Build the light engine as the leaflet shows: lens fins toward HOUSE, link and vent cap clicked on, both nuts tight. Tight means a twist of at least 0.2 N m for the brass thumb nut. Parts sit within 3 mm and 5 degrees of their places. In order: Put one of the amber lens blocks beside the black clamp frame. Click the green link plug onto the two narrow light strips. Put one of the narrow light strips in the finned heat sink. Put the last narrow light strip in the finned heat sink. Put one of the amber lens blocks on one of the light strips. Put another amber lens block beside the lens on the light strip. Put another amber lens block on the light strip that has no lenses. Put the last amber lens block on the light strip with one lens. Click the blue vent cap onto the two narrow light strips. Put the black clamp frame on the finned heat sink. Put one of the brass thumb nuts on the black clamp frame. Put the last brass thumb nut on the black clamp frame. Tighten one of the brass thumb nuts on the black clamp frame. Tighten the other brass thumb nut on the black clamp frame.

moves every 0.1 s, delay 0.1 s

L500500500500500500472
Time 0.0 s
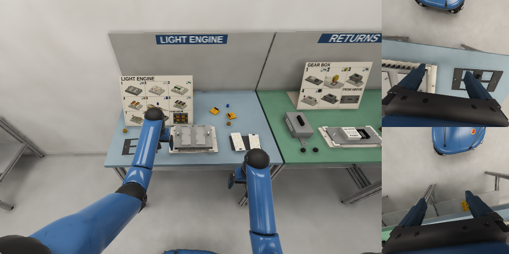C550 R554687323500600500400500505094e553653247 L462687373500600500400500504094e452638295

L500500500500486500500
L500499500500463500500
L500499500500449500500
L500500500500446500500
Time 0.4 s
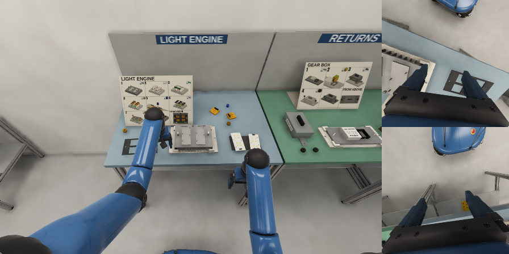C550 R554687323500600500400500505094e553653247 L462687373500600500405500468075e452638295

L500500500500446500500
L500499500500446500500
L499501490500456500500
L496504476500470500500
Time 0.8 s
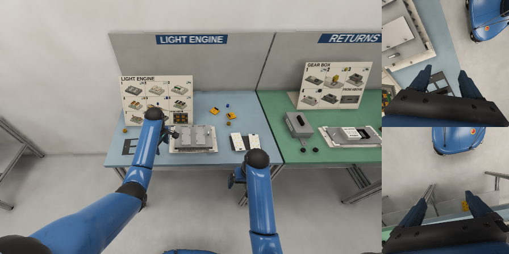C550 R554687323500600500400500505094e553653247 L462686373500600500457500410066e452638295

L494506466500479500500
L493505463500481500500
L492506462500481499500
L493506462500481499500
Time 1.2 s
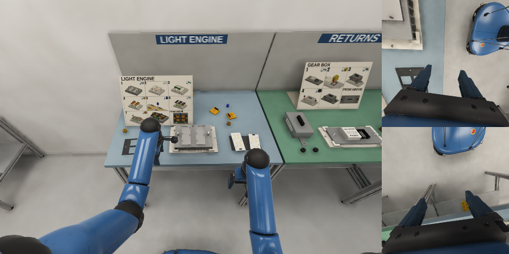C550 R554687323500600500400500505094e553653248 L460689358500600500490500400066e450645283

L493506463500482500500
L493506462500481500500
L492505461499481500500
L492504460499481500500
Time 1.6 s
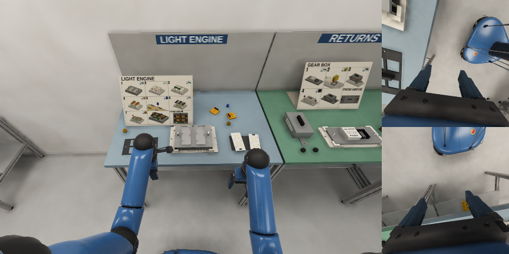C550 R554687323500600500400500505094e553653247 L456691341501600501519501402066e448651266

L493504460500481500500
L493504459500481500500
L492503459499481500500
L492503459499481500500
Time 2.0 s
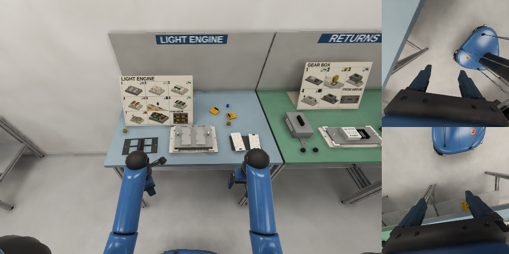C550 R554687323500600500400500505094e553653248 L453693324501600501547500412066e446654248

L492503459499481501500
L492503458500481501500
L492502458500481500500
L492502458499481500500
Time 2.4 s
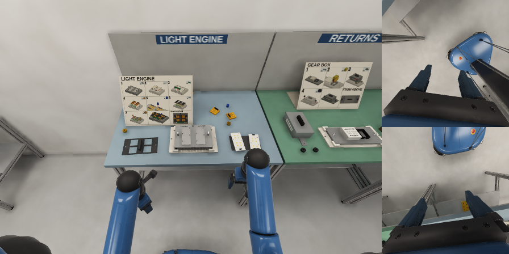C550 R554687323500600500400500505094e553653247 L449694305500600501571500429066e444652229

L493503458499481500500
L493503458500481500500
L493502463500484500500
L494501470500487500500
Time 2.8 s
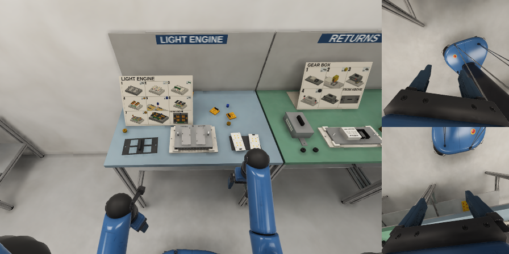C550 R554687323500600500400500505094e553653247 L446695287500600501588500453066e445647210

L497501481500491500500
L499501492
hold
hold
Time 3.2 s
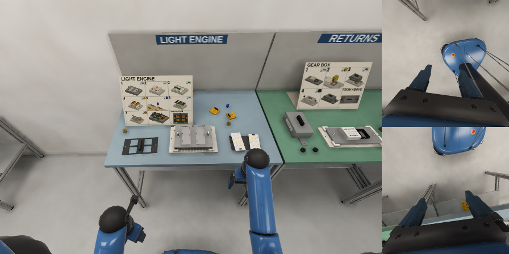C550 R554687323500600500400500505094e553653248 L445696280500600501593500462066e447642200

hold
hold
L500499500 B500503498
B500505496
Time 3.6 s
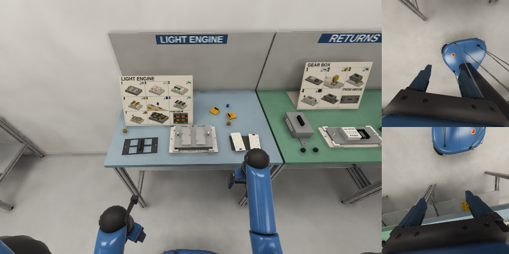C550 R554687323500600500400500505094e553653247 L445696280500600500592500462066e447642200

B499508494
B499510493
B499513491
B499515488
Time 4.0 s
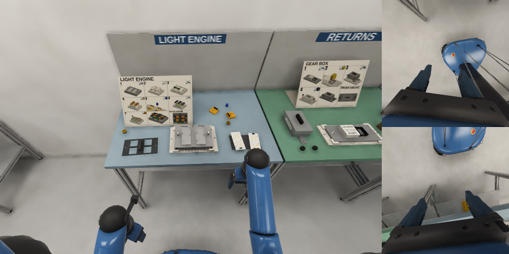C550 R554687323500600500400500505094e554653248 L445696280500600500592500462066e447642200

B499518486
B499520485
B498523484
B498525482
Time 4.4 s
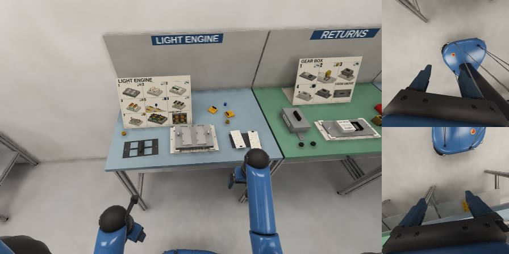C550 R554687323500600500400500505094e554653248 L444696280500600500592500462066e448642200

B499527480
B499529478
B498532476
B498534475
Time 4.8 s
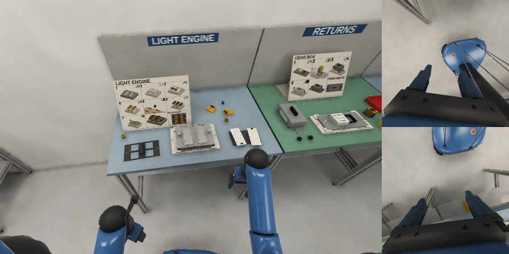C550 R554687323500600500400500505094e555653248 L445696280500600501592500462066e448642200

B498536473
B498538472
B498540471
B498542469
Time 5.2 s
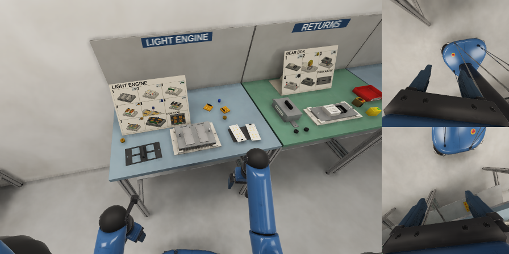C550 R554687323500600500400500505094e555653248 L445696280500600501592500462066e449642200

B498544467
B498545466
B498547465
B498549464
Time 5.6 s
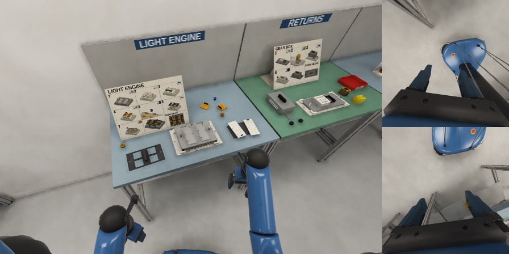C550 R554687323500600500400500505094e555653248 L445696280500600501592500462066e449642200

B498550463
B498551462
B498552461
B498554460
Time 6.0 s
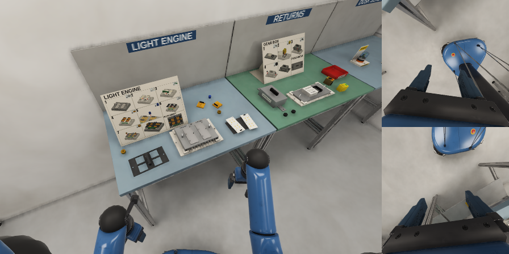C550 R554687323500600500400500505094e556653249 L445696280500600501592500462066e450642200

B497555460
B497556459
B498557458
B498558457
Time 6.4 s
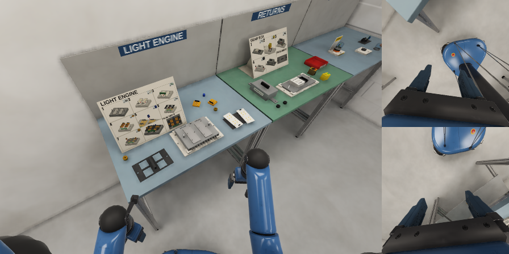C550 R554687323500600500400500505094e556653249 L445696280500600501592500462066e450642200

B498558457
B498558456
B498559456
B498560456
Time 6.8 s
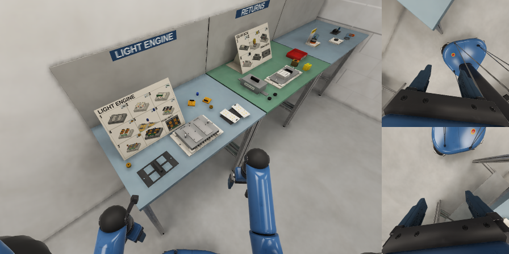C550 R554687323500600500400500505094e556653249 L445696280500600501592500462066e450642200

B498560456
B497560456
B497560455
B498560455
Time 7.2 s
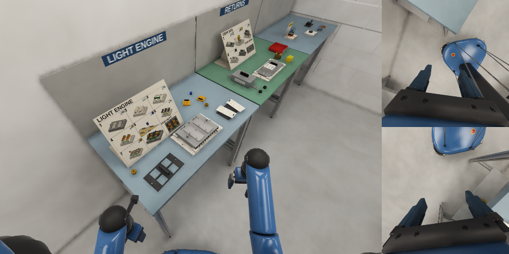C550 R554687323500600500400500505094e556653249 L445696280500600501592500462066e451642200

B498559456
B498559456
B498559456
B498559457
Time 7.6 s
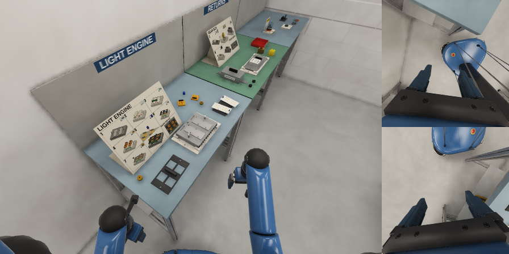C550 R554687323500600500400500505094e556653249 L445696280500600501592500462066e450642200

B498558458
B498557458
B498556458
B498555459
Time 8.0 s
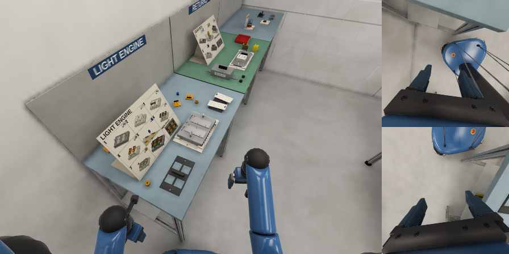C550 R554687323500600500400500505094e556653249 L445696280500600501592500462066e450642200

B498554460
B497553461
B497551462
B498550462
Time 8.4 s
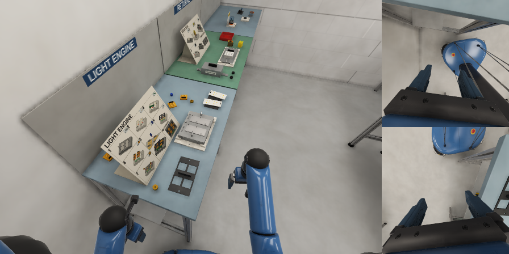C550 R554687323500600500400500505094e556653248 L445696280500600500592500462066e450642200

B498549463
B498548465
B498546466
B498544467
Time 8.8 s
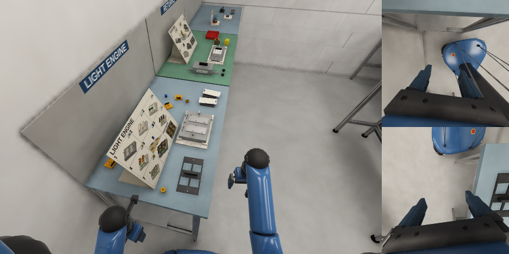C550 R554687323500600500400500505094e556653248 L445696280500600501592500462066e450642200

B498542469
B498540471
B498538471
B498537472
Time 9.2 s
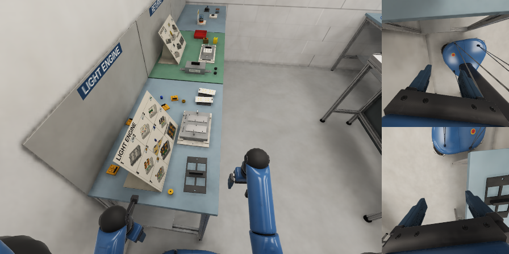C550 R554687323500600500400500505094e555653248 L445696280500600501592500462066e449642200

B498535475
B498532477
L500500500 B498530478
B498528479
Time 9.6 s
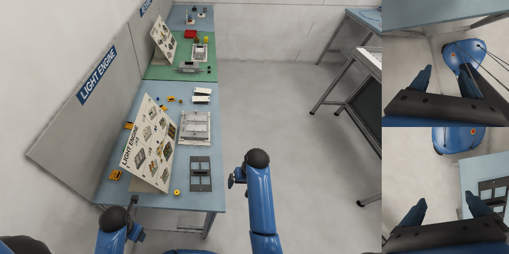C550 R554687323500600500400500505094e555653248 L445696280500600500592500462066e449642200

B499525481
B499523483
B499521484
B499519486
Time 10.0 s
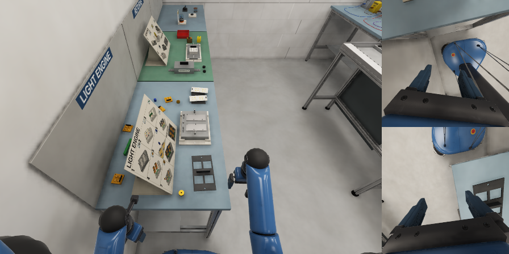C550 R554687323500600500400500505094e554653248 L445696280500600500592500462066e448642200

B499516488
B499513490
B499511492
B499509494
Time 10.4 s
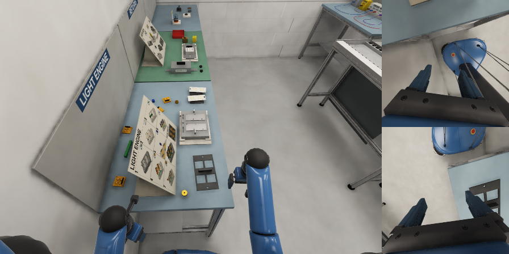C550 R554687323500600500400500505094e554653248 L445696280500600500592500462066e448642200

B499506496
B500503497
hold
hold
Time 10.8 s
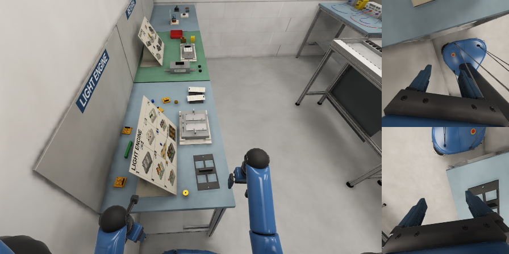C550 R554687323500600500400500505094e554653248 L445696280500600501592500462066e447642200

hold
hold
hold
L489501510500497500500
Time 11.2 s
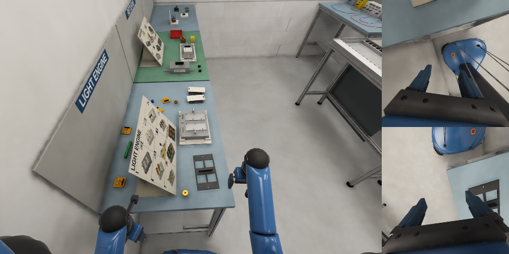C550 R554687323500600500400500505094e553653247 L445696280500600500592500462066e447642200

L478501521500493500500
L472502531500491500500
L469503538500490500500
L469503543500491500500
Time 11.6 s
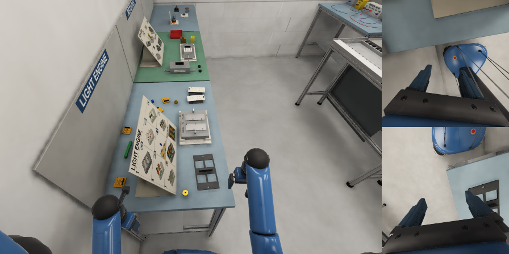C550 R554687323500600500400500505094e553653248 L435696291501600501596500472066e452647211

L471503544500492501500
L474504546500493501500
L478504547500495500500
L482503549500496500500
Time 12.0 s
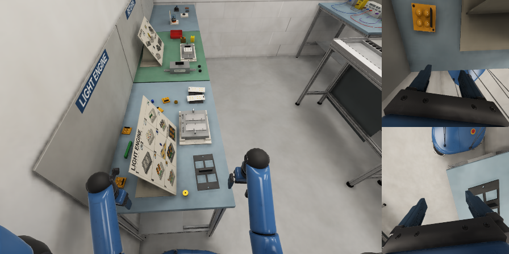C550 R554687323500600500400500505094e553653247 L423698311501600500599499483066e450653233

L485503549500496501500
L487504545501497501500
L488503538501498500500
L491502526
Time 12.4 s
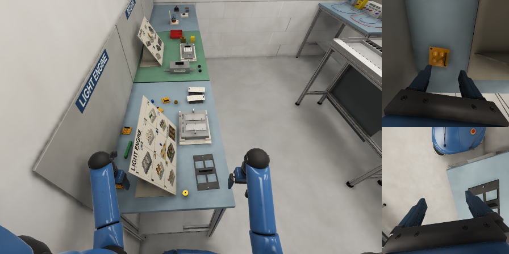C550 R554687323500600500400500505094e553653247 L416700331500600500599500488066e442653254

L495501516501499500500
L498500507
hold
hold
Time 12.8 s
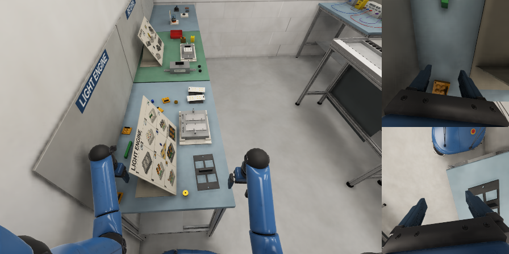C550 R554687323500600500400500505094e553653247 L415701337501600501599500490066e440652262

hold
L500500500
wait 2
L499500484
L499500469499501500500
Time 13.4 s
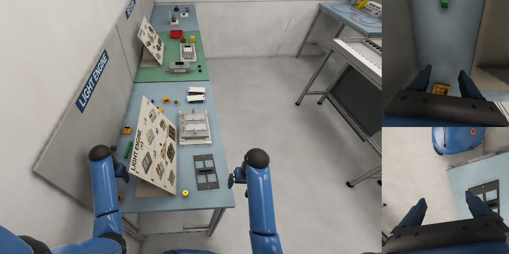C550 R554687323500600500400500505094e553653247 L414701337500600501599500490066e440652262

L499500461
L498499461
L498500469
L499500480499501501500
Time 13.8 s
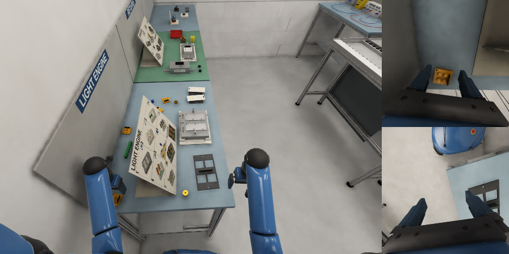C550 R554687323500600500400500505094e553653248 L414701322501600500599500489066e444654249

L500500491
hold
hold
hold
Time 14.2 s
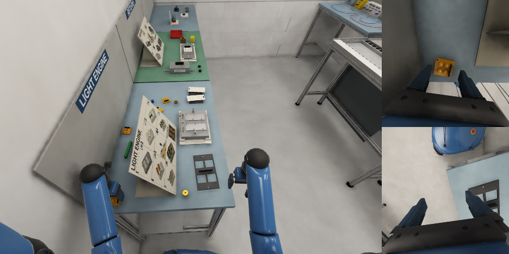C550 R554687323500600500400500505094e553653247 L413701317500600500599500488066e445654245

hold
L498508499
L496517499501501499500
L497518499
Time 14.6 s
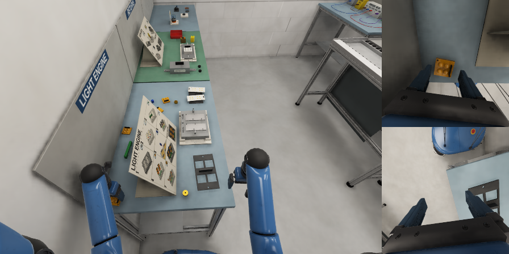C550 R554687323500600500400500505094e553653248 L413702317500600499599500488066e445654245

L499515500
L500509500
hold
hold
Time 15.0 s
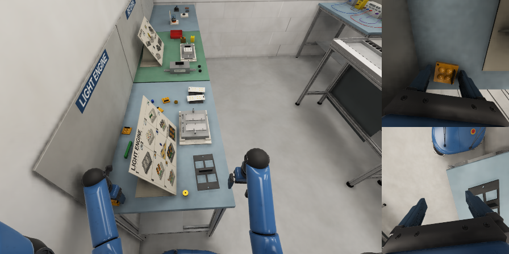C550 R554687323500600500400500505094e553653247 L412709317501600500599499487066e446654244

L500499500500500500460
L500499500500500500460
L500500500500500500460
L500500500500500500460
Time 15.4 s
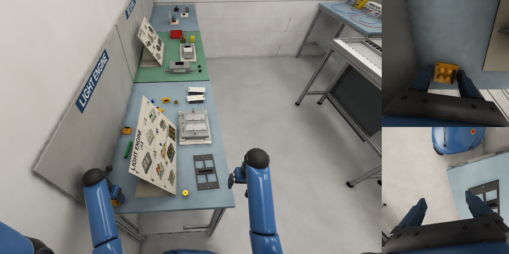C550 R554687323500600500400500505094e553653247 L412708317501600500599499487055e446654244

L500500500500500500460
L500500500500500500490
L500498500500500500490
L500487500500500500490
L500476500
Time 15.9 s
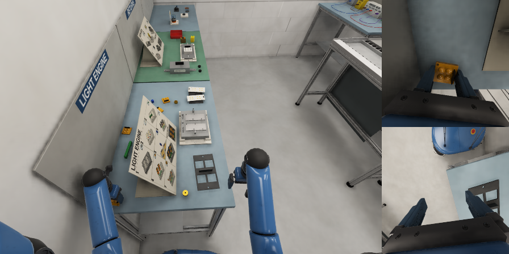C550 R554687323500600500400500505094e553653247 L412708317501600500599499487049e446654244

L500471500
L500472500
L500483500
L500495500
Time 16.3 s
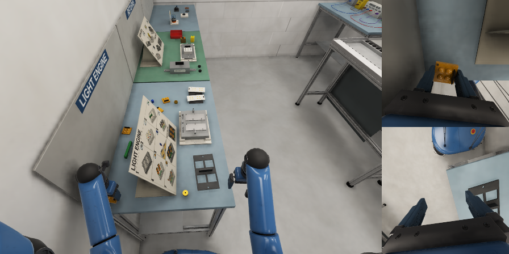C550 R554687323500600500400500505094e553653248 L412697317500600501599500487049e445654245

hold
hold
L502500496500508500500
L505501493500516500500
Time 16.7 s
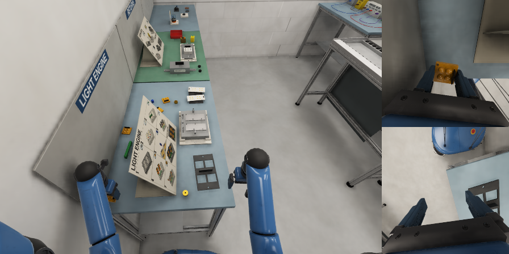C550 R554687323500600500400500505094e553653247 L412696317501600500599499487049e445654246

L507502492500519500500
L507502492500519500500
L506503492500519500500
L506503492500519500500
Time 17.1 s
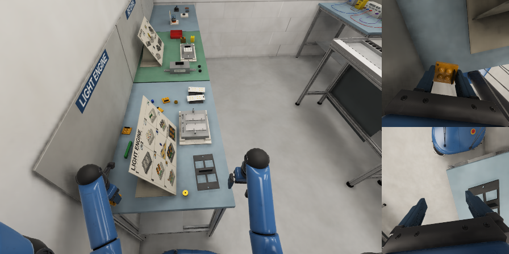C550 R554687323500600500400500505094e553653248 L415696313501600500592499461049e447654242

L506502493500519500500
L506502492500518500500
L507502492500518500500
L507502492500519500500
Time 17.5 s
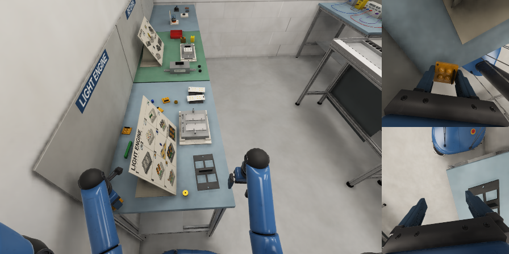C550 R554687323500600500400500505094e553653247 L417698310500600500577500437049e448653238

L508502493500519500500
L508501493500519500500
L509501493500519500500
L511501494500518500500
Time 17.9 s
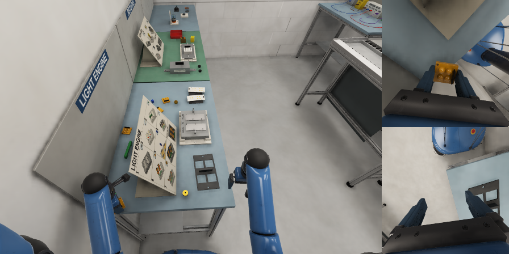C550 R554687323500600500400500505094e553653247 L421699307500600500556500417049e450653234

L512501494500518500500
L513500494500519500500
L515500494500519500500
L517500494500519500500
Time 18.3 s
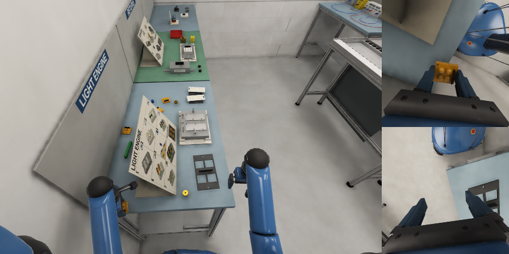C550 R554687323500600500400500505094e553653247 L426699304500600500529500404049e451652229

L519499496500519499500
L521498497500518499500
L524497497500518500500
L527497497500519500500
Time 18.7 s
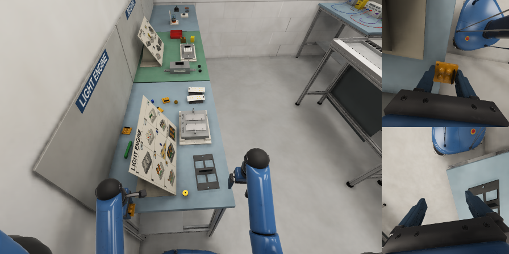C550 R554687323500600500400500505094e553653248 L434699302500600500501500400049e449651225

L531496498500519499500
L534495499500518499500
L537494500500518500500
L538494501500519499500
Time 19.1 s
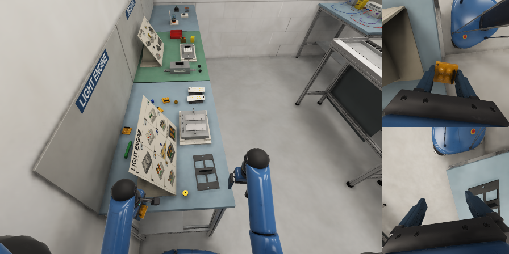C550 R554687323500600500400500505094e553653248 L448697301499600500472500404049e444651222

L537494501500519499500
L537494501500518499500
L537494502500518499500
L536495504500519499500
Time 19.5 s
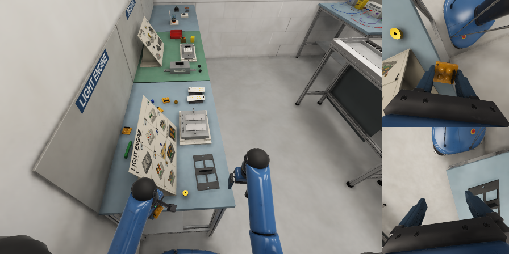C550 R554687323500600500400500505094e553653247 L464694301499600501446500416049e439652227

L533496508500519499500
L531498513500519500500
L528500518500519500500
L525501523500518499500
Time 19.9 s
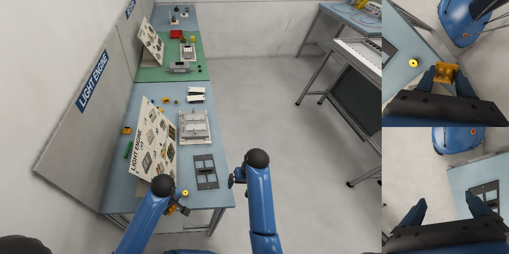C550 R554687323500600500400500505094e553653248 L479693305500600501424500435049e441653237

L521503530500518499500
L517505536500519500500
L513507542500519500500
L511508546500518500500
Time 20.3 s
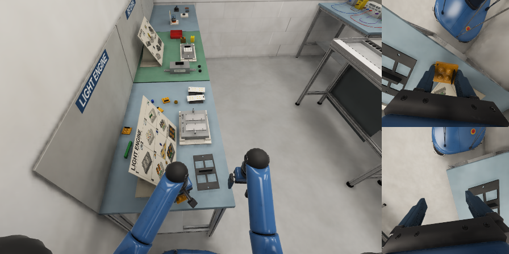C550 R554687323500600500400500505094e553653248 L488695317500600500409500459049e449653250

L509508545500517500500
L508507540501515500500
L505505530501511499500
L503503518501507499500
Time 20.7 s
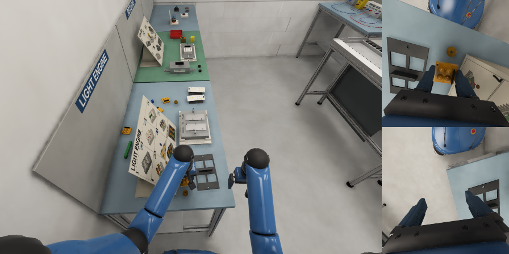C550 R554687323500600500400500505094e553653247 L493698336500600500401500484049e456650266

L501501508500503500500
hold
hold
L500500499501500500500
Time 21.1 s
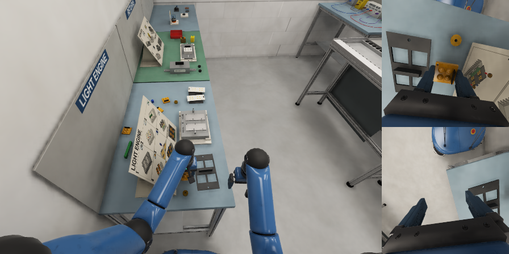C550 R554687323500600500400500505094e553653247 L494699342501600500400501491049e458649271

hold
hold
hold
L500508500500500500514
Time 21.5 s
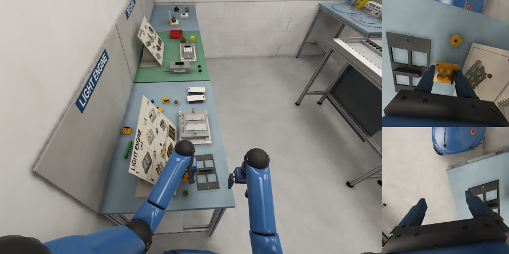C550 R554687323500600500400500505094e553653247 L494699342501600500400501491049e458649270

L500516500
L500518499
L500515500
L500512500500500500486
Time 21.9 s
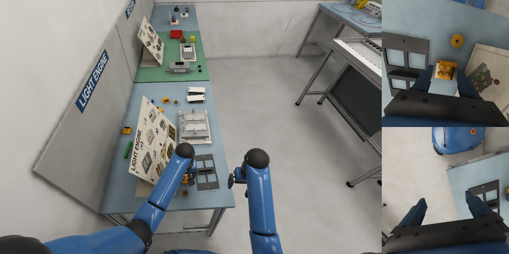C550 R554687323500600500400500505094e553653247 L494705342500600500400500491063e458649270

L500508500
hold
L500501499
hold
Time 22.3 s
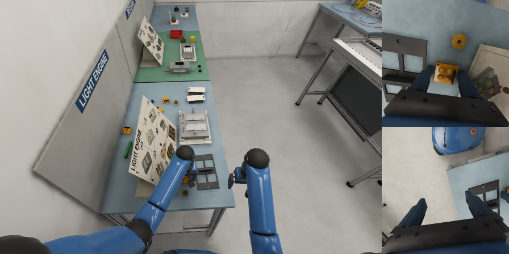C550 R554687323500600500400500505094e553653247 L494709342500600500400500491063e458649270

hold
hold
hold
L500486500500500500507
L499472497500499500500
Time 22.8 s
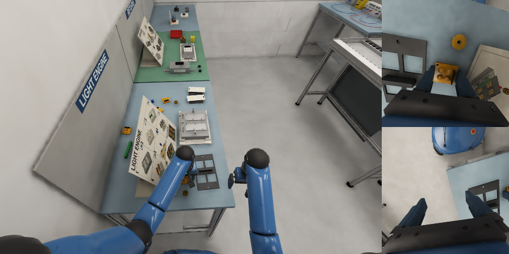C550 R554687323500600500400500505094e553653247 L494708341500600500400500491050e458649270

L496467485503495501500
L491470470506490501500
L487475460508487502500
L485479456509486503500
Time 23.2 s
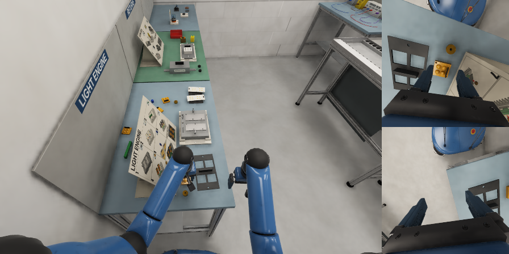C550 R554687323500600500400500505094e553653247 L491695333499600507402501481057e455651262

L480483457509487503500
L473486460509490503473
L464490468508495503500
L456495476507501503500
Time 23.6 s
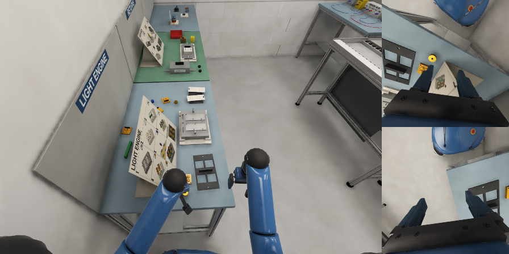C550 R554687323500600500400500505094e553653248 L481687315493598520406501465057e444654243

L451500485505507502500
L449503493504511502500
L449505500502512501500
L450505506500513501500
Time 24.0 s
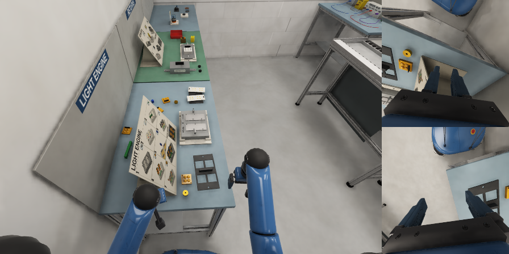C550 R554687323500600500400500505094e554653248 L460688310494596528403501476030e436650223

L451504514498513501500
L453505519496512500500
L455504525494511500500
L457503529492511501500
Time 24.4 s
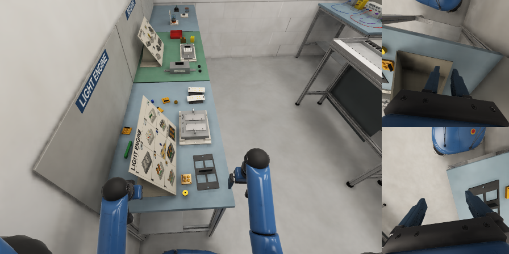C550 R554687323500600500400500505094e553653248 L438690316500597524400501494030e447651223

L460503533492510501500
L464503536492508501500
L470504540492507501500
L476505544493505501500
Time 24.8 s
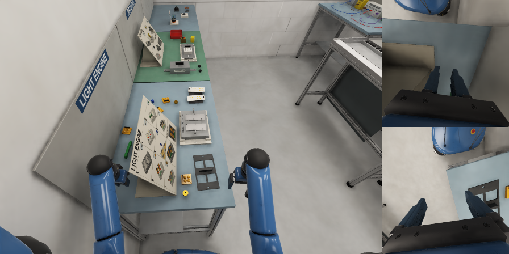C550 R554687323500600500400500505094e553653247 L422691331502599513400501508030e445654246

L483506547495503501500
L488507549496502501500
L493508550497500501500
L496508551498499501500
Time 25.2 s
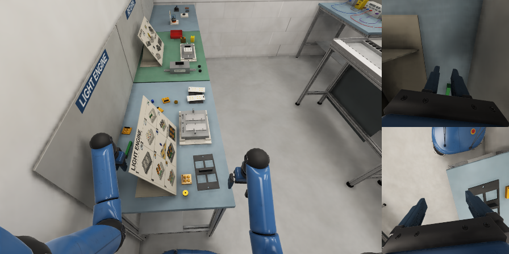C550 R554687323500600500400500505094e553653247 L415695352501600504401501513030e438649271

L497508551499499501500
L498508550499499501500
L498508545499499500500
L499506539499499500500
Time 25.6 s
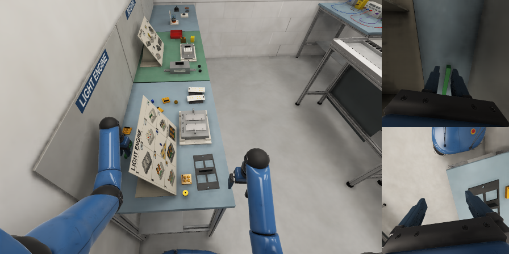C550 R554687323500600500400500505094e553653247 L414699374500600501401500512030e433639293

L500504528
L500502517
L500501507
hold
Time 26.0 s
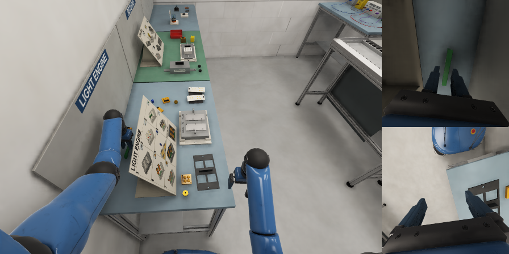C550 R554687323500600500400500505094e553653247 L413700384500600499401500511030e431627307

L500500500500500500500
L500500500
hold
hold
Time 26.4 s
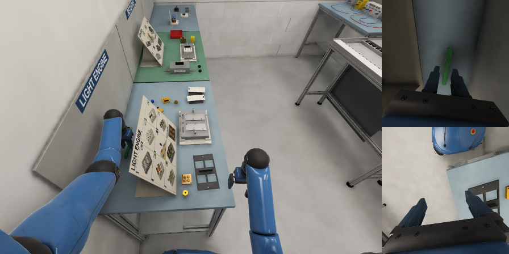C550 R554687323500600500400500505094e553653247 L413700384500600500401500511030e431626308

hold
hold
L499506498500498500500
L497513498500497500500
L497515499
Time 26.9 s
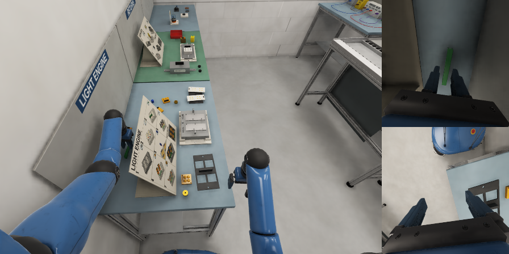C550 R554687323500600500400500505094e553653248 L413702384500600500400500510030e431626308

L499512499501499500500
L500506500
hold
L500499500
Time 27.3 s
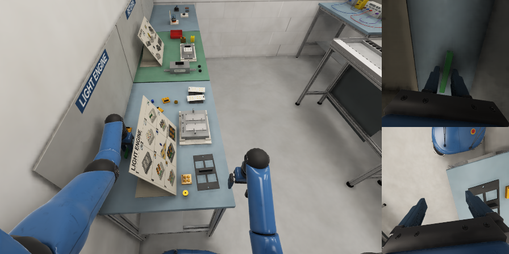C550 R554687323500600500400500505094e553653247 L413707384500600500400500508030e430625309

L500500499500500500470
hold
hold
hold
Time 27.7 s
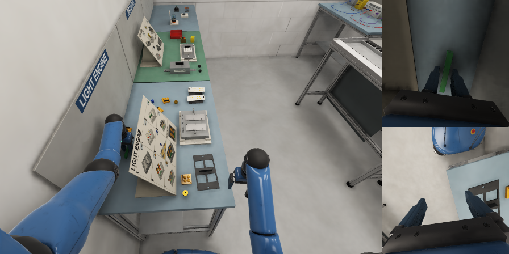C550 R554687323500600500400500505094e553653247 L412707384500600500400500508030e430625309

hold
hold
L500498500
L500491500
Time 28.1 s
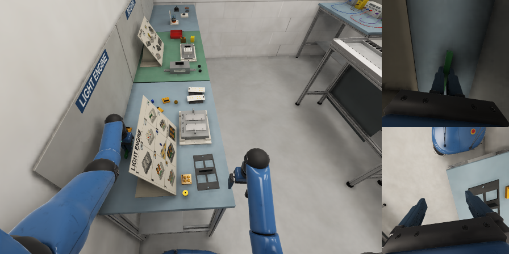C550 R554687323500600500400500505094e553653247 L412707384500600500400500508012e430625309

L500482500
L500473500
L501467499
L501470499
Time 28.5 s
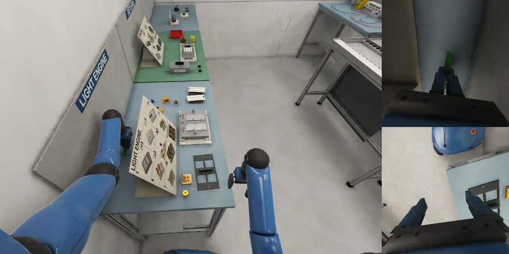C550 R554687323500600500400500505094e553653247 L412698384500600501400500508012e431627307

L500478499
L500489500
hold
L500500500
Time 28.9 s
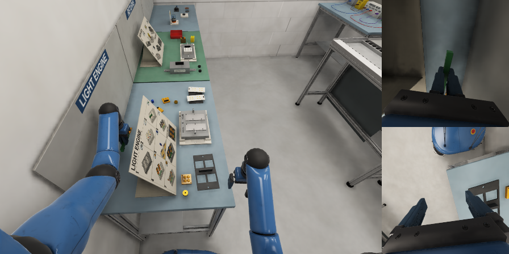C550 R554687323500600500400500505094e553653248 L412690384500600500400500508012e431629306

hold
L500500497
L502500485500502500500
L505500472500505500500
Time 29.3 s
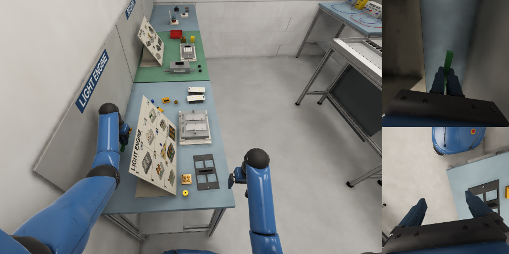C550 R554687323500600500400500505094e553653247 L413690383500600500400500508012e431629305

L507501459501507500500
L508502451501509500500
L509502447500510500500
L510501447500509500500
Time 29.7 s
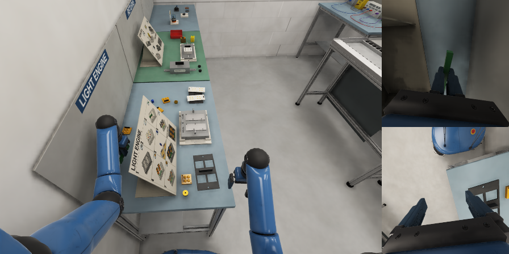C550 R554687323500600500400500505094e553653247 L416690364500600502402500520012e434641289

L510502447500509500500
L509502448500509500500
L510502448500510499500
L511503448500511499500
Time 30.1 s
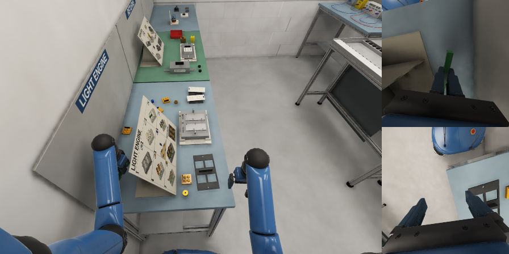C550 R554687323500600500400500505094e553653247 L420691341500600503406499533012e439651267

L514503449500512500500
L517503450499513500500
L520503451499514500500
L523503452499515501500
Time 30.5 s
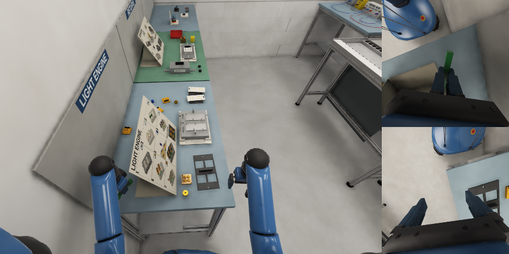C550 R554687323500600500400500505094e553653248 L426692319501600503414500550012e445654246

L525503454498516501500
L524503458498516501500
L520503467499513500500
L514502478499509500500
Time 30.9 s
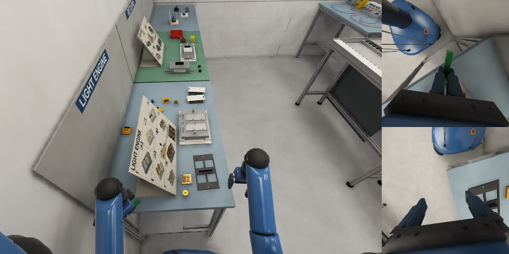C550 R554687323500600500400500505094e553653248 L436693300500600501428499569012e449651224

L507501489499505500500
hold
hold
hold
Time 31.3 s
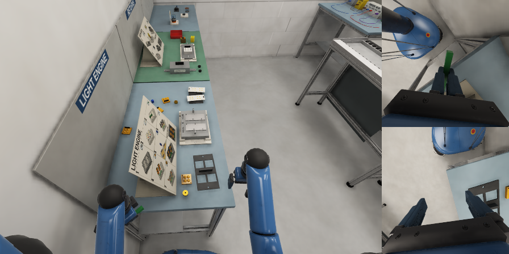C550 R554687323500600500400500505094e553653247 L439694295500600500432500574012e449649217

R500499500
R500494499e500495500 L500495499e500495500
R500486500e500487500 L500486500e500486500
R500480500e500480500 L500480500e500480500
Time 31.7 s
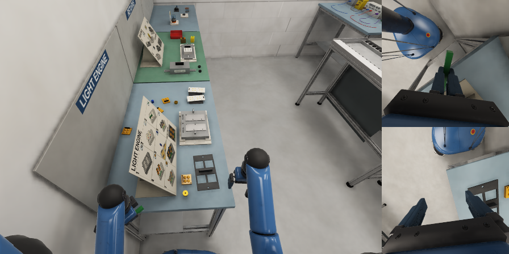C550 R554686323500600500400500505094e553654248 L439694295500600500432500574012e449650217

R500479500e500479500 L500479500e500479500
R500482500e500480499 L500482500e500480499
R500488500e500486499 L500488500e500486499
hold
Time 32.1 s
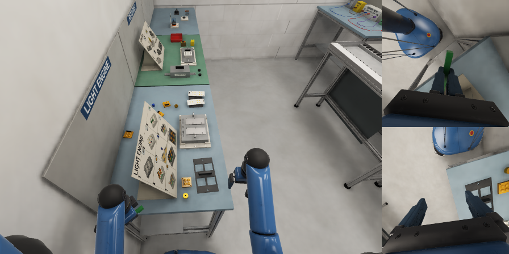C550 R554687323500600500400500505094e553654248 L439694295500600500432500574012e449650217

hold
L500499500
hold
hold
hold
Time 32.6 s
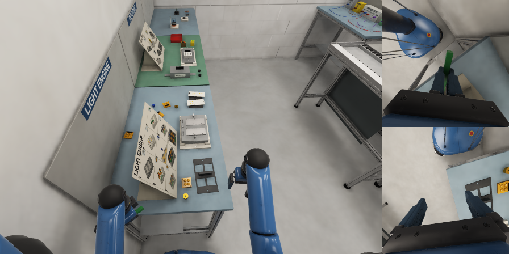C550 R554687323500600500400500505094e553653247 L439694295500600500432500574012e449649217

B500497503
B499493508
B499490512
B499486516
B499482520
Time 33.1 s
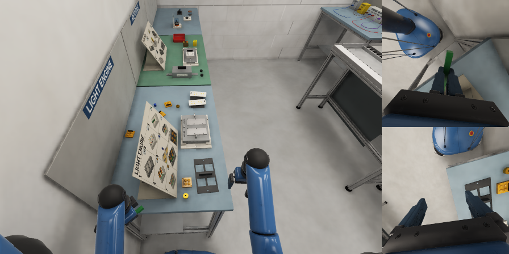C550 R554687323500600500400500505094e554653247 L440694295500600500432500574012e450649217

B499479524
B499477527
B498473531
B498470535
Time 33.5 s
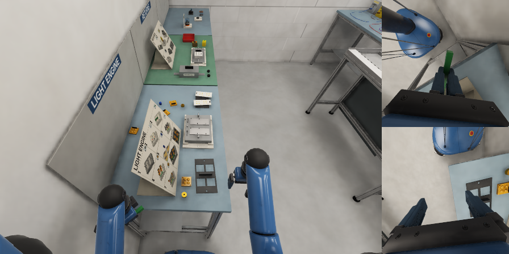C550 R554687323500600500400500505094e553653248 L439694295500600500432500574012e449649217

B498466539
B498463542
B498461545
B498459548
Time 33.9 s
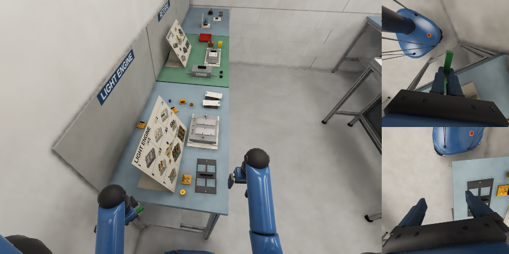C550 R554687323500600500400500505094e554653248 L440694295500600500432500574012e450649217

B498456551
B499453554
B499451557
B498449559
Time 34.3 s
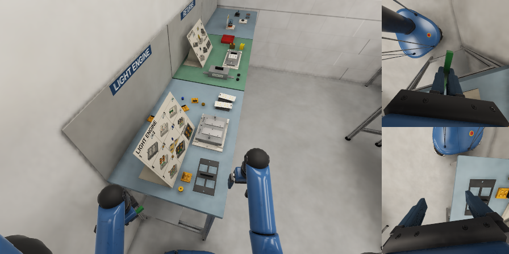C550 R554687324500600500400500505094e554653248 L439694295500600500432500574012e449649217

B498447560
B498446562
B498445564
B499444565
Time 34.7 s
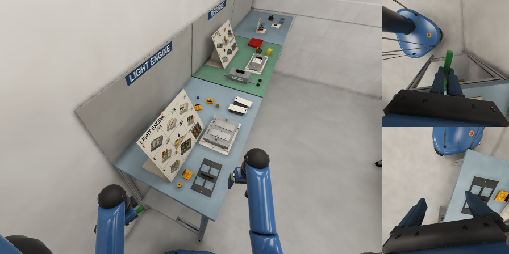C550 R554687324500600500400500505094e553653248 L439694295500600500432500574012e449649218

B499443566
B498442567
B498441568
B499441568
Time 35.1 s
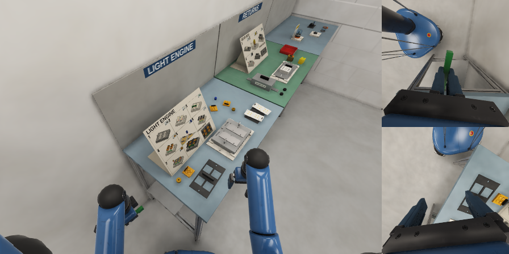C550 R554687323500600500400500505094e554653248 L439694295500600500432500574012e449649217

B499441568
B498441567
B498442567
B499443567
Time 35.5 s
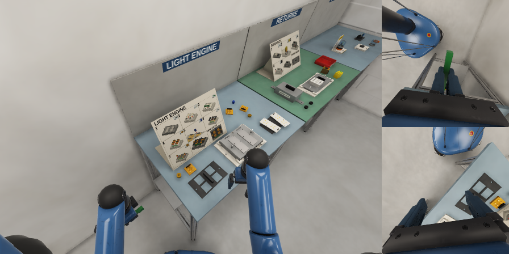C550 R554687324500600500400500505094e553653248 L439694296500600500432500574012e449649218

B499444566
B498444564
B498445562
B498447561
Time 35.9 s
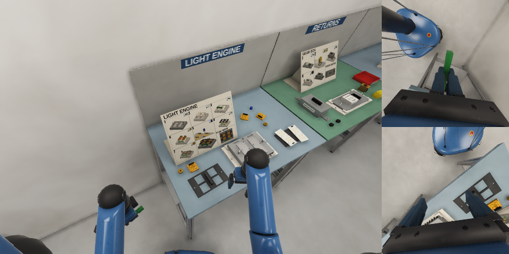C550 R554687323500600500400500505094e553653248 L439694295500600500432500574012e449649217

B498449559
B498451557
B499453555
B499455552
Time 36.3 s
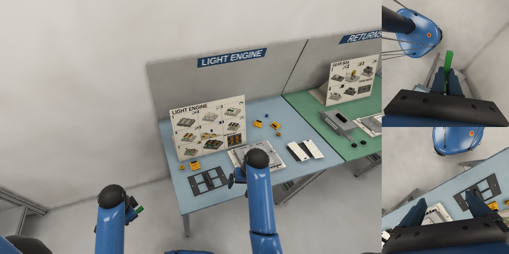C550 R554687324500600500400500505094e553653248 L439694296500600500432500574012e448649218

B498458549
B498460546
B498463543
B498466540
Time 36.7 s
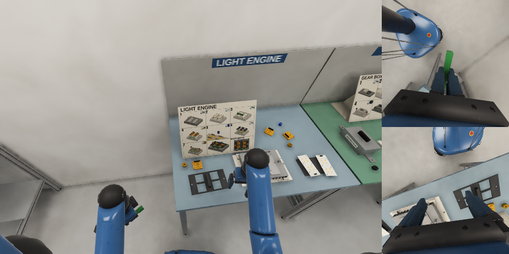C550 R554687323500600500400500505094e553653248 L439694295500600500432500574012e449649217

B498469536
B498472532
B498475529
B499478525
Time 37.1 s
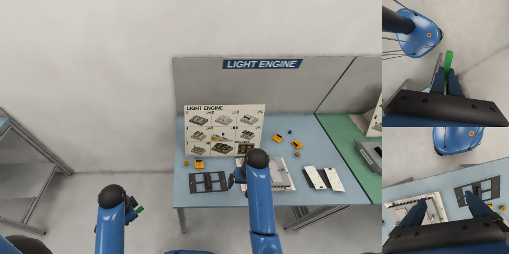C550 R554687323500600500400500505094e553653248 L439694295500600500432500574012e449649217

B499482521
B499486517
B499489513
B499492508
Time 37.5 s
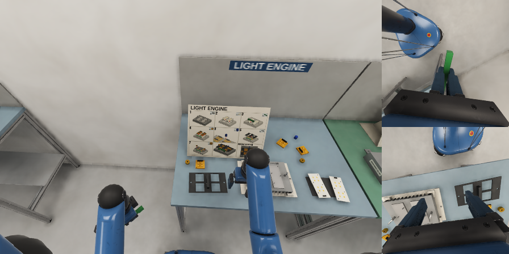C550 R554687323500600500400500505094e553653248 L439694295500600500432500574012e448649217

B500496504
B501497501
B503492500
B506483499
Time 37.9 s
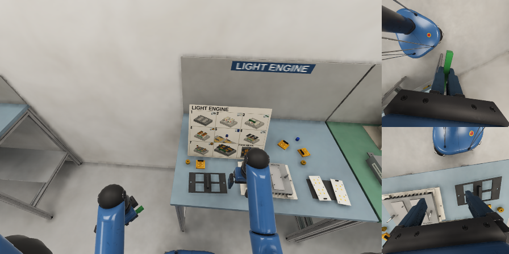C550 R554687324500600500400500505094e553653248 L439694295500600500432500574012e449649218

B509474498
B512466497
B514458497
B517452497
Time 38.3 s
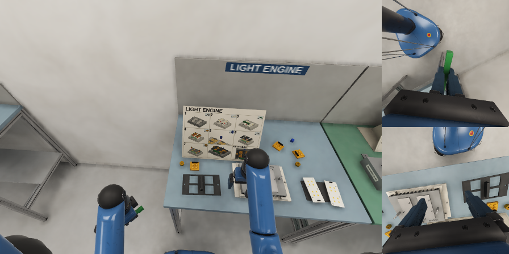C550 R555686324501600500400501505094e555653248 L440694295500600500432500574012e451649218

B519447496
B520442496
B521439496
B522437496
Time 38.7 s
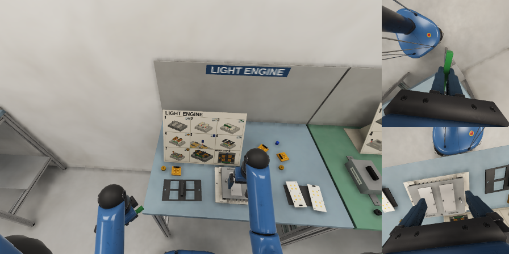C550 R554687323500600500400500505094e554653248 L439694295500600500432500574012e449649217

B523436495
B522436495
B522438496
B521441496
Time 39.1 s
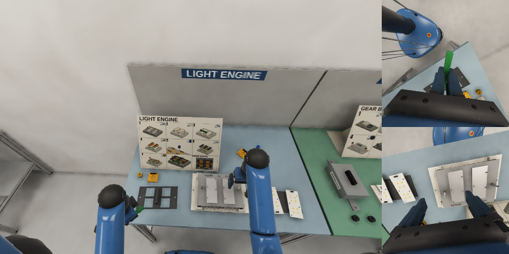C550 R554687323500600500400500505094e553653247 L439694295500600500432500574012e448649217

B519446496
B517452497
B515458497
B512465497
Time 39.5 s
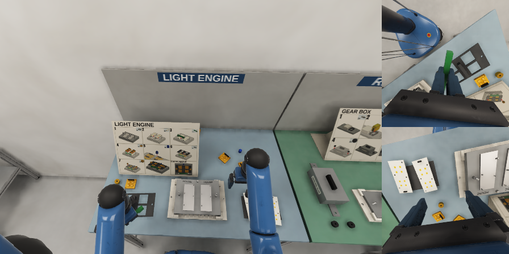C550 R554687323500600500400500505094e552653247 L439694295500600500432500574012e448649217

B509473498
B507481499
B504490500
R497499499
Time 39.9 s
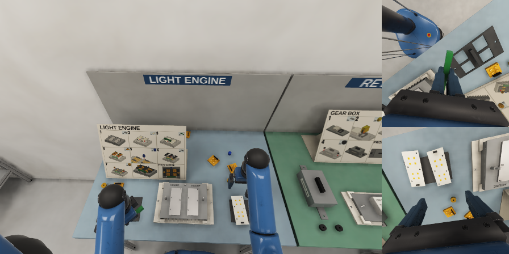C550 R554687323500600500400500505094e552653247 L439694295499600500432500574012e447649217

hold
hold
hold
hold
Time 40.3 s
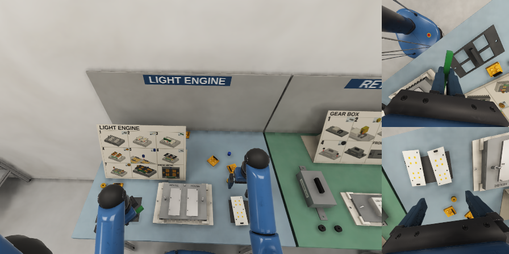C550 R555687323500600500400500505094e554653248 L440694295500600500432500574012e450649217

hold
R501510489500499500474
R499520477500497500500
R498529469500496500500
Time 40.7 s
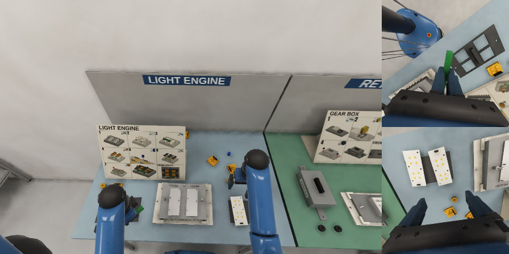C550 R554689321500600500400500504094e553653245 L439694295500600500432500574012e448649217

R499534467500496500500
R500536470500496500500
R500533476500497500500
R500524484500498500500
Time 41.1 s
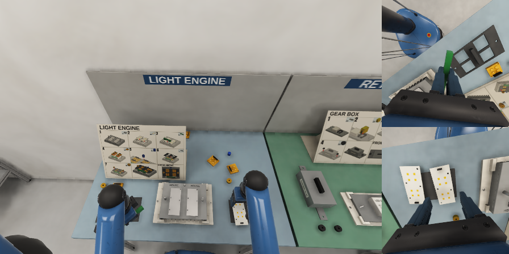C550 R554703309500600500400500498068e553653230 L439694296500600500432500574012e449649218

R500515491500498500500
R500507496
hold
hold
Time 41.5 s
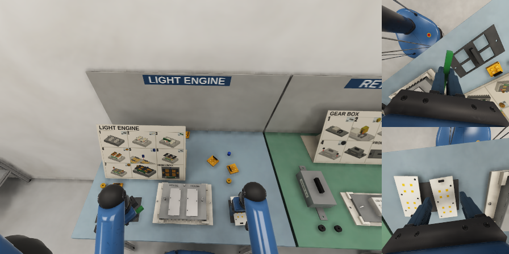C550 R554711303500600500400500495068e553652223 L439694295500600500432500574012e449649217

hold
hold
R502507500500501500500
R502513500501501500500
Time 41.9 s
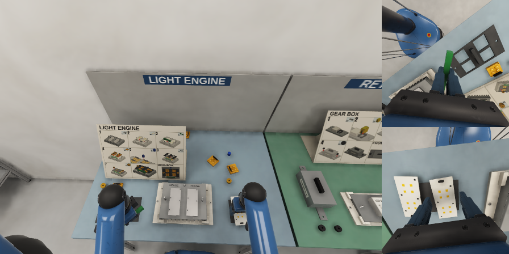C550 R554710303500600500400500495068e553652224 L439694295500600500432500574012e449649217

R502514499
R501512499
R500507500500501500500
hold
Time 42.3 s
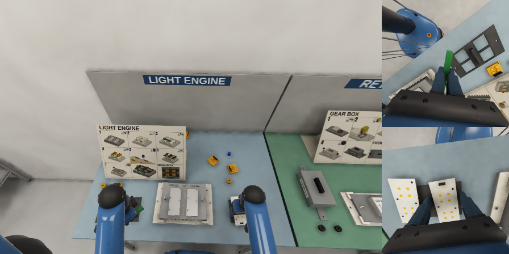C550 R555716303500600500400500496068e553652223 L439694295500600500432500574012e449649217

hold
R500499500500500500460
R500500499500500500460
R500500499500500500460
hold
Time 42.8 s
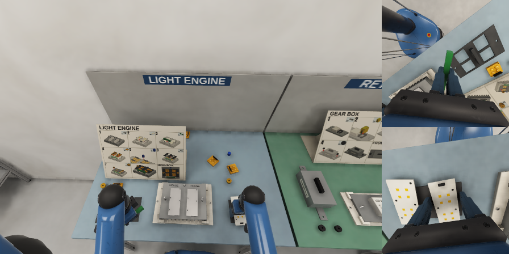C550 R555717303500600500400500497068e553652223 L439694295500600500432500574012e449649217

R500499500500500500460
R500500500500500500490
R500498501500500500490
R500491501500500500490
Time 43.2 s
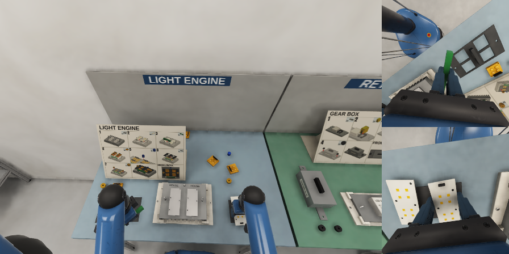C550 R555717303500600500400500497055e553652223 L439694295500600500432500574012e449649217

R500482500
R500473499
R500467499
R500470500
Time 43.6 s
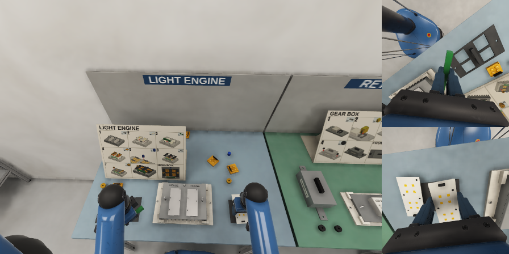C550 R555708303500600501400500497055e553652223 L439694295500600500432500574012e449649217

R500478500
R500489500
hold
hold
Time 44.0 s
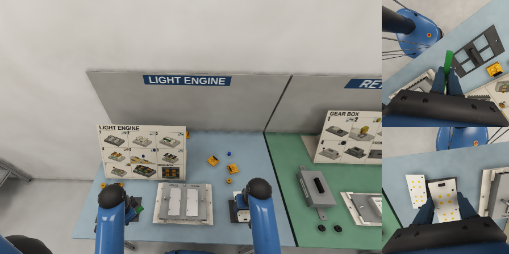C550 R555700303500600500400500497055e553652224 L439694295500600500432500574012e449649217

hold
R486497501501500500500
R470494503502501500500
R457493504
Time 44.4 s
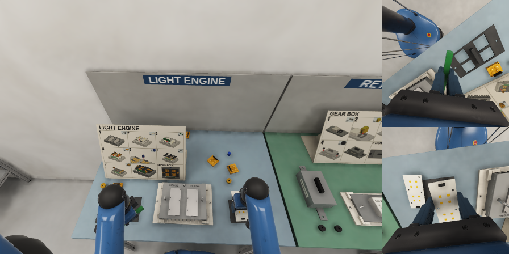C550 R550699303500600501400500497055e553652224 L439694295500600500432500574012e449649217

R450493505502502501500
R447493506502502501500
R446493505501502501500
R446495505
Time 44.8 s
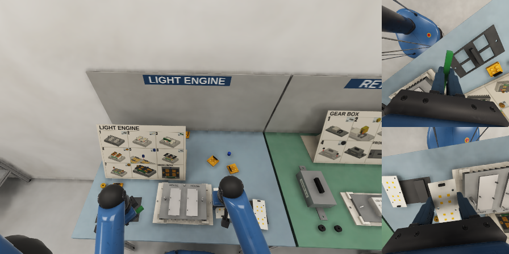C550 R529696306501600504400501500055e557653229 L439694295500600500432500574012e449649217

R446497505500502501500
R446499505
R446500505499501501500
R448502505498501501500
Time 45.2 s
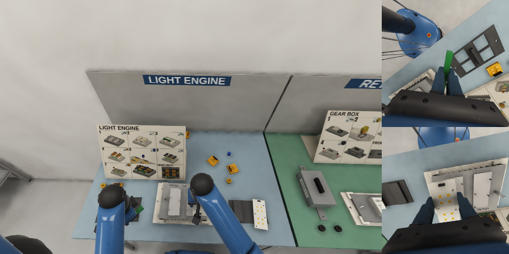C550 R505695308501600504400501502055e552654241 L439694295500600500432500574012e449649217

R451503505498501501500
R458502504498501501500
R467501503
R477501503499500501500
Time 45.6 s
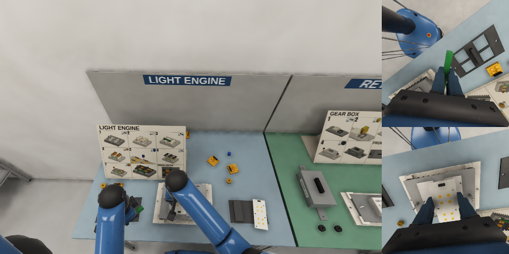C550 R486696310500600501400500503055e542652252 L439694295500600500432500574012e449649217

R486501502
R494500500
hold
R500499500
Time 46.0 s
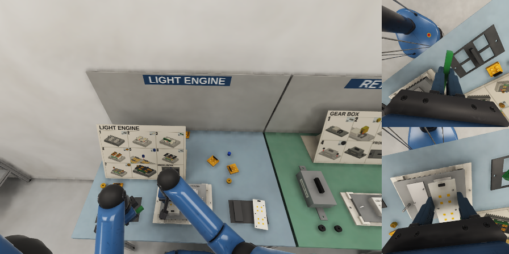C550 R480697311500600500400500503055e537651255 L439694295500600500432500574012e449649217

hold
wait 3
R500512501
R501523501500501499500
R501524501
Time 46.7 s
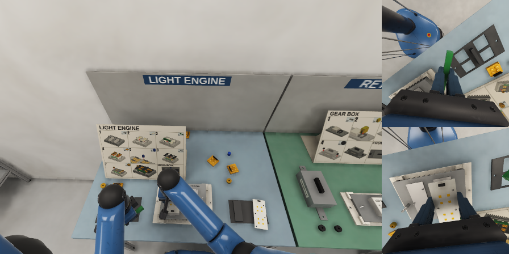C550 R480699311500600500400500503055e537651255 L439694295500600500432500574012e449649217

R500519501500500500500
R500514500
R501509500
R500504500
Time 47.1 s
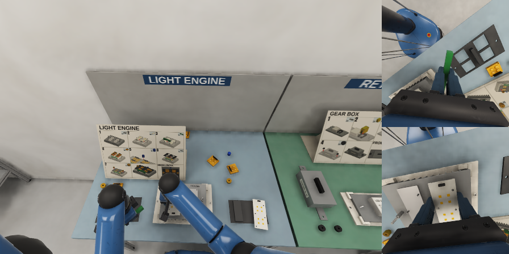C550 R481708311501600500400501504055e538651255 L439694295500600500432500574012e449649217

R500501500
hold
hold
R500501500500500500514
R500501500500500500508
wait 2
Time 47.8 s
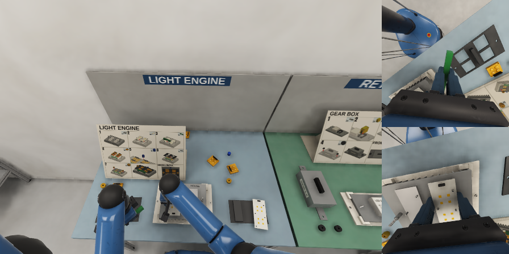C550 R481709311500600500400500504055e537651255 L439694295500600500432500574012e449649217

hold
hold
R500492499
R500478499
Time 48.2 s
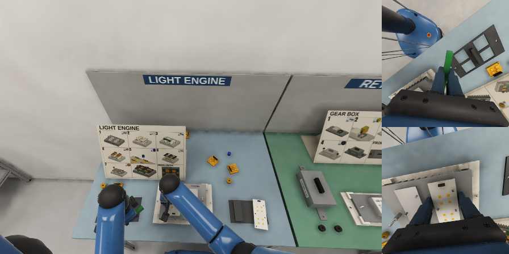C550 R481709311501600500400501504063e538651255 L439694295500600500432500574012e449649217

R509471499
R524473499500501500500
R539482499
R548492498500502500500
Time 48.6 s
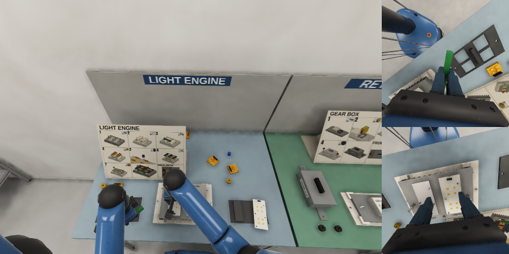C550 R488698311500600500400500505063e540652254 L439694295500600500432500574012e449649217

R553498497500502500505
R554500497499502499500
R553500498
R552500498500502499500
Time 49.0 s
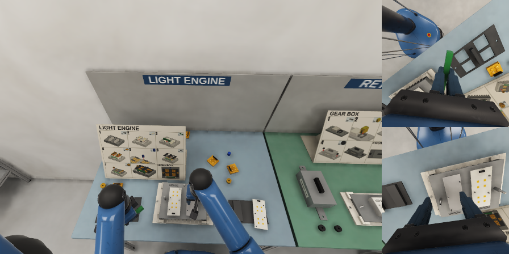C550 R510696310500600500400500507068e550653244 L439694295500600500432500574012e449649217

R552500498
R553500498500502499500
R553500498
R553501497500502499500
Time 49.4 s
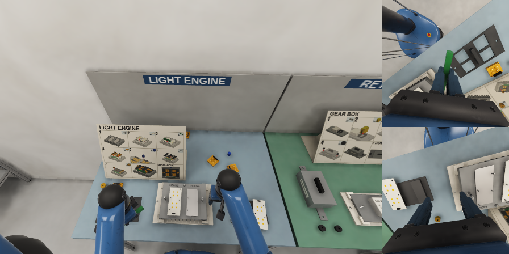C550 R533696309500600500400500510068e555653235 L439694295500600500432500574012e449649217

R553503498
R553506498501502499500
R551512498
R550518497500502499500
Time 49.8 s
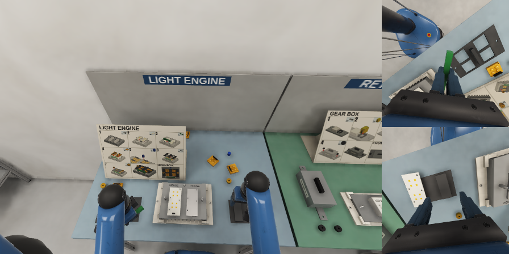C550 R556698308499600500401499513068e553653229 L439694295500600500432500574012e449649217

R546520498
R538521499500501499500
R529519499500501499500
R519514499
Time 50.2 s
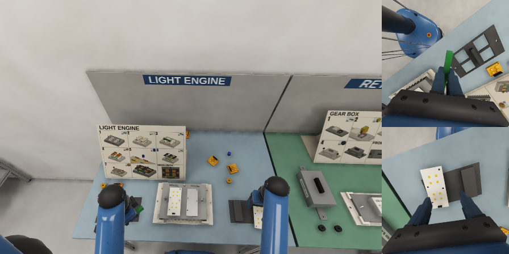C550 R574707307499600500401499515068e550653230 L439694295500600500432500574012e449649217

R511508500500501499500
hold
hold
R500500499
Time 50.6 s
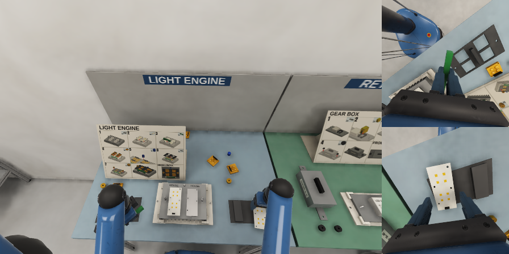C550 R578710307500600500401500515068e550653232 L439694295500600500432500574012e449649217

hold
R500500500
hold
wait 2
R501507499
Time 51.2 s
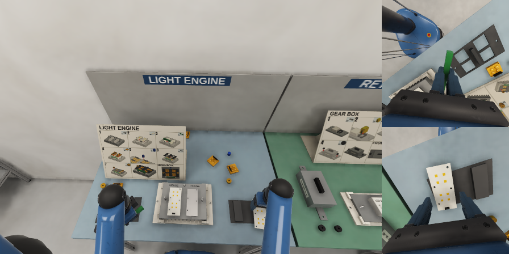C550 R578710307500600500401500516068e550653232 L439694295500600500432500574012e449649217

R502515499500499500500
R501516499
R500513500
R500507499
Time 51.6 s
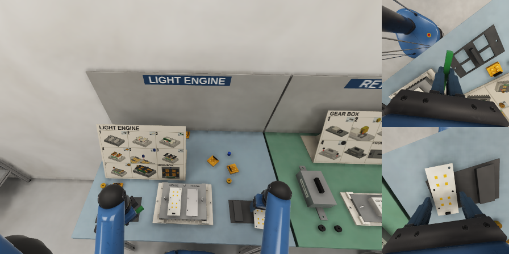C550 R578715306500600500401500515068e550653232 L439694295500600500432500574012e449649217

R500502500
R500500500
R500500500500500500460
R500500500500500500460
R500499500500500500460
hold
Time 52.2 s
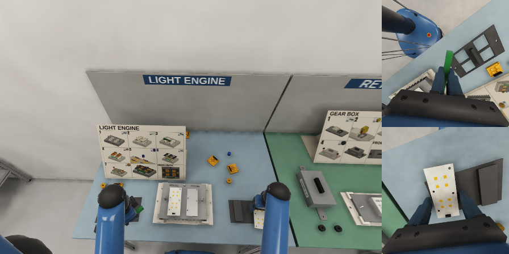C550 R578717306500600500401500515068e550653232 L439694295500600500432500574012e449649217

hold
R500500500500500500460
R500499500500500500490
R500492500500500500490
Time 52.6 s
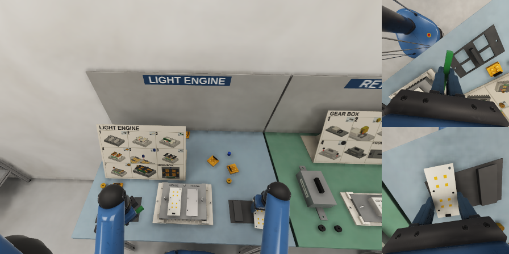C550 R578717306500600500401500515055e550653232 L439694295500600500432500574012e449649217

R500482500500500500490
R500473500
R500467500
R500470500
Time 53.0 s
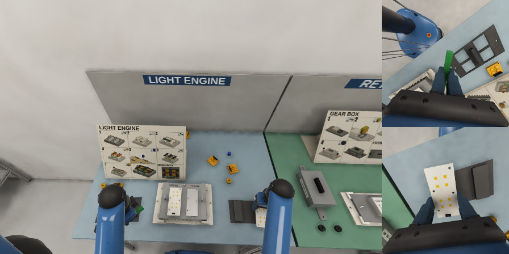C550 R578708306500600500401500515055e550653231 L439694295500600500432500574012e449649217

R500478500
R500489500
hold
hold
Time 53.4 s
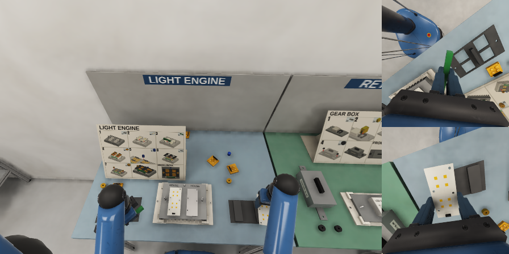C550 R578700306500600500401500515055e550653232 L439694295500600500432500574012e449649217

hold
hold
R500499500500477500500
R500499500500454500500
R500500500500447500500
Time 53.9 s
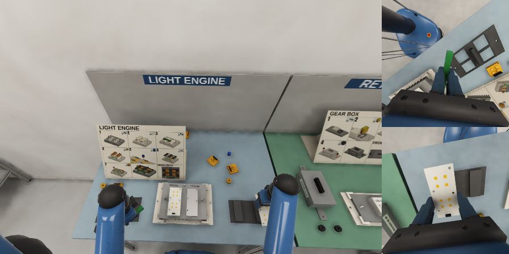C550 R578700306500600500400500490055e550653232 L439694295500600500432500574012e449649217

R500500500500446500500
R500500500500446500500
R500499500500446499500
R500499499500446499500
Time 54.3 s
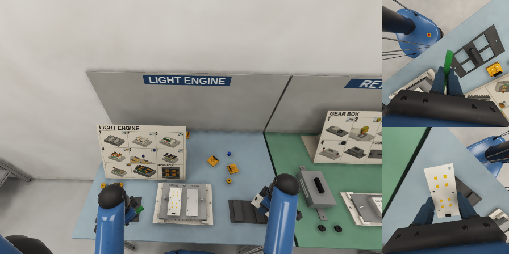C550 R578700306500600500439500421055e550653232 L439694295500600500432500574012e449649217

R500500499500445500500
R500500500499445500500
R497499500500449500500
R483496500500463500500
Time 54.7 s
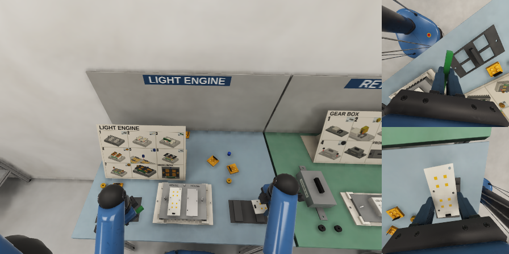C550 R578700306501600500517500401055e550653232 L439694295500600500432500574012e449649217

R467494501500477499500
R456492501500482499500
R451491501501482500500
R449490501501481500500
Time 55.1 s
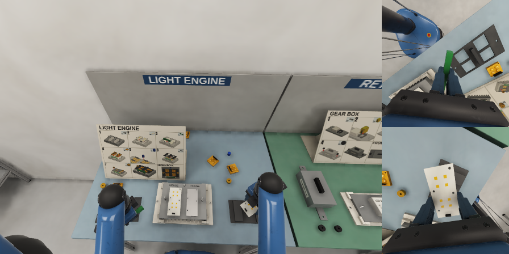C550 R563697307502600500553499415055e551653229 L439694295500600500432500574012e449649217

R449491501500481500500
R449492502500481501500
R450492502500481501500
R452494502500481501500
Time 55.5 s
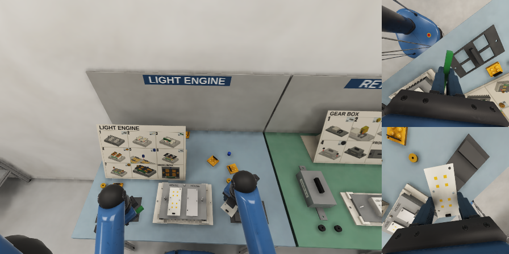C550 R541693307503600502575499434055e555653230 L439694295500600500432500574012e449649217

R454497503500482501500
R457500502500482501500
R460501503499481501500
R462504503499481501500
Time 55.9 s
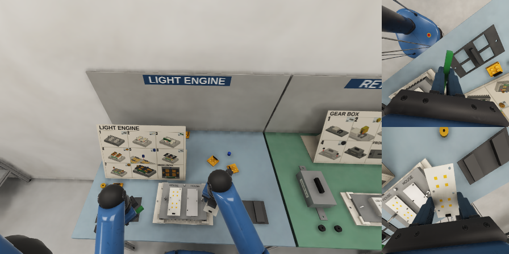C550 R521693308502600502591499458055e555654237 L439694295500600500432500574012e449649217

R464506503499481501500
R467507503499482501500
R470506504499484501500
R478505503499487501500
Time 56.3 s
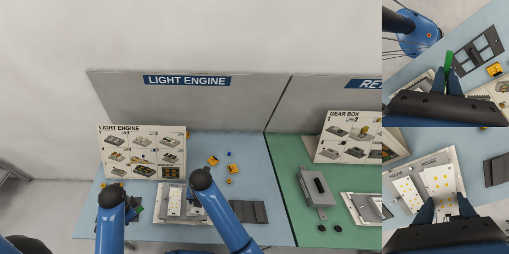C550 R506695310501600501599499486055e550654244 L439694295500600500432500574012e449649217

R486504501499491501500
R493502500
hold
hold
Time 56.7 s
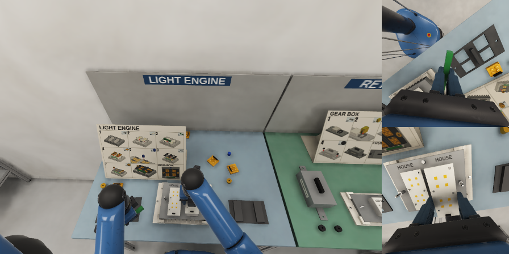C550 R501697310500600500600500497055e548653247 L439694295500600500432500574012e449649217

hold
hold
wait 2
R501511501500499500500
R501523501
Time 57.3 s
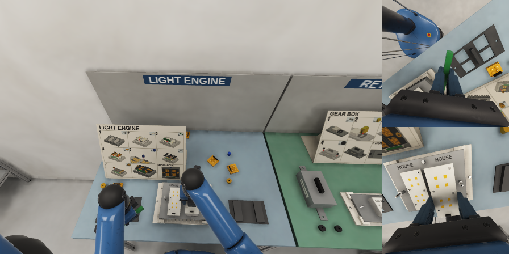C550 R501697310500600500600500496055e548653247 L439694295500600500432500574012e449649217

R501524501
R500519501
R500513500
R500509500
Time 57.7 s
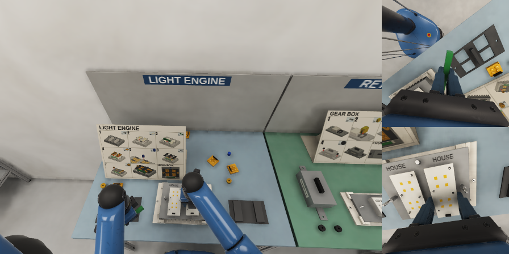C550 R501706311500600499600500497055e548653247 L439694295500600500432500574012e449649217

R500505500
hold
hold
R500501500500500500514
R500501500500500500508
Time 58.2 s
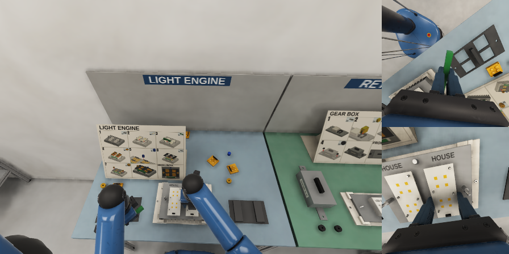C550 R501709311500600500600500497055e548653247 L439694295500600500432500574012e449649217

hold
hold
hold
hold
hold
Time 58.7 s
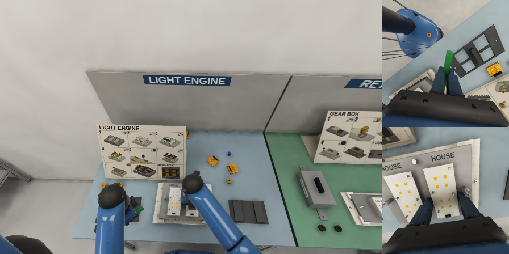C550 R501709311500600500600500497063e548653246 L439694295500600500432500574012e449649217

hold
R500491500 L507499501500503500500
R500477500 L520499502500509500500
R503469507500502500500 L531500503500513500500
R509469518500507500500 L537500504500516499500
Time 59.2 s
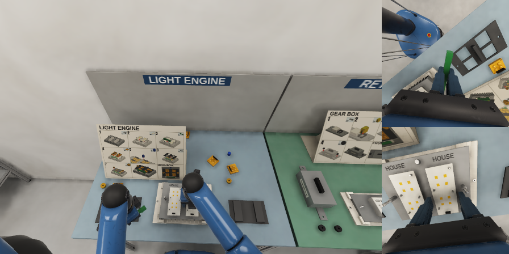C550 R501704311500600500600500497063e548653247 L443694296500600500437500578012e447649217

R515476531500512500500 L540500505500518499500
R519488542500516500500 L541500506500518499500
R522497547500517499500 L541500506500517499500
R523500549500517499500 L542500505500518499500
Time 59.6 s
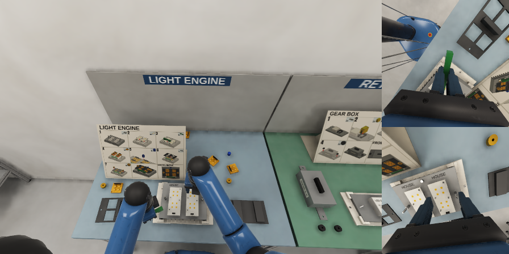C550 R507694323500600500598500481063e545652255 L460694298500600500459499591012e439651222

R523501549500518500500 L542500505500518500500
R523503548501518500500 L541500505500518500500
R522508547501518500500 L538499505499516499500
R522513546501518500500 L532499504499514499500
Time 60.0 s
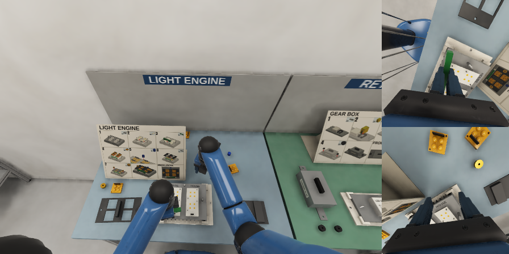C550 R517695344500600500589500455063e543648270 L478694300499600501485499599012e438653233

R521518544501518499500 L525499503500511499500
R519523541500517499500 L517500502500508499500
R515524534500515500500 L509500501500504500500
R512521527501512500500
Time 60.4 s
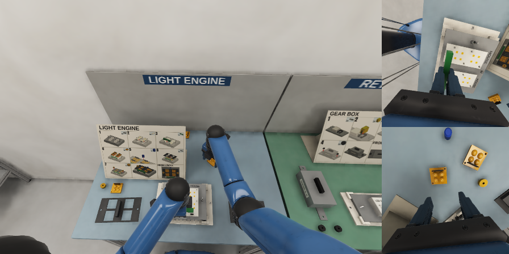C550 R526703364500600499574499433063e543640286 L489694301500600500502500600012e441653240

R508516519502509500500 L501499500
R505511512501506500500
R503507506501503500500
R501503503
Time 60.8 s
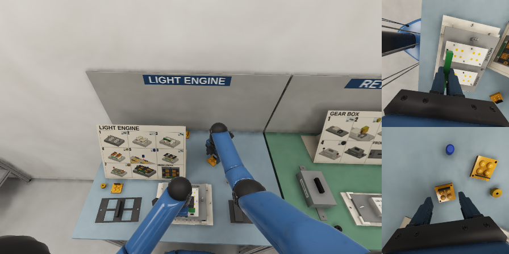C550 R531710373500600499563500423063e544633296 L490694301500600500503500600012e442653240

hold
hold
hold
hold
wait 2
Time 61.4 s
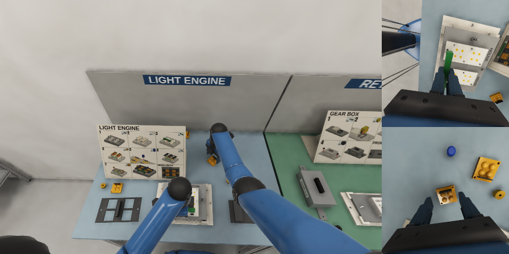C550 R531711374500600500563500422063e544633297 L490694301500600500503500600012e442653240

L499510498500501500500
L499520497
L499521498
L499517499500500499500
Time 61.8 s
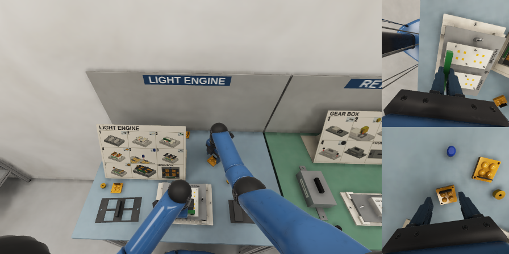C550 R531711374500600500563500422063e544633297 L490699300499600500504500600012e441653239

L499513499
L500510500
L501508500
L500509500
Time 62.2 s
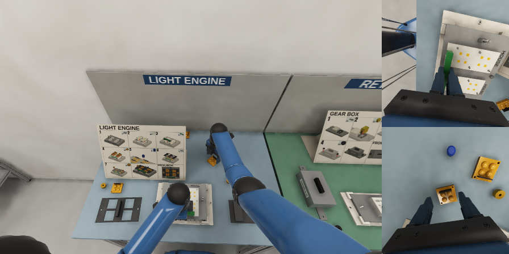C550 R531711374500600500563500422063e544633297 L490704301502600500504500600012e440653238

L500508500
hold
hold
hold
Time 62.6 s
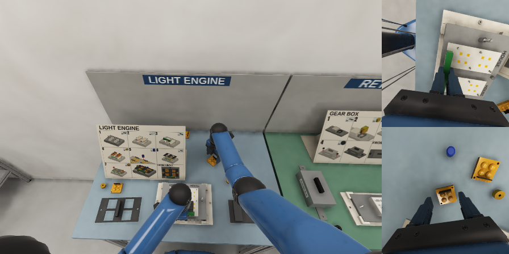C550 R531711374500600500563500422063e543633297 L490705301499600500504500600012e440653239

L499503499
L499501500
L499500500
L499499500
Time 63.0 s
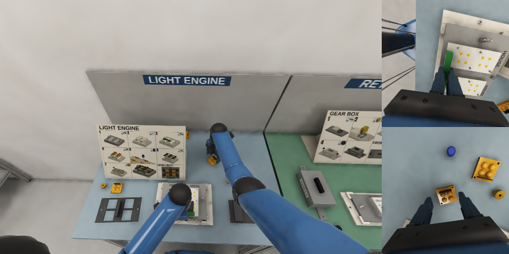C550 R531711374500600500563500422063e543633297 L490705301499600500504500600012e440653239

L499498500
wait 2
R499508497500497500500
R499516495499494500500
R499518496499495500500
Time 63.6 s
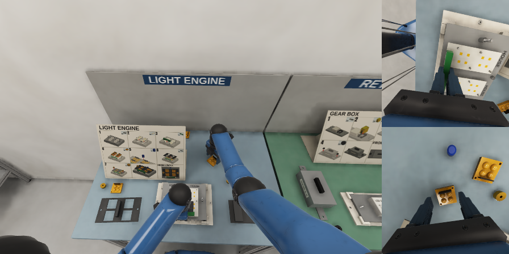C550 R531714373500600500565500424063e543633297 L490705300499600500504500600012e440653238

R499515498
R499509499
hold
hold
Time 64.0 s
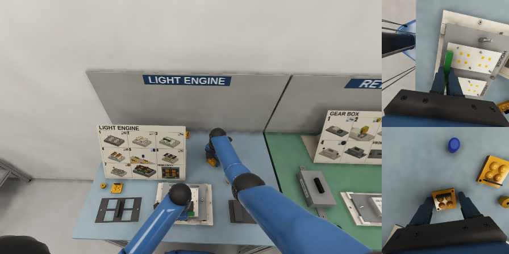C550 R530719372500600499567500426063e543631299 L490705300499600500504500600012e440653238

R500500499500500499460
R500500499500500499460
R499500500501500500460
hold
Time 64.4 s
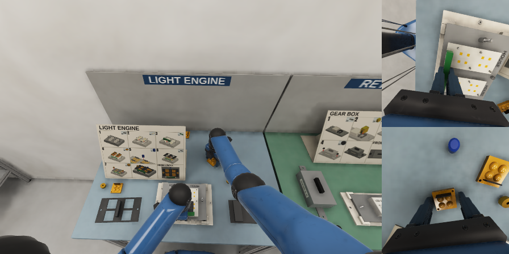C550 R530719372501600500567499426063e543631299 L490705300499600500504500600012e440653238

R500499500500500500500
R500499500500500500460
R500498500500500500490
R500491500500500500490
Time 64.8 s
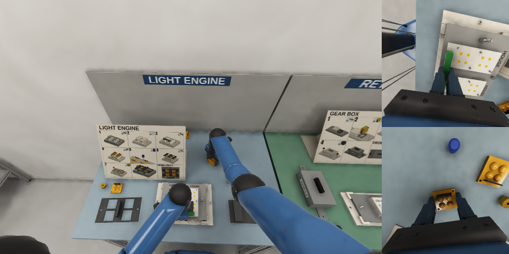C550 R531719372500600500567500426049e543631299 L490705300499600500504500600012e440653238

R499482500500500500490
R499473499
R499468499
R500471500
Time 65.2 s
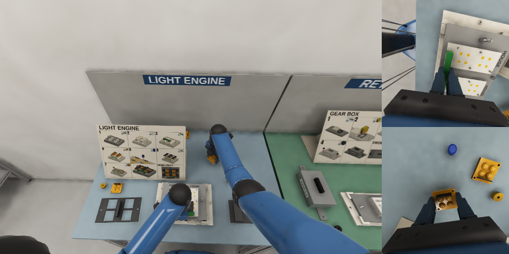C550 R530710372500600500567500426049e543634296 L490705300499600500504500600012e440653238

R500478500
R499488500
hold
hold
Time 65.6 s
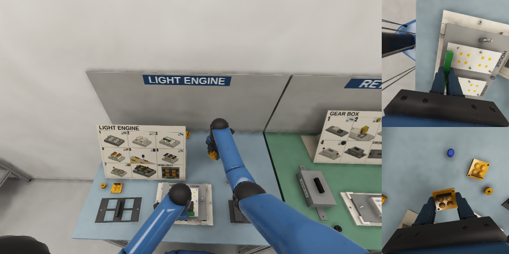C550 R530702372500600500567500426049e544635294 L490705300499600500504500600012e440653238

R500499500
L500498500500500499514
L500498500500500499510
hold
hold
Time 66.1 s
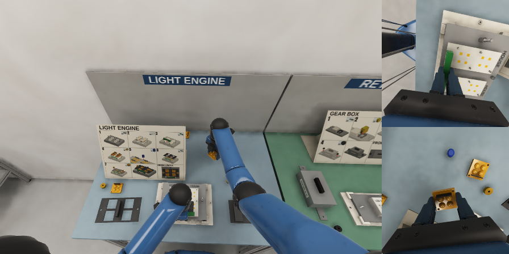C550 R531702372500600500567500426049e544635294 L490705300499600500504500600012e440653238

hold
hold
R499499498500499500500 L499497500
R492492491500495500500 L497486501500498500500
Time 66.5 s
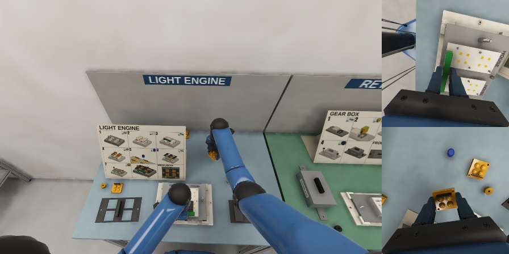C550 R531702372500600500567500426049e544635294 L490705301500600500504500600022e440653238

R483486483500491500500 L492477502500496500500
R473486474500487500500 L480481507500490500500
R467489466499484500500 L469491511500484500540
R464494463499484500500 L464497513500482500540
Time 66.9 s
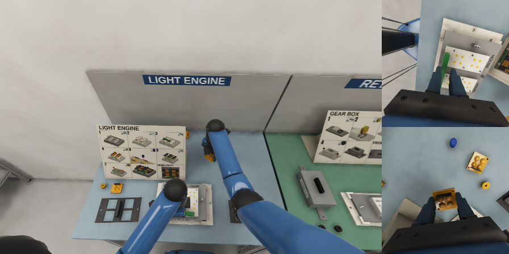C550 R523697366500600500576500435049e541639287 L485697302500600500496500600022e440653237

R463497463499484500500 L464499514500481500540
R463499463499484500500 L464500515500481501540
R464500464500484500500 L464501515500481501540
R464501464500484501500 L464500515500481501533
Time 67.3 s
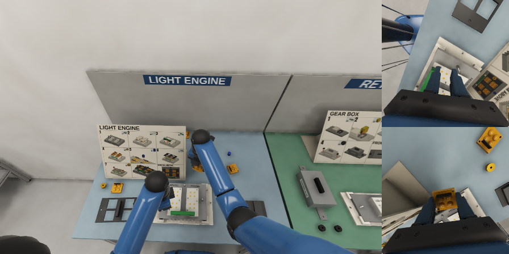C550 R508696350501600500590499456049e538645276 L470697309501600500468501595033e442653235

R464500464499484501500 L464500514500482501500
R465500465499484500500 L464500514501482501500
R468500467500486500500 L464500515501481501500
R473500472500488500500 L464500515500481501500
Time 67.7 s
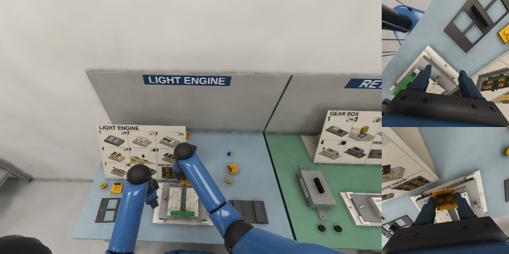C550 R491696334501600500598499480049e535647268 L454697315501600500443500582066e444653237

R478500479499490501500 L464500515500481500500
R485500486499493501500 L465500515500481500500
R491500491500496500500 L465502515500482501500
R496500495 L466505514500482501500
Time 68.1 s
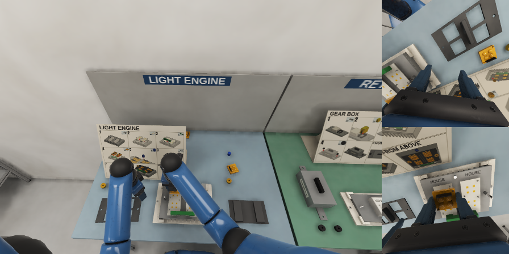C550 R482696324500600500600500495049e533648264 L438697321501600500422501562066e446654243

L467507514500481501500
L468509513500481501500
L468512512500482501500
L469515512500482501500
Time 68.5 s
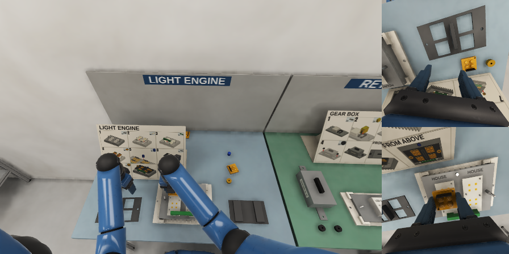C550 R481696323501600500600499496049e533648263 L424700327501600500407501538066e444653251

L471517512500482500500
L474517511500483500500
L478516509501485501500
L484513506501489501500
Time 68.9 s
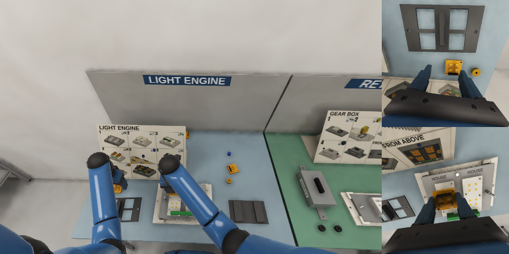C550 R481696323501600500600499496049e533648263 L411707333501600499401501512066e440652259

L490508503500493500500
L495503502
hold
hold
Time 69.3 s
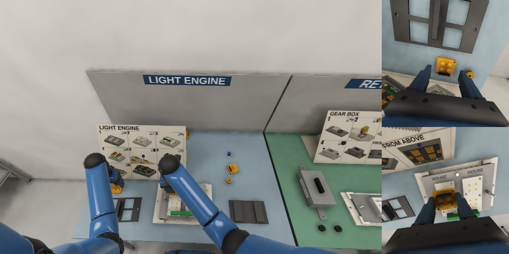C550 R481696323501600500600499496049e533648263 L406712335501600500400501500066e438652262

hold
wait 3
R501510501
R502519501500499501500
R502521500
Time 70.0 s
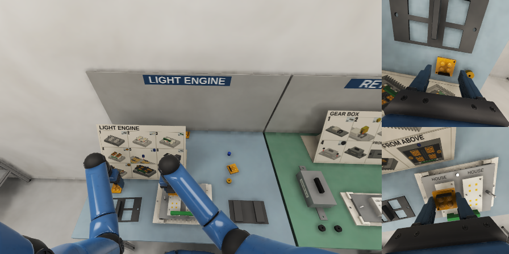C550 R481698323501600500600499496049e533648263 L406711335501600500400501500066e438652262

R501517500
R500512500
R500508500
R500504500
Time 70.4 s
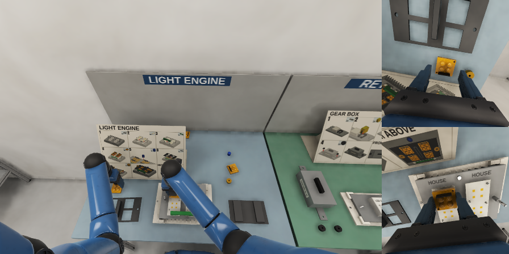C550 R481705323500600500600500497049e533649263 L406711335501600500400501500066e438652262

hold
hold
L501508499500500501500
L501516499
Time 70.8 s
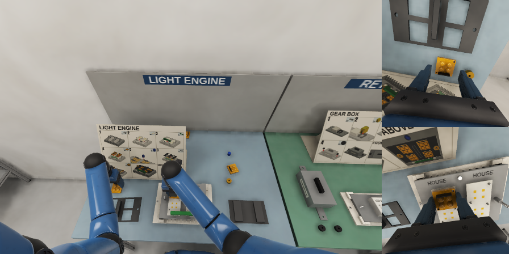C550 R481706323500600500600500497049e534649263 L406711335501600500400501500066e438652262

L501518499
L500515500
L500509500
hold
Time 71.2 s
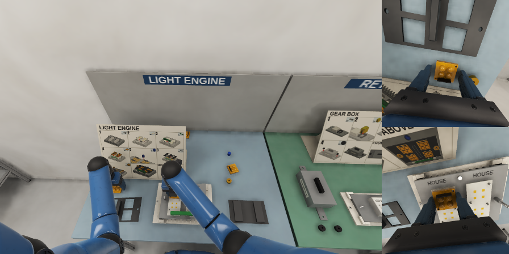C550 R481706323500600500600500497049e534649263 L406719334500600500400500500066e438652262

hold
L500499499500501500460
L500500499500501500460
L500500500500500500460
hold
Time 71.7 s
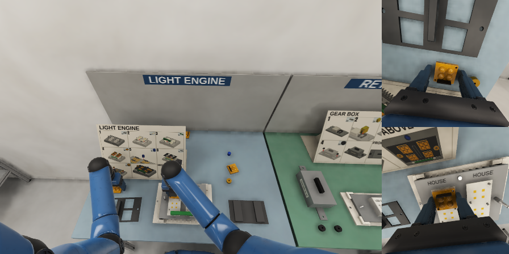C550 R481706323500600500600500497049e534649263 L406719334500600500400500501066e438652262

L500499500500500500460
L500500500500500500490
L500498500500500500490
L500491500500500500490
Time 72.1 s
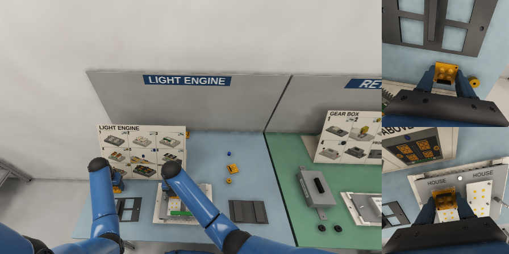C550 R481706323500600500600500497049e534649263 L406719334500600500400500501049e438652262

L500482500
L500473500
L501468500
L501471500
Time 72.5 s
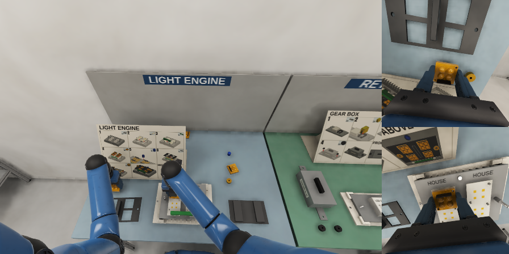C550 R481706323500600500600500497049e534649263 L406712334500600500400500501049e438652261

L500478500
L500488500
hold
hold
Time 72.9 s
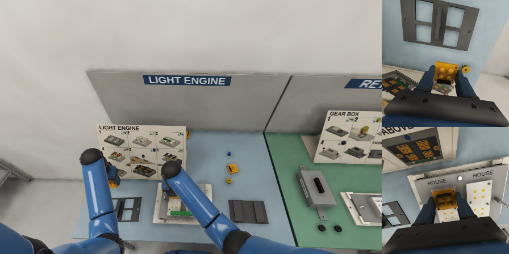C550 R481706323500600500600500497049e534649263 L406702334500600500400500501049e438652261

R500500500500500500515
R500500500500500500508
hold
hold
hold
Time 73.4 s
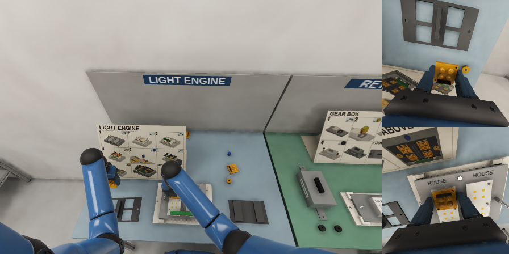C550 R481706323500600500600500497064e534649263 L406702334500600500400500501049e438652262

R500500500
R500498500
R500491500
R500483500
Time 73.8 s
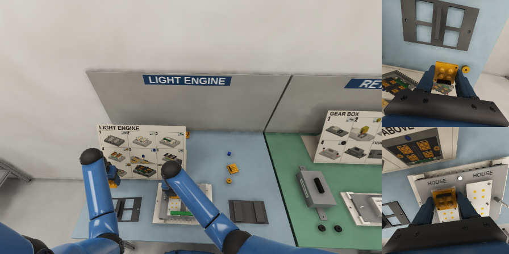C550 R481706323500600500600500497057e534649263 L406702334500600500400500501049e438652261

R500478500
R500478500500504500500
R500486500500523500500
R500495500500544500507
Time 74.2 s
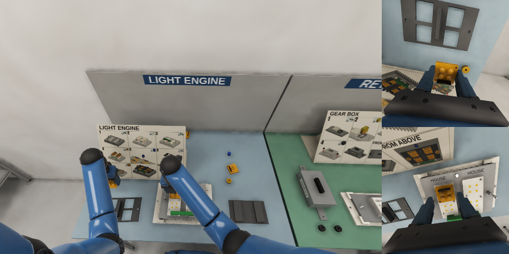C550 R481697323499600500599501490057e533648263 L406702334500600500400500501049e438652261

R500499500499553500500
R500500500499554500500 L502498499
R500500500500554500500 L510492496
R501500499500554500500 L521486493
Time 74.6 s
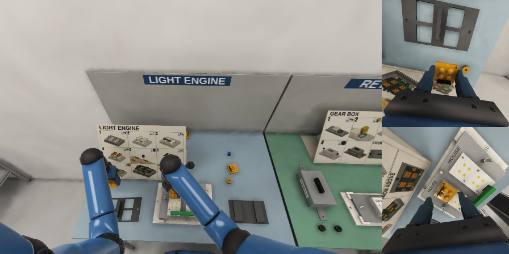C550 R481697323500600500563500422064e533648263 L407702334500600500400500501049e438652261

R501500499500555500500 L534486489
R501500499500555500500 L543489487500501500500
R500499499499554500500 L547493486
R502499500499552500500 L548496485
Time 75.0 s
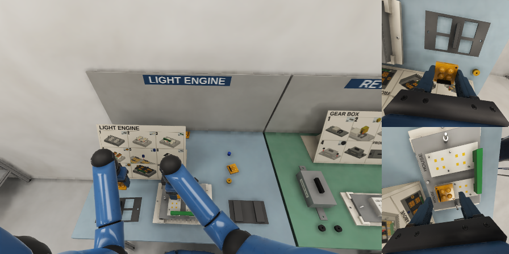C550 R481697323500600500484500401064e533648263 L423696329499600500400499502049e443653255

R515499500500538500500 L548499485
R529500499500524500500 L548501485
R538500498500519500500 L549501485500501499500
R541499498500518500500 L549500485
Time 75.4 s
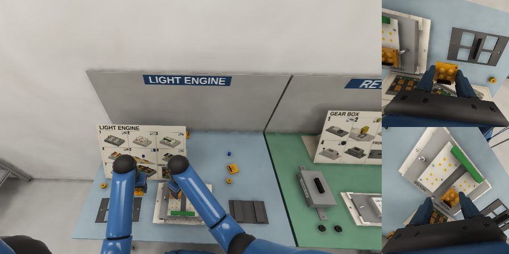C550 R490696323499600500437500422064e537650261 L444696322499600500400499502049e446654245

R542499498500518500500 L549500485
R541499499500518500500 L548500485
R540499499500519499500 L545500486
R540499499500519499500 L542500487500501499500
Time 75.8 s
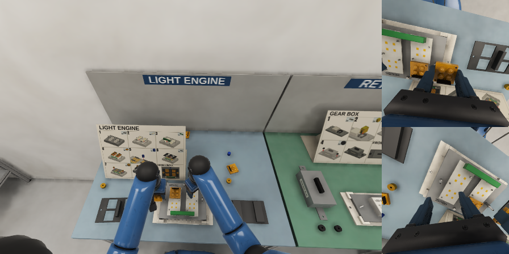C550 R508696322499600500418499443064e545652254 L464696316499600500400499502049e444654240

R541500498500518499500 L535501489
R541500498500518500500 L528501492
R541499498500519500500 L520500495
R540499499500519499500 L513499497
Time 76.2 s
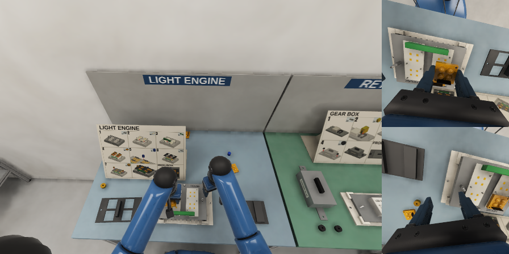C550 R526696321499600500405499469064e551653248 L479696311499600501400499503049e444654241

R540499499500518499500 L506500498
R540499499499518499500
R541499499500519499500 L500500500
R541499498500519499500
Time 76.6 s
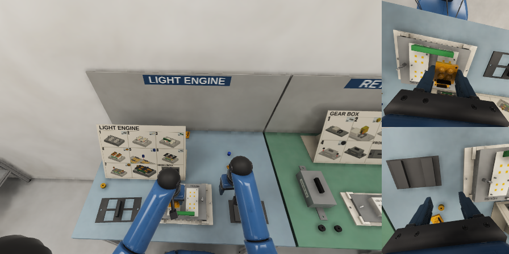C550 R544695321499600500400499497064e553654244 L481696310500600500400500503049e444654242

R541499498500518500500
R541499499500518500500
R541499499500519499500
R541499499500519499500
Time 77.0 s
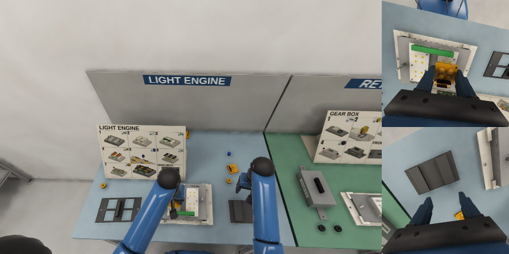C550 R562695320499600500403499526064e553654242 L481696311500600500400500503049e444654242

R541499499500518499500
R541499499499518499500
R540499499499519499500
R540499499500519499500
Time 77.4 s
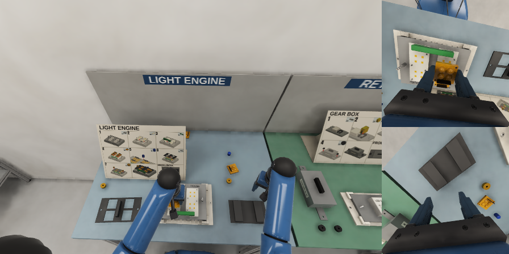C550 R580695319499600500415499552064e555653245 L481696311500600500400500503049e444654242

R537499499500517499500
R532499499500514500500
R523499499500510500500
R514499500500506499500
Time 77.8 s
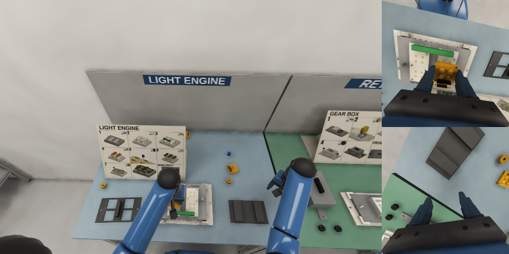C550 R595695319499600500430499571064e558653250 L481696311500600500400500503049e444654242

R506499500500503499500
hold
R500500500
hold
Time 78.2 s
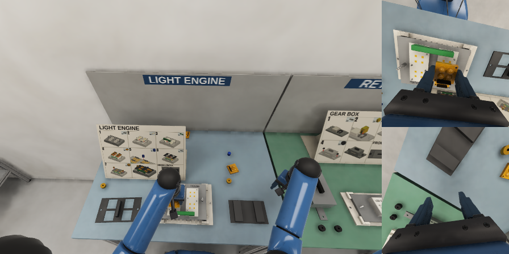C550 R598694319500600500433500574064e559653251 L481696311500600500400500503049e444654242

hold
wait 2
L499510499
L498519498499501500500
L499520497
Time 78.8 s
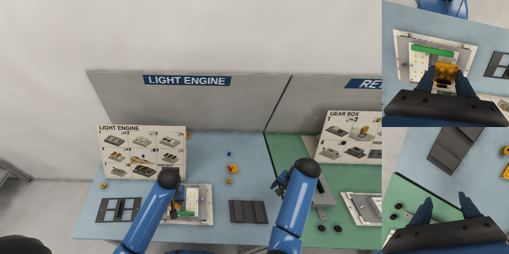C550 R598694319500600500432500574064e559653251 L481698310500600500400500503049e443654241

L500517498
L500513499
L499508500
hold
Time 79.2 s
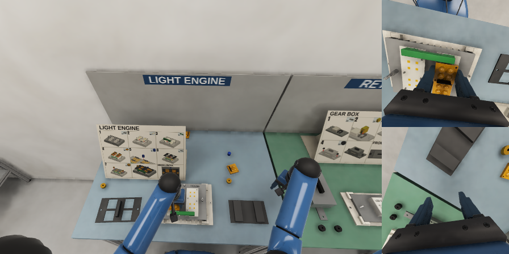C550 R598694319500600500432500574064e559653251 L481706310500600500400500504049e443653240

hold
L500500500500500500515
L500500500500500500508
hold
hold
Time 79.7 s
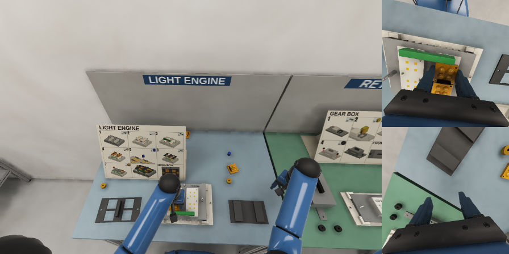C550 R598694319500600500432500574064e559653251 L480707310500600500400500504051e443653240

hold
hold
L500498500
L500486500
L497474502
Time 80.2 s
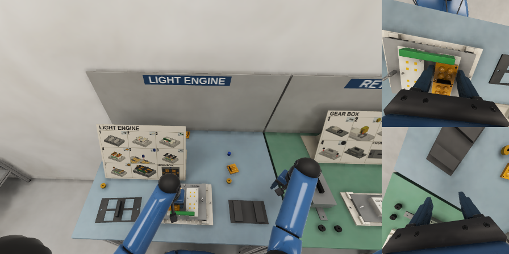C550 R598694319500600500432500574064e559653251 L480706310500600499400500504057e443653240

L486473511
L475478519
L475485518
L481492514
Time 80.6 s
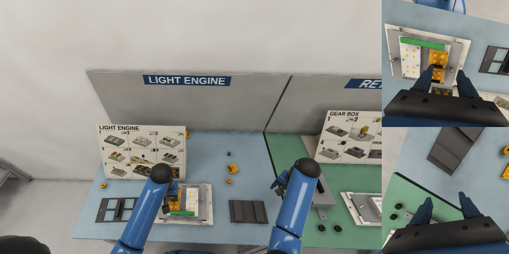C550 R598694319500600500432500574064e559653251 L473695316500600500400500504057e444654243

L490497508
hold
hold
L500500499
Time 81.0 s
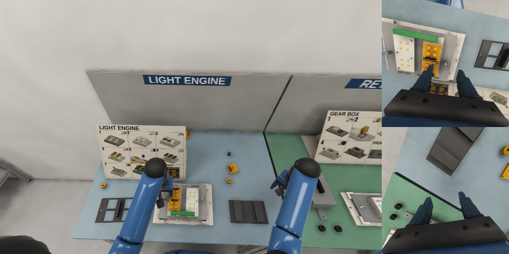C550 R598694319500600500432500574064e559653251 L470694318500600499400500504057e446654245

hold
hold
hold
L499500500
hold
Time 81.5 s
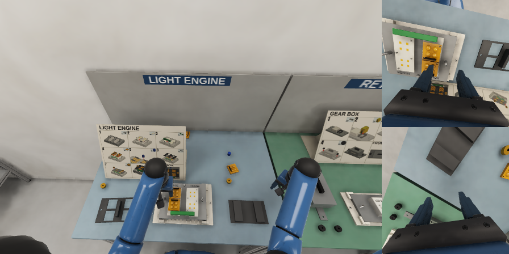C550 R598694319500600500432500574064e559653251 L470694318500600499400500504057e445654245

L500500500
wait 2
B500499504
B502495517
B504490533
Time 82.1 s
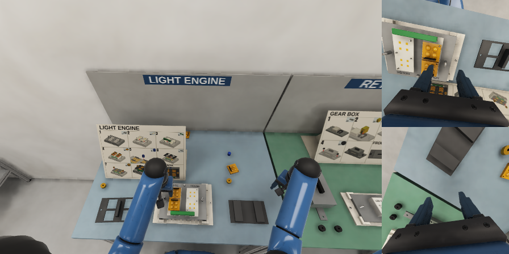C550 R598694319500600500432500574064e559653251 L469694318500600500400500504057e445654245

R501500500 B506485548
B507481558
B508479564
B508480563
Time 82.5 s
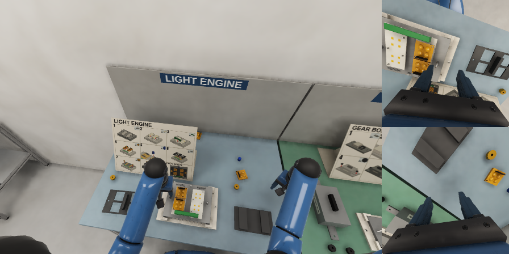C550 R598694319500600500432500574064e560653251 L470694318500600500400500504057e446654245

B508482557
B506486547
B504491532
B501496514
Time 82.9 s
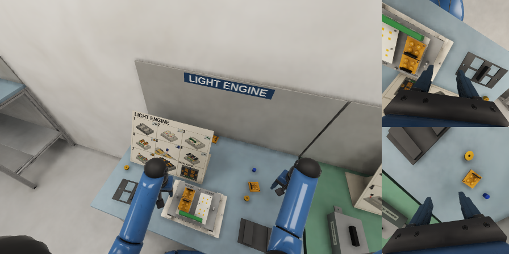C550 R598695318500600500432500574064e559653251 L469694318500600499400500504057e445654244

B500499504
B500500502
B500499503
B500498504
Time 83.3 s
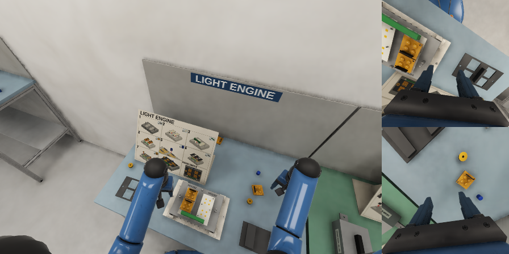C550 R598694319500600500432500574064e559653251 L469694318500600500400500504057e446654245

B501497506
B501497508
B501497509
B501497510
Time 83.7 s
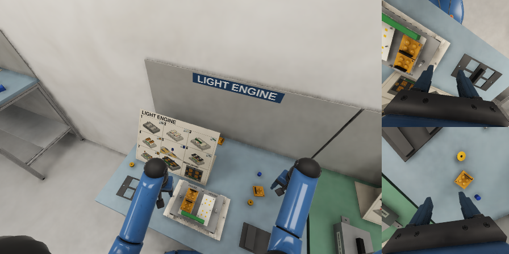C550 R598694318500600500432500574064e559653251 L469694318500600499400500504057e445654244

B502496512
B502496513
B501496513
B501496514
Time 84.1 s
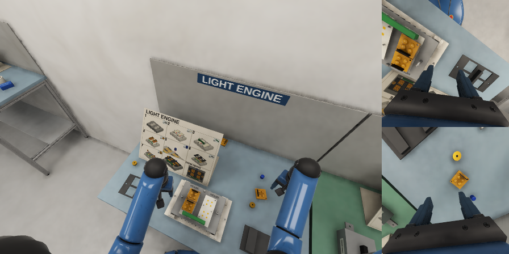C550 R598694319500600500432500574064e560653251 L469694318500600500400500504057e446654245

B502495516
B502494517
B502494517
B502495517
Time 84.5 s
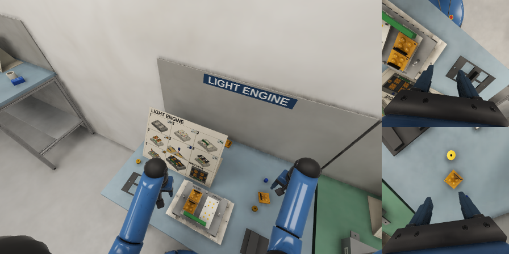C550 R598694319500600500432500574064e559653251 L469694318500600500400500504057e446654245

B502495517
B502495517
B502494517
B502494517
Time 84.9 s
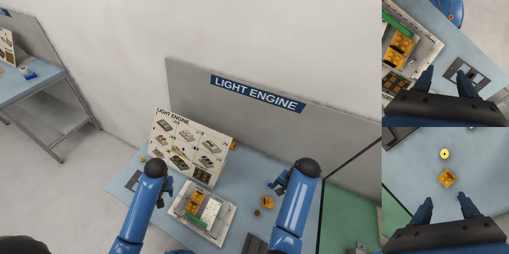C550 R598694318500600500432500574064e559653251 L469694318500600499400500504057e445654245

B502495517
B502495517
B502495516
B502495515
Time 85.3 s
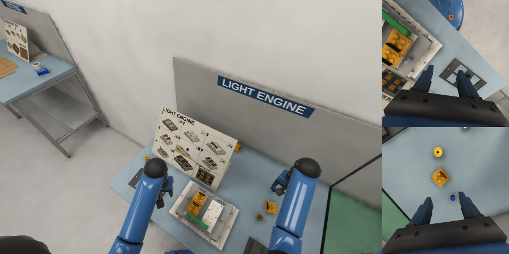C550 R598694318500600500432500574064e559653251 L469694318500600500400500504057e445654245

B501495515
B501495514
B501496513
B502497511
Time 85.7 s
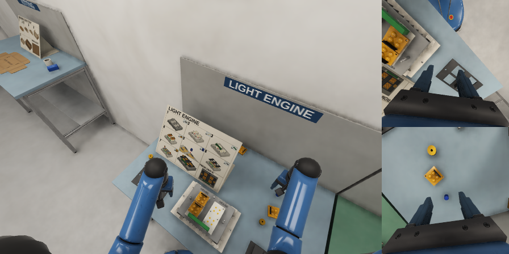C550 R598694318500600500432500574064e559653251 L469694318500600499400500504057e445654244

B501497510
B501497509
B501497508
B501498507
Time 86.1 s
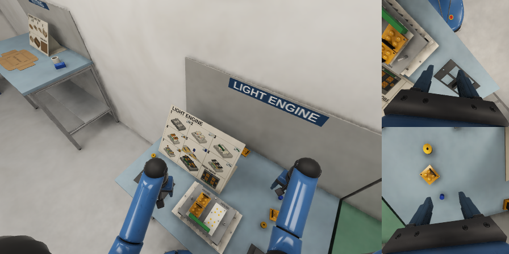C550 R598694318500600500432500574064e559653251 L469694318500600499400500504057e445654244

B500498505
B500499503
B500499502
hold
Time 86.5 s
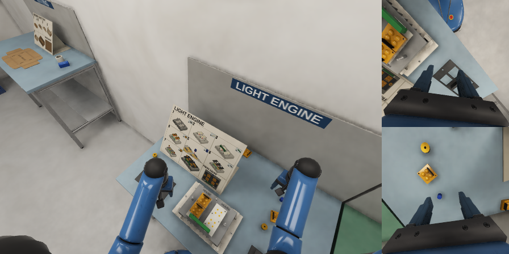C550 R598694318500600500432500574064e559653251 L469694318500600499400500504057e445654245

hold
hold
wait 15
R500501500 L500501500
R500507500e500508500 L500507500e500508500
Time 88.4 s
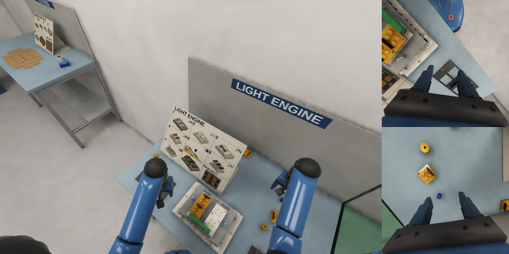C550 R598694318500600500432500574064e559653251 L469694318500600500400500504057e445654245

R500515500e500517500 L500515500e500517500
R500520500e500521500 L500520500e500521500
R500520500e500520500 L500520500e500520500
R500515500e500516500 L500515500e500516500
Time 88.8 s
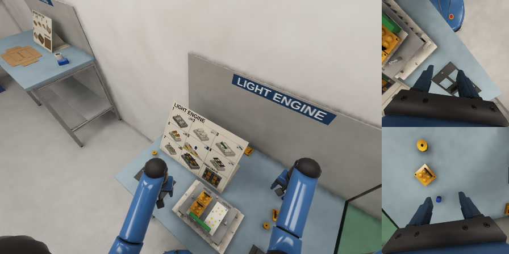C550 R598695319500600500432500574064e559652251 L469694318500600499400500504057e445653245

Re500508500 L500506500e500508500
hold
hold
hold
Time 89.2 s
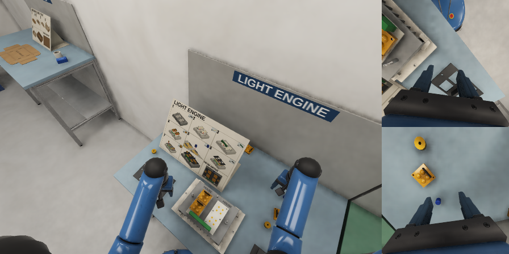C550 R598694319500600500432500574064e559653251 L469694318500600500400500504057e445654245

R500501500
R499501502
R496502514500502500500
R492503528501503500500
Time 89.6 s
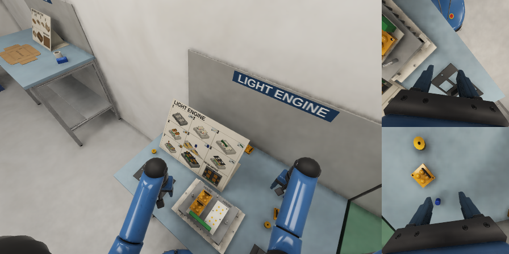C550 R598695320500600500433500574064e559653251 L469694318500600500400500504057e445654245

R489504540501504501500
R486505548501505501500
R485505552502505500500
R485505552502504500500
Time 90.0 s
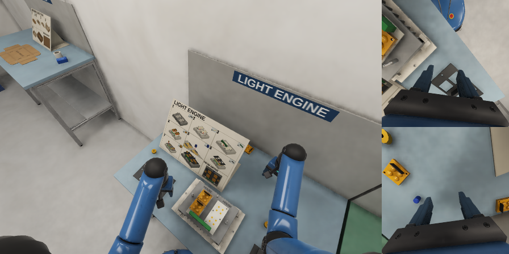C550 R592697338499600501438499578064e563650262 L469694318500600500400500504057e445654245

R486504551503502499500
R486504551504500498500
R486505551505498497500
R486505550505496497500
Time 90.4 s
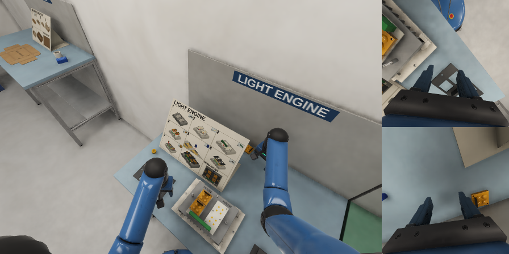C550 R586699361501600505439497580064e564644279 L469694318500600500400500504057e445654245

R487504546505495496500
R489503540505495496500
R492503529504496497500
R495501517503497498500 L500500499
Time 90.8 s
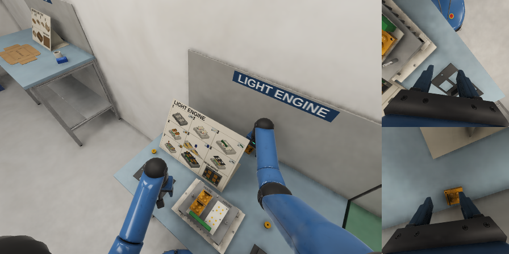C550 R581701379506599511434495575064e563636293 L469694318500600499400500504057e445654244

R498500508
hold
hold
hold
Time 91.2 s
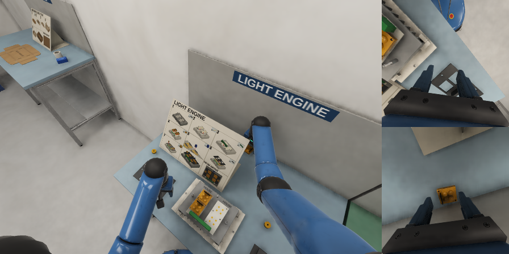C550 R580701383507599513433495574064e563633297 L469694318500600500400500504057e445654245

hold
R500507503500499500500
R500514506
R500516505500499501500
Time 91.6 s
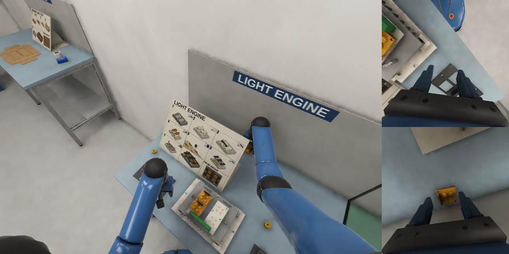C550 R580704384507599513432495573064e563632298 L469694318500600500400500504057e445654245

R500514503
R500508501500499500500
hold
hold
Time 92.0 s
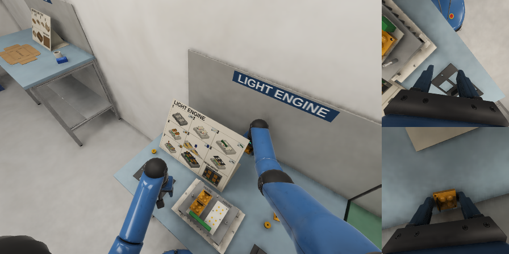C550 R580709385506599513431495572064e563629301 L469694318500600499400500504057e445654244

R500500499500500500460
R500500499500500500460
R500500500500500500460
hold
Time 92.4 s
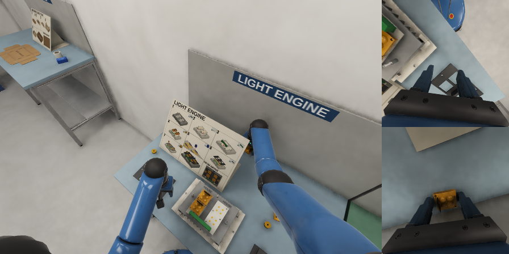C550 R580709385506599513431495572060e563629301 L469694318500600500400500504057e445654245

R500499500500500500460
R500499500500500500490
R500499500500500500490
R501494498500500500490
R502488496
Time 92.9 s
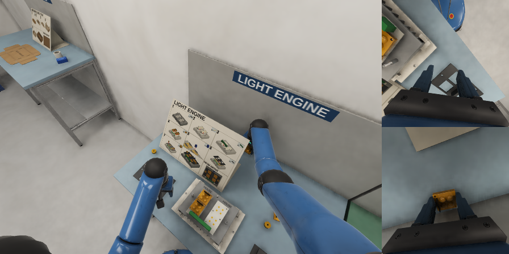C550 R580708385506599513431495572049e563629301 L469694318500600499400500504057e445654245

R503486496
R502487496
R501492497
hold
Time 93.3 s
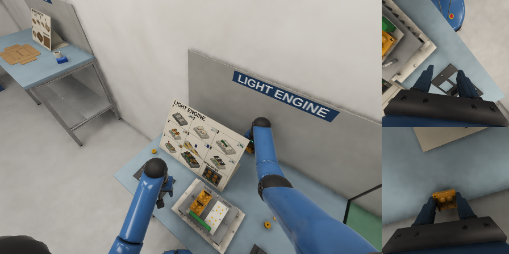C550 R581703383506599513431495572049e563632298 L469694318500600499400500504057e445654245

R500500500
hold
hold
hold
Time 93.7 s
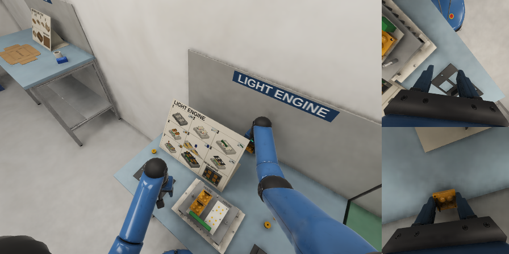C550 R581703383506599513431495572049e563632297 L469694318500600499400500504057e445654244

R500497499 L500497500
R500490499e500492499 L500491500e500491500
R500483500e500482500 L500483500e500482500
R500479500e500478501 L500479499e500478500
R500481499e500480500 L500481499e500480499
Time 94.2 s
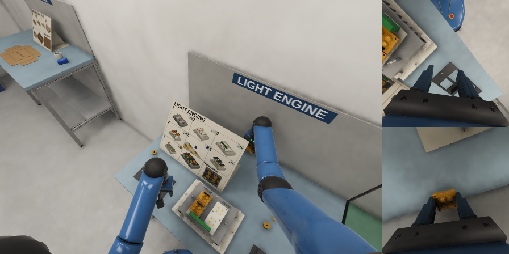C550 R581702383506599513431495572049e563632297 L469693318500600500400500504057e445654245

R500486500e500485500 L500487499e500485499
R500494500 L500495500
hold
L500499501
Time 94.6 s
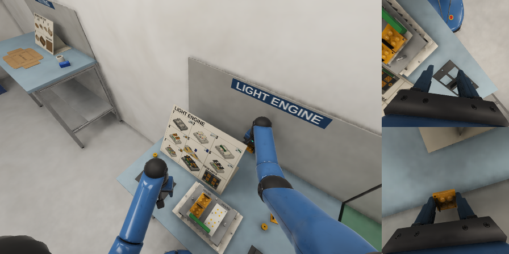C550 R581703383506599513431495572049e564632298 L469694318500600499400500504057e445654245

hold
hold
R499498489500493500500
R499497477500485500500
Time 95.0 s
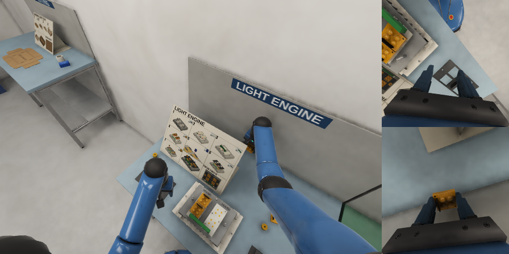C550 R581703383506599513431495572049e563632297 L469694318500600499400500504057e445654245

R499497472500482500500
R499497472499482500500
R498498472499481500500
R498498473499481501500
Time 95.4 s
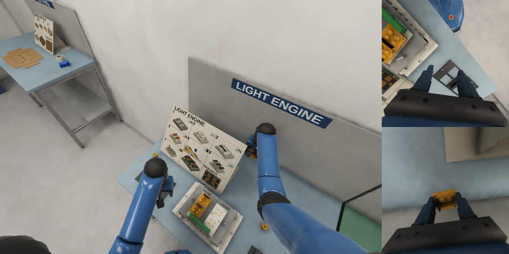C550 R581701372503599514415495553049e563641286 L469694318500600500400500504057e445654245

R497498473499481500500
R496498472499482500500
R494498471499482500500
R492497470499481500500
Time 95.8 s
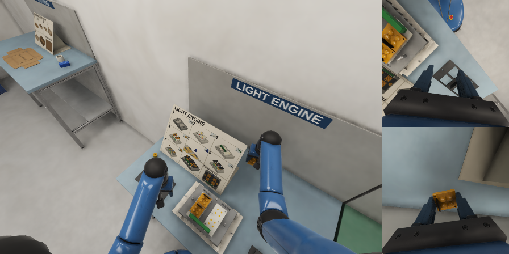C550 R579700360498599513404495526049e561646274 L469694318500600499400500504057e445654245

R489497470500481500500
R486498470500482500500
R482498469499482500500
R478497468499481500500
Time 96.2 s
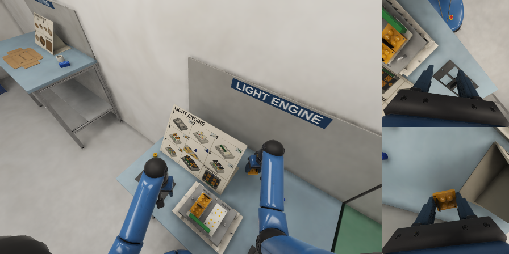C550 R574699347495599512400495498049e558651263 L469694318500600499400500504057e445654245

R473497467500481500500
R468497466500482500500
R465497465500482500500
R463497465500481501500
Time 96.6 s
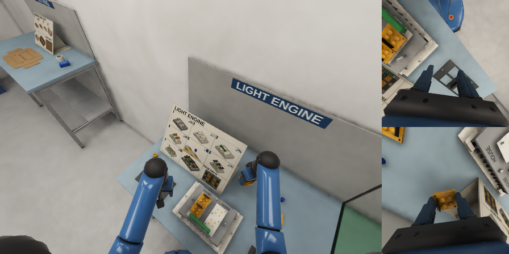C550 R563698332493599510405496470049e554653248 L469694318500600499400500504057e445654245

R463498464500481501500
R463497465500482501500
R463497466500482501500
R465498467500482501500
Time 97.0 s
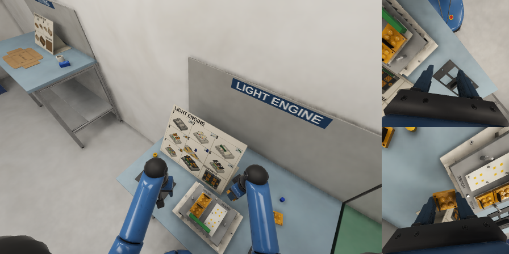C550 R546697317490599508417496444049e553653234 L469694318500600499400500504057e446654245

R470498471500485501500
R476498477500488501500
R483499484500492501500
R489499490500495500500
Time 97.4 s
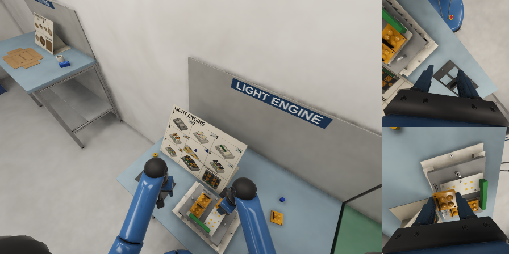C550 R533696304488599506433496426049e557652224 L469694318500600500400500504057e445654245

hold
R499500499
R500500500500500501500
hold
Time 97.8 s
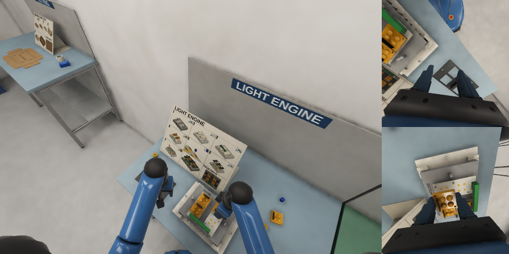C550 R530696301487599505436496423049e558652222 L469694318500600499400500504057e445654245

hold
hold
hold
R501510500500499499500
R502519500
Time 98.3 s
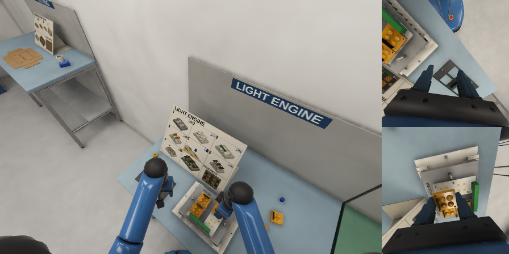C550 R530696302487599506436496423049e558652222 L469694318500600500400500504057e445654245

R501520500500499500500
R501517500
R501512500
R500508500
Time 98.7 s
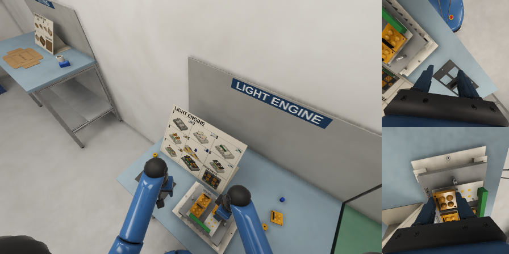C550 R531704302487599505437496422049e558652221 L469694318500600500400500504057e445654245

hold
R500501500
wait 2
R500501500500500500514
R500501500500500500508
hold
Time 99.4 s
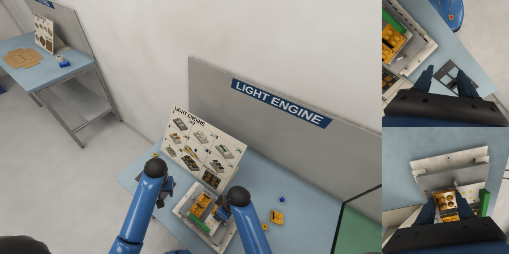C550 R531706302487599505437495422049e558652221 L469694318500600500400500504057e445654245

hold
hold
hold
hold
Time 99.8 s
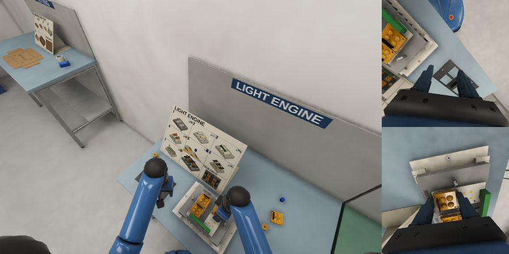C550 R531706302487599505437496422057e558652221 L469694318500600499400500504057e445654245

hold
R500492500 L493500504500503500500
R501477500 L480500511500509500500
R510471503499500498500 L468500518500514500500
R526474509498500495500 L461500523500517500500
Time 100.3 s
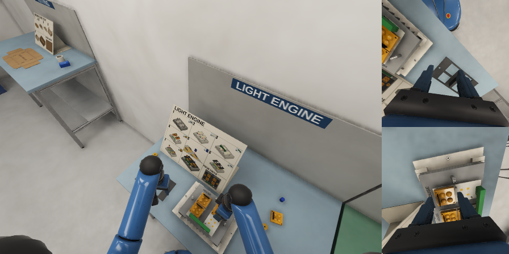C550 R531700302487599505437496422057e558652222 L463694322500600500401500513057e446654246

R539483514498500493500 L458499526500518500500
R546492517497500493500 L457499526501519500500
R544498515497500493500 L462500523501517500500
R535500511498500494500 L470500518500513501500
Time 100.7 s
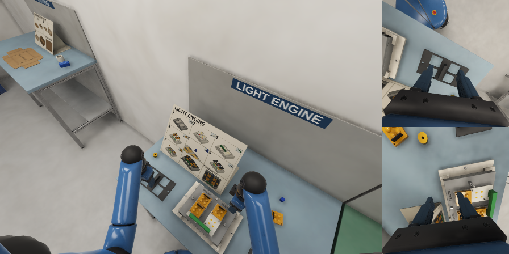C550 R548693307496600501437499422057e554653228 L446694332501600500408501540057e446653253

R521500506 L481499511500509501500
R509500503
R502500500500500499500 L498499500
hold
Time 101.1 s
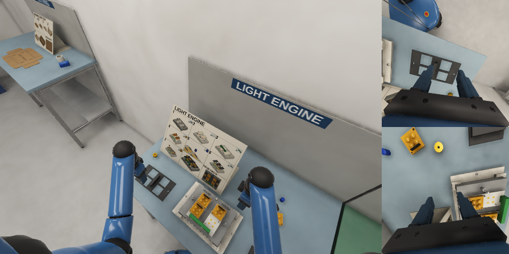C550 R556693310500600500437500422057e553653232 L439694336501600500413501549057e444653259

hold
hold
hold
L502500501
hold
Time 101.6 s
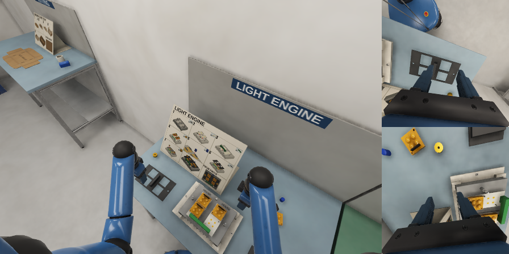C550 R556693310500600500437500422057e553653232 L439694336500600500413500549057e444653259

hold
hold
B500500495
B500499481
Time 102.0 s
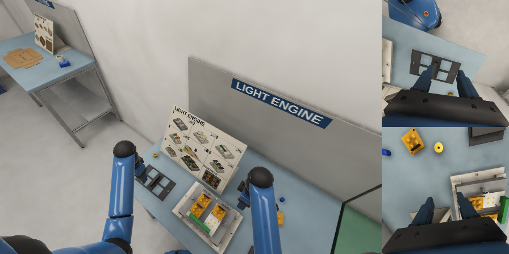C550 R556693310500600500437500422057e553653232 L439694337500600500413500549057e444653259

L500499500 B500497467
R502500500 B500497462
B500498470
B500499486
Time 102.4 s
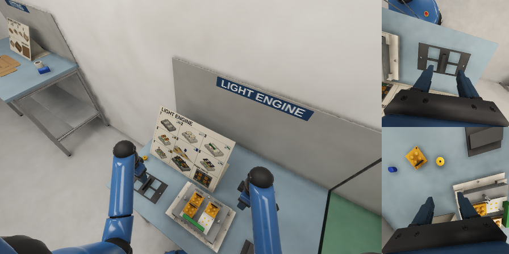C550 R556694310500600500437500422057e553653233 L439693337500600500413500549057e444652258

hold
hold
hold
hold
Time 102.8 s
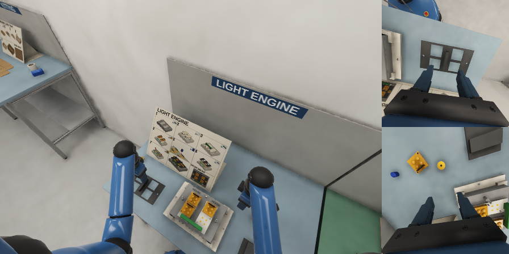C550 R556693310500600500437500422057e553653232 L439693337500600500413500549057e445653259

hold
R504501500500499500509
R513502500500496500500
R523505500500492500500
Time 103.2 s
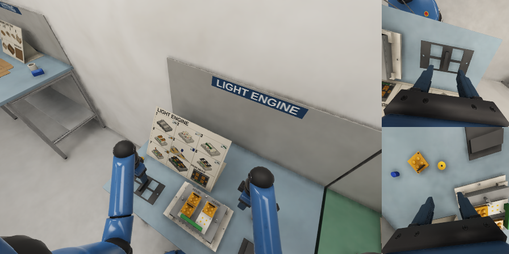C550 R557694310500600500438500421057e552653232 L439693337500600500413500549057e444652259

R532509500500487500500
R537514500500484500500
R538520500500484500500
R536524500500484499500
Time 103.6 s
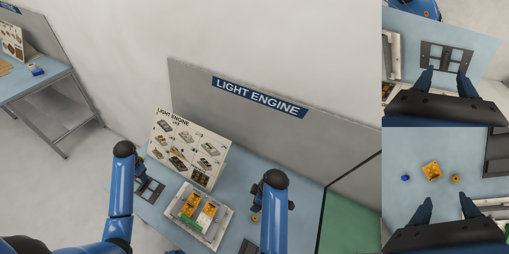C550 R572699310499600500455500411066e552653233 L439693337500600500413500549057e445653259

R531524501500486499500
R524522500500488499500
R515517500500491499500
R509511500500495499500
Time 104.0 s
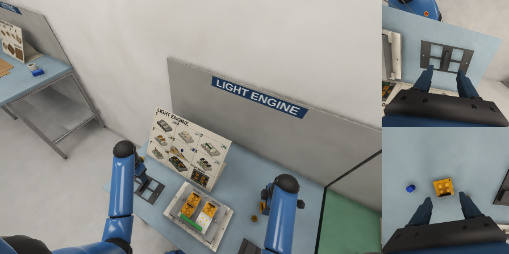C550 R584709310500600500474500403066e551654237 L439693337500600500413500549057e444652259

R504505500501498499500
hold
R500500500500500500500
hold
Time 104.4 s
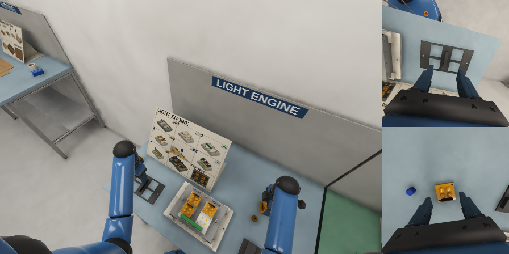C550 R586711310500600500477501403066e552654237 L439693337500600500413500549057e444653259

hold
hold
R503508498
R505516497500501500500
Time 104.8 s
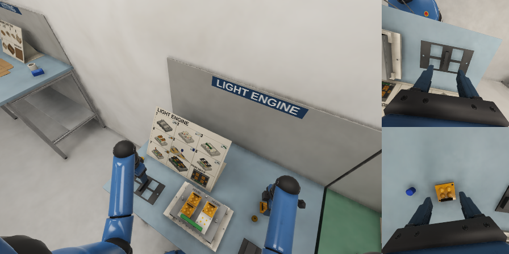C550 R586712310500600500477500403066e552654237 L439693337500600500413500549057e444653259

R503517498
R501515499
R500509500
hold
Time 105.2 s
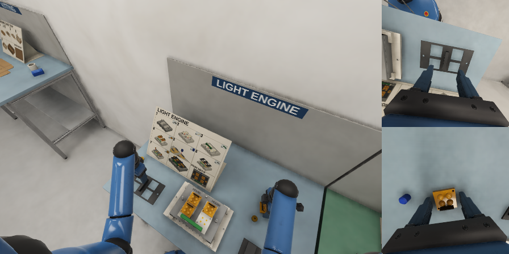C550 R587719309500600500476500403066e552654238 L439693337500600500413500549057e444652259

hold
R500499499500500500460
R500500499500500500460
R500500500500500500460
hold
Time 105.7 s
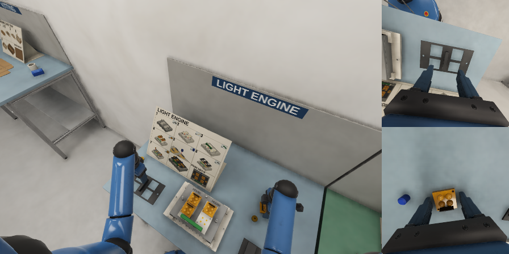C550 R587719309500600500476500403066e552654237 L439693337500600500413500549057e445653259

R500500500500500500460
R500500500500500500460
R500498500500500500490
R500491500500500500490
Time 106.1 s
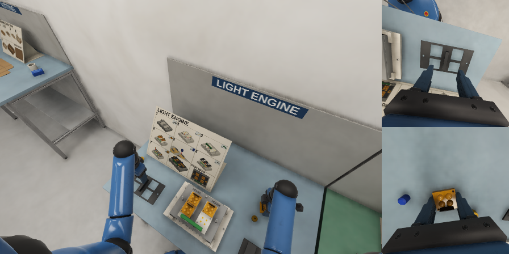C550 R587719309500600500476500403049e552654238 L439693337500600500413500549057e444653259

R500482500500500500490
R500473499
R500467500
R500471500
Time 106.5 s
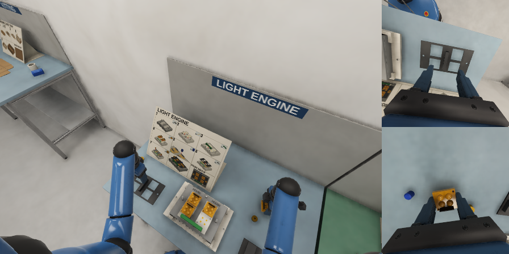C550 R587712309500600500476500403049e552654237 L439693337500600500413500549057e444652259

R500478500
R500488500
hold
hold
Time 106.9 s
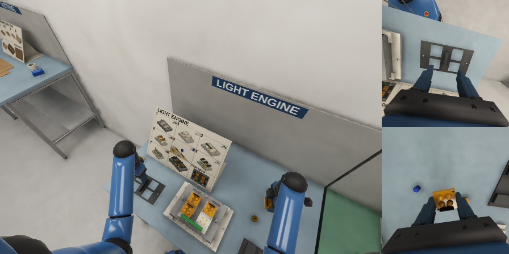C550 R587702309500600500476500403049e552654238 L439693337500600500413500549057e444653259

hold
R500500500500523500500
R500500500500546500500
R500500500500554500500
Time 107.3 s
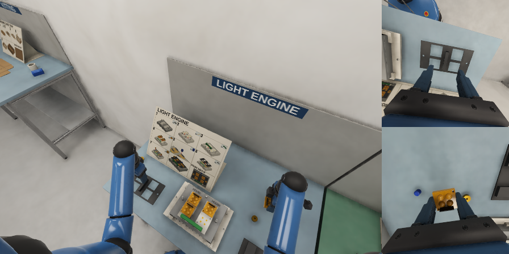C550 R587702309500600500454500411049e552654238 L439693337500600500413500549057e444653259

R498498499500552500500
R487492497500538500500
R475486494500523500500
R465486492500517500500
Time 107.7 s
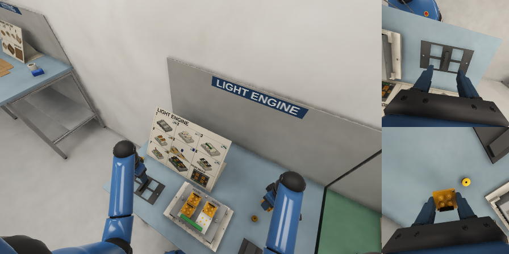C550 R583700308501600500409500458049e551654237 L439693337500600500413500549057e444652259

R459490491500517501500
R456494491500518501500
R455497491500518501500
R455499490500518501500
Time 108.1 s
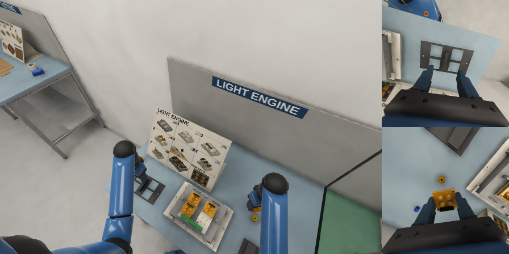C550 R565696305501600500401501484049e551653229 L439693337500600500413500549057e445653259

R454500490500518501500
R453500491500518501500
R453500491500518501500
R454500490500518501500
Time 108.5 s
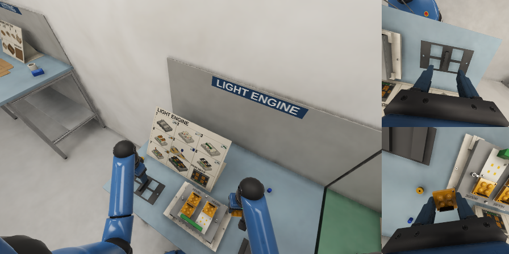C550 R545696301501600500401501511049e555652223 L439693337500600500413500549057e444653259

R454500490500518501500
R454500491500518501500
R456500491500517501500
R462501492500514501500
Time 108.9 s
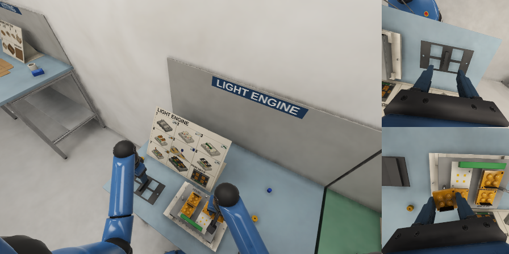C550 R525696297501600500407501538049e560652226 L439693337500600500413500549057e444653259

R469500494500512501500
R478500496500509501500
R486500498500505501500
R493500499
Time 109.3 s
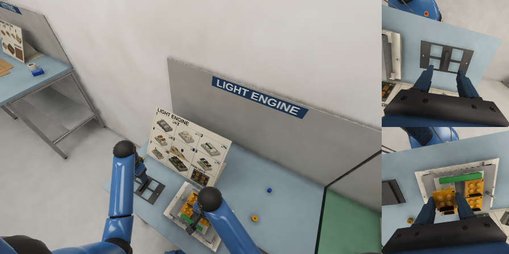C550 R513696294501600500415500552049e560653231 L439693337500600500413500549057e445652259

hold
hold
R500499500500501500500
hold
hold
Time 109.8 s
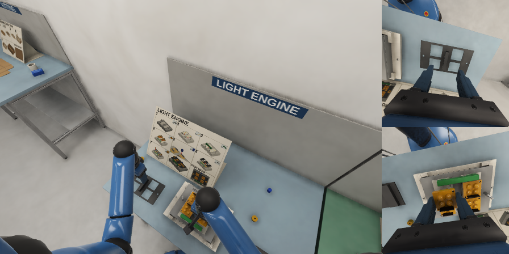C550 R512696294500600500416500554049e560653232 L439693337500600500413500549057e444653259

R500500500
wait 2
R502510500
R503520499499501500500
R503521499
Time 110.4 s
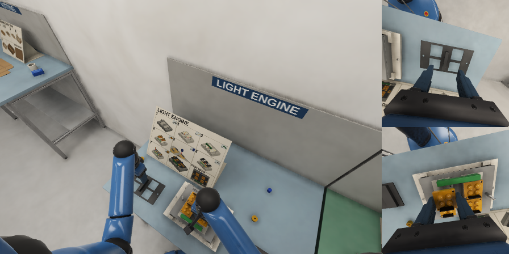C550 R512699294500600500416500554049e560653231 L439693337500600500413500549057e444652259

R501517500
R500512500
R500508500
hold
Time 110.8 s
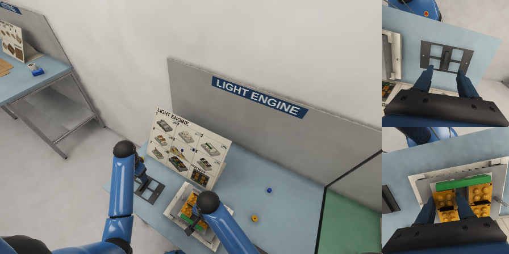C550 R513706294500600499416500554049e560653230 L439693337500600500413500549057e444653259

hold
R500501500500500500514
R500501500500500500508
hold
hold
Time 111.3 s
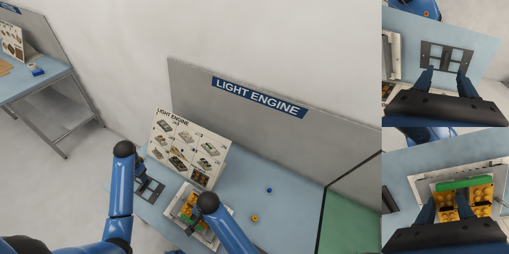C550 R513706294500600500416500554049e560653230 L439693337500600500413500549057e444653259

hold
hold
R500496499
R500484500
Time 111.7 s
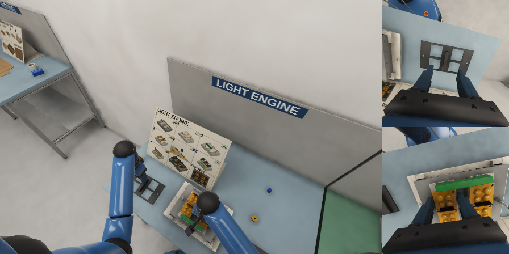C550 R513706294500600500416500554057e561653230 L439693337500600500413500549057e444653259

R503472502500499500500
R517471508500495500500
R533479514500491500500
R545489519500489500500
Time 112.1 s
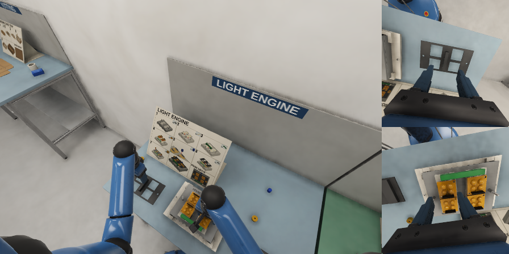C550 R518696296500600500413500550057e560653230 L439693337500600500413500549057e445653259

R550496521500487499479
R552499522500487499500
R552500522500487499500
R552501522500487499500
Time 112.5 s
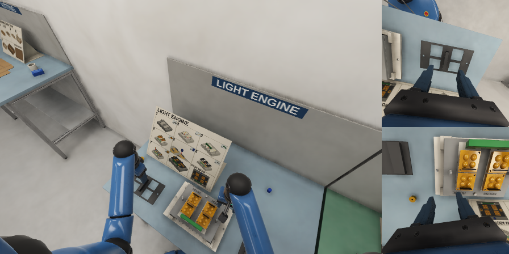C550 R539694305499600499406499533044e556653229 L439693337500600500413500549057e444653259

R551501522500487499500
R552501523501487499500
R552503523501487499500
R552507522500487499500
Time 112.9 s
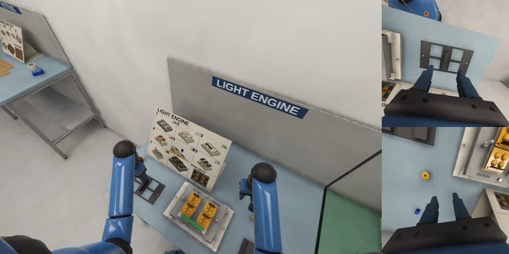C550 R562694315499600500401499514036e553654236 L439693337500600500413500549057e445653259

R551512521500487499500
R549518521500487499500
R546523520500487498500
R540525517500488498500
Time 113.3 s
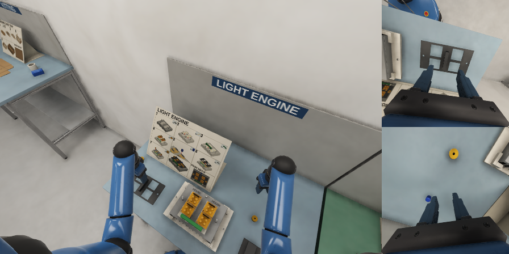C550 R583700324499600499400499494036e556653249 L439693337500600500413500549057e444652259

R533525514501489499500
R524519510501492500500
R515512506500495499500
R507506502500498499500
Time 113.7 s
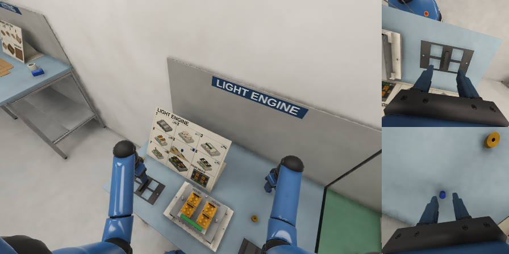C550 R596710329499600499402499480036e561652257 L439693337500600500413500549057e444652259

R502502501
hold
hold
hold
R500507500
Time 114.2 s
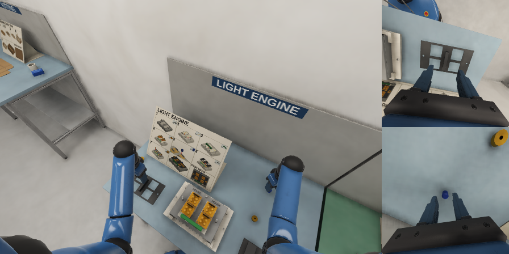C550 R597711330500600500402500479036e562651258 L439693337500600500413500549057e445653259

R500514500501500500500
R500515500
R500513499
R500507500
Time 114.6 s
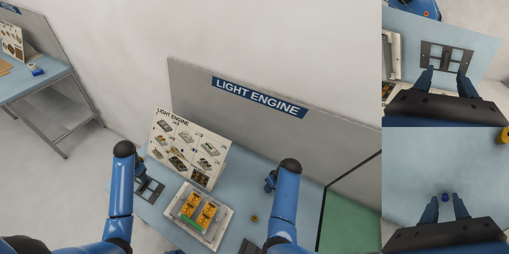C550 R597715330500600500402500479036e562651258 L439693337500600500413500549057e444652259

hold
hold
R500500499500500500464
R500500499
hold
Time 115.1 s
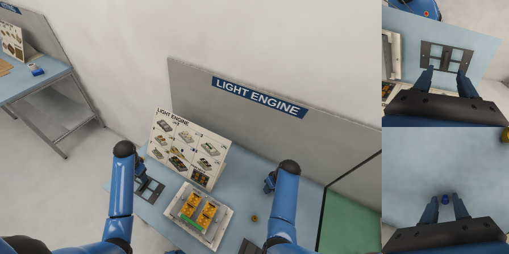C550 R597717330500600500402500479036e562651258 L439693337500600500413500549057e444652259

hold
hold
hold
R500498500
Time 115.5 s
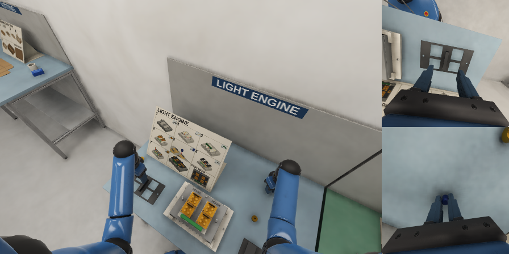C550 R597717330500600500402500479017e562651258 L439693337500600500413500549057e444652259

R500491500
R500482500
R500473500
R500467500
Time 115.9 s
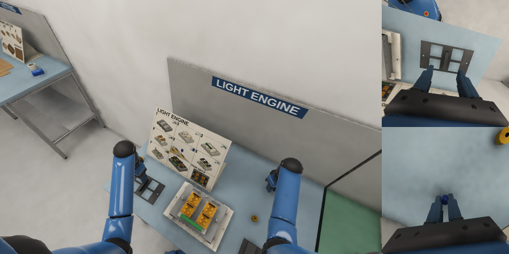C550 R597712330500600501402500479017e562651258 L439693337500600500413500549057e444652259

R500471500
R500478500
R500488500
hold
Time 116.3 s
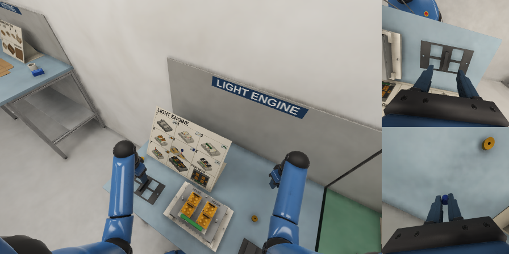C550 R597700330500600501402500479017e562651258 L439693337500600500413500549057e445653259

hold
R488493498500504500500
R475486496500508500500
R463486494500511500500
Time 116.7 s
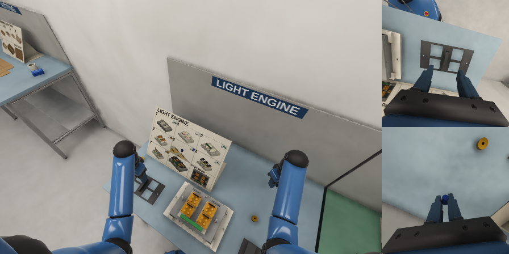C550 R593698329500600500401500484017e561651258 L439693337500600500413500549057e444652259

R454489493500513500500
R450494493500514500500
R450498493500514501500
R450499493500514501500
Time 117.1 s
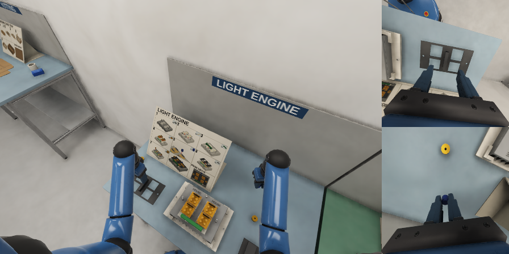C550 R574694327501600500400501503017e556653251 L439693337500600500413500549057e445653259

R450500493500514501500
R449501493500514501500
R449500493500514501500
R449500492500514501500
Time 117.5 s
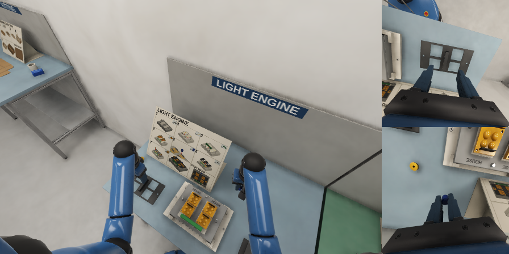C550 R551694324501600500403501524017e553653246 L439693337500600500413500549057e444652259

R449500493500514501500
R451500494500514501500
R455500494500512501500
R462500495500510501500
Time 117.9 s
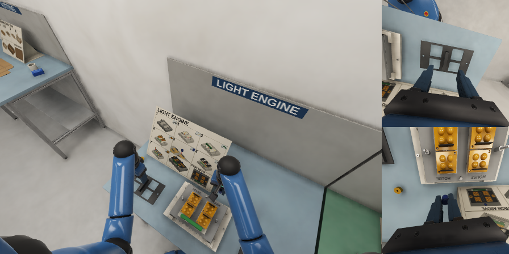C550 R530694321501600500410501544017e552653246 L439693337500600500413500549057e445653259

R470500496500508501500
R479500497500506501500
R487500499500504501500
R494500500
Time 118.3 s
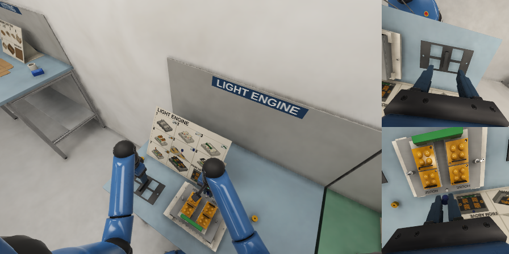C550 R518694319501600500416500554017e550653247 L439693337500600500413500549057e445652259

hold
hold
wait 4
R500512500
R500523500
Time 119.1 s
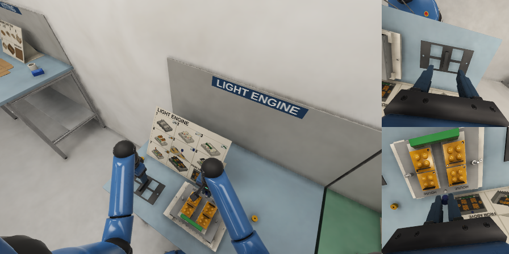C550 R517694319500600500416500554017e550653248 L439693337500600500413500549057e444653259

R500524500
R500520500500500500500
R500515499
R500511500
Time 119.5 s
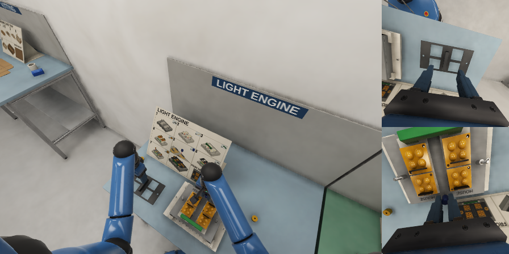C550 R517704319500600500416500554017e550653247 L439693337500600500413500549057e444652259

R500509499
R500507499
hold
hold
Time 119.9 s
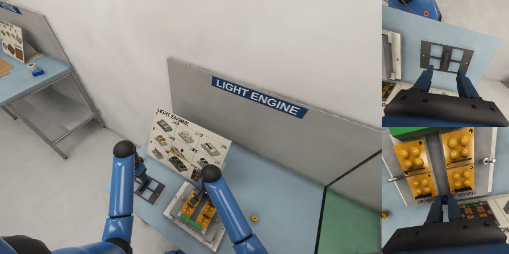C550 R517707320500600500416500554017e550653247 L439693337500600500413500549057e444653259

hold
R500504499
R500501499
R500500499
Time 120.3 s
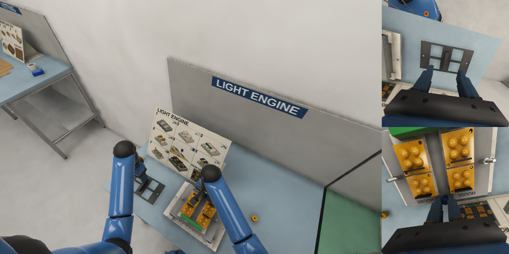C550 R517707320500600500416500554017e550653247 L439693337500600500413500549057e444653259

hold
R500499499
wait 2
R500498499499500500514
R500498499499500500509
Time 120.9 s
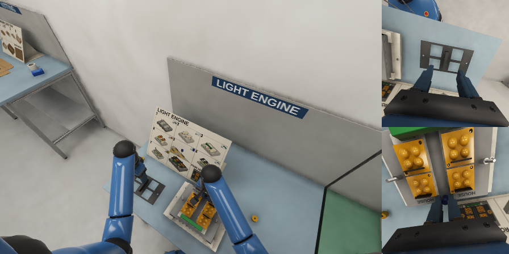C550 R517707319500600500416500554017e550653246 L439693337500600500413500549057e444652259

hold
R499499499
R500492499 L501507501500500500477
R501479500 L502519504
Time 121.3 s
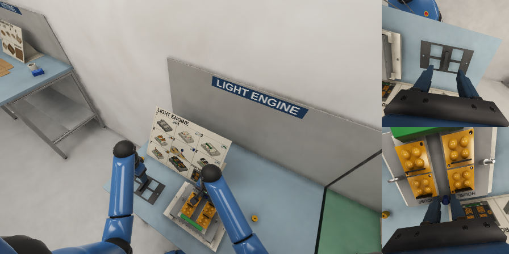C550 R517706319500600499416501554026e550653247 L439694337500600500413500549057e444652259

R511473496 L502528505500501500500
R528478489 L501532504
R542487483 L501529502
R548493480 L502520500
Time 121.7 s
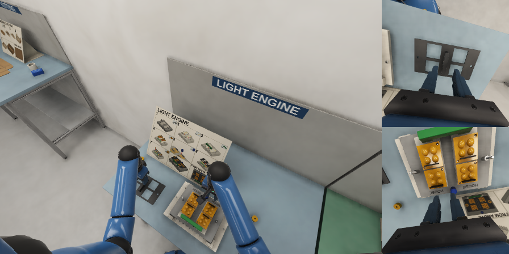C550 R526696316500600500416500554026e552654243 L440706338500600499413501550034e445652259

R550497479 L501511499
R550498479
R550498480
R550497480 L500500501
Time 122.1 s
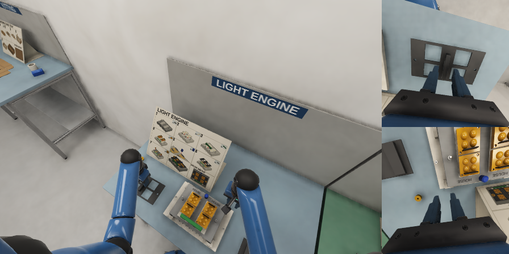C550 R547695307499600500416500554026e554653231 L440711339500600500413500550034e444653259

R547498481 L500500501
R542498483
R533498487
R523500490
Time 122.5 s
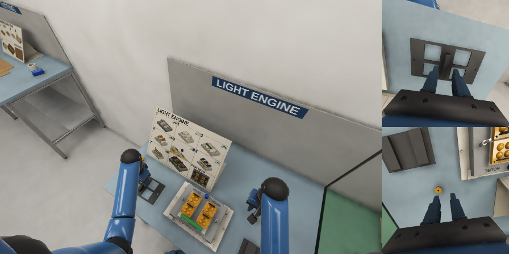C550 R566693299499600500416500554026e550652224 L440711339500600500413500550034e445653259

R513500495500500499500
R505500498
hold
hold
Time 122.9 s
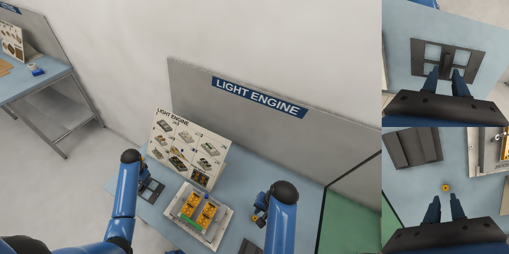C550 R571693297500600500416500554026e548652223 L440711339500600500413500550034e445653259

hold
hold
L499507497
L497514494
L498515495
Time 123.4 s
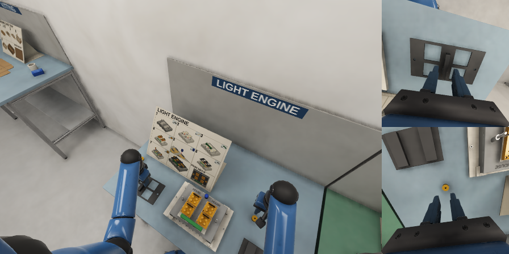C550 R571693297500600500416500554026e548652223 L440712338500600500413500550034e445653259

L499513498
L500508500
hold
hold
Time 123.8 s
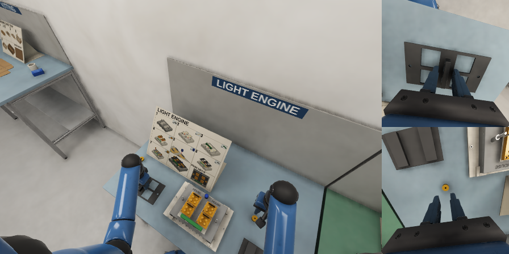C550 R571693297500600500416500554026e548652223 L439717337500600500413500550034e445653258

L500500499500500500466
L500500499
hold
hold
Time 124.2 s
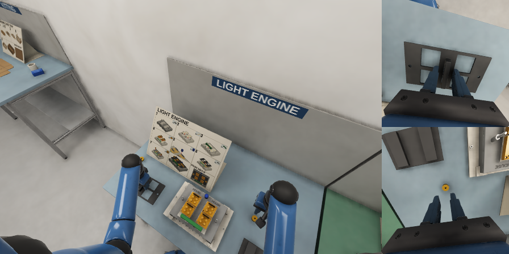C550 R571693297500600500416500554026e548652223 L439717337500600500413500550031e445653258

hold
hold
L500498500
L500491500
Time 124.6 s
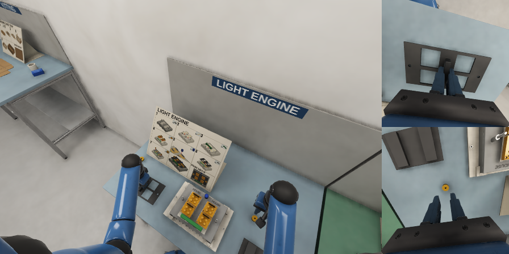C550 R571693297500600500416500554026e548652223 L439717337500600500413500550011e445653258

L500482500
L500472500
L500466500
L500470500
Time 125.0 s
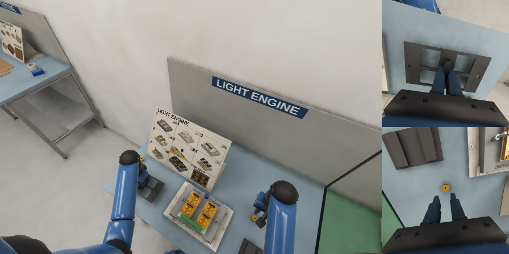C550 R571693297500600500416500554026e548652223 L439708337500600500413500550011e445653257

L500478500
L500488500
L500495500
hold
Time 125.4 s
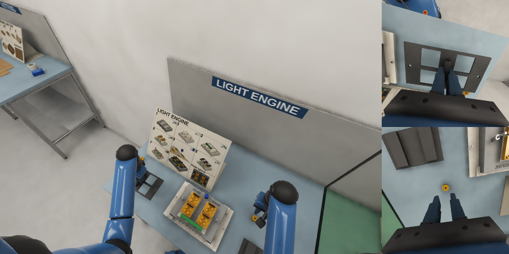C550 R571693297500600500416500554026e548652223 L439700337500600500413500550011e445653258

hold
hold
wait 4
L509492495
L520485490
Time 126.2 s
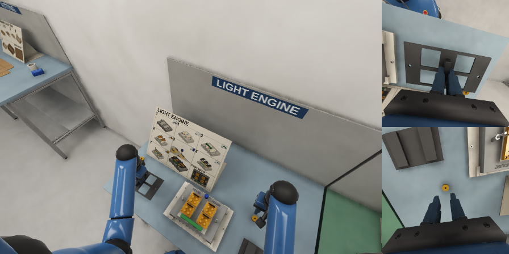C550 R571693297500600500416500554026e548652223 L440700337500600500413500550011e445653258

L532485485500501500500
L540488482500502500500
L544492481
L545496479
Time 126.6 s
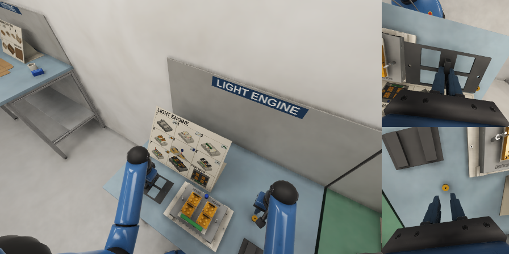C550 R571693297500600500416500554026e548652223 L454694330499600500414499551011e446653253

L545498480500501499500
L545499480500502499500
L545500480
L545500480499501499500
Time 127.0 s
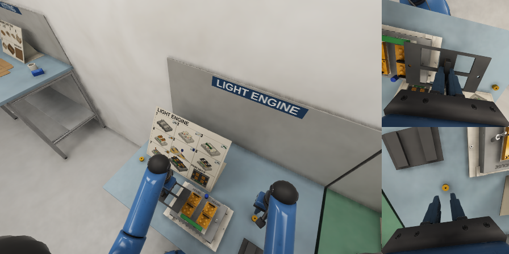C550 R571693297500600500416500554026e548652223 L474694321500600501415499553011e447654249

L543500481499501499500
L539500483500501500500
L532500485500501500500
L525499489500501499500
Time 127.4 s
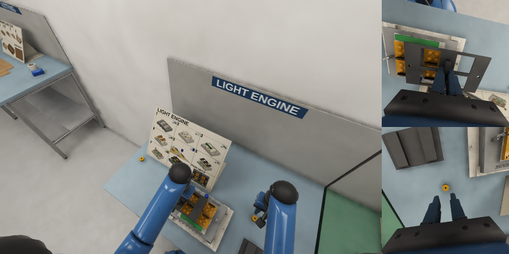C550 R571693297500600500416500554026e548652223 L492694313499600500416499554011e448653249

L518499493
L512499495
hold
hold
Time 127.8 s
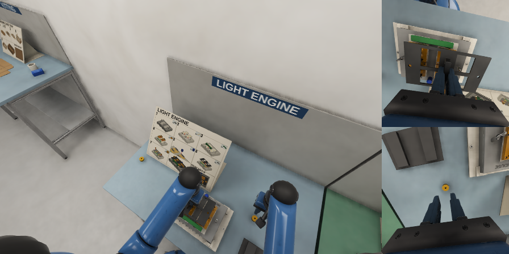C550 R571693297500600500416500554026e548652223 L499694310500600500416500555011e449653250

L500500500
hold
hold
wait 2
L509500494
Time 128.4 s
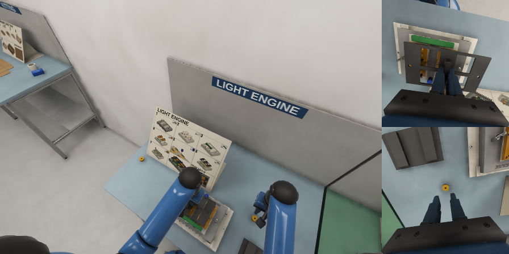C550 R571693297500600500416500554026e548652223 L499694310500600500416500555011e450653250

L518502489
L521505487
L518507488499500500500
L511508493
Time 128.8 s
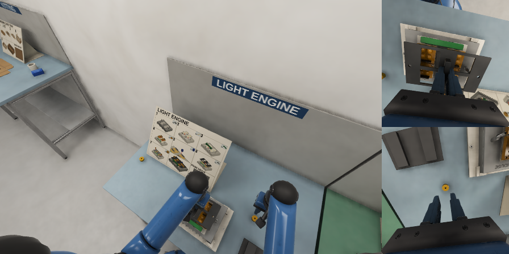C550 R571693297500600500416500554026e548652223 L505695306500600500416500555011e451653250

L504508498
L500504500
hold
hold
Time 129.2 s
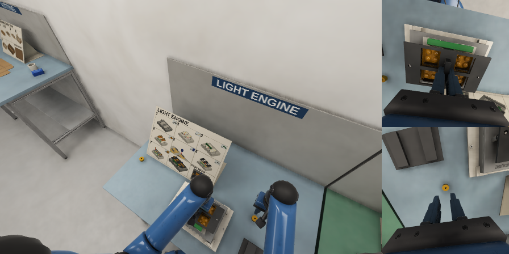C550 R571693297500600500416500554026e548652223 L508699304500600500416500554011e451653250

hold
L500504500
L500509500
L500509500
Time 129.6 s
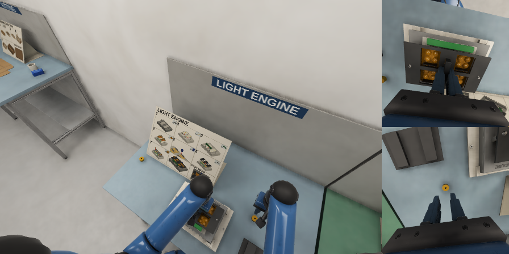C550 R571693297500600500416500554026e548652223 L508700305500600499416500555011e451653250

L500506500
hold
hold
L499501499500500500515
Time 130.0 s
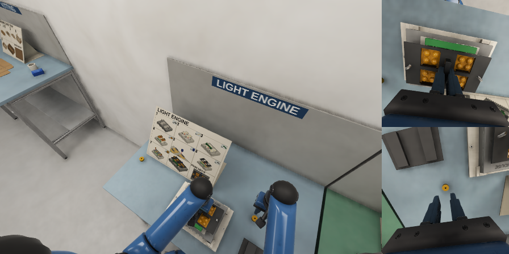C550 R571693297500600500416500554026e548652223 L508702305500600500416500555011e451653250

L499501499500500500513
hold
L500500500
L500497500
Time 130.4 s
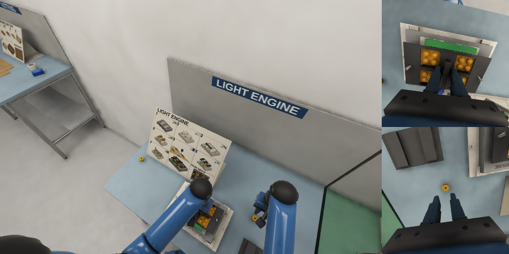C550 R571693297500600500416500554026e548652223 L508703304500600500416500555026e450653250

L499484501
L496472504
L483476516500499500500
L469486529499497501518
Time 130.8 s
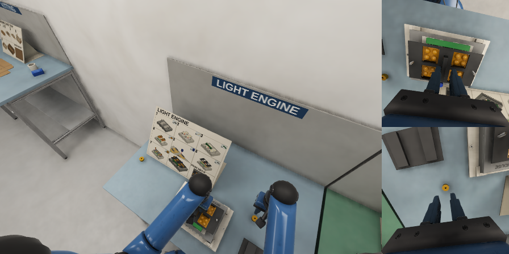C550 R571693297500600500416500554026e548652223 L506695306500600500416500554024e451653250

L461494536499496501500
L459498538500496500500
L459500537501496500500
L459500537501496501500
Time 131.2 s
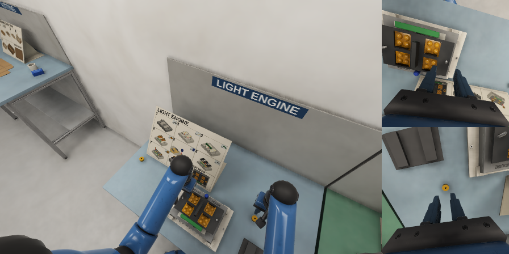C550 R571693297500600500416500554026e548652223 L489692322501600499413501550042e451653254

L459500538500496501500
L459500538500497501500
L459500538501497501500
L459500538501496501500
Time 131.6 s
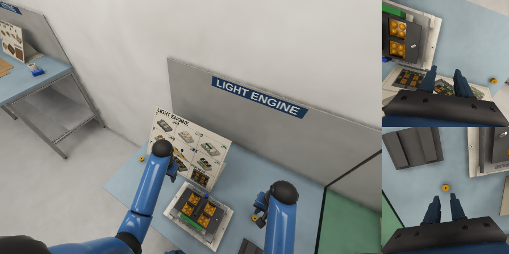C550 R571693297500600500416500554026e548652223 L472692338500600499411501545042e451652262

L459502538500496500500
L459504538500496500500
L460509537501496501500
L461514536501496501500
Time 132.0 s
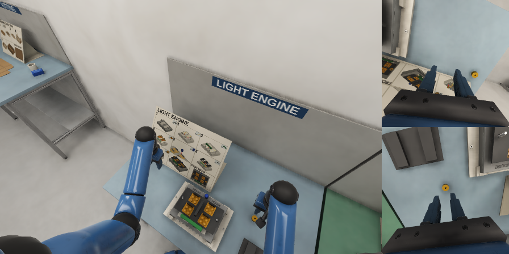C550 R571693297500600500416500554026e548652223 L454694355501600499408501539042e448648275

L462520535501496501500
L464525533501496501500
L469527528500497500500
L475526523500497500500
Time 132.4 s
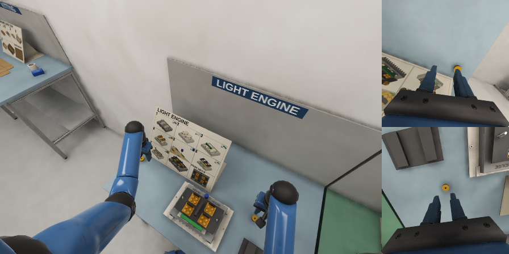C550 R571693297500600500416500554026e548652223 L438703369500600499406500534042e443642288

L482520517
L489512511501499501500
L495505505
L499501501
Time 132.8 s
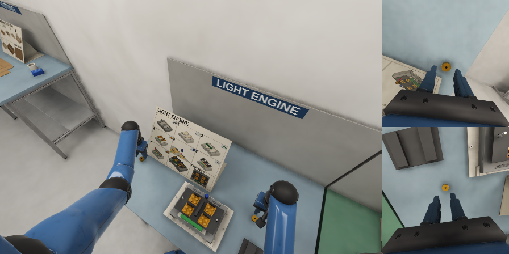C550 R571693297500600500416500554026e548652223 L431711376500600499405500532042e440636298

hold
hold
hold
L499509497501499499500
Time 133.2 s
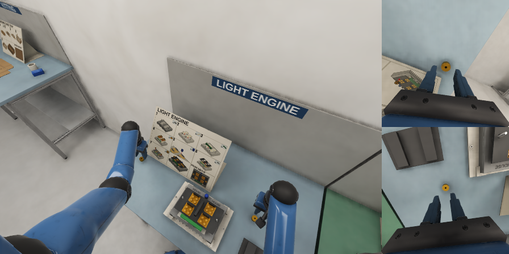C550 R571693297500600500416500554026e548652223 L431711376500600499405500532042e440636299

L499517495
L499518496
L500514499
L500508500
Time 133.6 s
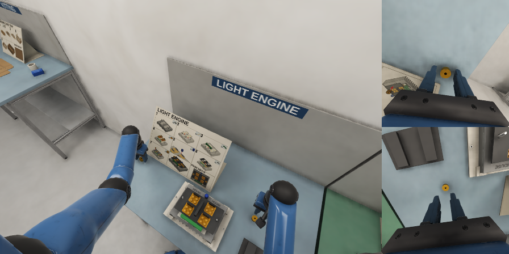C550 R571693297500600500416500554026e548652223 L430717375500600500405500531042e439636298

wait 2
L500500499500500500460
L500500499500500500460
L500499500500500500460
hold
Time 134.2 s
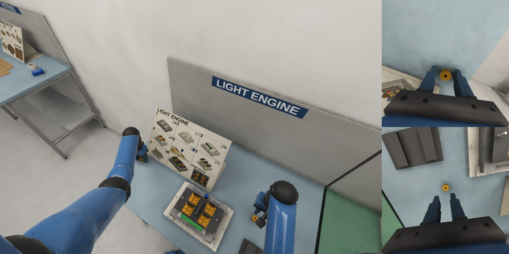C550 R571693297500600500416500554026e548652223 L430719374500600500405500531042e439636299

L500500500500500500460
hold
L500499500
L500492500
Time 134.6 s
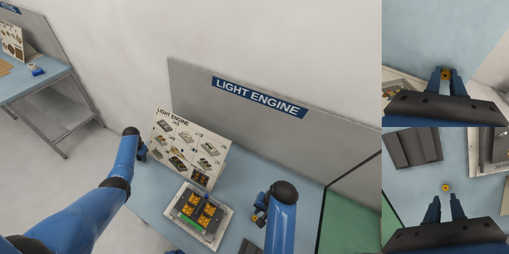C550 R571693297500600500416500554026e548652223 L430719375500600500405500531025e439636299

L500482500
L500472500
L500467499
L500470499
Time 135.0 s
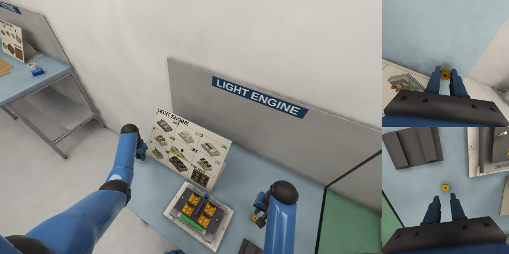C550 R571693297500600500416500554026e548652223 L430712374500600500405500531025e439637296

L500478500
L500488501
hold
hold
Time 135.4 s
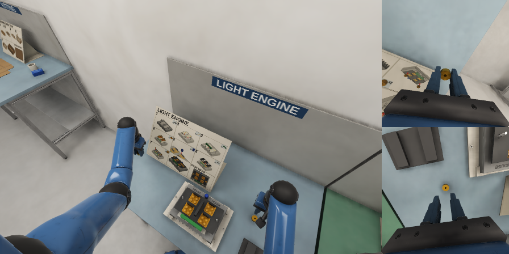C550 R571693297500600500416500554026e548652223 L430702375500600500405500531025e439638295

hold
L509491491500494500500
L518483482500489500500
L526483474500485500500
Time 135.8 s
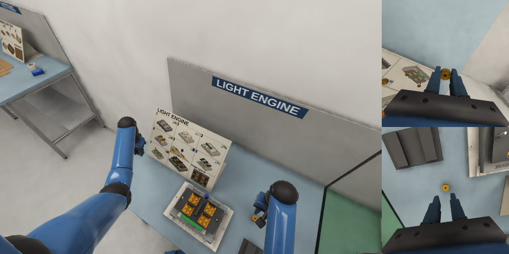C550 R571693297500600500416500554026e548652222 L432700373501600500404500527025e440639293

L531487470500483500500
L534492467500482500500
L536496465499481500500
L536499464499481499500
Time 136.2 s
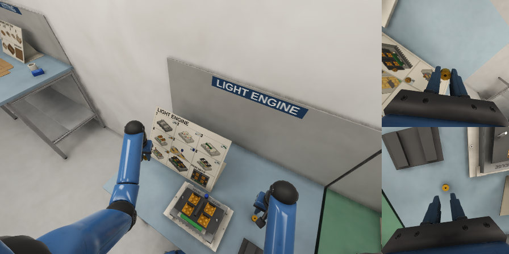C550 R571693297500600500416500554026e548652223 L444694361500600501400500503025e445646281

L536500465499481499500
L537501464499482500500
L537501464500482500500
L537500464500481499500
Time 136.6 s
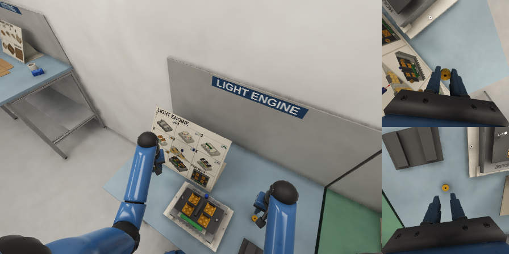C550 R571693297500600500416500554026e548652223 L461694345500600500403500475025e449651268

L537500465500481499500
L536500466499482499500
L533501467499484499500
L528501472500486500500
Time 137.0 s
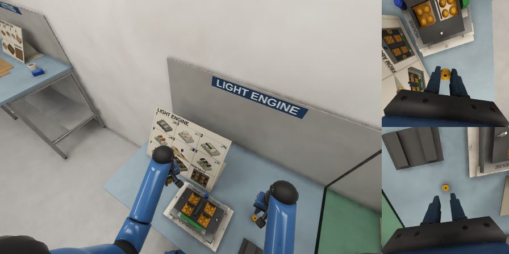C550 R571693297500600500416500554026e548652223 L477694330500600501414500449025e450653257

L523500478500488500500
L517500484499492499500
L511500490499495499500
hold
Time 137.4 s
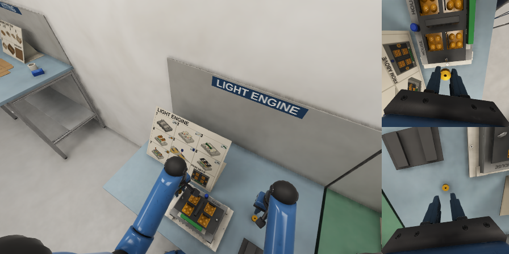C550 R571693297500600500416500554026e548652223 L487694320500600500424500435025e449653252

L501500499500499500500
hold
hold
hold
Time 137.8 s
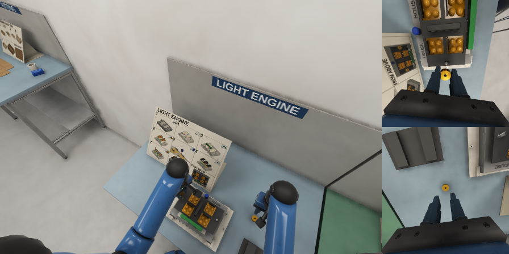C550 R571693297500600500416500554026e548652223 L488694319500600500426500433025e449653251

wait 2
L504504495500501500500
L508509490
L506512492
L502511497
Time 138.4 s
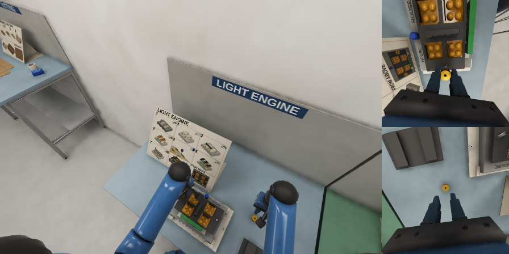C550 R571693297500600500416500554026e548652223 L490697316500600500425500433025e449653250

L500509500
L500508501
R500500501 L500509501
L500508501
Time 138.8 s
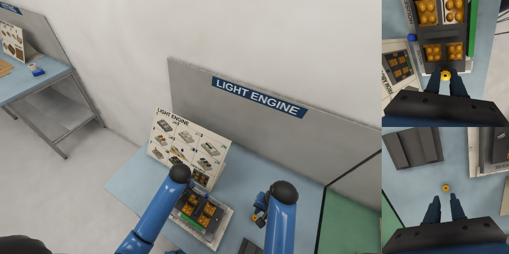C550 R571693298500600500416500554026e548652224 L490699317500600501426501433025e448654250

hold
hold
L499500501
L500489500
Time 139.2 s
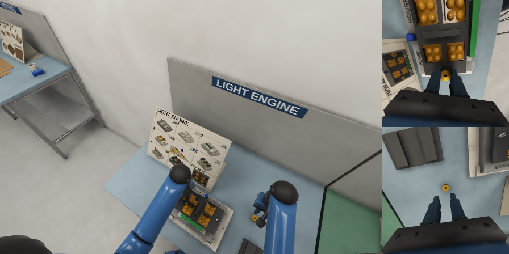C550 R571693297500600500416500554026e548652223 L490701316500600500426500433025e448653249

L499483501
L497484502
L496488504
L495493506
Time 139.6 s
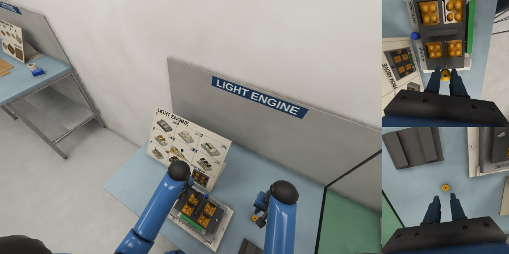C550 R571693298500600500416500554026e548652223 L489694317500600500425500433025e449653250

L496497504
hold
hold
hold
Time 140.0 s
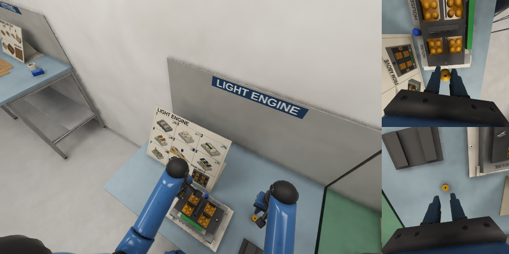C550 R571693297500600500416500554026e548652223 L488693318500600500425500433025e449653251

hold
hold
hold
L491501507
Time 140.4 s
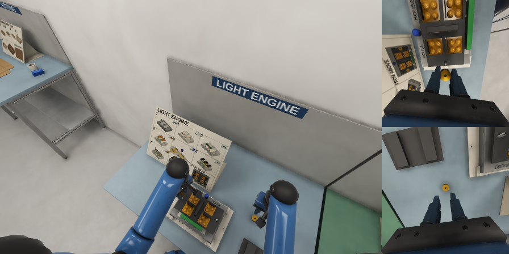C550 R571693298500600500416500554026e548652223 L488693318500600500426500433025e449653251

L481503515
L472507522
L467512525
L471523522500500501500
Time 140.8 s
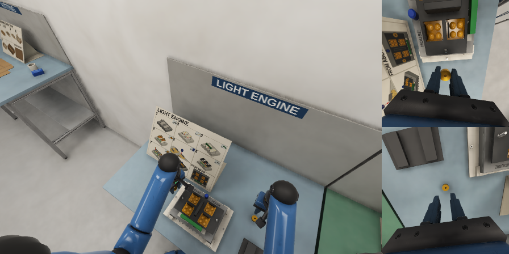C550 R571693297500600500416500554026e548652223 L479696326501600500426500433025e449653253

L479534516
L486538511
L491536507
L495528504
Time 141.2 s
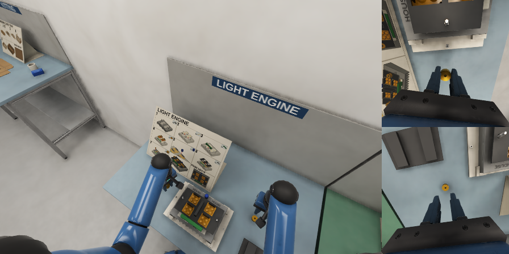C550 R571693297500600500416500554026e548652223 L470710332500600499426499433025e449653255

L497519502
L498512501
L499508500
hold
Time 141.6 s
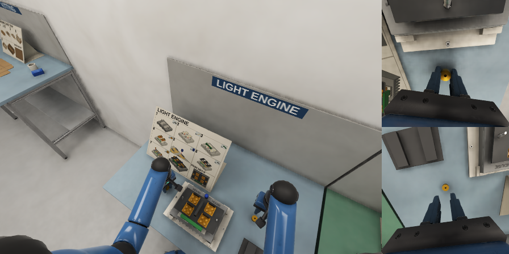C550 R571693297500600500416500554026e548652223 L469718333500600500426500433025e449653256

L500501499500500500515
hold
L500499500
hold
hold
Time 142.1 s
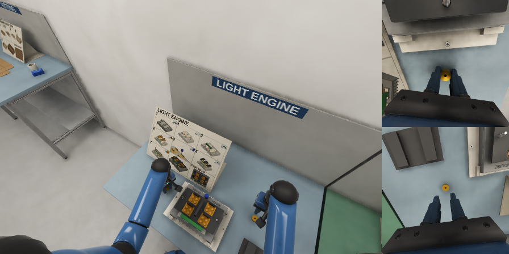C550 R571693297500600500416500554026e548652223 L469719333500600500426500433026e449653256

hold
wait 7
L499500501
hold
hold
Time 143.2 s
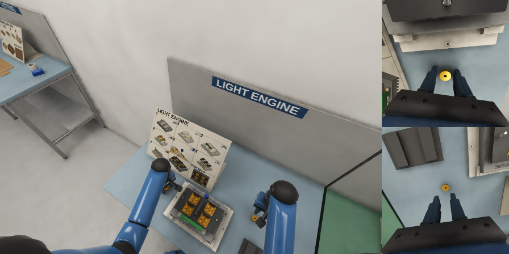C550 R571693297500600500416500554026e548652223 L469719333500600500426500433040e449653256

L500499500500500500460
hold
hold
hold
hold
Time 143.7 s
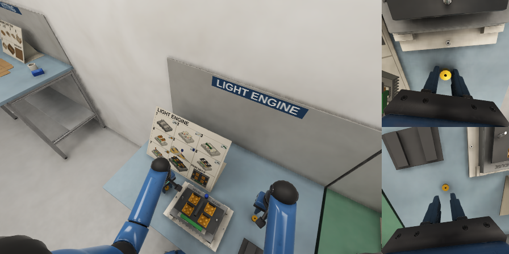C550 R571693297500600500416500554026e548652223 L469719333500600500426500433026e449653257

hold
L500498500
L500490500
L500479499
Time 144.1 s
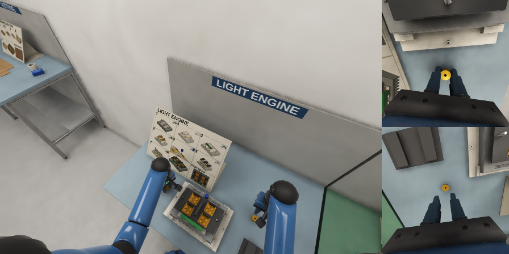C550 R571693297500600500416500554026e548652223 L469718333500600500426500433025e449653257

L501467498
L504459497
L513460490500500500500
L521466483
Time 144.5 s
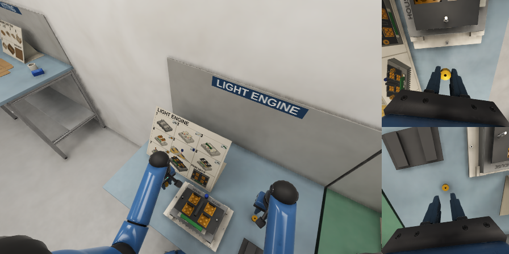C550 R571693297500600500416500554026e548652223 L470703332500600500426500433025e449653256

L527477478
L530487477
L527495479
L522499484
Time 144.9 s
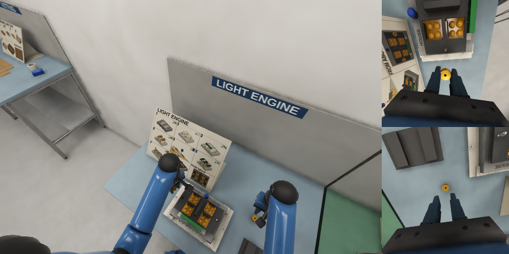C550 R571693297500600500416500554026e548652223 L482694323499600500425500433025e449653253

L516500489
L510500493
hold
L501499499
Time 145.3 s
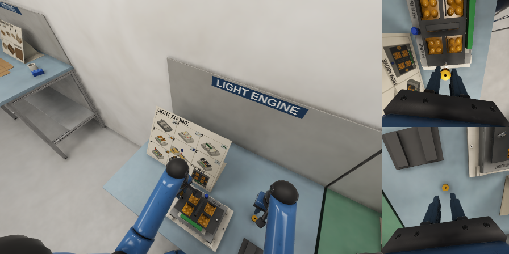C550 R571693297500600500416500554026e548652223 L488694318500600500425500433025e449653251

hold
L500500500
hold
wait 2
L504506496
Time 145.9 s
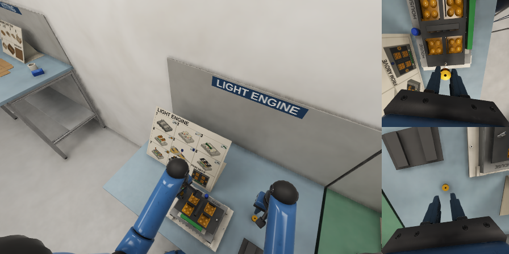C550 R571693297500600500416500554026e548652223 L488694318500600500426500433025e449653251

L507513493
L505515495
L502513498
L500510499
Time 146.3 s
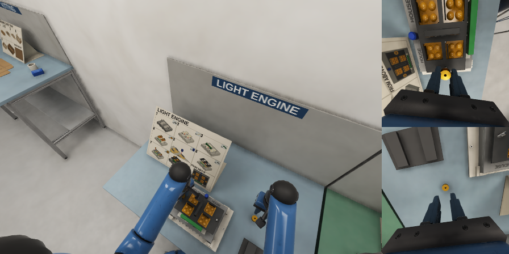C550 R571693297500600500416500554026e548652223 L490699317500600500425500433025e449653250

L500507500
hold
L500502500
hold
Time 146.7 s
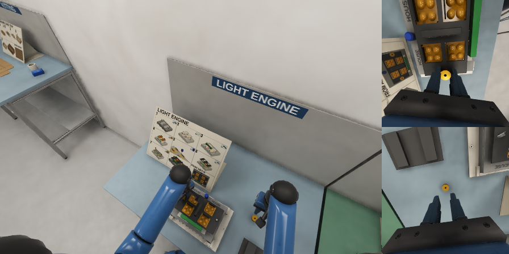C550 R571693298500600500416500554026e548652223 L490702317500600500426500433025e448654249

hold
L500502500500500499514
L500502500500500499508
L500502500500500500500
hold
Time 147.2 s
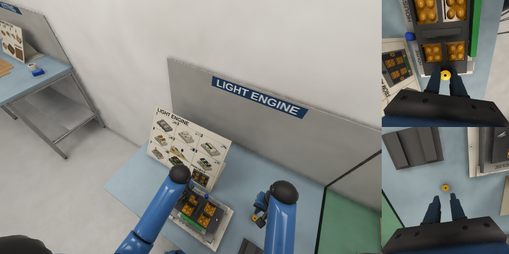C550 R571693298500600500416500554026e548652223 L490702317500600500426500433030e448653249

hold
hold
R500500500500488500516 L499493500
R500500500500466500500 L496482499
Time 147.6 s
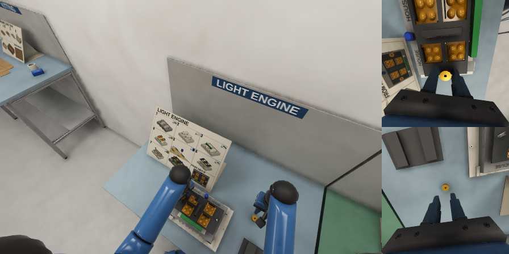C550 R571693297500600500415500552026e548652223 L490702316500600500426500433033e448653249

R500499500500451500500 L485479499
R500499500500446500500 L468486498
R500508499500455500500 L456493498
R499521499500472500500 L452497497
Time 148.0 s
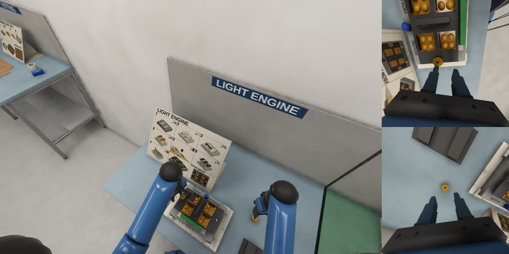C550 R571694298500600500401500484042e548652223 L480695316500600500426500433033e446654247

R499531499500484500500 L452499496
R500533499500488500500 L453499497
R501529499500490500500 L457498498
R501520500500493500500 L463499498
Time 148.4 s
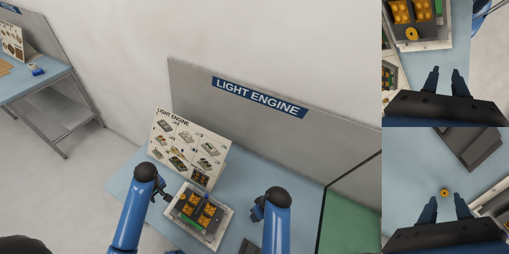C550 R571707297500600499409500459042e548652221 L460694315501600500426501433033e444653239

R500511500 L471500498
R500503500501499500500 L480500499
L489499500
R500500500 L496499500
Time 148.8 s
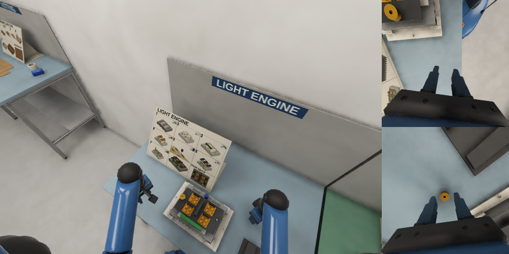C550 R571711297500600500411500455042e547651221 L449694314501600500426501433033e445653236

L499500500
hold
hold
hold
R500507501
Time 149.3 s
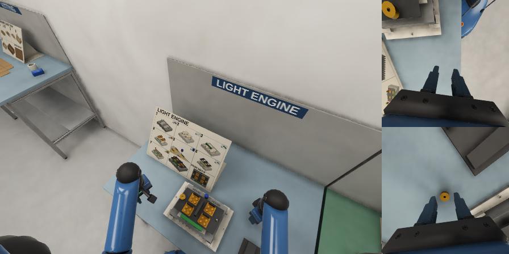C550 R571711297500600500411500455042e547651221 L448694314500600500426500433033e445653236

R501515502
R501517502
R501515501500500499500
R500509500
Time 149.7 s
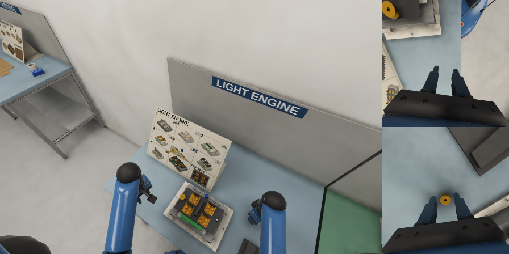C550 R571717298500600500411500455042e548652222 L448694314500600500426500433033e445653237

hold
hold
R500499500500500500460
R500499500500500500460
R500500500500500500460
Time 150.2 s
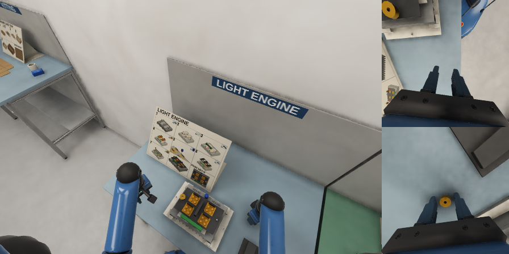C550 R571719298501600500411500455042e548652222 L448694314500600500426500433033e445653237

hold
hold
R500499500500500500474
R500498500
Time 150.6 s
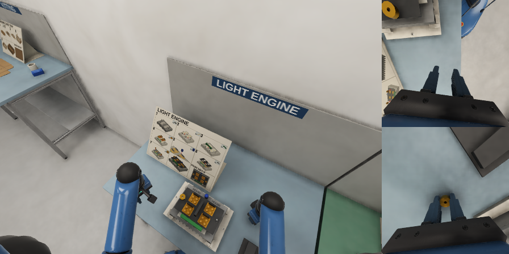C550 R571719298501600500411500455023e548652222 L448694314500600500426500433033e445653236

R500491500
R500482500
R500473500
R500468500
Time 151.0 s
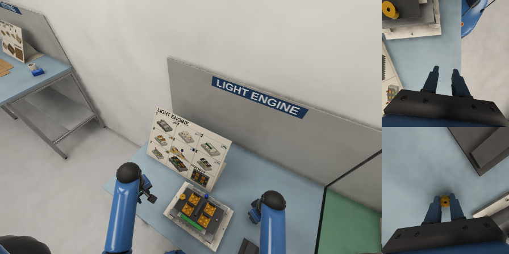C550 R571715298501600500411501455023e548652222 L448694314500600500426500433033e445653236

R500471500
R500478500
R500488500
hold
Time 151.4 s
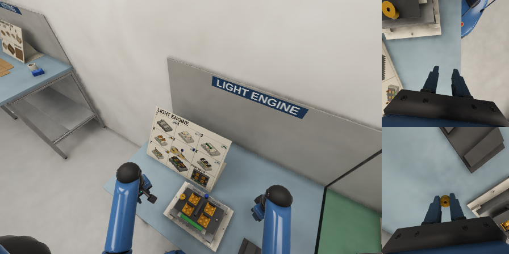C550 R571702298501600500411501455023e548652222 L448694314500600500426500433033e445653237

R500500500
hold
R498498499500499500500
R489491499500495500500
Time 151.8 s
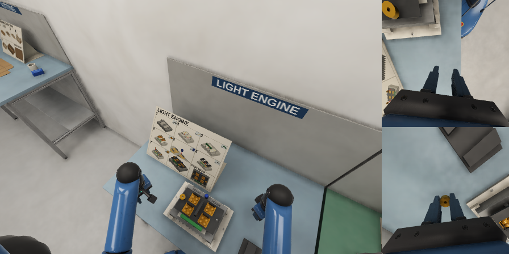C550 R571702298501600500411500455023e548652222 L448694314500600500426500433033e445653236

R477485498500491500500
R463484497500488501500
R454487497500485501500
R449492496500484501500
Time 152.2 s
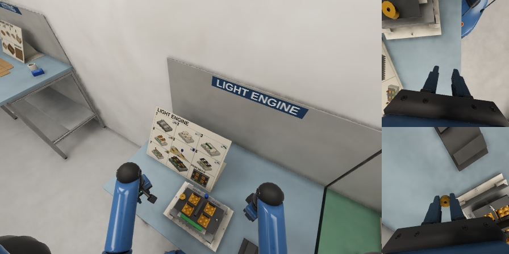C550 R559696297501600500419501442023e550651219 L448694314500600500426500433033e445653236

R448496496500484501500
R450498496499485501500
R453500497499486501500
R460501497500488501500
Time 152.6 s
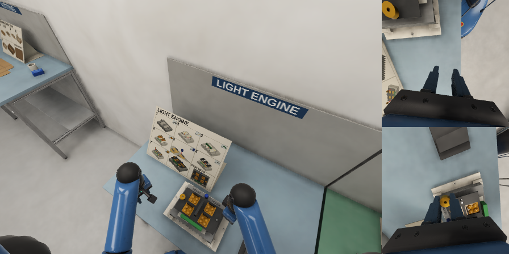C550 R537694296501600500434501425023e558651220 L448694314500600500426500433033e445653237

R468500497500490501500
R478500499500493501500
R486500499500496501500
R493500499
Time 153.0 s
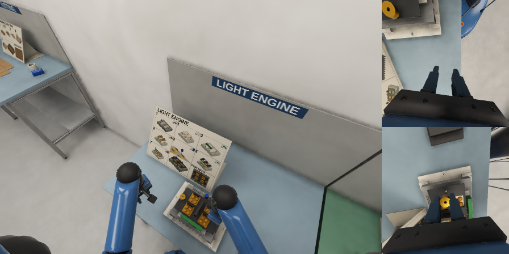C550 R525694295501600500445500417023e561652225 L448694314500600500426500433033e445653236

hold
hold
hold
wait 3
R505506498
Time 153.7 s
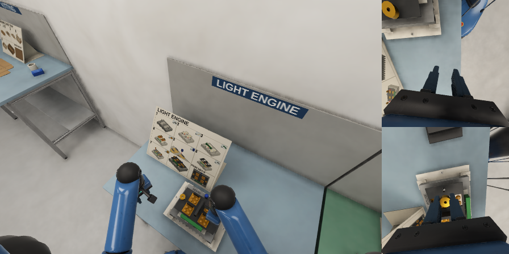C550 R523694295500600500446500416023e561652226 L448694314500600500426500433033e445653236

R509513495
R507514496
R503512499500500500500
R501510499
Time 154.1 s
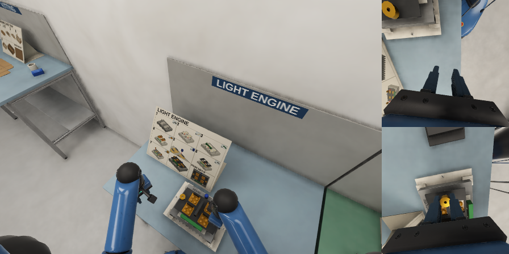C550 R526699293500600500446500416023e562652223 L448694314500600500426500433033e445653237

R499508500
R499504500
hold
hold
L514500501500495500509
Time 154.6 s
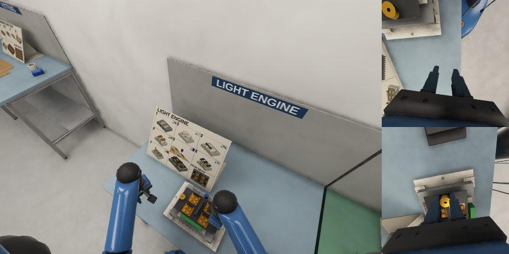C550 R526702293500600500446500416023e562652223 L448694314500600500426500433033e445653237

L529500502500490500500
L541501503500486500500
L549501503500483500500
L552501504500482499500
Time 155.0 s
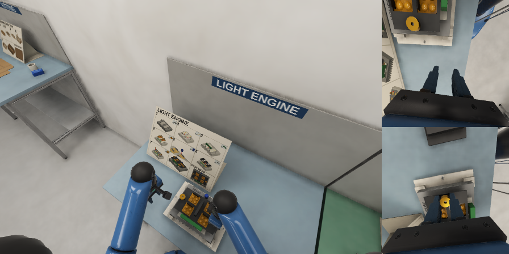C550 R526702293500600500446500416023e562652223 L462694315499600500438500422041e444653239

L551501504500482499500
L546500503500484499500
L540500502500487499500
L528501502500490499500
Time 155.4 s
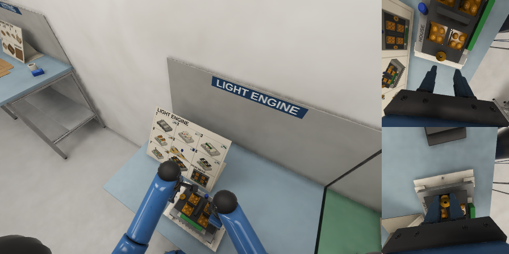C550 R526702293500600500446500416023e562652223 L483694316499600500459500409042e446654247

L517500502500493499500
L508499501
L503500500
hold
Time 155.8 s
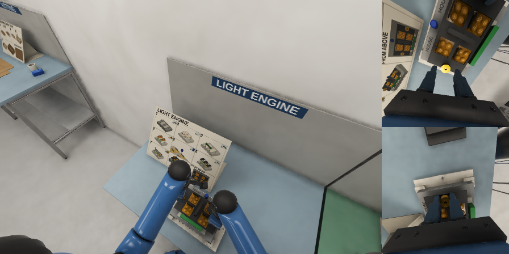C550 R526702293500600500446500416023e562652223 L490694317500600500466500406042e449653250

hold
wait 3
L498500500
hold
hold
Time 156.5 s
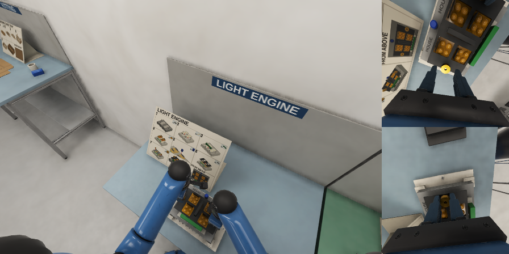C550 R526702293500600500446500416023e562652223 L490695317500600500466500406042e449653250

hold
L500508500
L500515500
L499516500
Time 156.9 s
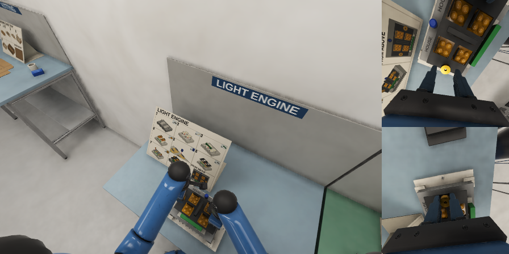C550 R526702293500600500446500416023e562652223 L489697317500600500466500406042e448653250

L499513500
L500508500500500500500
hold
hold
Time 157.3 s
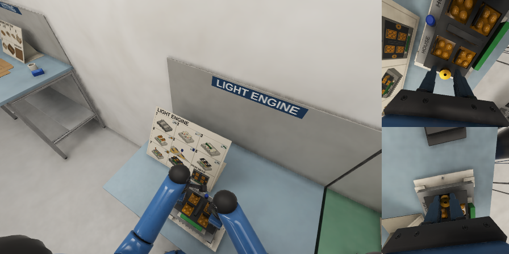C550 R526702293500600500446500416023e562652223 L489702317500600500466500406042e448654249

L500499500500500500460
L499500500500500500460
L499500500500500500460
L500500500500500500461
hold
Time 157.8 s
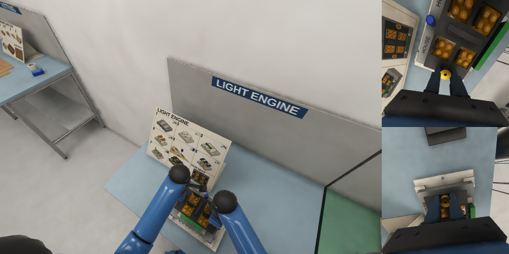C550 R526702293500600500446500416023e562652223 L489702317500600500466500406024e448654249

hold
hold
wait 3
R499501500500516500500 L500500500500521500500
R499501500500532500500 L500500500500543500500
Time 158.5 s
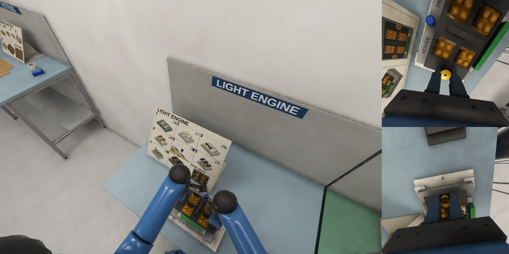C550 R526702293500600500443500418023e562652223 L490702317500600500462500407023e448654249

R499501500500537500500 L499500500500550500500
R499501500500537500500 L499500500500551500500
R499501500500538500500 L499499500500551500500
R499501500500538500500 L499499500499551500500
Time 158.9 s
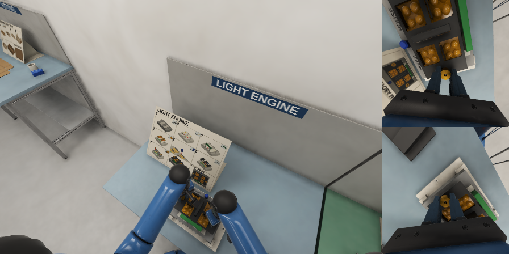C550 R526702293500600500408500460023e562652223 L489702317500600500409500459023e448653249

R500501500500538500500 L499499500500551500500
R500501500500538500500 L499499500500551500500
R500501500500538500500 L499499500500551501500
R500501500500538500500 L499499500500551500500
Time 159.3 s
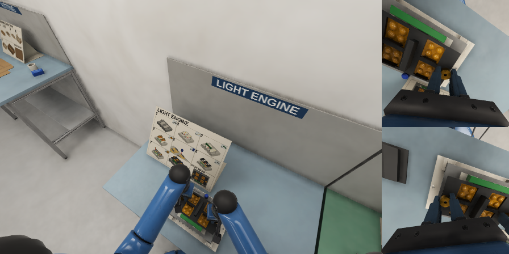C550 R526702293500600500401500516023e562652223 L490702317500600500406500535023e448653249

R500501500500538499500 L498499500500551500500
R500501500500538499500 L498499500500551501500
R500501500500538500500 L498499500500551500500
R500501500500538500500 L498499500500552500500
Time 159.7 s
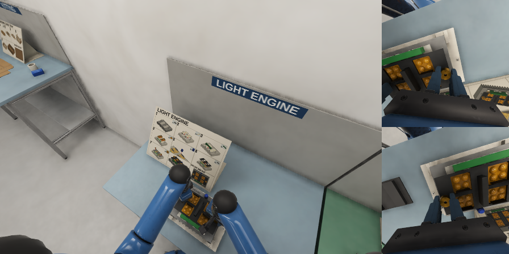C550 R526702293500600500425500567023e562652223 L490702317500600500458500591023e448653249

R500501500500538499500 L498499500500552501500
R500501500500538499500 L498499500500551501500
R500501500500538500500 L498499501500551500500
R500501500500539500500 L498499501500551500500
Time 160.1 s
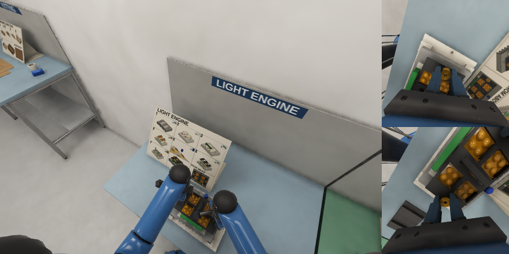C550 R526702293500600500473500596023e562652223 L490702316500600499534501594023e448653249

R500501500500539499500 L498499501501551500500
R500501500500538499500 L498499501501551500500
R500501500500538500500 L498499501500551500500
R500501500500538500500 L499499501500551500500
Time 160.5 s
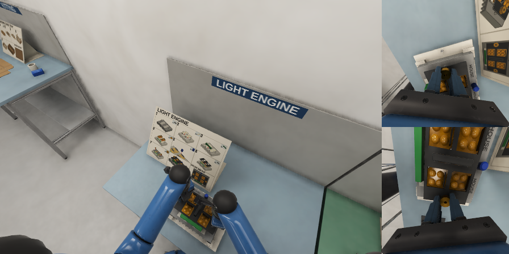C550 R526702293500600500530500595023e562652223 L490702316500600499590500543023e448653249

R500501500500538499500 L499499501501551500500
R500501500500535500500 L499499501501548500500
R500501500500522500500 L499499501500529500500
L499499501500510500500
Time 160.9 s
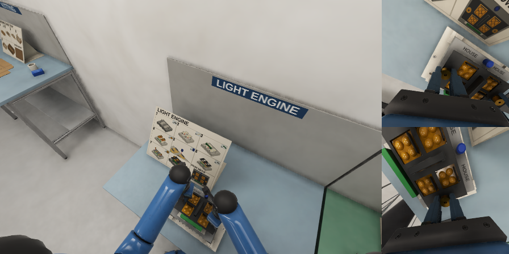C550 R526702293500600500574500568023e562651223 L490702316500600499596500473023e448653249

hold
hold
R500501500499501500514 L499499501500499500514
R500501500499501500510 L499499501500499500510
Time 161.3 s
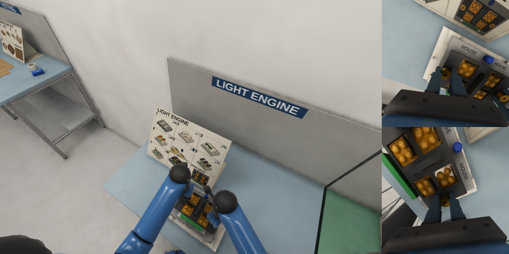C550 R526702293500600500575500566023e562652223 L490702316500600499595500469023e448653249

hold
hold
R499500500500496500500 L500499501500496500500
R500499500500477500500 L500500500501477500500
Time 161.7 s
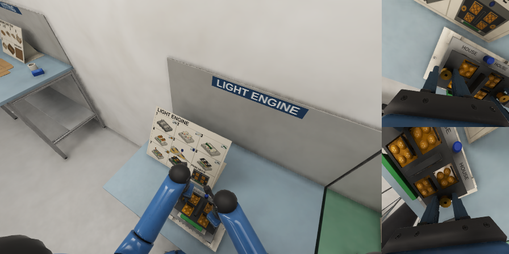C550 R526702293500600499575501566033e562652223 L489702317500600499595500470033e448653249

R500499500500456500500 L500500500501456500500
R500500500500447500500 L500500500500447500500
R500500500500446500500 L500499500500446500500
R500500500500446501500 L500500500500446500500
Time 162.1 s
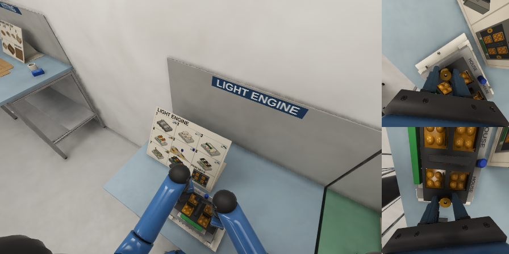C550 R526702293501600499520500598033e562652223 L489702317500600500594500534033e448653249

R500500500500445501500 L500500500500446500500
R500500500500446500500 L500500500500446500500
R500499500500446500500 L500499500500445500500
R500499499500445500500 L500500500500445500500
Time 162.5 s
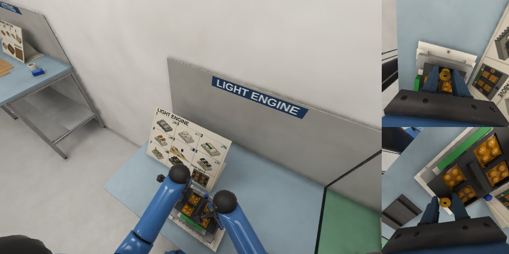C550 R526702293500600500442500581033e562652223 L489702317500600500539500592033e448653249

R500500500500445500500 L500500500500446500500
R500500500500446500500 L500500499500446500500
R500500500500446500500 L500500499500445500500
R500500499499445500500 L500500500500445500500
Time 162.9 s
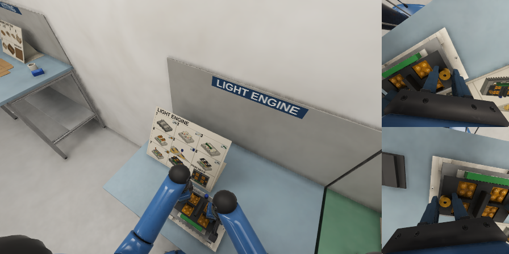C550 R526702293500600500401500512033e562652223 L489702317500600500458500591033e448654249

R500500500499445500500 L500499500500446500500
R500500500500446500500 L500499500500446500500
R500500500500446500500 L500500500500445500500
R500499500500445501500 L500500500500445500500
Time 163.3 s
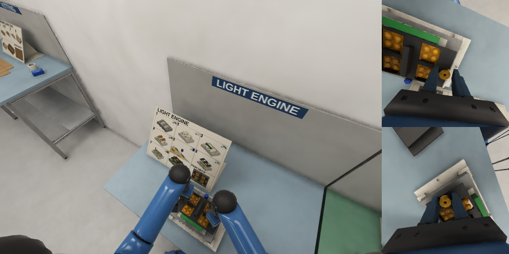C550 R526702293501600500424500435033e562652223 L489702317500600500405500530033e448653249

R500499500500445501500 L500500500500446500500
R500500500500446500500 L500500500500446500500
R500500500500446500500 L500500500500445500500
R500500500500445500500 L500500500500445500500
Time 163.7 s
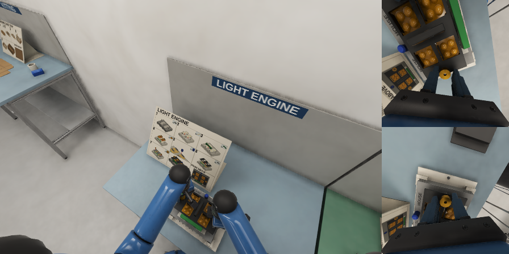C550 R526702293500600499497499400033e562652223 L489702317500600500413500450033e448653249

R500500500500445500500 L500500500500446500500
R500500500500446500500 L500499500500446500500
R500500500500446500500 L500499500500446500500
R500500499500446500500 L500500500501445500500
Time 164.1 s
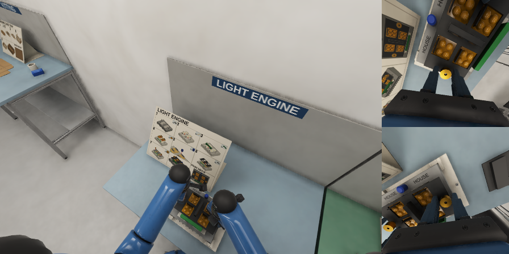C550 R526702293500600499572499430033e562652223 L489702317500600499478499402033e448653249

R500499499500446501500 L500500500501445500500
R500499500500445501500 L500500499500446500500
R500500500500449500500 L500500500500450500500
R500500500500469500500 L500500500500469500500
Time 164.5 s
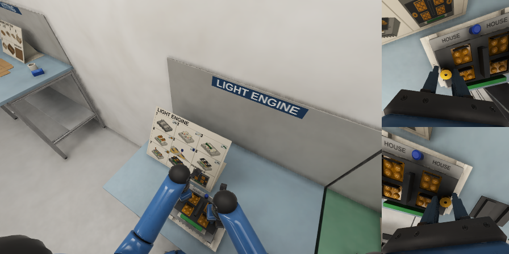C550 R526702293500600500600500506033e562652223 L489702317500600500557500418033e448654249

R500500500500489500500 L500499500500489500500
hold
R500500500500500500467 L500500500500500500467
hold
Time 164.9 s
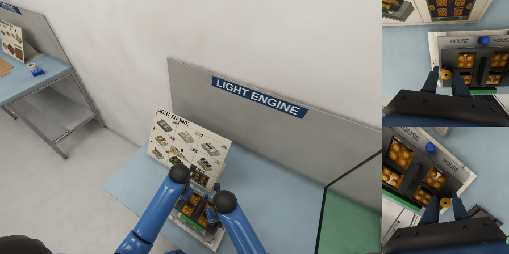C550 R526702293500600500597500524033e562652223 L489702317500600500571500430033e448653249

hold
hold
hold
hold
R500500500500504500500 L499500501500504500500
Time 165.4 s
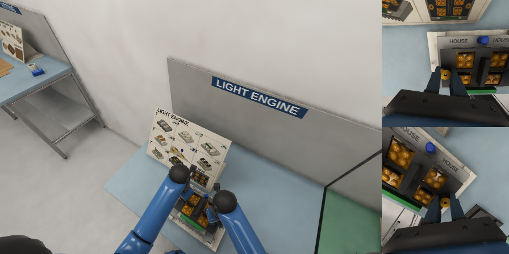C550 R526702293500600500597500524025e562652223 L489702317500600499571499430025e448653249

R500500500500523500500 L499500501500523500500
R500500500500544500500 L499500501500544500500
R500500500500553500500 L499500501500553500500
R500499500500554500500 L499499501500555500500
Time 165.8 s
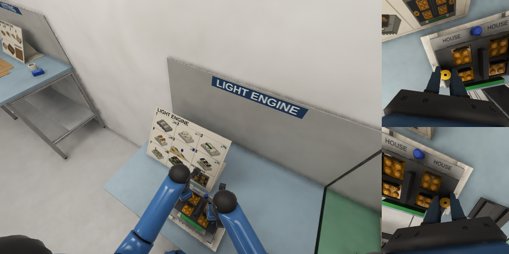C550 R526702294500600500599500490025e562652223 L489702317500600499543499410025e448653249

R500499500500555500500 L500499501500555500500
R500499500500555499500 L500499501500555500500
R500499500500554499500 L499499500500555500500
R499499500500554500500 L499499500500555500500
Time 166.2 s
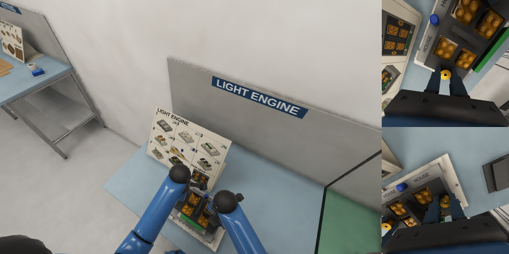C550 R526702293500600500559500420025e562652223 L490702317500600500463499407025e448653249

R499499500500555500500 L499499500500555500500
R499499500500555499500 L499499500500555500500
R500499500500554499500 L499499500500555500500
R500499500500554500500 L499499500500555500500
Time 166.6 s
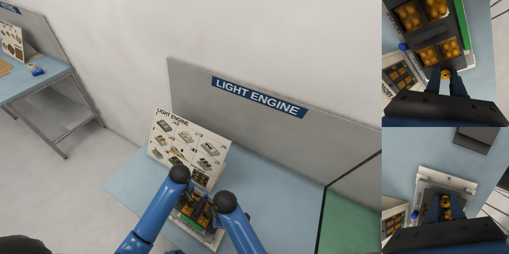C550 R526702293500600500481500402025e562652223 L489702317500600500406500465025e448653249

R500499500500555500500 L499499500500554500500
R500499500500555500500 L499499500499554500500
R500499500500554500500 L499499500499555500500
R500499500500554499500 L499499500500555500500
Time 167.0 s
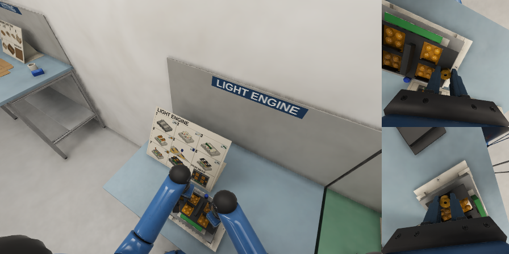C550 R526702293500600500415500448025e562652223 L490702317500600500411500545025e448653249

R500499500500555499500 L499499500500554500500
R500499500500555500500 L499499500500554500500
R500499500500555499500 L499499500500555500500
R500499500500554499500 L498499500500555500500
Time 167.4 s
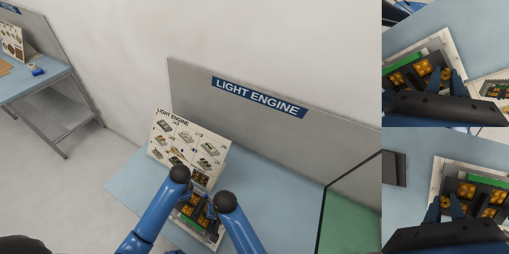C550 R526702293500600499404500528025e562651223 L490702317500600500473500596025e448653249

R500499500500554500500 L498499500500554500500
R500499500500555499500 L498499501500554500500
R500499500500555499500 L499499501500555500500
R500499500500554499500 L499499501500555500500
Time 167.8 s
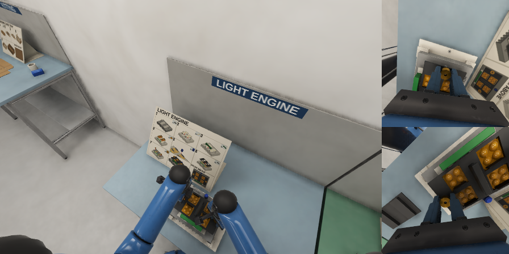C550 R526702293500600499456501590025e562652223 L490702316500600500553500585025e448654249

R500499500500554499500 L499499501500554500500
R500499500500555499500 L499499501500554500500
R500499500500555500500 L499499501500554500500
R500499500500551500500 L499499501500551500500
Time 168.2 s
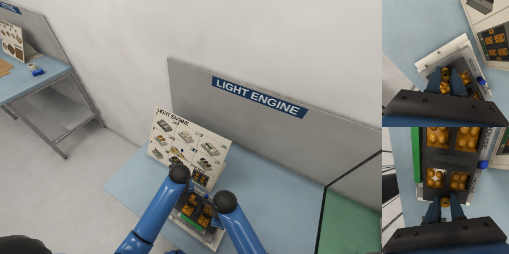C550 R526702293500600499536500593025e562652223 L490702316500600499598500518025e448653249

R500499500500531499500 L499499501501532500500
R500499500500511499500 L499499501501511500500
R500499500500502500500
hold
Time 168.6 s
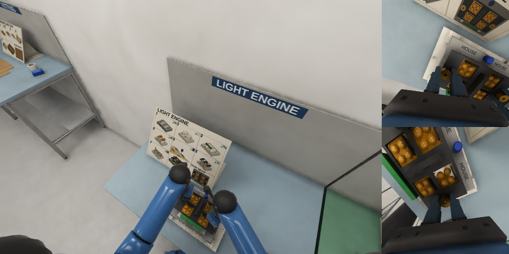C550 R526702293500600499576500565025e562652223 L490702316500600500595500469025e448654249

R500499500500500500515 L499499501500499500514
R500499500500500500508 L499499501500499500508
hold
hold
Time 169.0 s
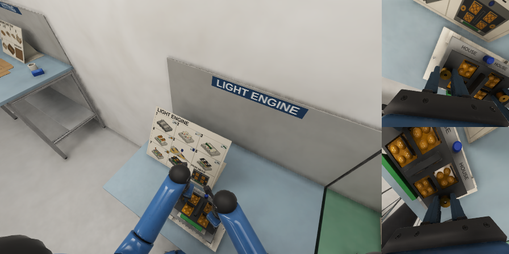C550 R526702293500600500576500565033e562652223 L489702317500600500595500469036e448653249

L500499500500500500500
hold
R500500500500496500500 L500500500500496500500
R500499500500477500500 L500500500500477500500
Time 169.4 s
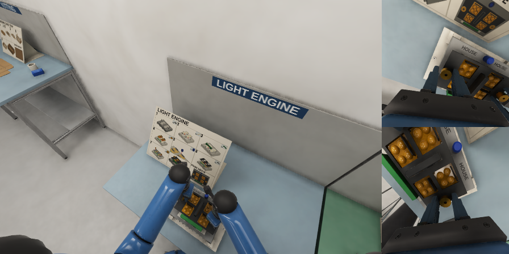C550 R526702293500600500576500565033e562652223 L489702317500600500595500470033e448653249

R500499500500456500500 L500500500500456500500
R500500500500447500500 L500500500500447500500
R500500500500446500500 L500500499500446500500
R500500499500445500500 L500499499500446500500
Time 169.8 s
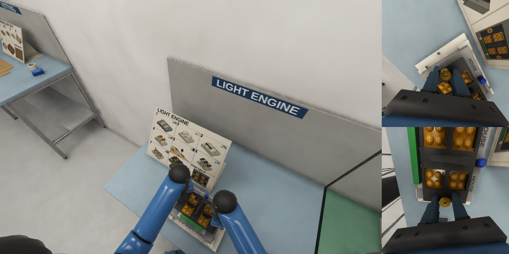C550 R526702293500600500521500598033e562652223 L489702317500600500594500534033e448653249

R500500499500445500500 L500499500500446500500
R500500500499446500500 L500500500500445501500
R500499500499446500500 L500500500500445501500
R500499500500445501500 L500500500500446500500
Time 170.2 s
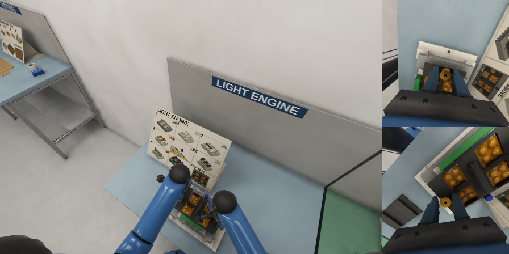C550 R526702293501600499442501581033e562652223 L489702317500600500539500592033e448653249

R500500500500445501500 L500500500500446500500
R500500500500446500500 L500500500500445500500
R500500500500446500500 L500499500500445500500
R500500500500446500500 L500499500500446500500
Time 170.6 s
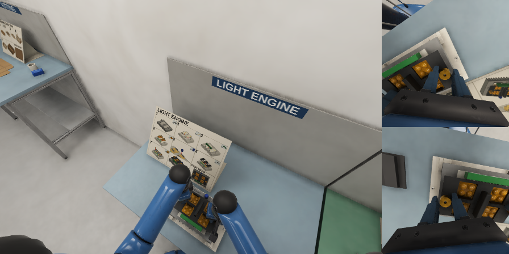C550 R526702293500600500401500512033e562652223 L489702317500600500458500591033e448653249

R500500500500445500500 L500500500500446500500
R500499500500445500500 L500500500500446500500
R500499500500446500500 L500500500500445500500
R500500500500446500500 L500499500500445500500
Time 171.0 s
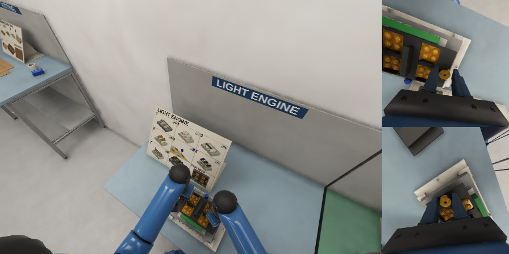C550 R526702293500600500424500434033e562652223 L489702317500600500405500531033e448653249

R500500500500446500500 L500499500500446500500
R500500500500445500500 L500500500500446500500
R500500500500445500500 L500500500500446500500
R500500500500446500500 L500500500500445500500
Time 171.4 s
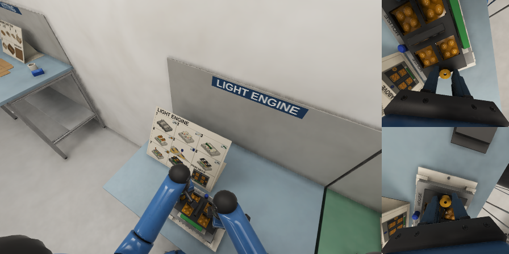C550 R526702293500600500498500400033e562652223 L489702317500600500413500450033e448653249

R500499500500446500500 L500500500500445500500
R500499500500445500500 L500500500500446500500
R500500500500445500500 L500499499500446500500
R500500500500446500500 L500499499500445500500
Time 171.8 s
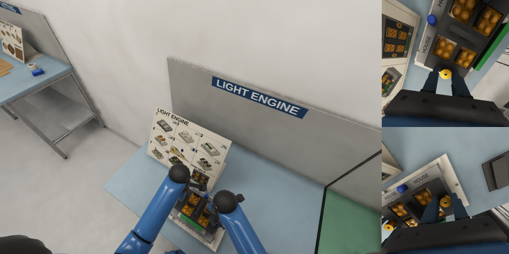C550 R526702293500600500572500431033e562652223 L489702317500600499478499402033e448653249

R499500500500446500500 L500500500500445501500
R500500500500446500500 L500500500500446501500
R500500500500449500500 L501500500501450500500
R500499499500468500500 L500500500501469500500
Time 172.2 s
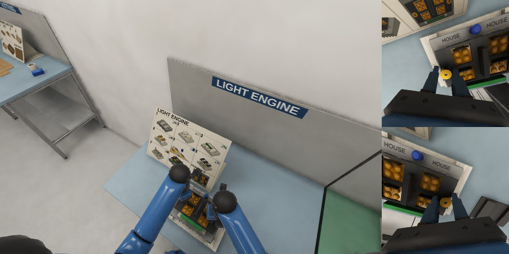C550 R526702293500600500600500505033e562652223 L489702317500600499557500418033e448653249

L500500500500489500500
R500500500
R500500500500500500467 L500499500500500500467
hold
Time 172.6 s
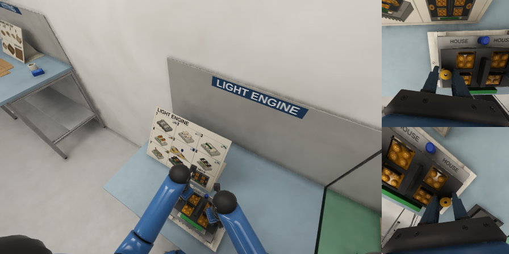C550 R526702293500600500597500524033e562652223 L490702317500600500571500430033e448653249

hold
hold
hold
hold
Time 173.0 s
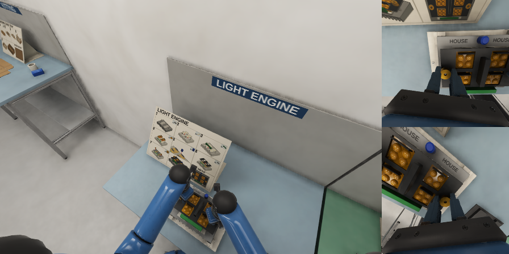C550 R526702293500600500597500524024e562652223 L489702317500600500571500430024e448653249

R500500500500504500500 L499500501500504500500
R500500500500523500500 L499500501500523500500
R500500500500544500500 L499500501500544500500
R500500501500553500500 L499500501500553500500
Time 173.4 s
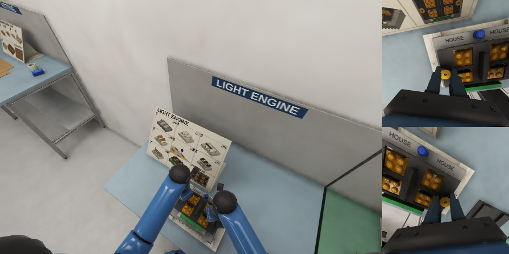C550 R526702293500600500600500500024e562652223 L490702317500600500552500415023e448653249

R500500501500554500500 L499500501500555500500
R500500501500554500500 L499500501500555500500
R500500500500554500500 L499500500500555500500
R500500500500555500500 L499500500500555500500
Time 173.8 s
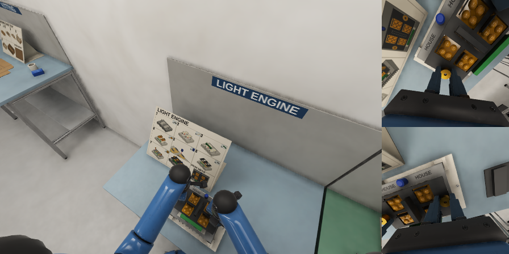C550 R526702294500600500568500426024e562652223 L490702317500600500473500404023e448653249

R500500500500555499500 L499500500500555500500
R500500500500554499500 L499500500500555500500
R500500500500554500500 L499500500500555500500
R500500500500555500500 L499500500500555500500
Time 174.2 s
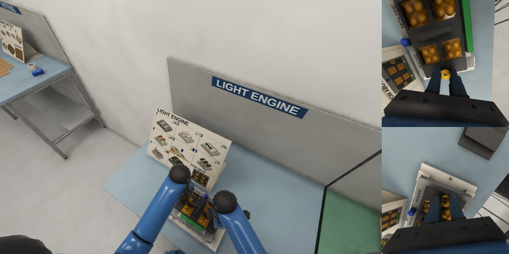C550 R526702293500600500492500400023e562652223 L490702317500600500411500455023e448654249

R500500500500555500500 L499500500499555500500
R500500500500555500500 L499500500499555500500
R500500500500554500500 L499500500500555500500
R500500500500554500500 L499500500500555500500
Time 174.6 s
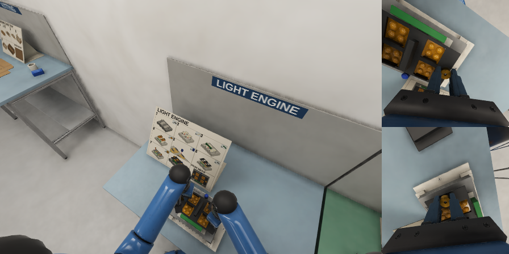C550 R526702293500600500420500439023e562652223 L490702317500600500406500535023e448653249

R500499500500555500500 L499500500500555500500
R500499500500555500500 L499500500500555500500
R500499500500554500500 L499500500500556500500
R500499500500554500500 L499500500500555500500
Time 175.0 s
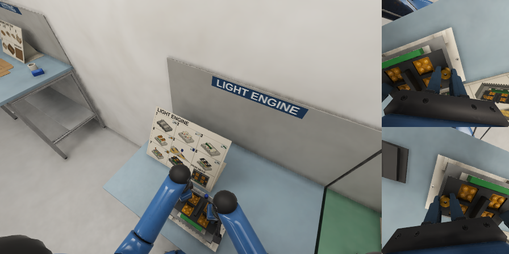C550 R526702293500600500402500518023e562651223 L490702317500600500463500593023e448653249

R500499500500555500500 L498500500500555500500
R500499500500555500500 L498500500500555500500
R500499500500554500500 L498500501500555500500
R500499500500554500500 L499499501500555500500
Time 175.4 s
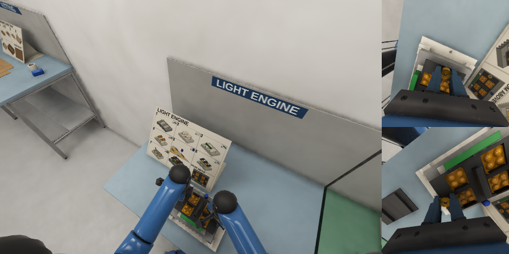C550 R526702293500600500447500585023e562651223 L490702316500600500544500590023e448653249

R500499500500555500500 L499499501500555500500
R500499500500555500500 L499499501500555500500
R500499500500554500500 L499499501500555500500
R500499500499555500500 L499499501500555500500
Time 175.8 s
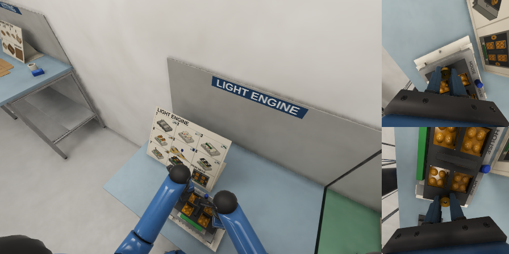C550 R526702293500600500526500596023e562651223 L490702316500600500596500528023e448653249

R500499500499551500500 L499499501500551500500
R500499500500531499500 L499499501500532500500
R500499500500511499500 L499499501500512500500
hold
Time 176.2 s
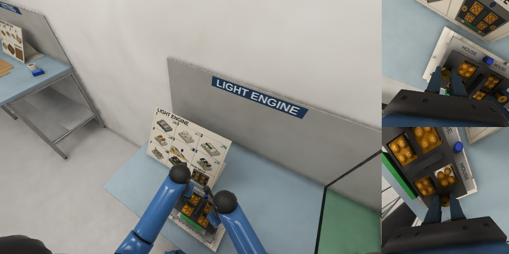C550 R526702293500600500575500566023e562652223 L490702316500600500595500470023e448653249

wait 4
R499498500
hold
R499498500500500500500
hold
hold
R499498500500500500515 L499499501500500500515
R499498500500500500510 L499499501500500500510
hold
hold
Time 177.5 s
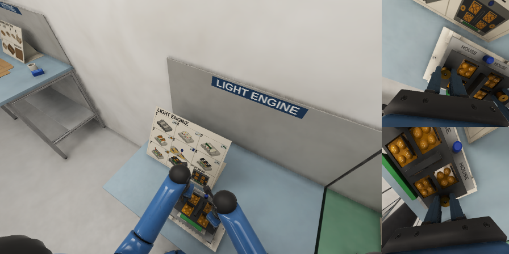C550 R526702293500600500576500565023e562652223 L489702316500600500595500469023e448653249

hold
hold
R501500500500487500500 L500500500500487500500
R501500500500465500500 L501500500500465500500
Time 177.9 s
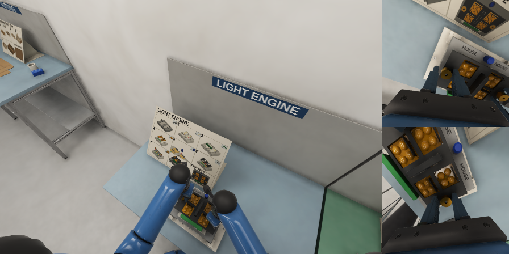C550 R526702293500600500574500567033e562652223 L490702317500600500596500472033e448653249

R500500499500451500500 L501500500500451500500
R500500499500447500500 L500500499500447500500
R500500500500446500500 L500500499500446500500
R500500500499445500500 L500499500500445500500
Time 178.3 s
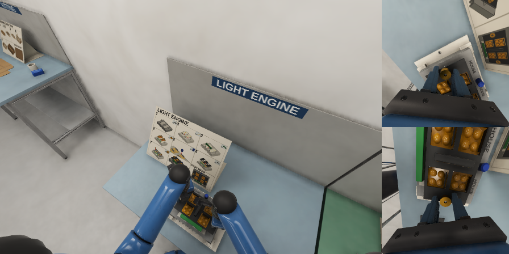C550 R526702293500600500511500599033e562652223 L489702317500600500590500543033e448653249

R500500500499445500500 L500499500500445500500
R500499500500446500500 L500500500500446500500
R500499500500446501500 L500500500500446501500
R500500500500446501500 L500500500500445501500
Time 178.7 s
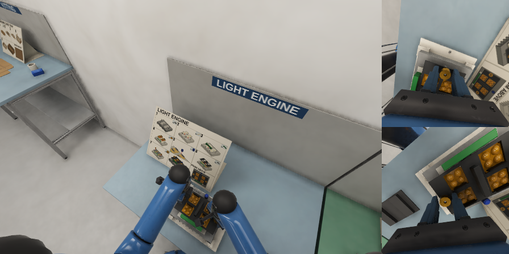C550 R526702293500600500434501575033e562652223 L490702317500600500529500596033e448653249

R500500500500445500500 L500499500500445500500
R500500500500445500500 L500499500500446500500
R500500500500446500500 L500500500500446500500
R500500500500446500500 L500500500500446500500
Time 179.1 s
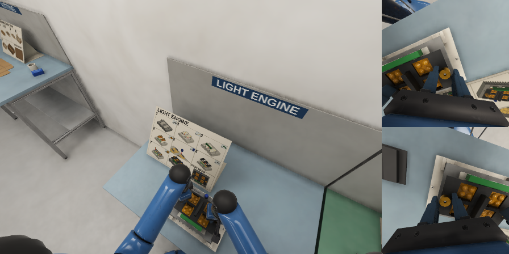C550 R526702293500600500400500501033e562652223 L490702317500600500449500586033e448653249

R500499500500445500500 L500500500500446500500
R500499500500445500500 L500500500500445500500
R500500500500446500500 L500500500500445500500
R500500500500446500500 L500499500500446500500
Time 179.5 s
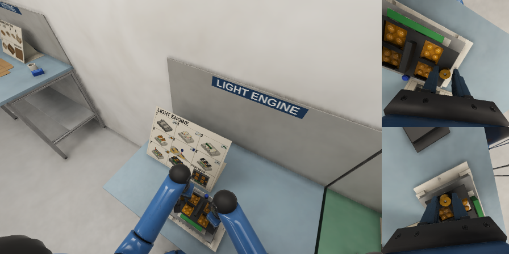C550 R526702293500600500432500427033e562652223 L490702317500600500402500520033e448653249

R500500500500446500500 L500499500500446500500
R500500500500445500500 L500500500500445500500
R500500500500445500500 L500500500500445500500
R500499500500446500500 L500500500500446500500
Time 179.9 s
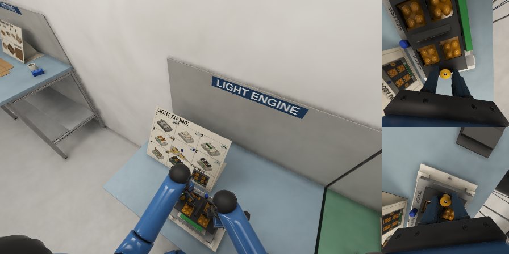C550 R526702293500600500508500400033e562652223 L490702317500600499419500441033e448653249

R500499499500446500500 L500500499500446500500
R500500499500446500500 L500500499500445500500
R500500500500445500500 L500499500500445500500
R500500500500445500500 L500499500500446500500
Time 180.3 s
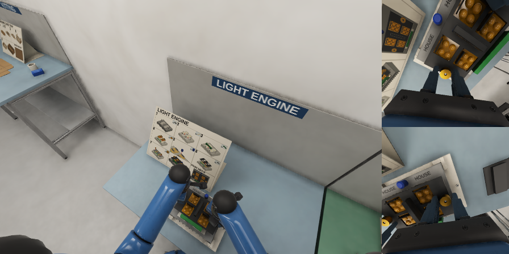C550 R526702293500600500579499438033e562652223 L490702317500600499489499401033e448653249

R500500500500446500500 L500500500500446501500
R500500500500446500500 L500500500500446501500
R500500500500458500500 L500500500501458500500
R500499500500480500500 L500500500501480500500
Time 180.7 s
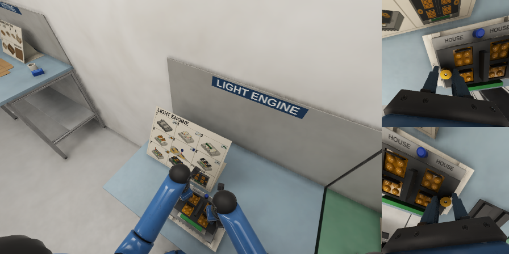C550 R526702293501600500599499514033e562652223 L490702317500600499563500423033e448653249

L500499500500495500500
L500499500
R500500500500500500467 L500500500500500500467
hold
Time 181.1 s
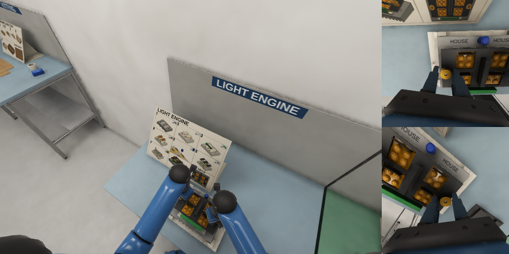C550 R526702293501600500597499524033e562652223 L490702317500600500571500430033e448653249

hold
hold
hold
hold
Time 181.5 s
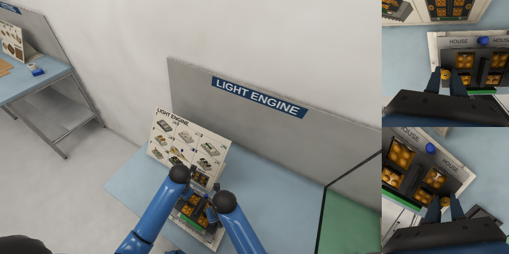C550 R526702293501600500597499524025e562652223 L490702317500600500571500430025e448653249

R500500500500512501500 L499500500500512500500
R500500500500535501500 L499500500500535500500
R499500500500550500500 L499500500500550500500
R499500500500553500500 L499499500500554500500
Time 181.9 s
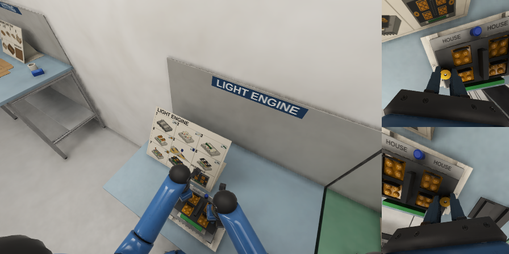C550 R526702294500600500599500489025e562652223 L490702317500600500543500410025e448653249

R499500500500554500500 L499499500500555500500
R499500500500555500500 L499499500500555500500
R499500500500555500500 L499499501500554500500
R499500500500554500500 L499499501500554500500
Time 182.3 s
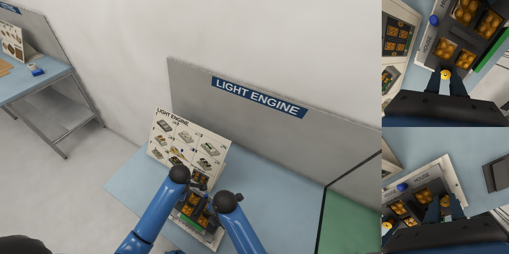C550 R526702293500600500559500420025e562652223 L489702316500600500462500407025e448653249

R499500500500554500500 L499499501500554500500
R499500500500555500500 L499499501500555500500
R499500500500555500500 L499499501500555500500
R499500500500554500500 L499499501500554500500
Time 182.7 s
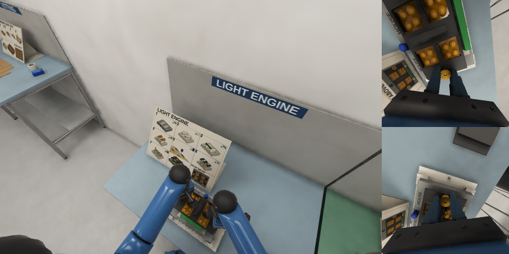C550 R526702293500600500481500402025e562652223 L489702317500600500406500465025e448654249

R499500500500554500500 L499499501500554500500
R499500500500555500500 L499499501500555500500
R499499500500555500500 L499499501500555500500
R499499500500554500500 L499499501500554500500
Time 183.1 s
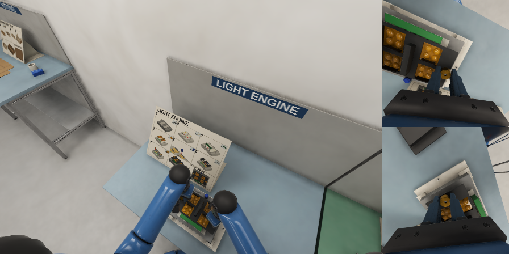C550 R526702293500600500415500448025e562652223 L489702317500600500411500546025e448654249

R499499500500554499500 L499499501500554500500
R499499501500555499500 L499499501500555500500
R499499501500555500500 L499499501500555500500
R499499501500554500500 L499499501500554500500
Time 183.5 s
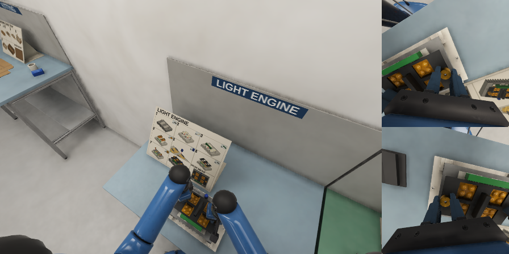C550 R526702293500600499404500528025e562652223 L489702317500600500474500597025e448653249

R500499501500554500500 L499499501500554500500
R500499500500555500500 L499499500500555500500
R500499500500555499500 L499499500500555500500
R500499500500555499500 L499499500500554500500
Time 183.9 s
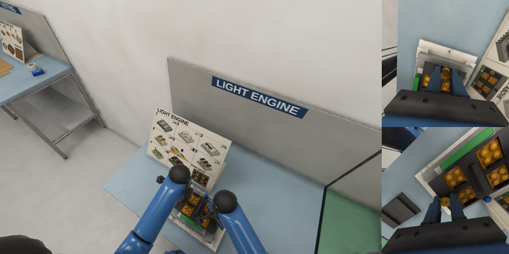C550 R526702293500600499456500590025e562652223 L490702316500600500554500584025e448653249

R500499500500554499500 L499499500500554500500
R500499500500554499500 L499499500500555500500
R500499500500555499500 L499499500500555500500
R500499500500555500500 L499499500500554500500
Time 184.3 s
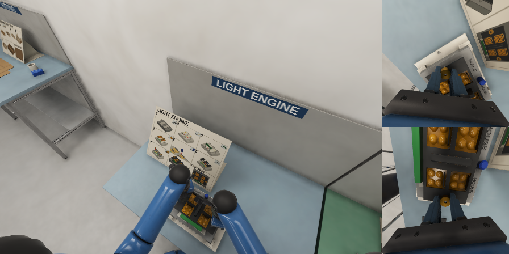C550 R526702293500600499536500593025e562652223 L490702316500600500598500517025e448653249

R500499500500542500500 L499499500500542500500
R500499500500520499500 L499499500500520500500
L499499500500505500500
hold
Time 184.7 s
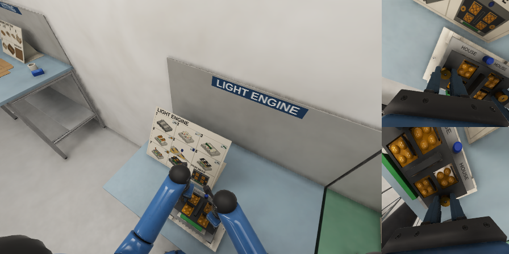C550 R526702293500600499576500565025e562652223 L490702316500600500595500469025e448653249

R500499500500500500500
hold
hold
R500499500500500500515 L499499500500499500514
R500499500500500500508 L499499500500499500508
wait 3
L500499500500500500500
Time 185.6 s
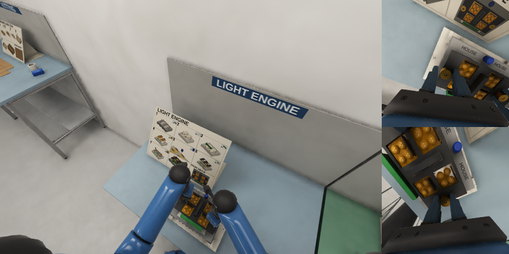C550 R526702293500600499576500565025e562652223 L490702317500600500595500469039e448653249

hold
hold
R500500500500487500500 L500500500500487500500
R500500499500465500500 L500500500500465500500
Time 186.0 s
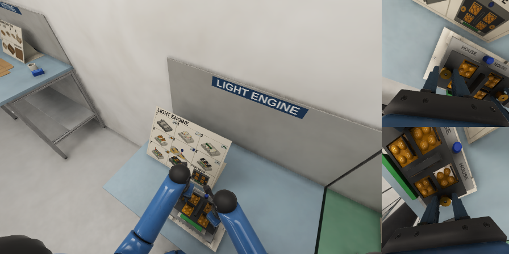C550 R526702293500600499574500567033e562652223 L489702317500600500596500472033e448653249

R499500499500451500500 L500500500500451500500
R499500500500447500500 L500500500500447500500
R500499500500446501500 L500500500500446500500
R500499500500445501500 L500500500500445500500
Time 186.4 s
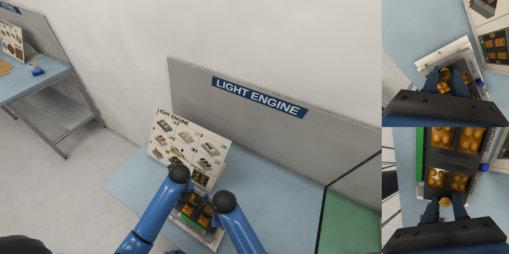C550 R526702293500600500511500599033e562652223 L490702317500600500590500543033e448653249

R500500500500445500500 L500499499500445500500
R500500500500446500500 L500499499500446500500
R500500500500446500500 L500500500500446500500
R500500500500446500500 L500500500500445500500
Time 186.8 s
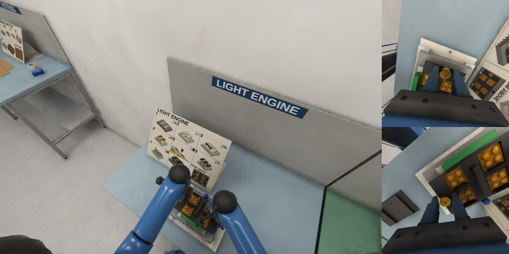C550 R526702293500600500434500575033e562652223 L490702317500600500529500596033e448654249

R500500500500445500500 L500500500500445500500
R500499500500445500500 L500500500500446500500
R500499500499446500500 L500500500499446500500
R500500500499446500500 L500499500499446500500
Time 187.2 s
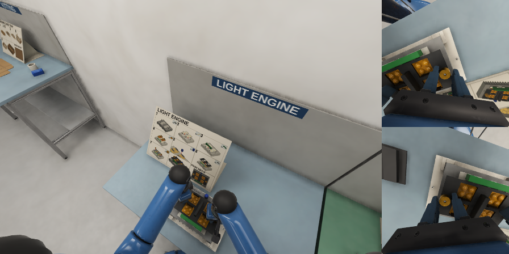C550 R526702293500600500400500501033e562652223 L490702317500600500449500586033e448654249

R500500500500445500500 L500499500500445500500
R500500500500446500500 L500500500500445500500
R500500499500446500500 L500500500500446500500
R500500499500445500500 L500499500500446500500
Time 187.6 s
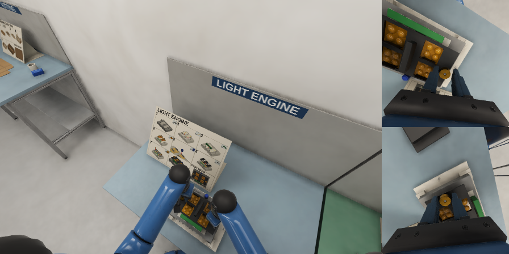C550 R526702293500600499431500427033e562652223 L489702317500600500402500520033e448653249

R500499500500445500500 L500499500500446500500
R500499500500446501500 L500500500500446500500
R500500500500446501500 L500500500500445500500
R500500500500446500500 L500500500500445500500
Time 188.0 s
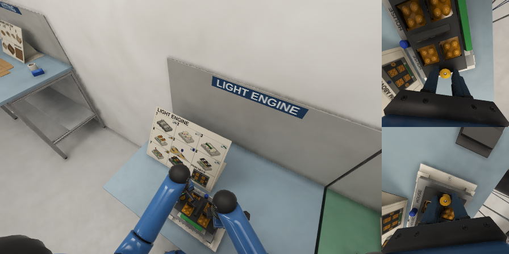C550 R526702293500600499508500400033e562652223 L489702317500600500419500442033e448653249

R500500500500445500500 L500500500500446500500
R500500500500445500500 L500500500500446500500
R500500500500446500500 L500500500500445500500
R500500500500446500500 L500500500500445500500
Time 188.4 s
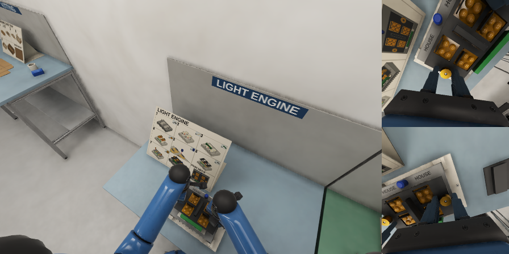C550 R526702293500600499579499439033e562652223 L489702317500600500489500401033e448653249

R500499500500446500500 L500499499500446500500
R500499500500445500500 L500499499500446501500
R500500500500458501500 L500500500500458501500
R500500500500480501500 L500500500500480500500
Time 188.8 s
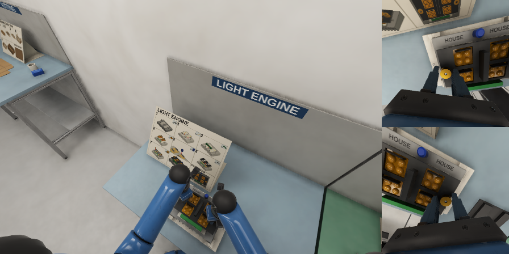C550 R526702293501600500599500514033e562652223 L490702317500600500564500423033e448653249

R500500500500495500500
hold
R500500500500500500467 L500500500500500500467
hold
hold
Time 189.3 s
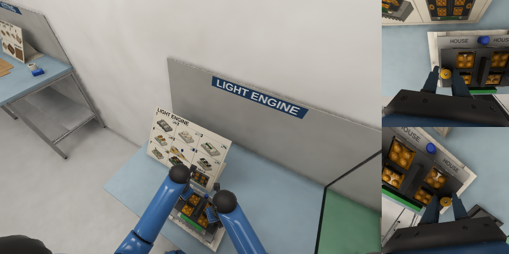C550 R526702293500600500597500524033e562652223 L489702317500600500571500430033e448653249

hold
hold
hold
R500499500500512500500 L500499501501509500500
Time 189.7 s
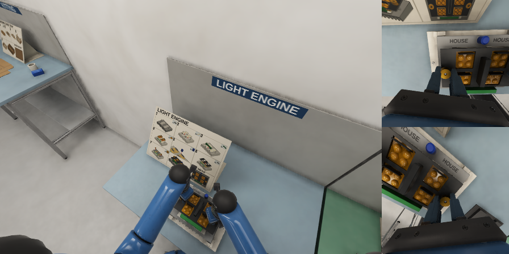C550 R526702294500600500597500524024e562652223 L489702316500600499571500430024e448653249

R500499500500534500500 L500499501501526500500
R499499499500548500500 L500499501500537500500
R499499499500552500500 L500499501500540500500
R499499500500552500500 L500499501500541500500
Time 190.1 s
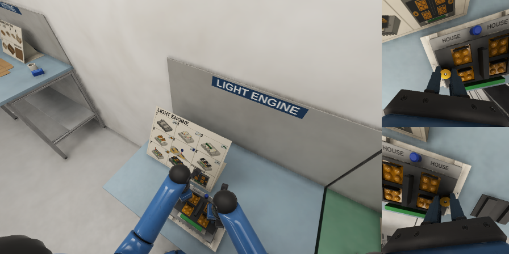C550 R526702293500600500598500481024e562652223 L490702316500600499544500410024e448653249

R500499500500552500500 L500499501500541499500
R500499500500552499500 L500499501500541499500
R500499500500552499500 L500499501500541500500
R500499500500552500500 L500499500500541500500
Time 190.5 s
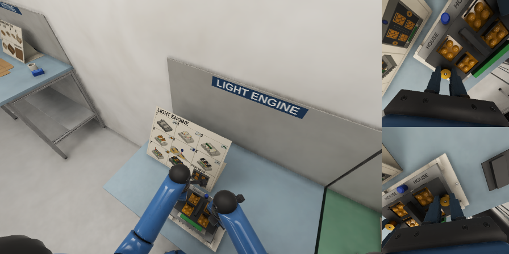C550 R526702293500600500555500417023e562652223 L490702317500600499484499401023e448653249

R500499500500552500500 L500499500500540500500
R500499500500553500500 L500499500500540500500
R500499500500553500500 L500499500500540500500
R500499500500552500500 L500499500500540500500
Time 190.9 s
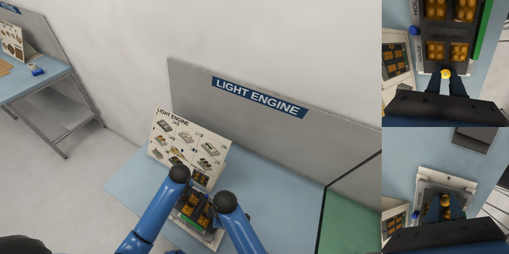C550 R526702293500600500479500402023e562651222 L490702317500600499430499429023e448653249

R500499500500552500500 L499499500500541500500
R500499500500552499500 L499499500500541500500
R500499500500552499500 L499499500500540500500
R500499500500553500500 L499499500500540500500
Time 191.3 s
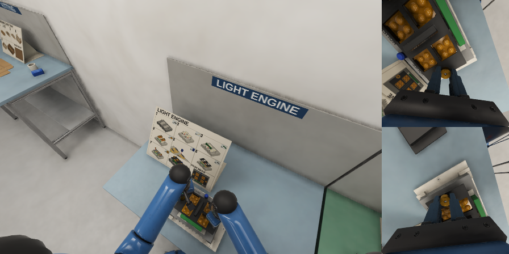C550 R526702293500600500416500446023e562652223 L490702317500600500401499483023e448653249

R500499500500553500500 L499499500500540500500
R500499500500552500500 L499499500500540500500
R499499500500552499500 L499499500500541500500
R499499500500553499500 L499499500500541500500
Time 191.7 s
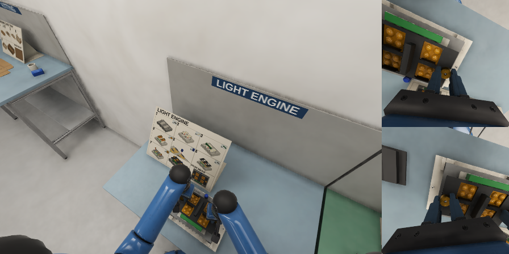C550 R526702293500600500403500523023e562652223 L490702317500600500409500542023e448653249

R499499500500553500500 L499499500500541500500
R499499500500552500500 L498499500499541500500
R499499500500552500500 L498499500499541500500
R499499500500553500500 L498499500500540500500
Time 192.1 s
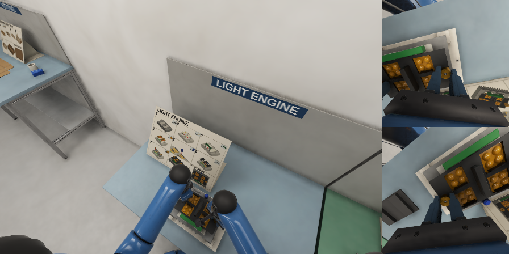C550 R526702293500600500448500586023e562652223 L490702317500600500451500587023e448653249

R499499500500553499500 L498499500500540500500
R499499500500553499500 L498499500500541500500
R499499500500553500500 L498499500500542500500
R499499500500541500500 L498499501500532500500
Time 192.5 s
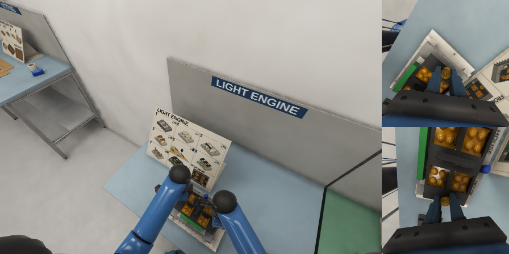C550 R526702293500600499525500597023e562652223 L489702316500600500510500600023e448653249

R499499500500520500500 L498499501500515500500
R499499500500506500500
hold
hold
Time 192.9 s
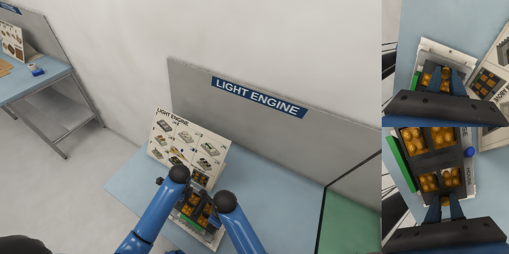C550 R526702293500600499558500582023e562652223 L490702317500600500538500593023e448654249

hold
hold
R498499500
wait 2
R498499500500507500500 L498499501500523500500
R498499500500514500500 L498499501500546500500
R498499500500516500500 L498499501501554500500
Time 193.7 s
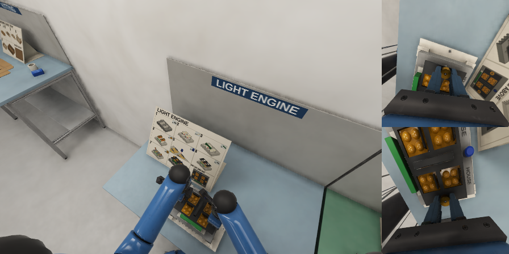C550 R525702293500600500561500579023e561652223 L489702316500600499550500587023e448654249

R498499500500515500500 L498499501501551500500
R498499500500510500500 L499499501501532500500
L499499501500512500500
hold
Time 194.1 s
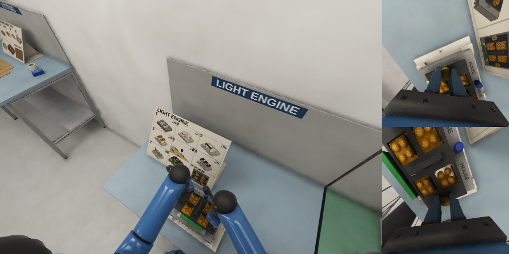C550 R526702293500600500575500567023e562652223 L489702316500600500593500538023e448654249

hold
R498499500500501500514 L499499501501502500515
R498499500500501500513 L499499501501501500513
hold
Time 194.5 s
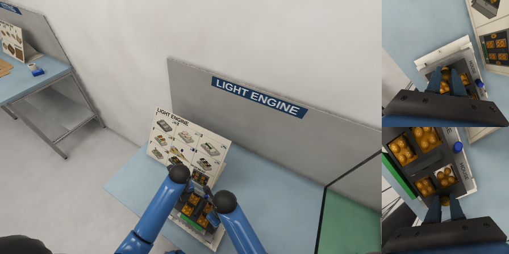C550 R526702293500600500575500566023e562652223 L489702316500600499593500536023e448654249

L499499501500501500500
hold
hold
R501497500 L500498500
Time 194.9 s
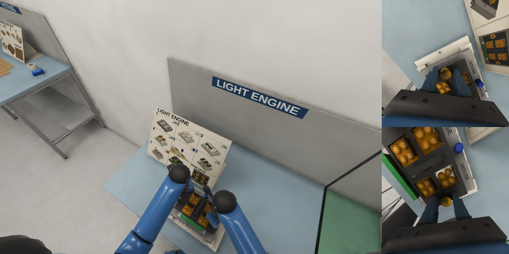C550 R526702293500600500575500566036e562652223 L490702317500600500594500535036e449653249

R504487500 L498488500
R509477501 L494478502
R525481504 L479481507
R541490507500500500514 L464490513500500500514
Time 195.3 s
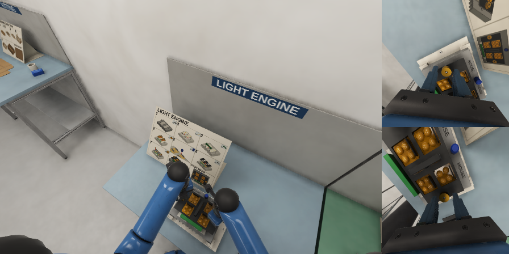C550 R527697294500600500576500566036e561652223 L488697317500600500594500535036e448653250

R549496507 L457496516
R551498508 L456498517
R550499508 L457499516
R547499508 L460499515
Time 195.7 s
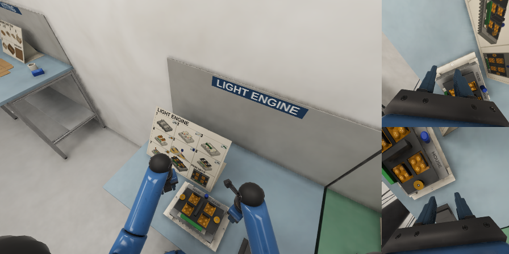C550 R547694297499600500576501565050e555651219 L471694324501600500594499535049e447653250

R538499506 L468499512
R526499504 L478500508
R513500502 L489500503
hold
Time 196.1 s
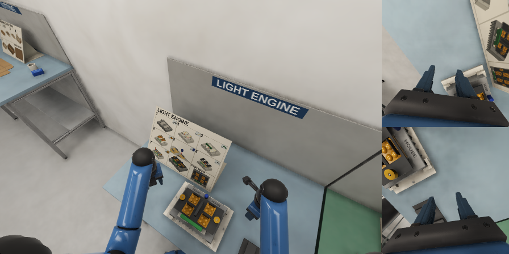C550 R564693299499600500576501565050e550652222 L457694329501600500594499535050e446653252

hold
hold
hold
hold
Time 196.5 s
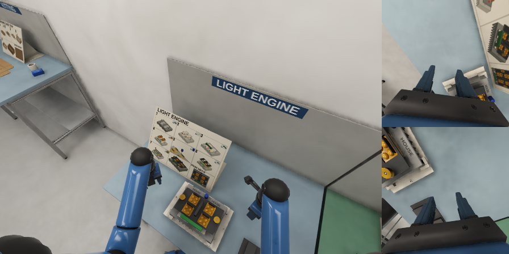C550 R565693299500600500576500566050e550652223 L456693329500600500594500535050e446653252

R501500500
L501500501
R501500500
hold
R500500500
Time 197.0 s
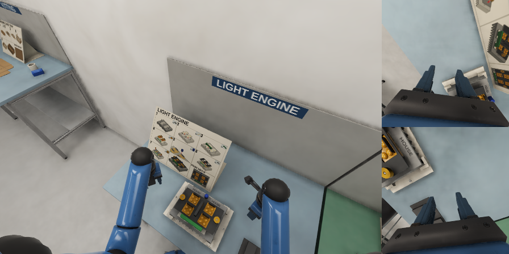C550 R565693299500600500576500566050e550652223 L457694329500600500594500535050e446653252

hold
hold
hold
hold
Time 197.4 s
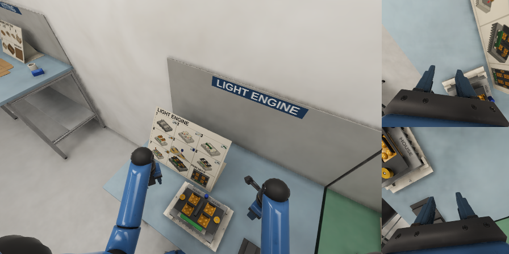C550 R565693299500600500576500566050e550652223 L457694329500600500594500535050e446653252

hold
hold
hold
hold
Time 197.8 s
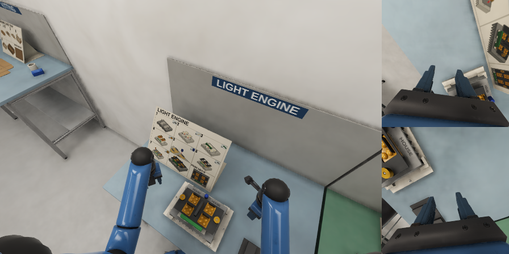C550 R565693299500600500576500566050e550652223 L457694329500600500594500535050e446653252

done
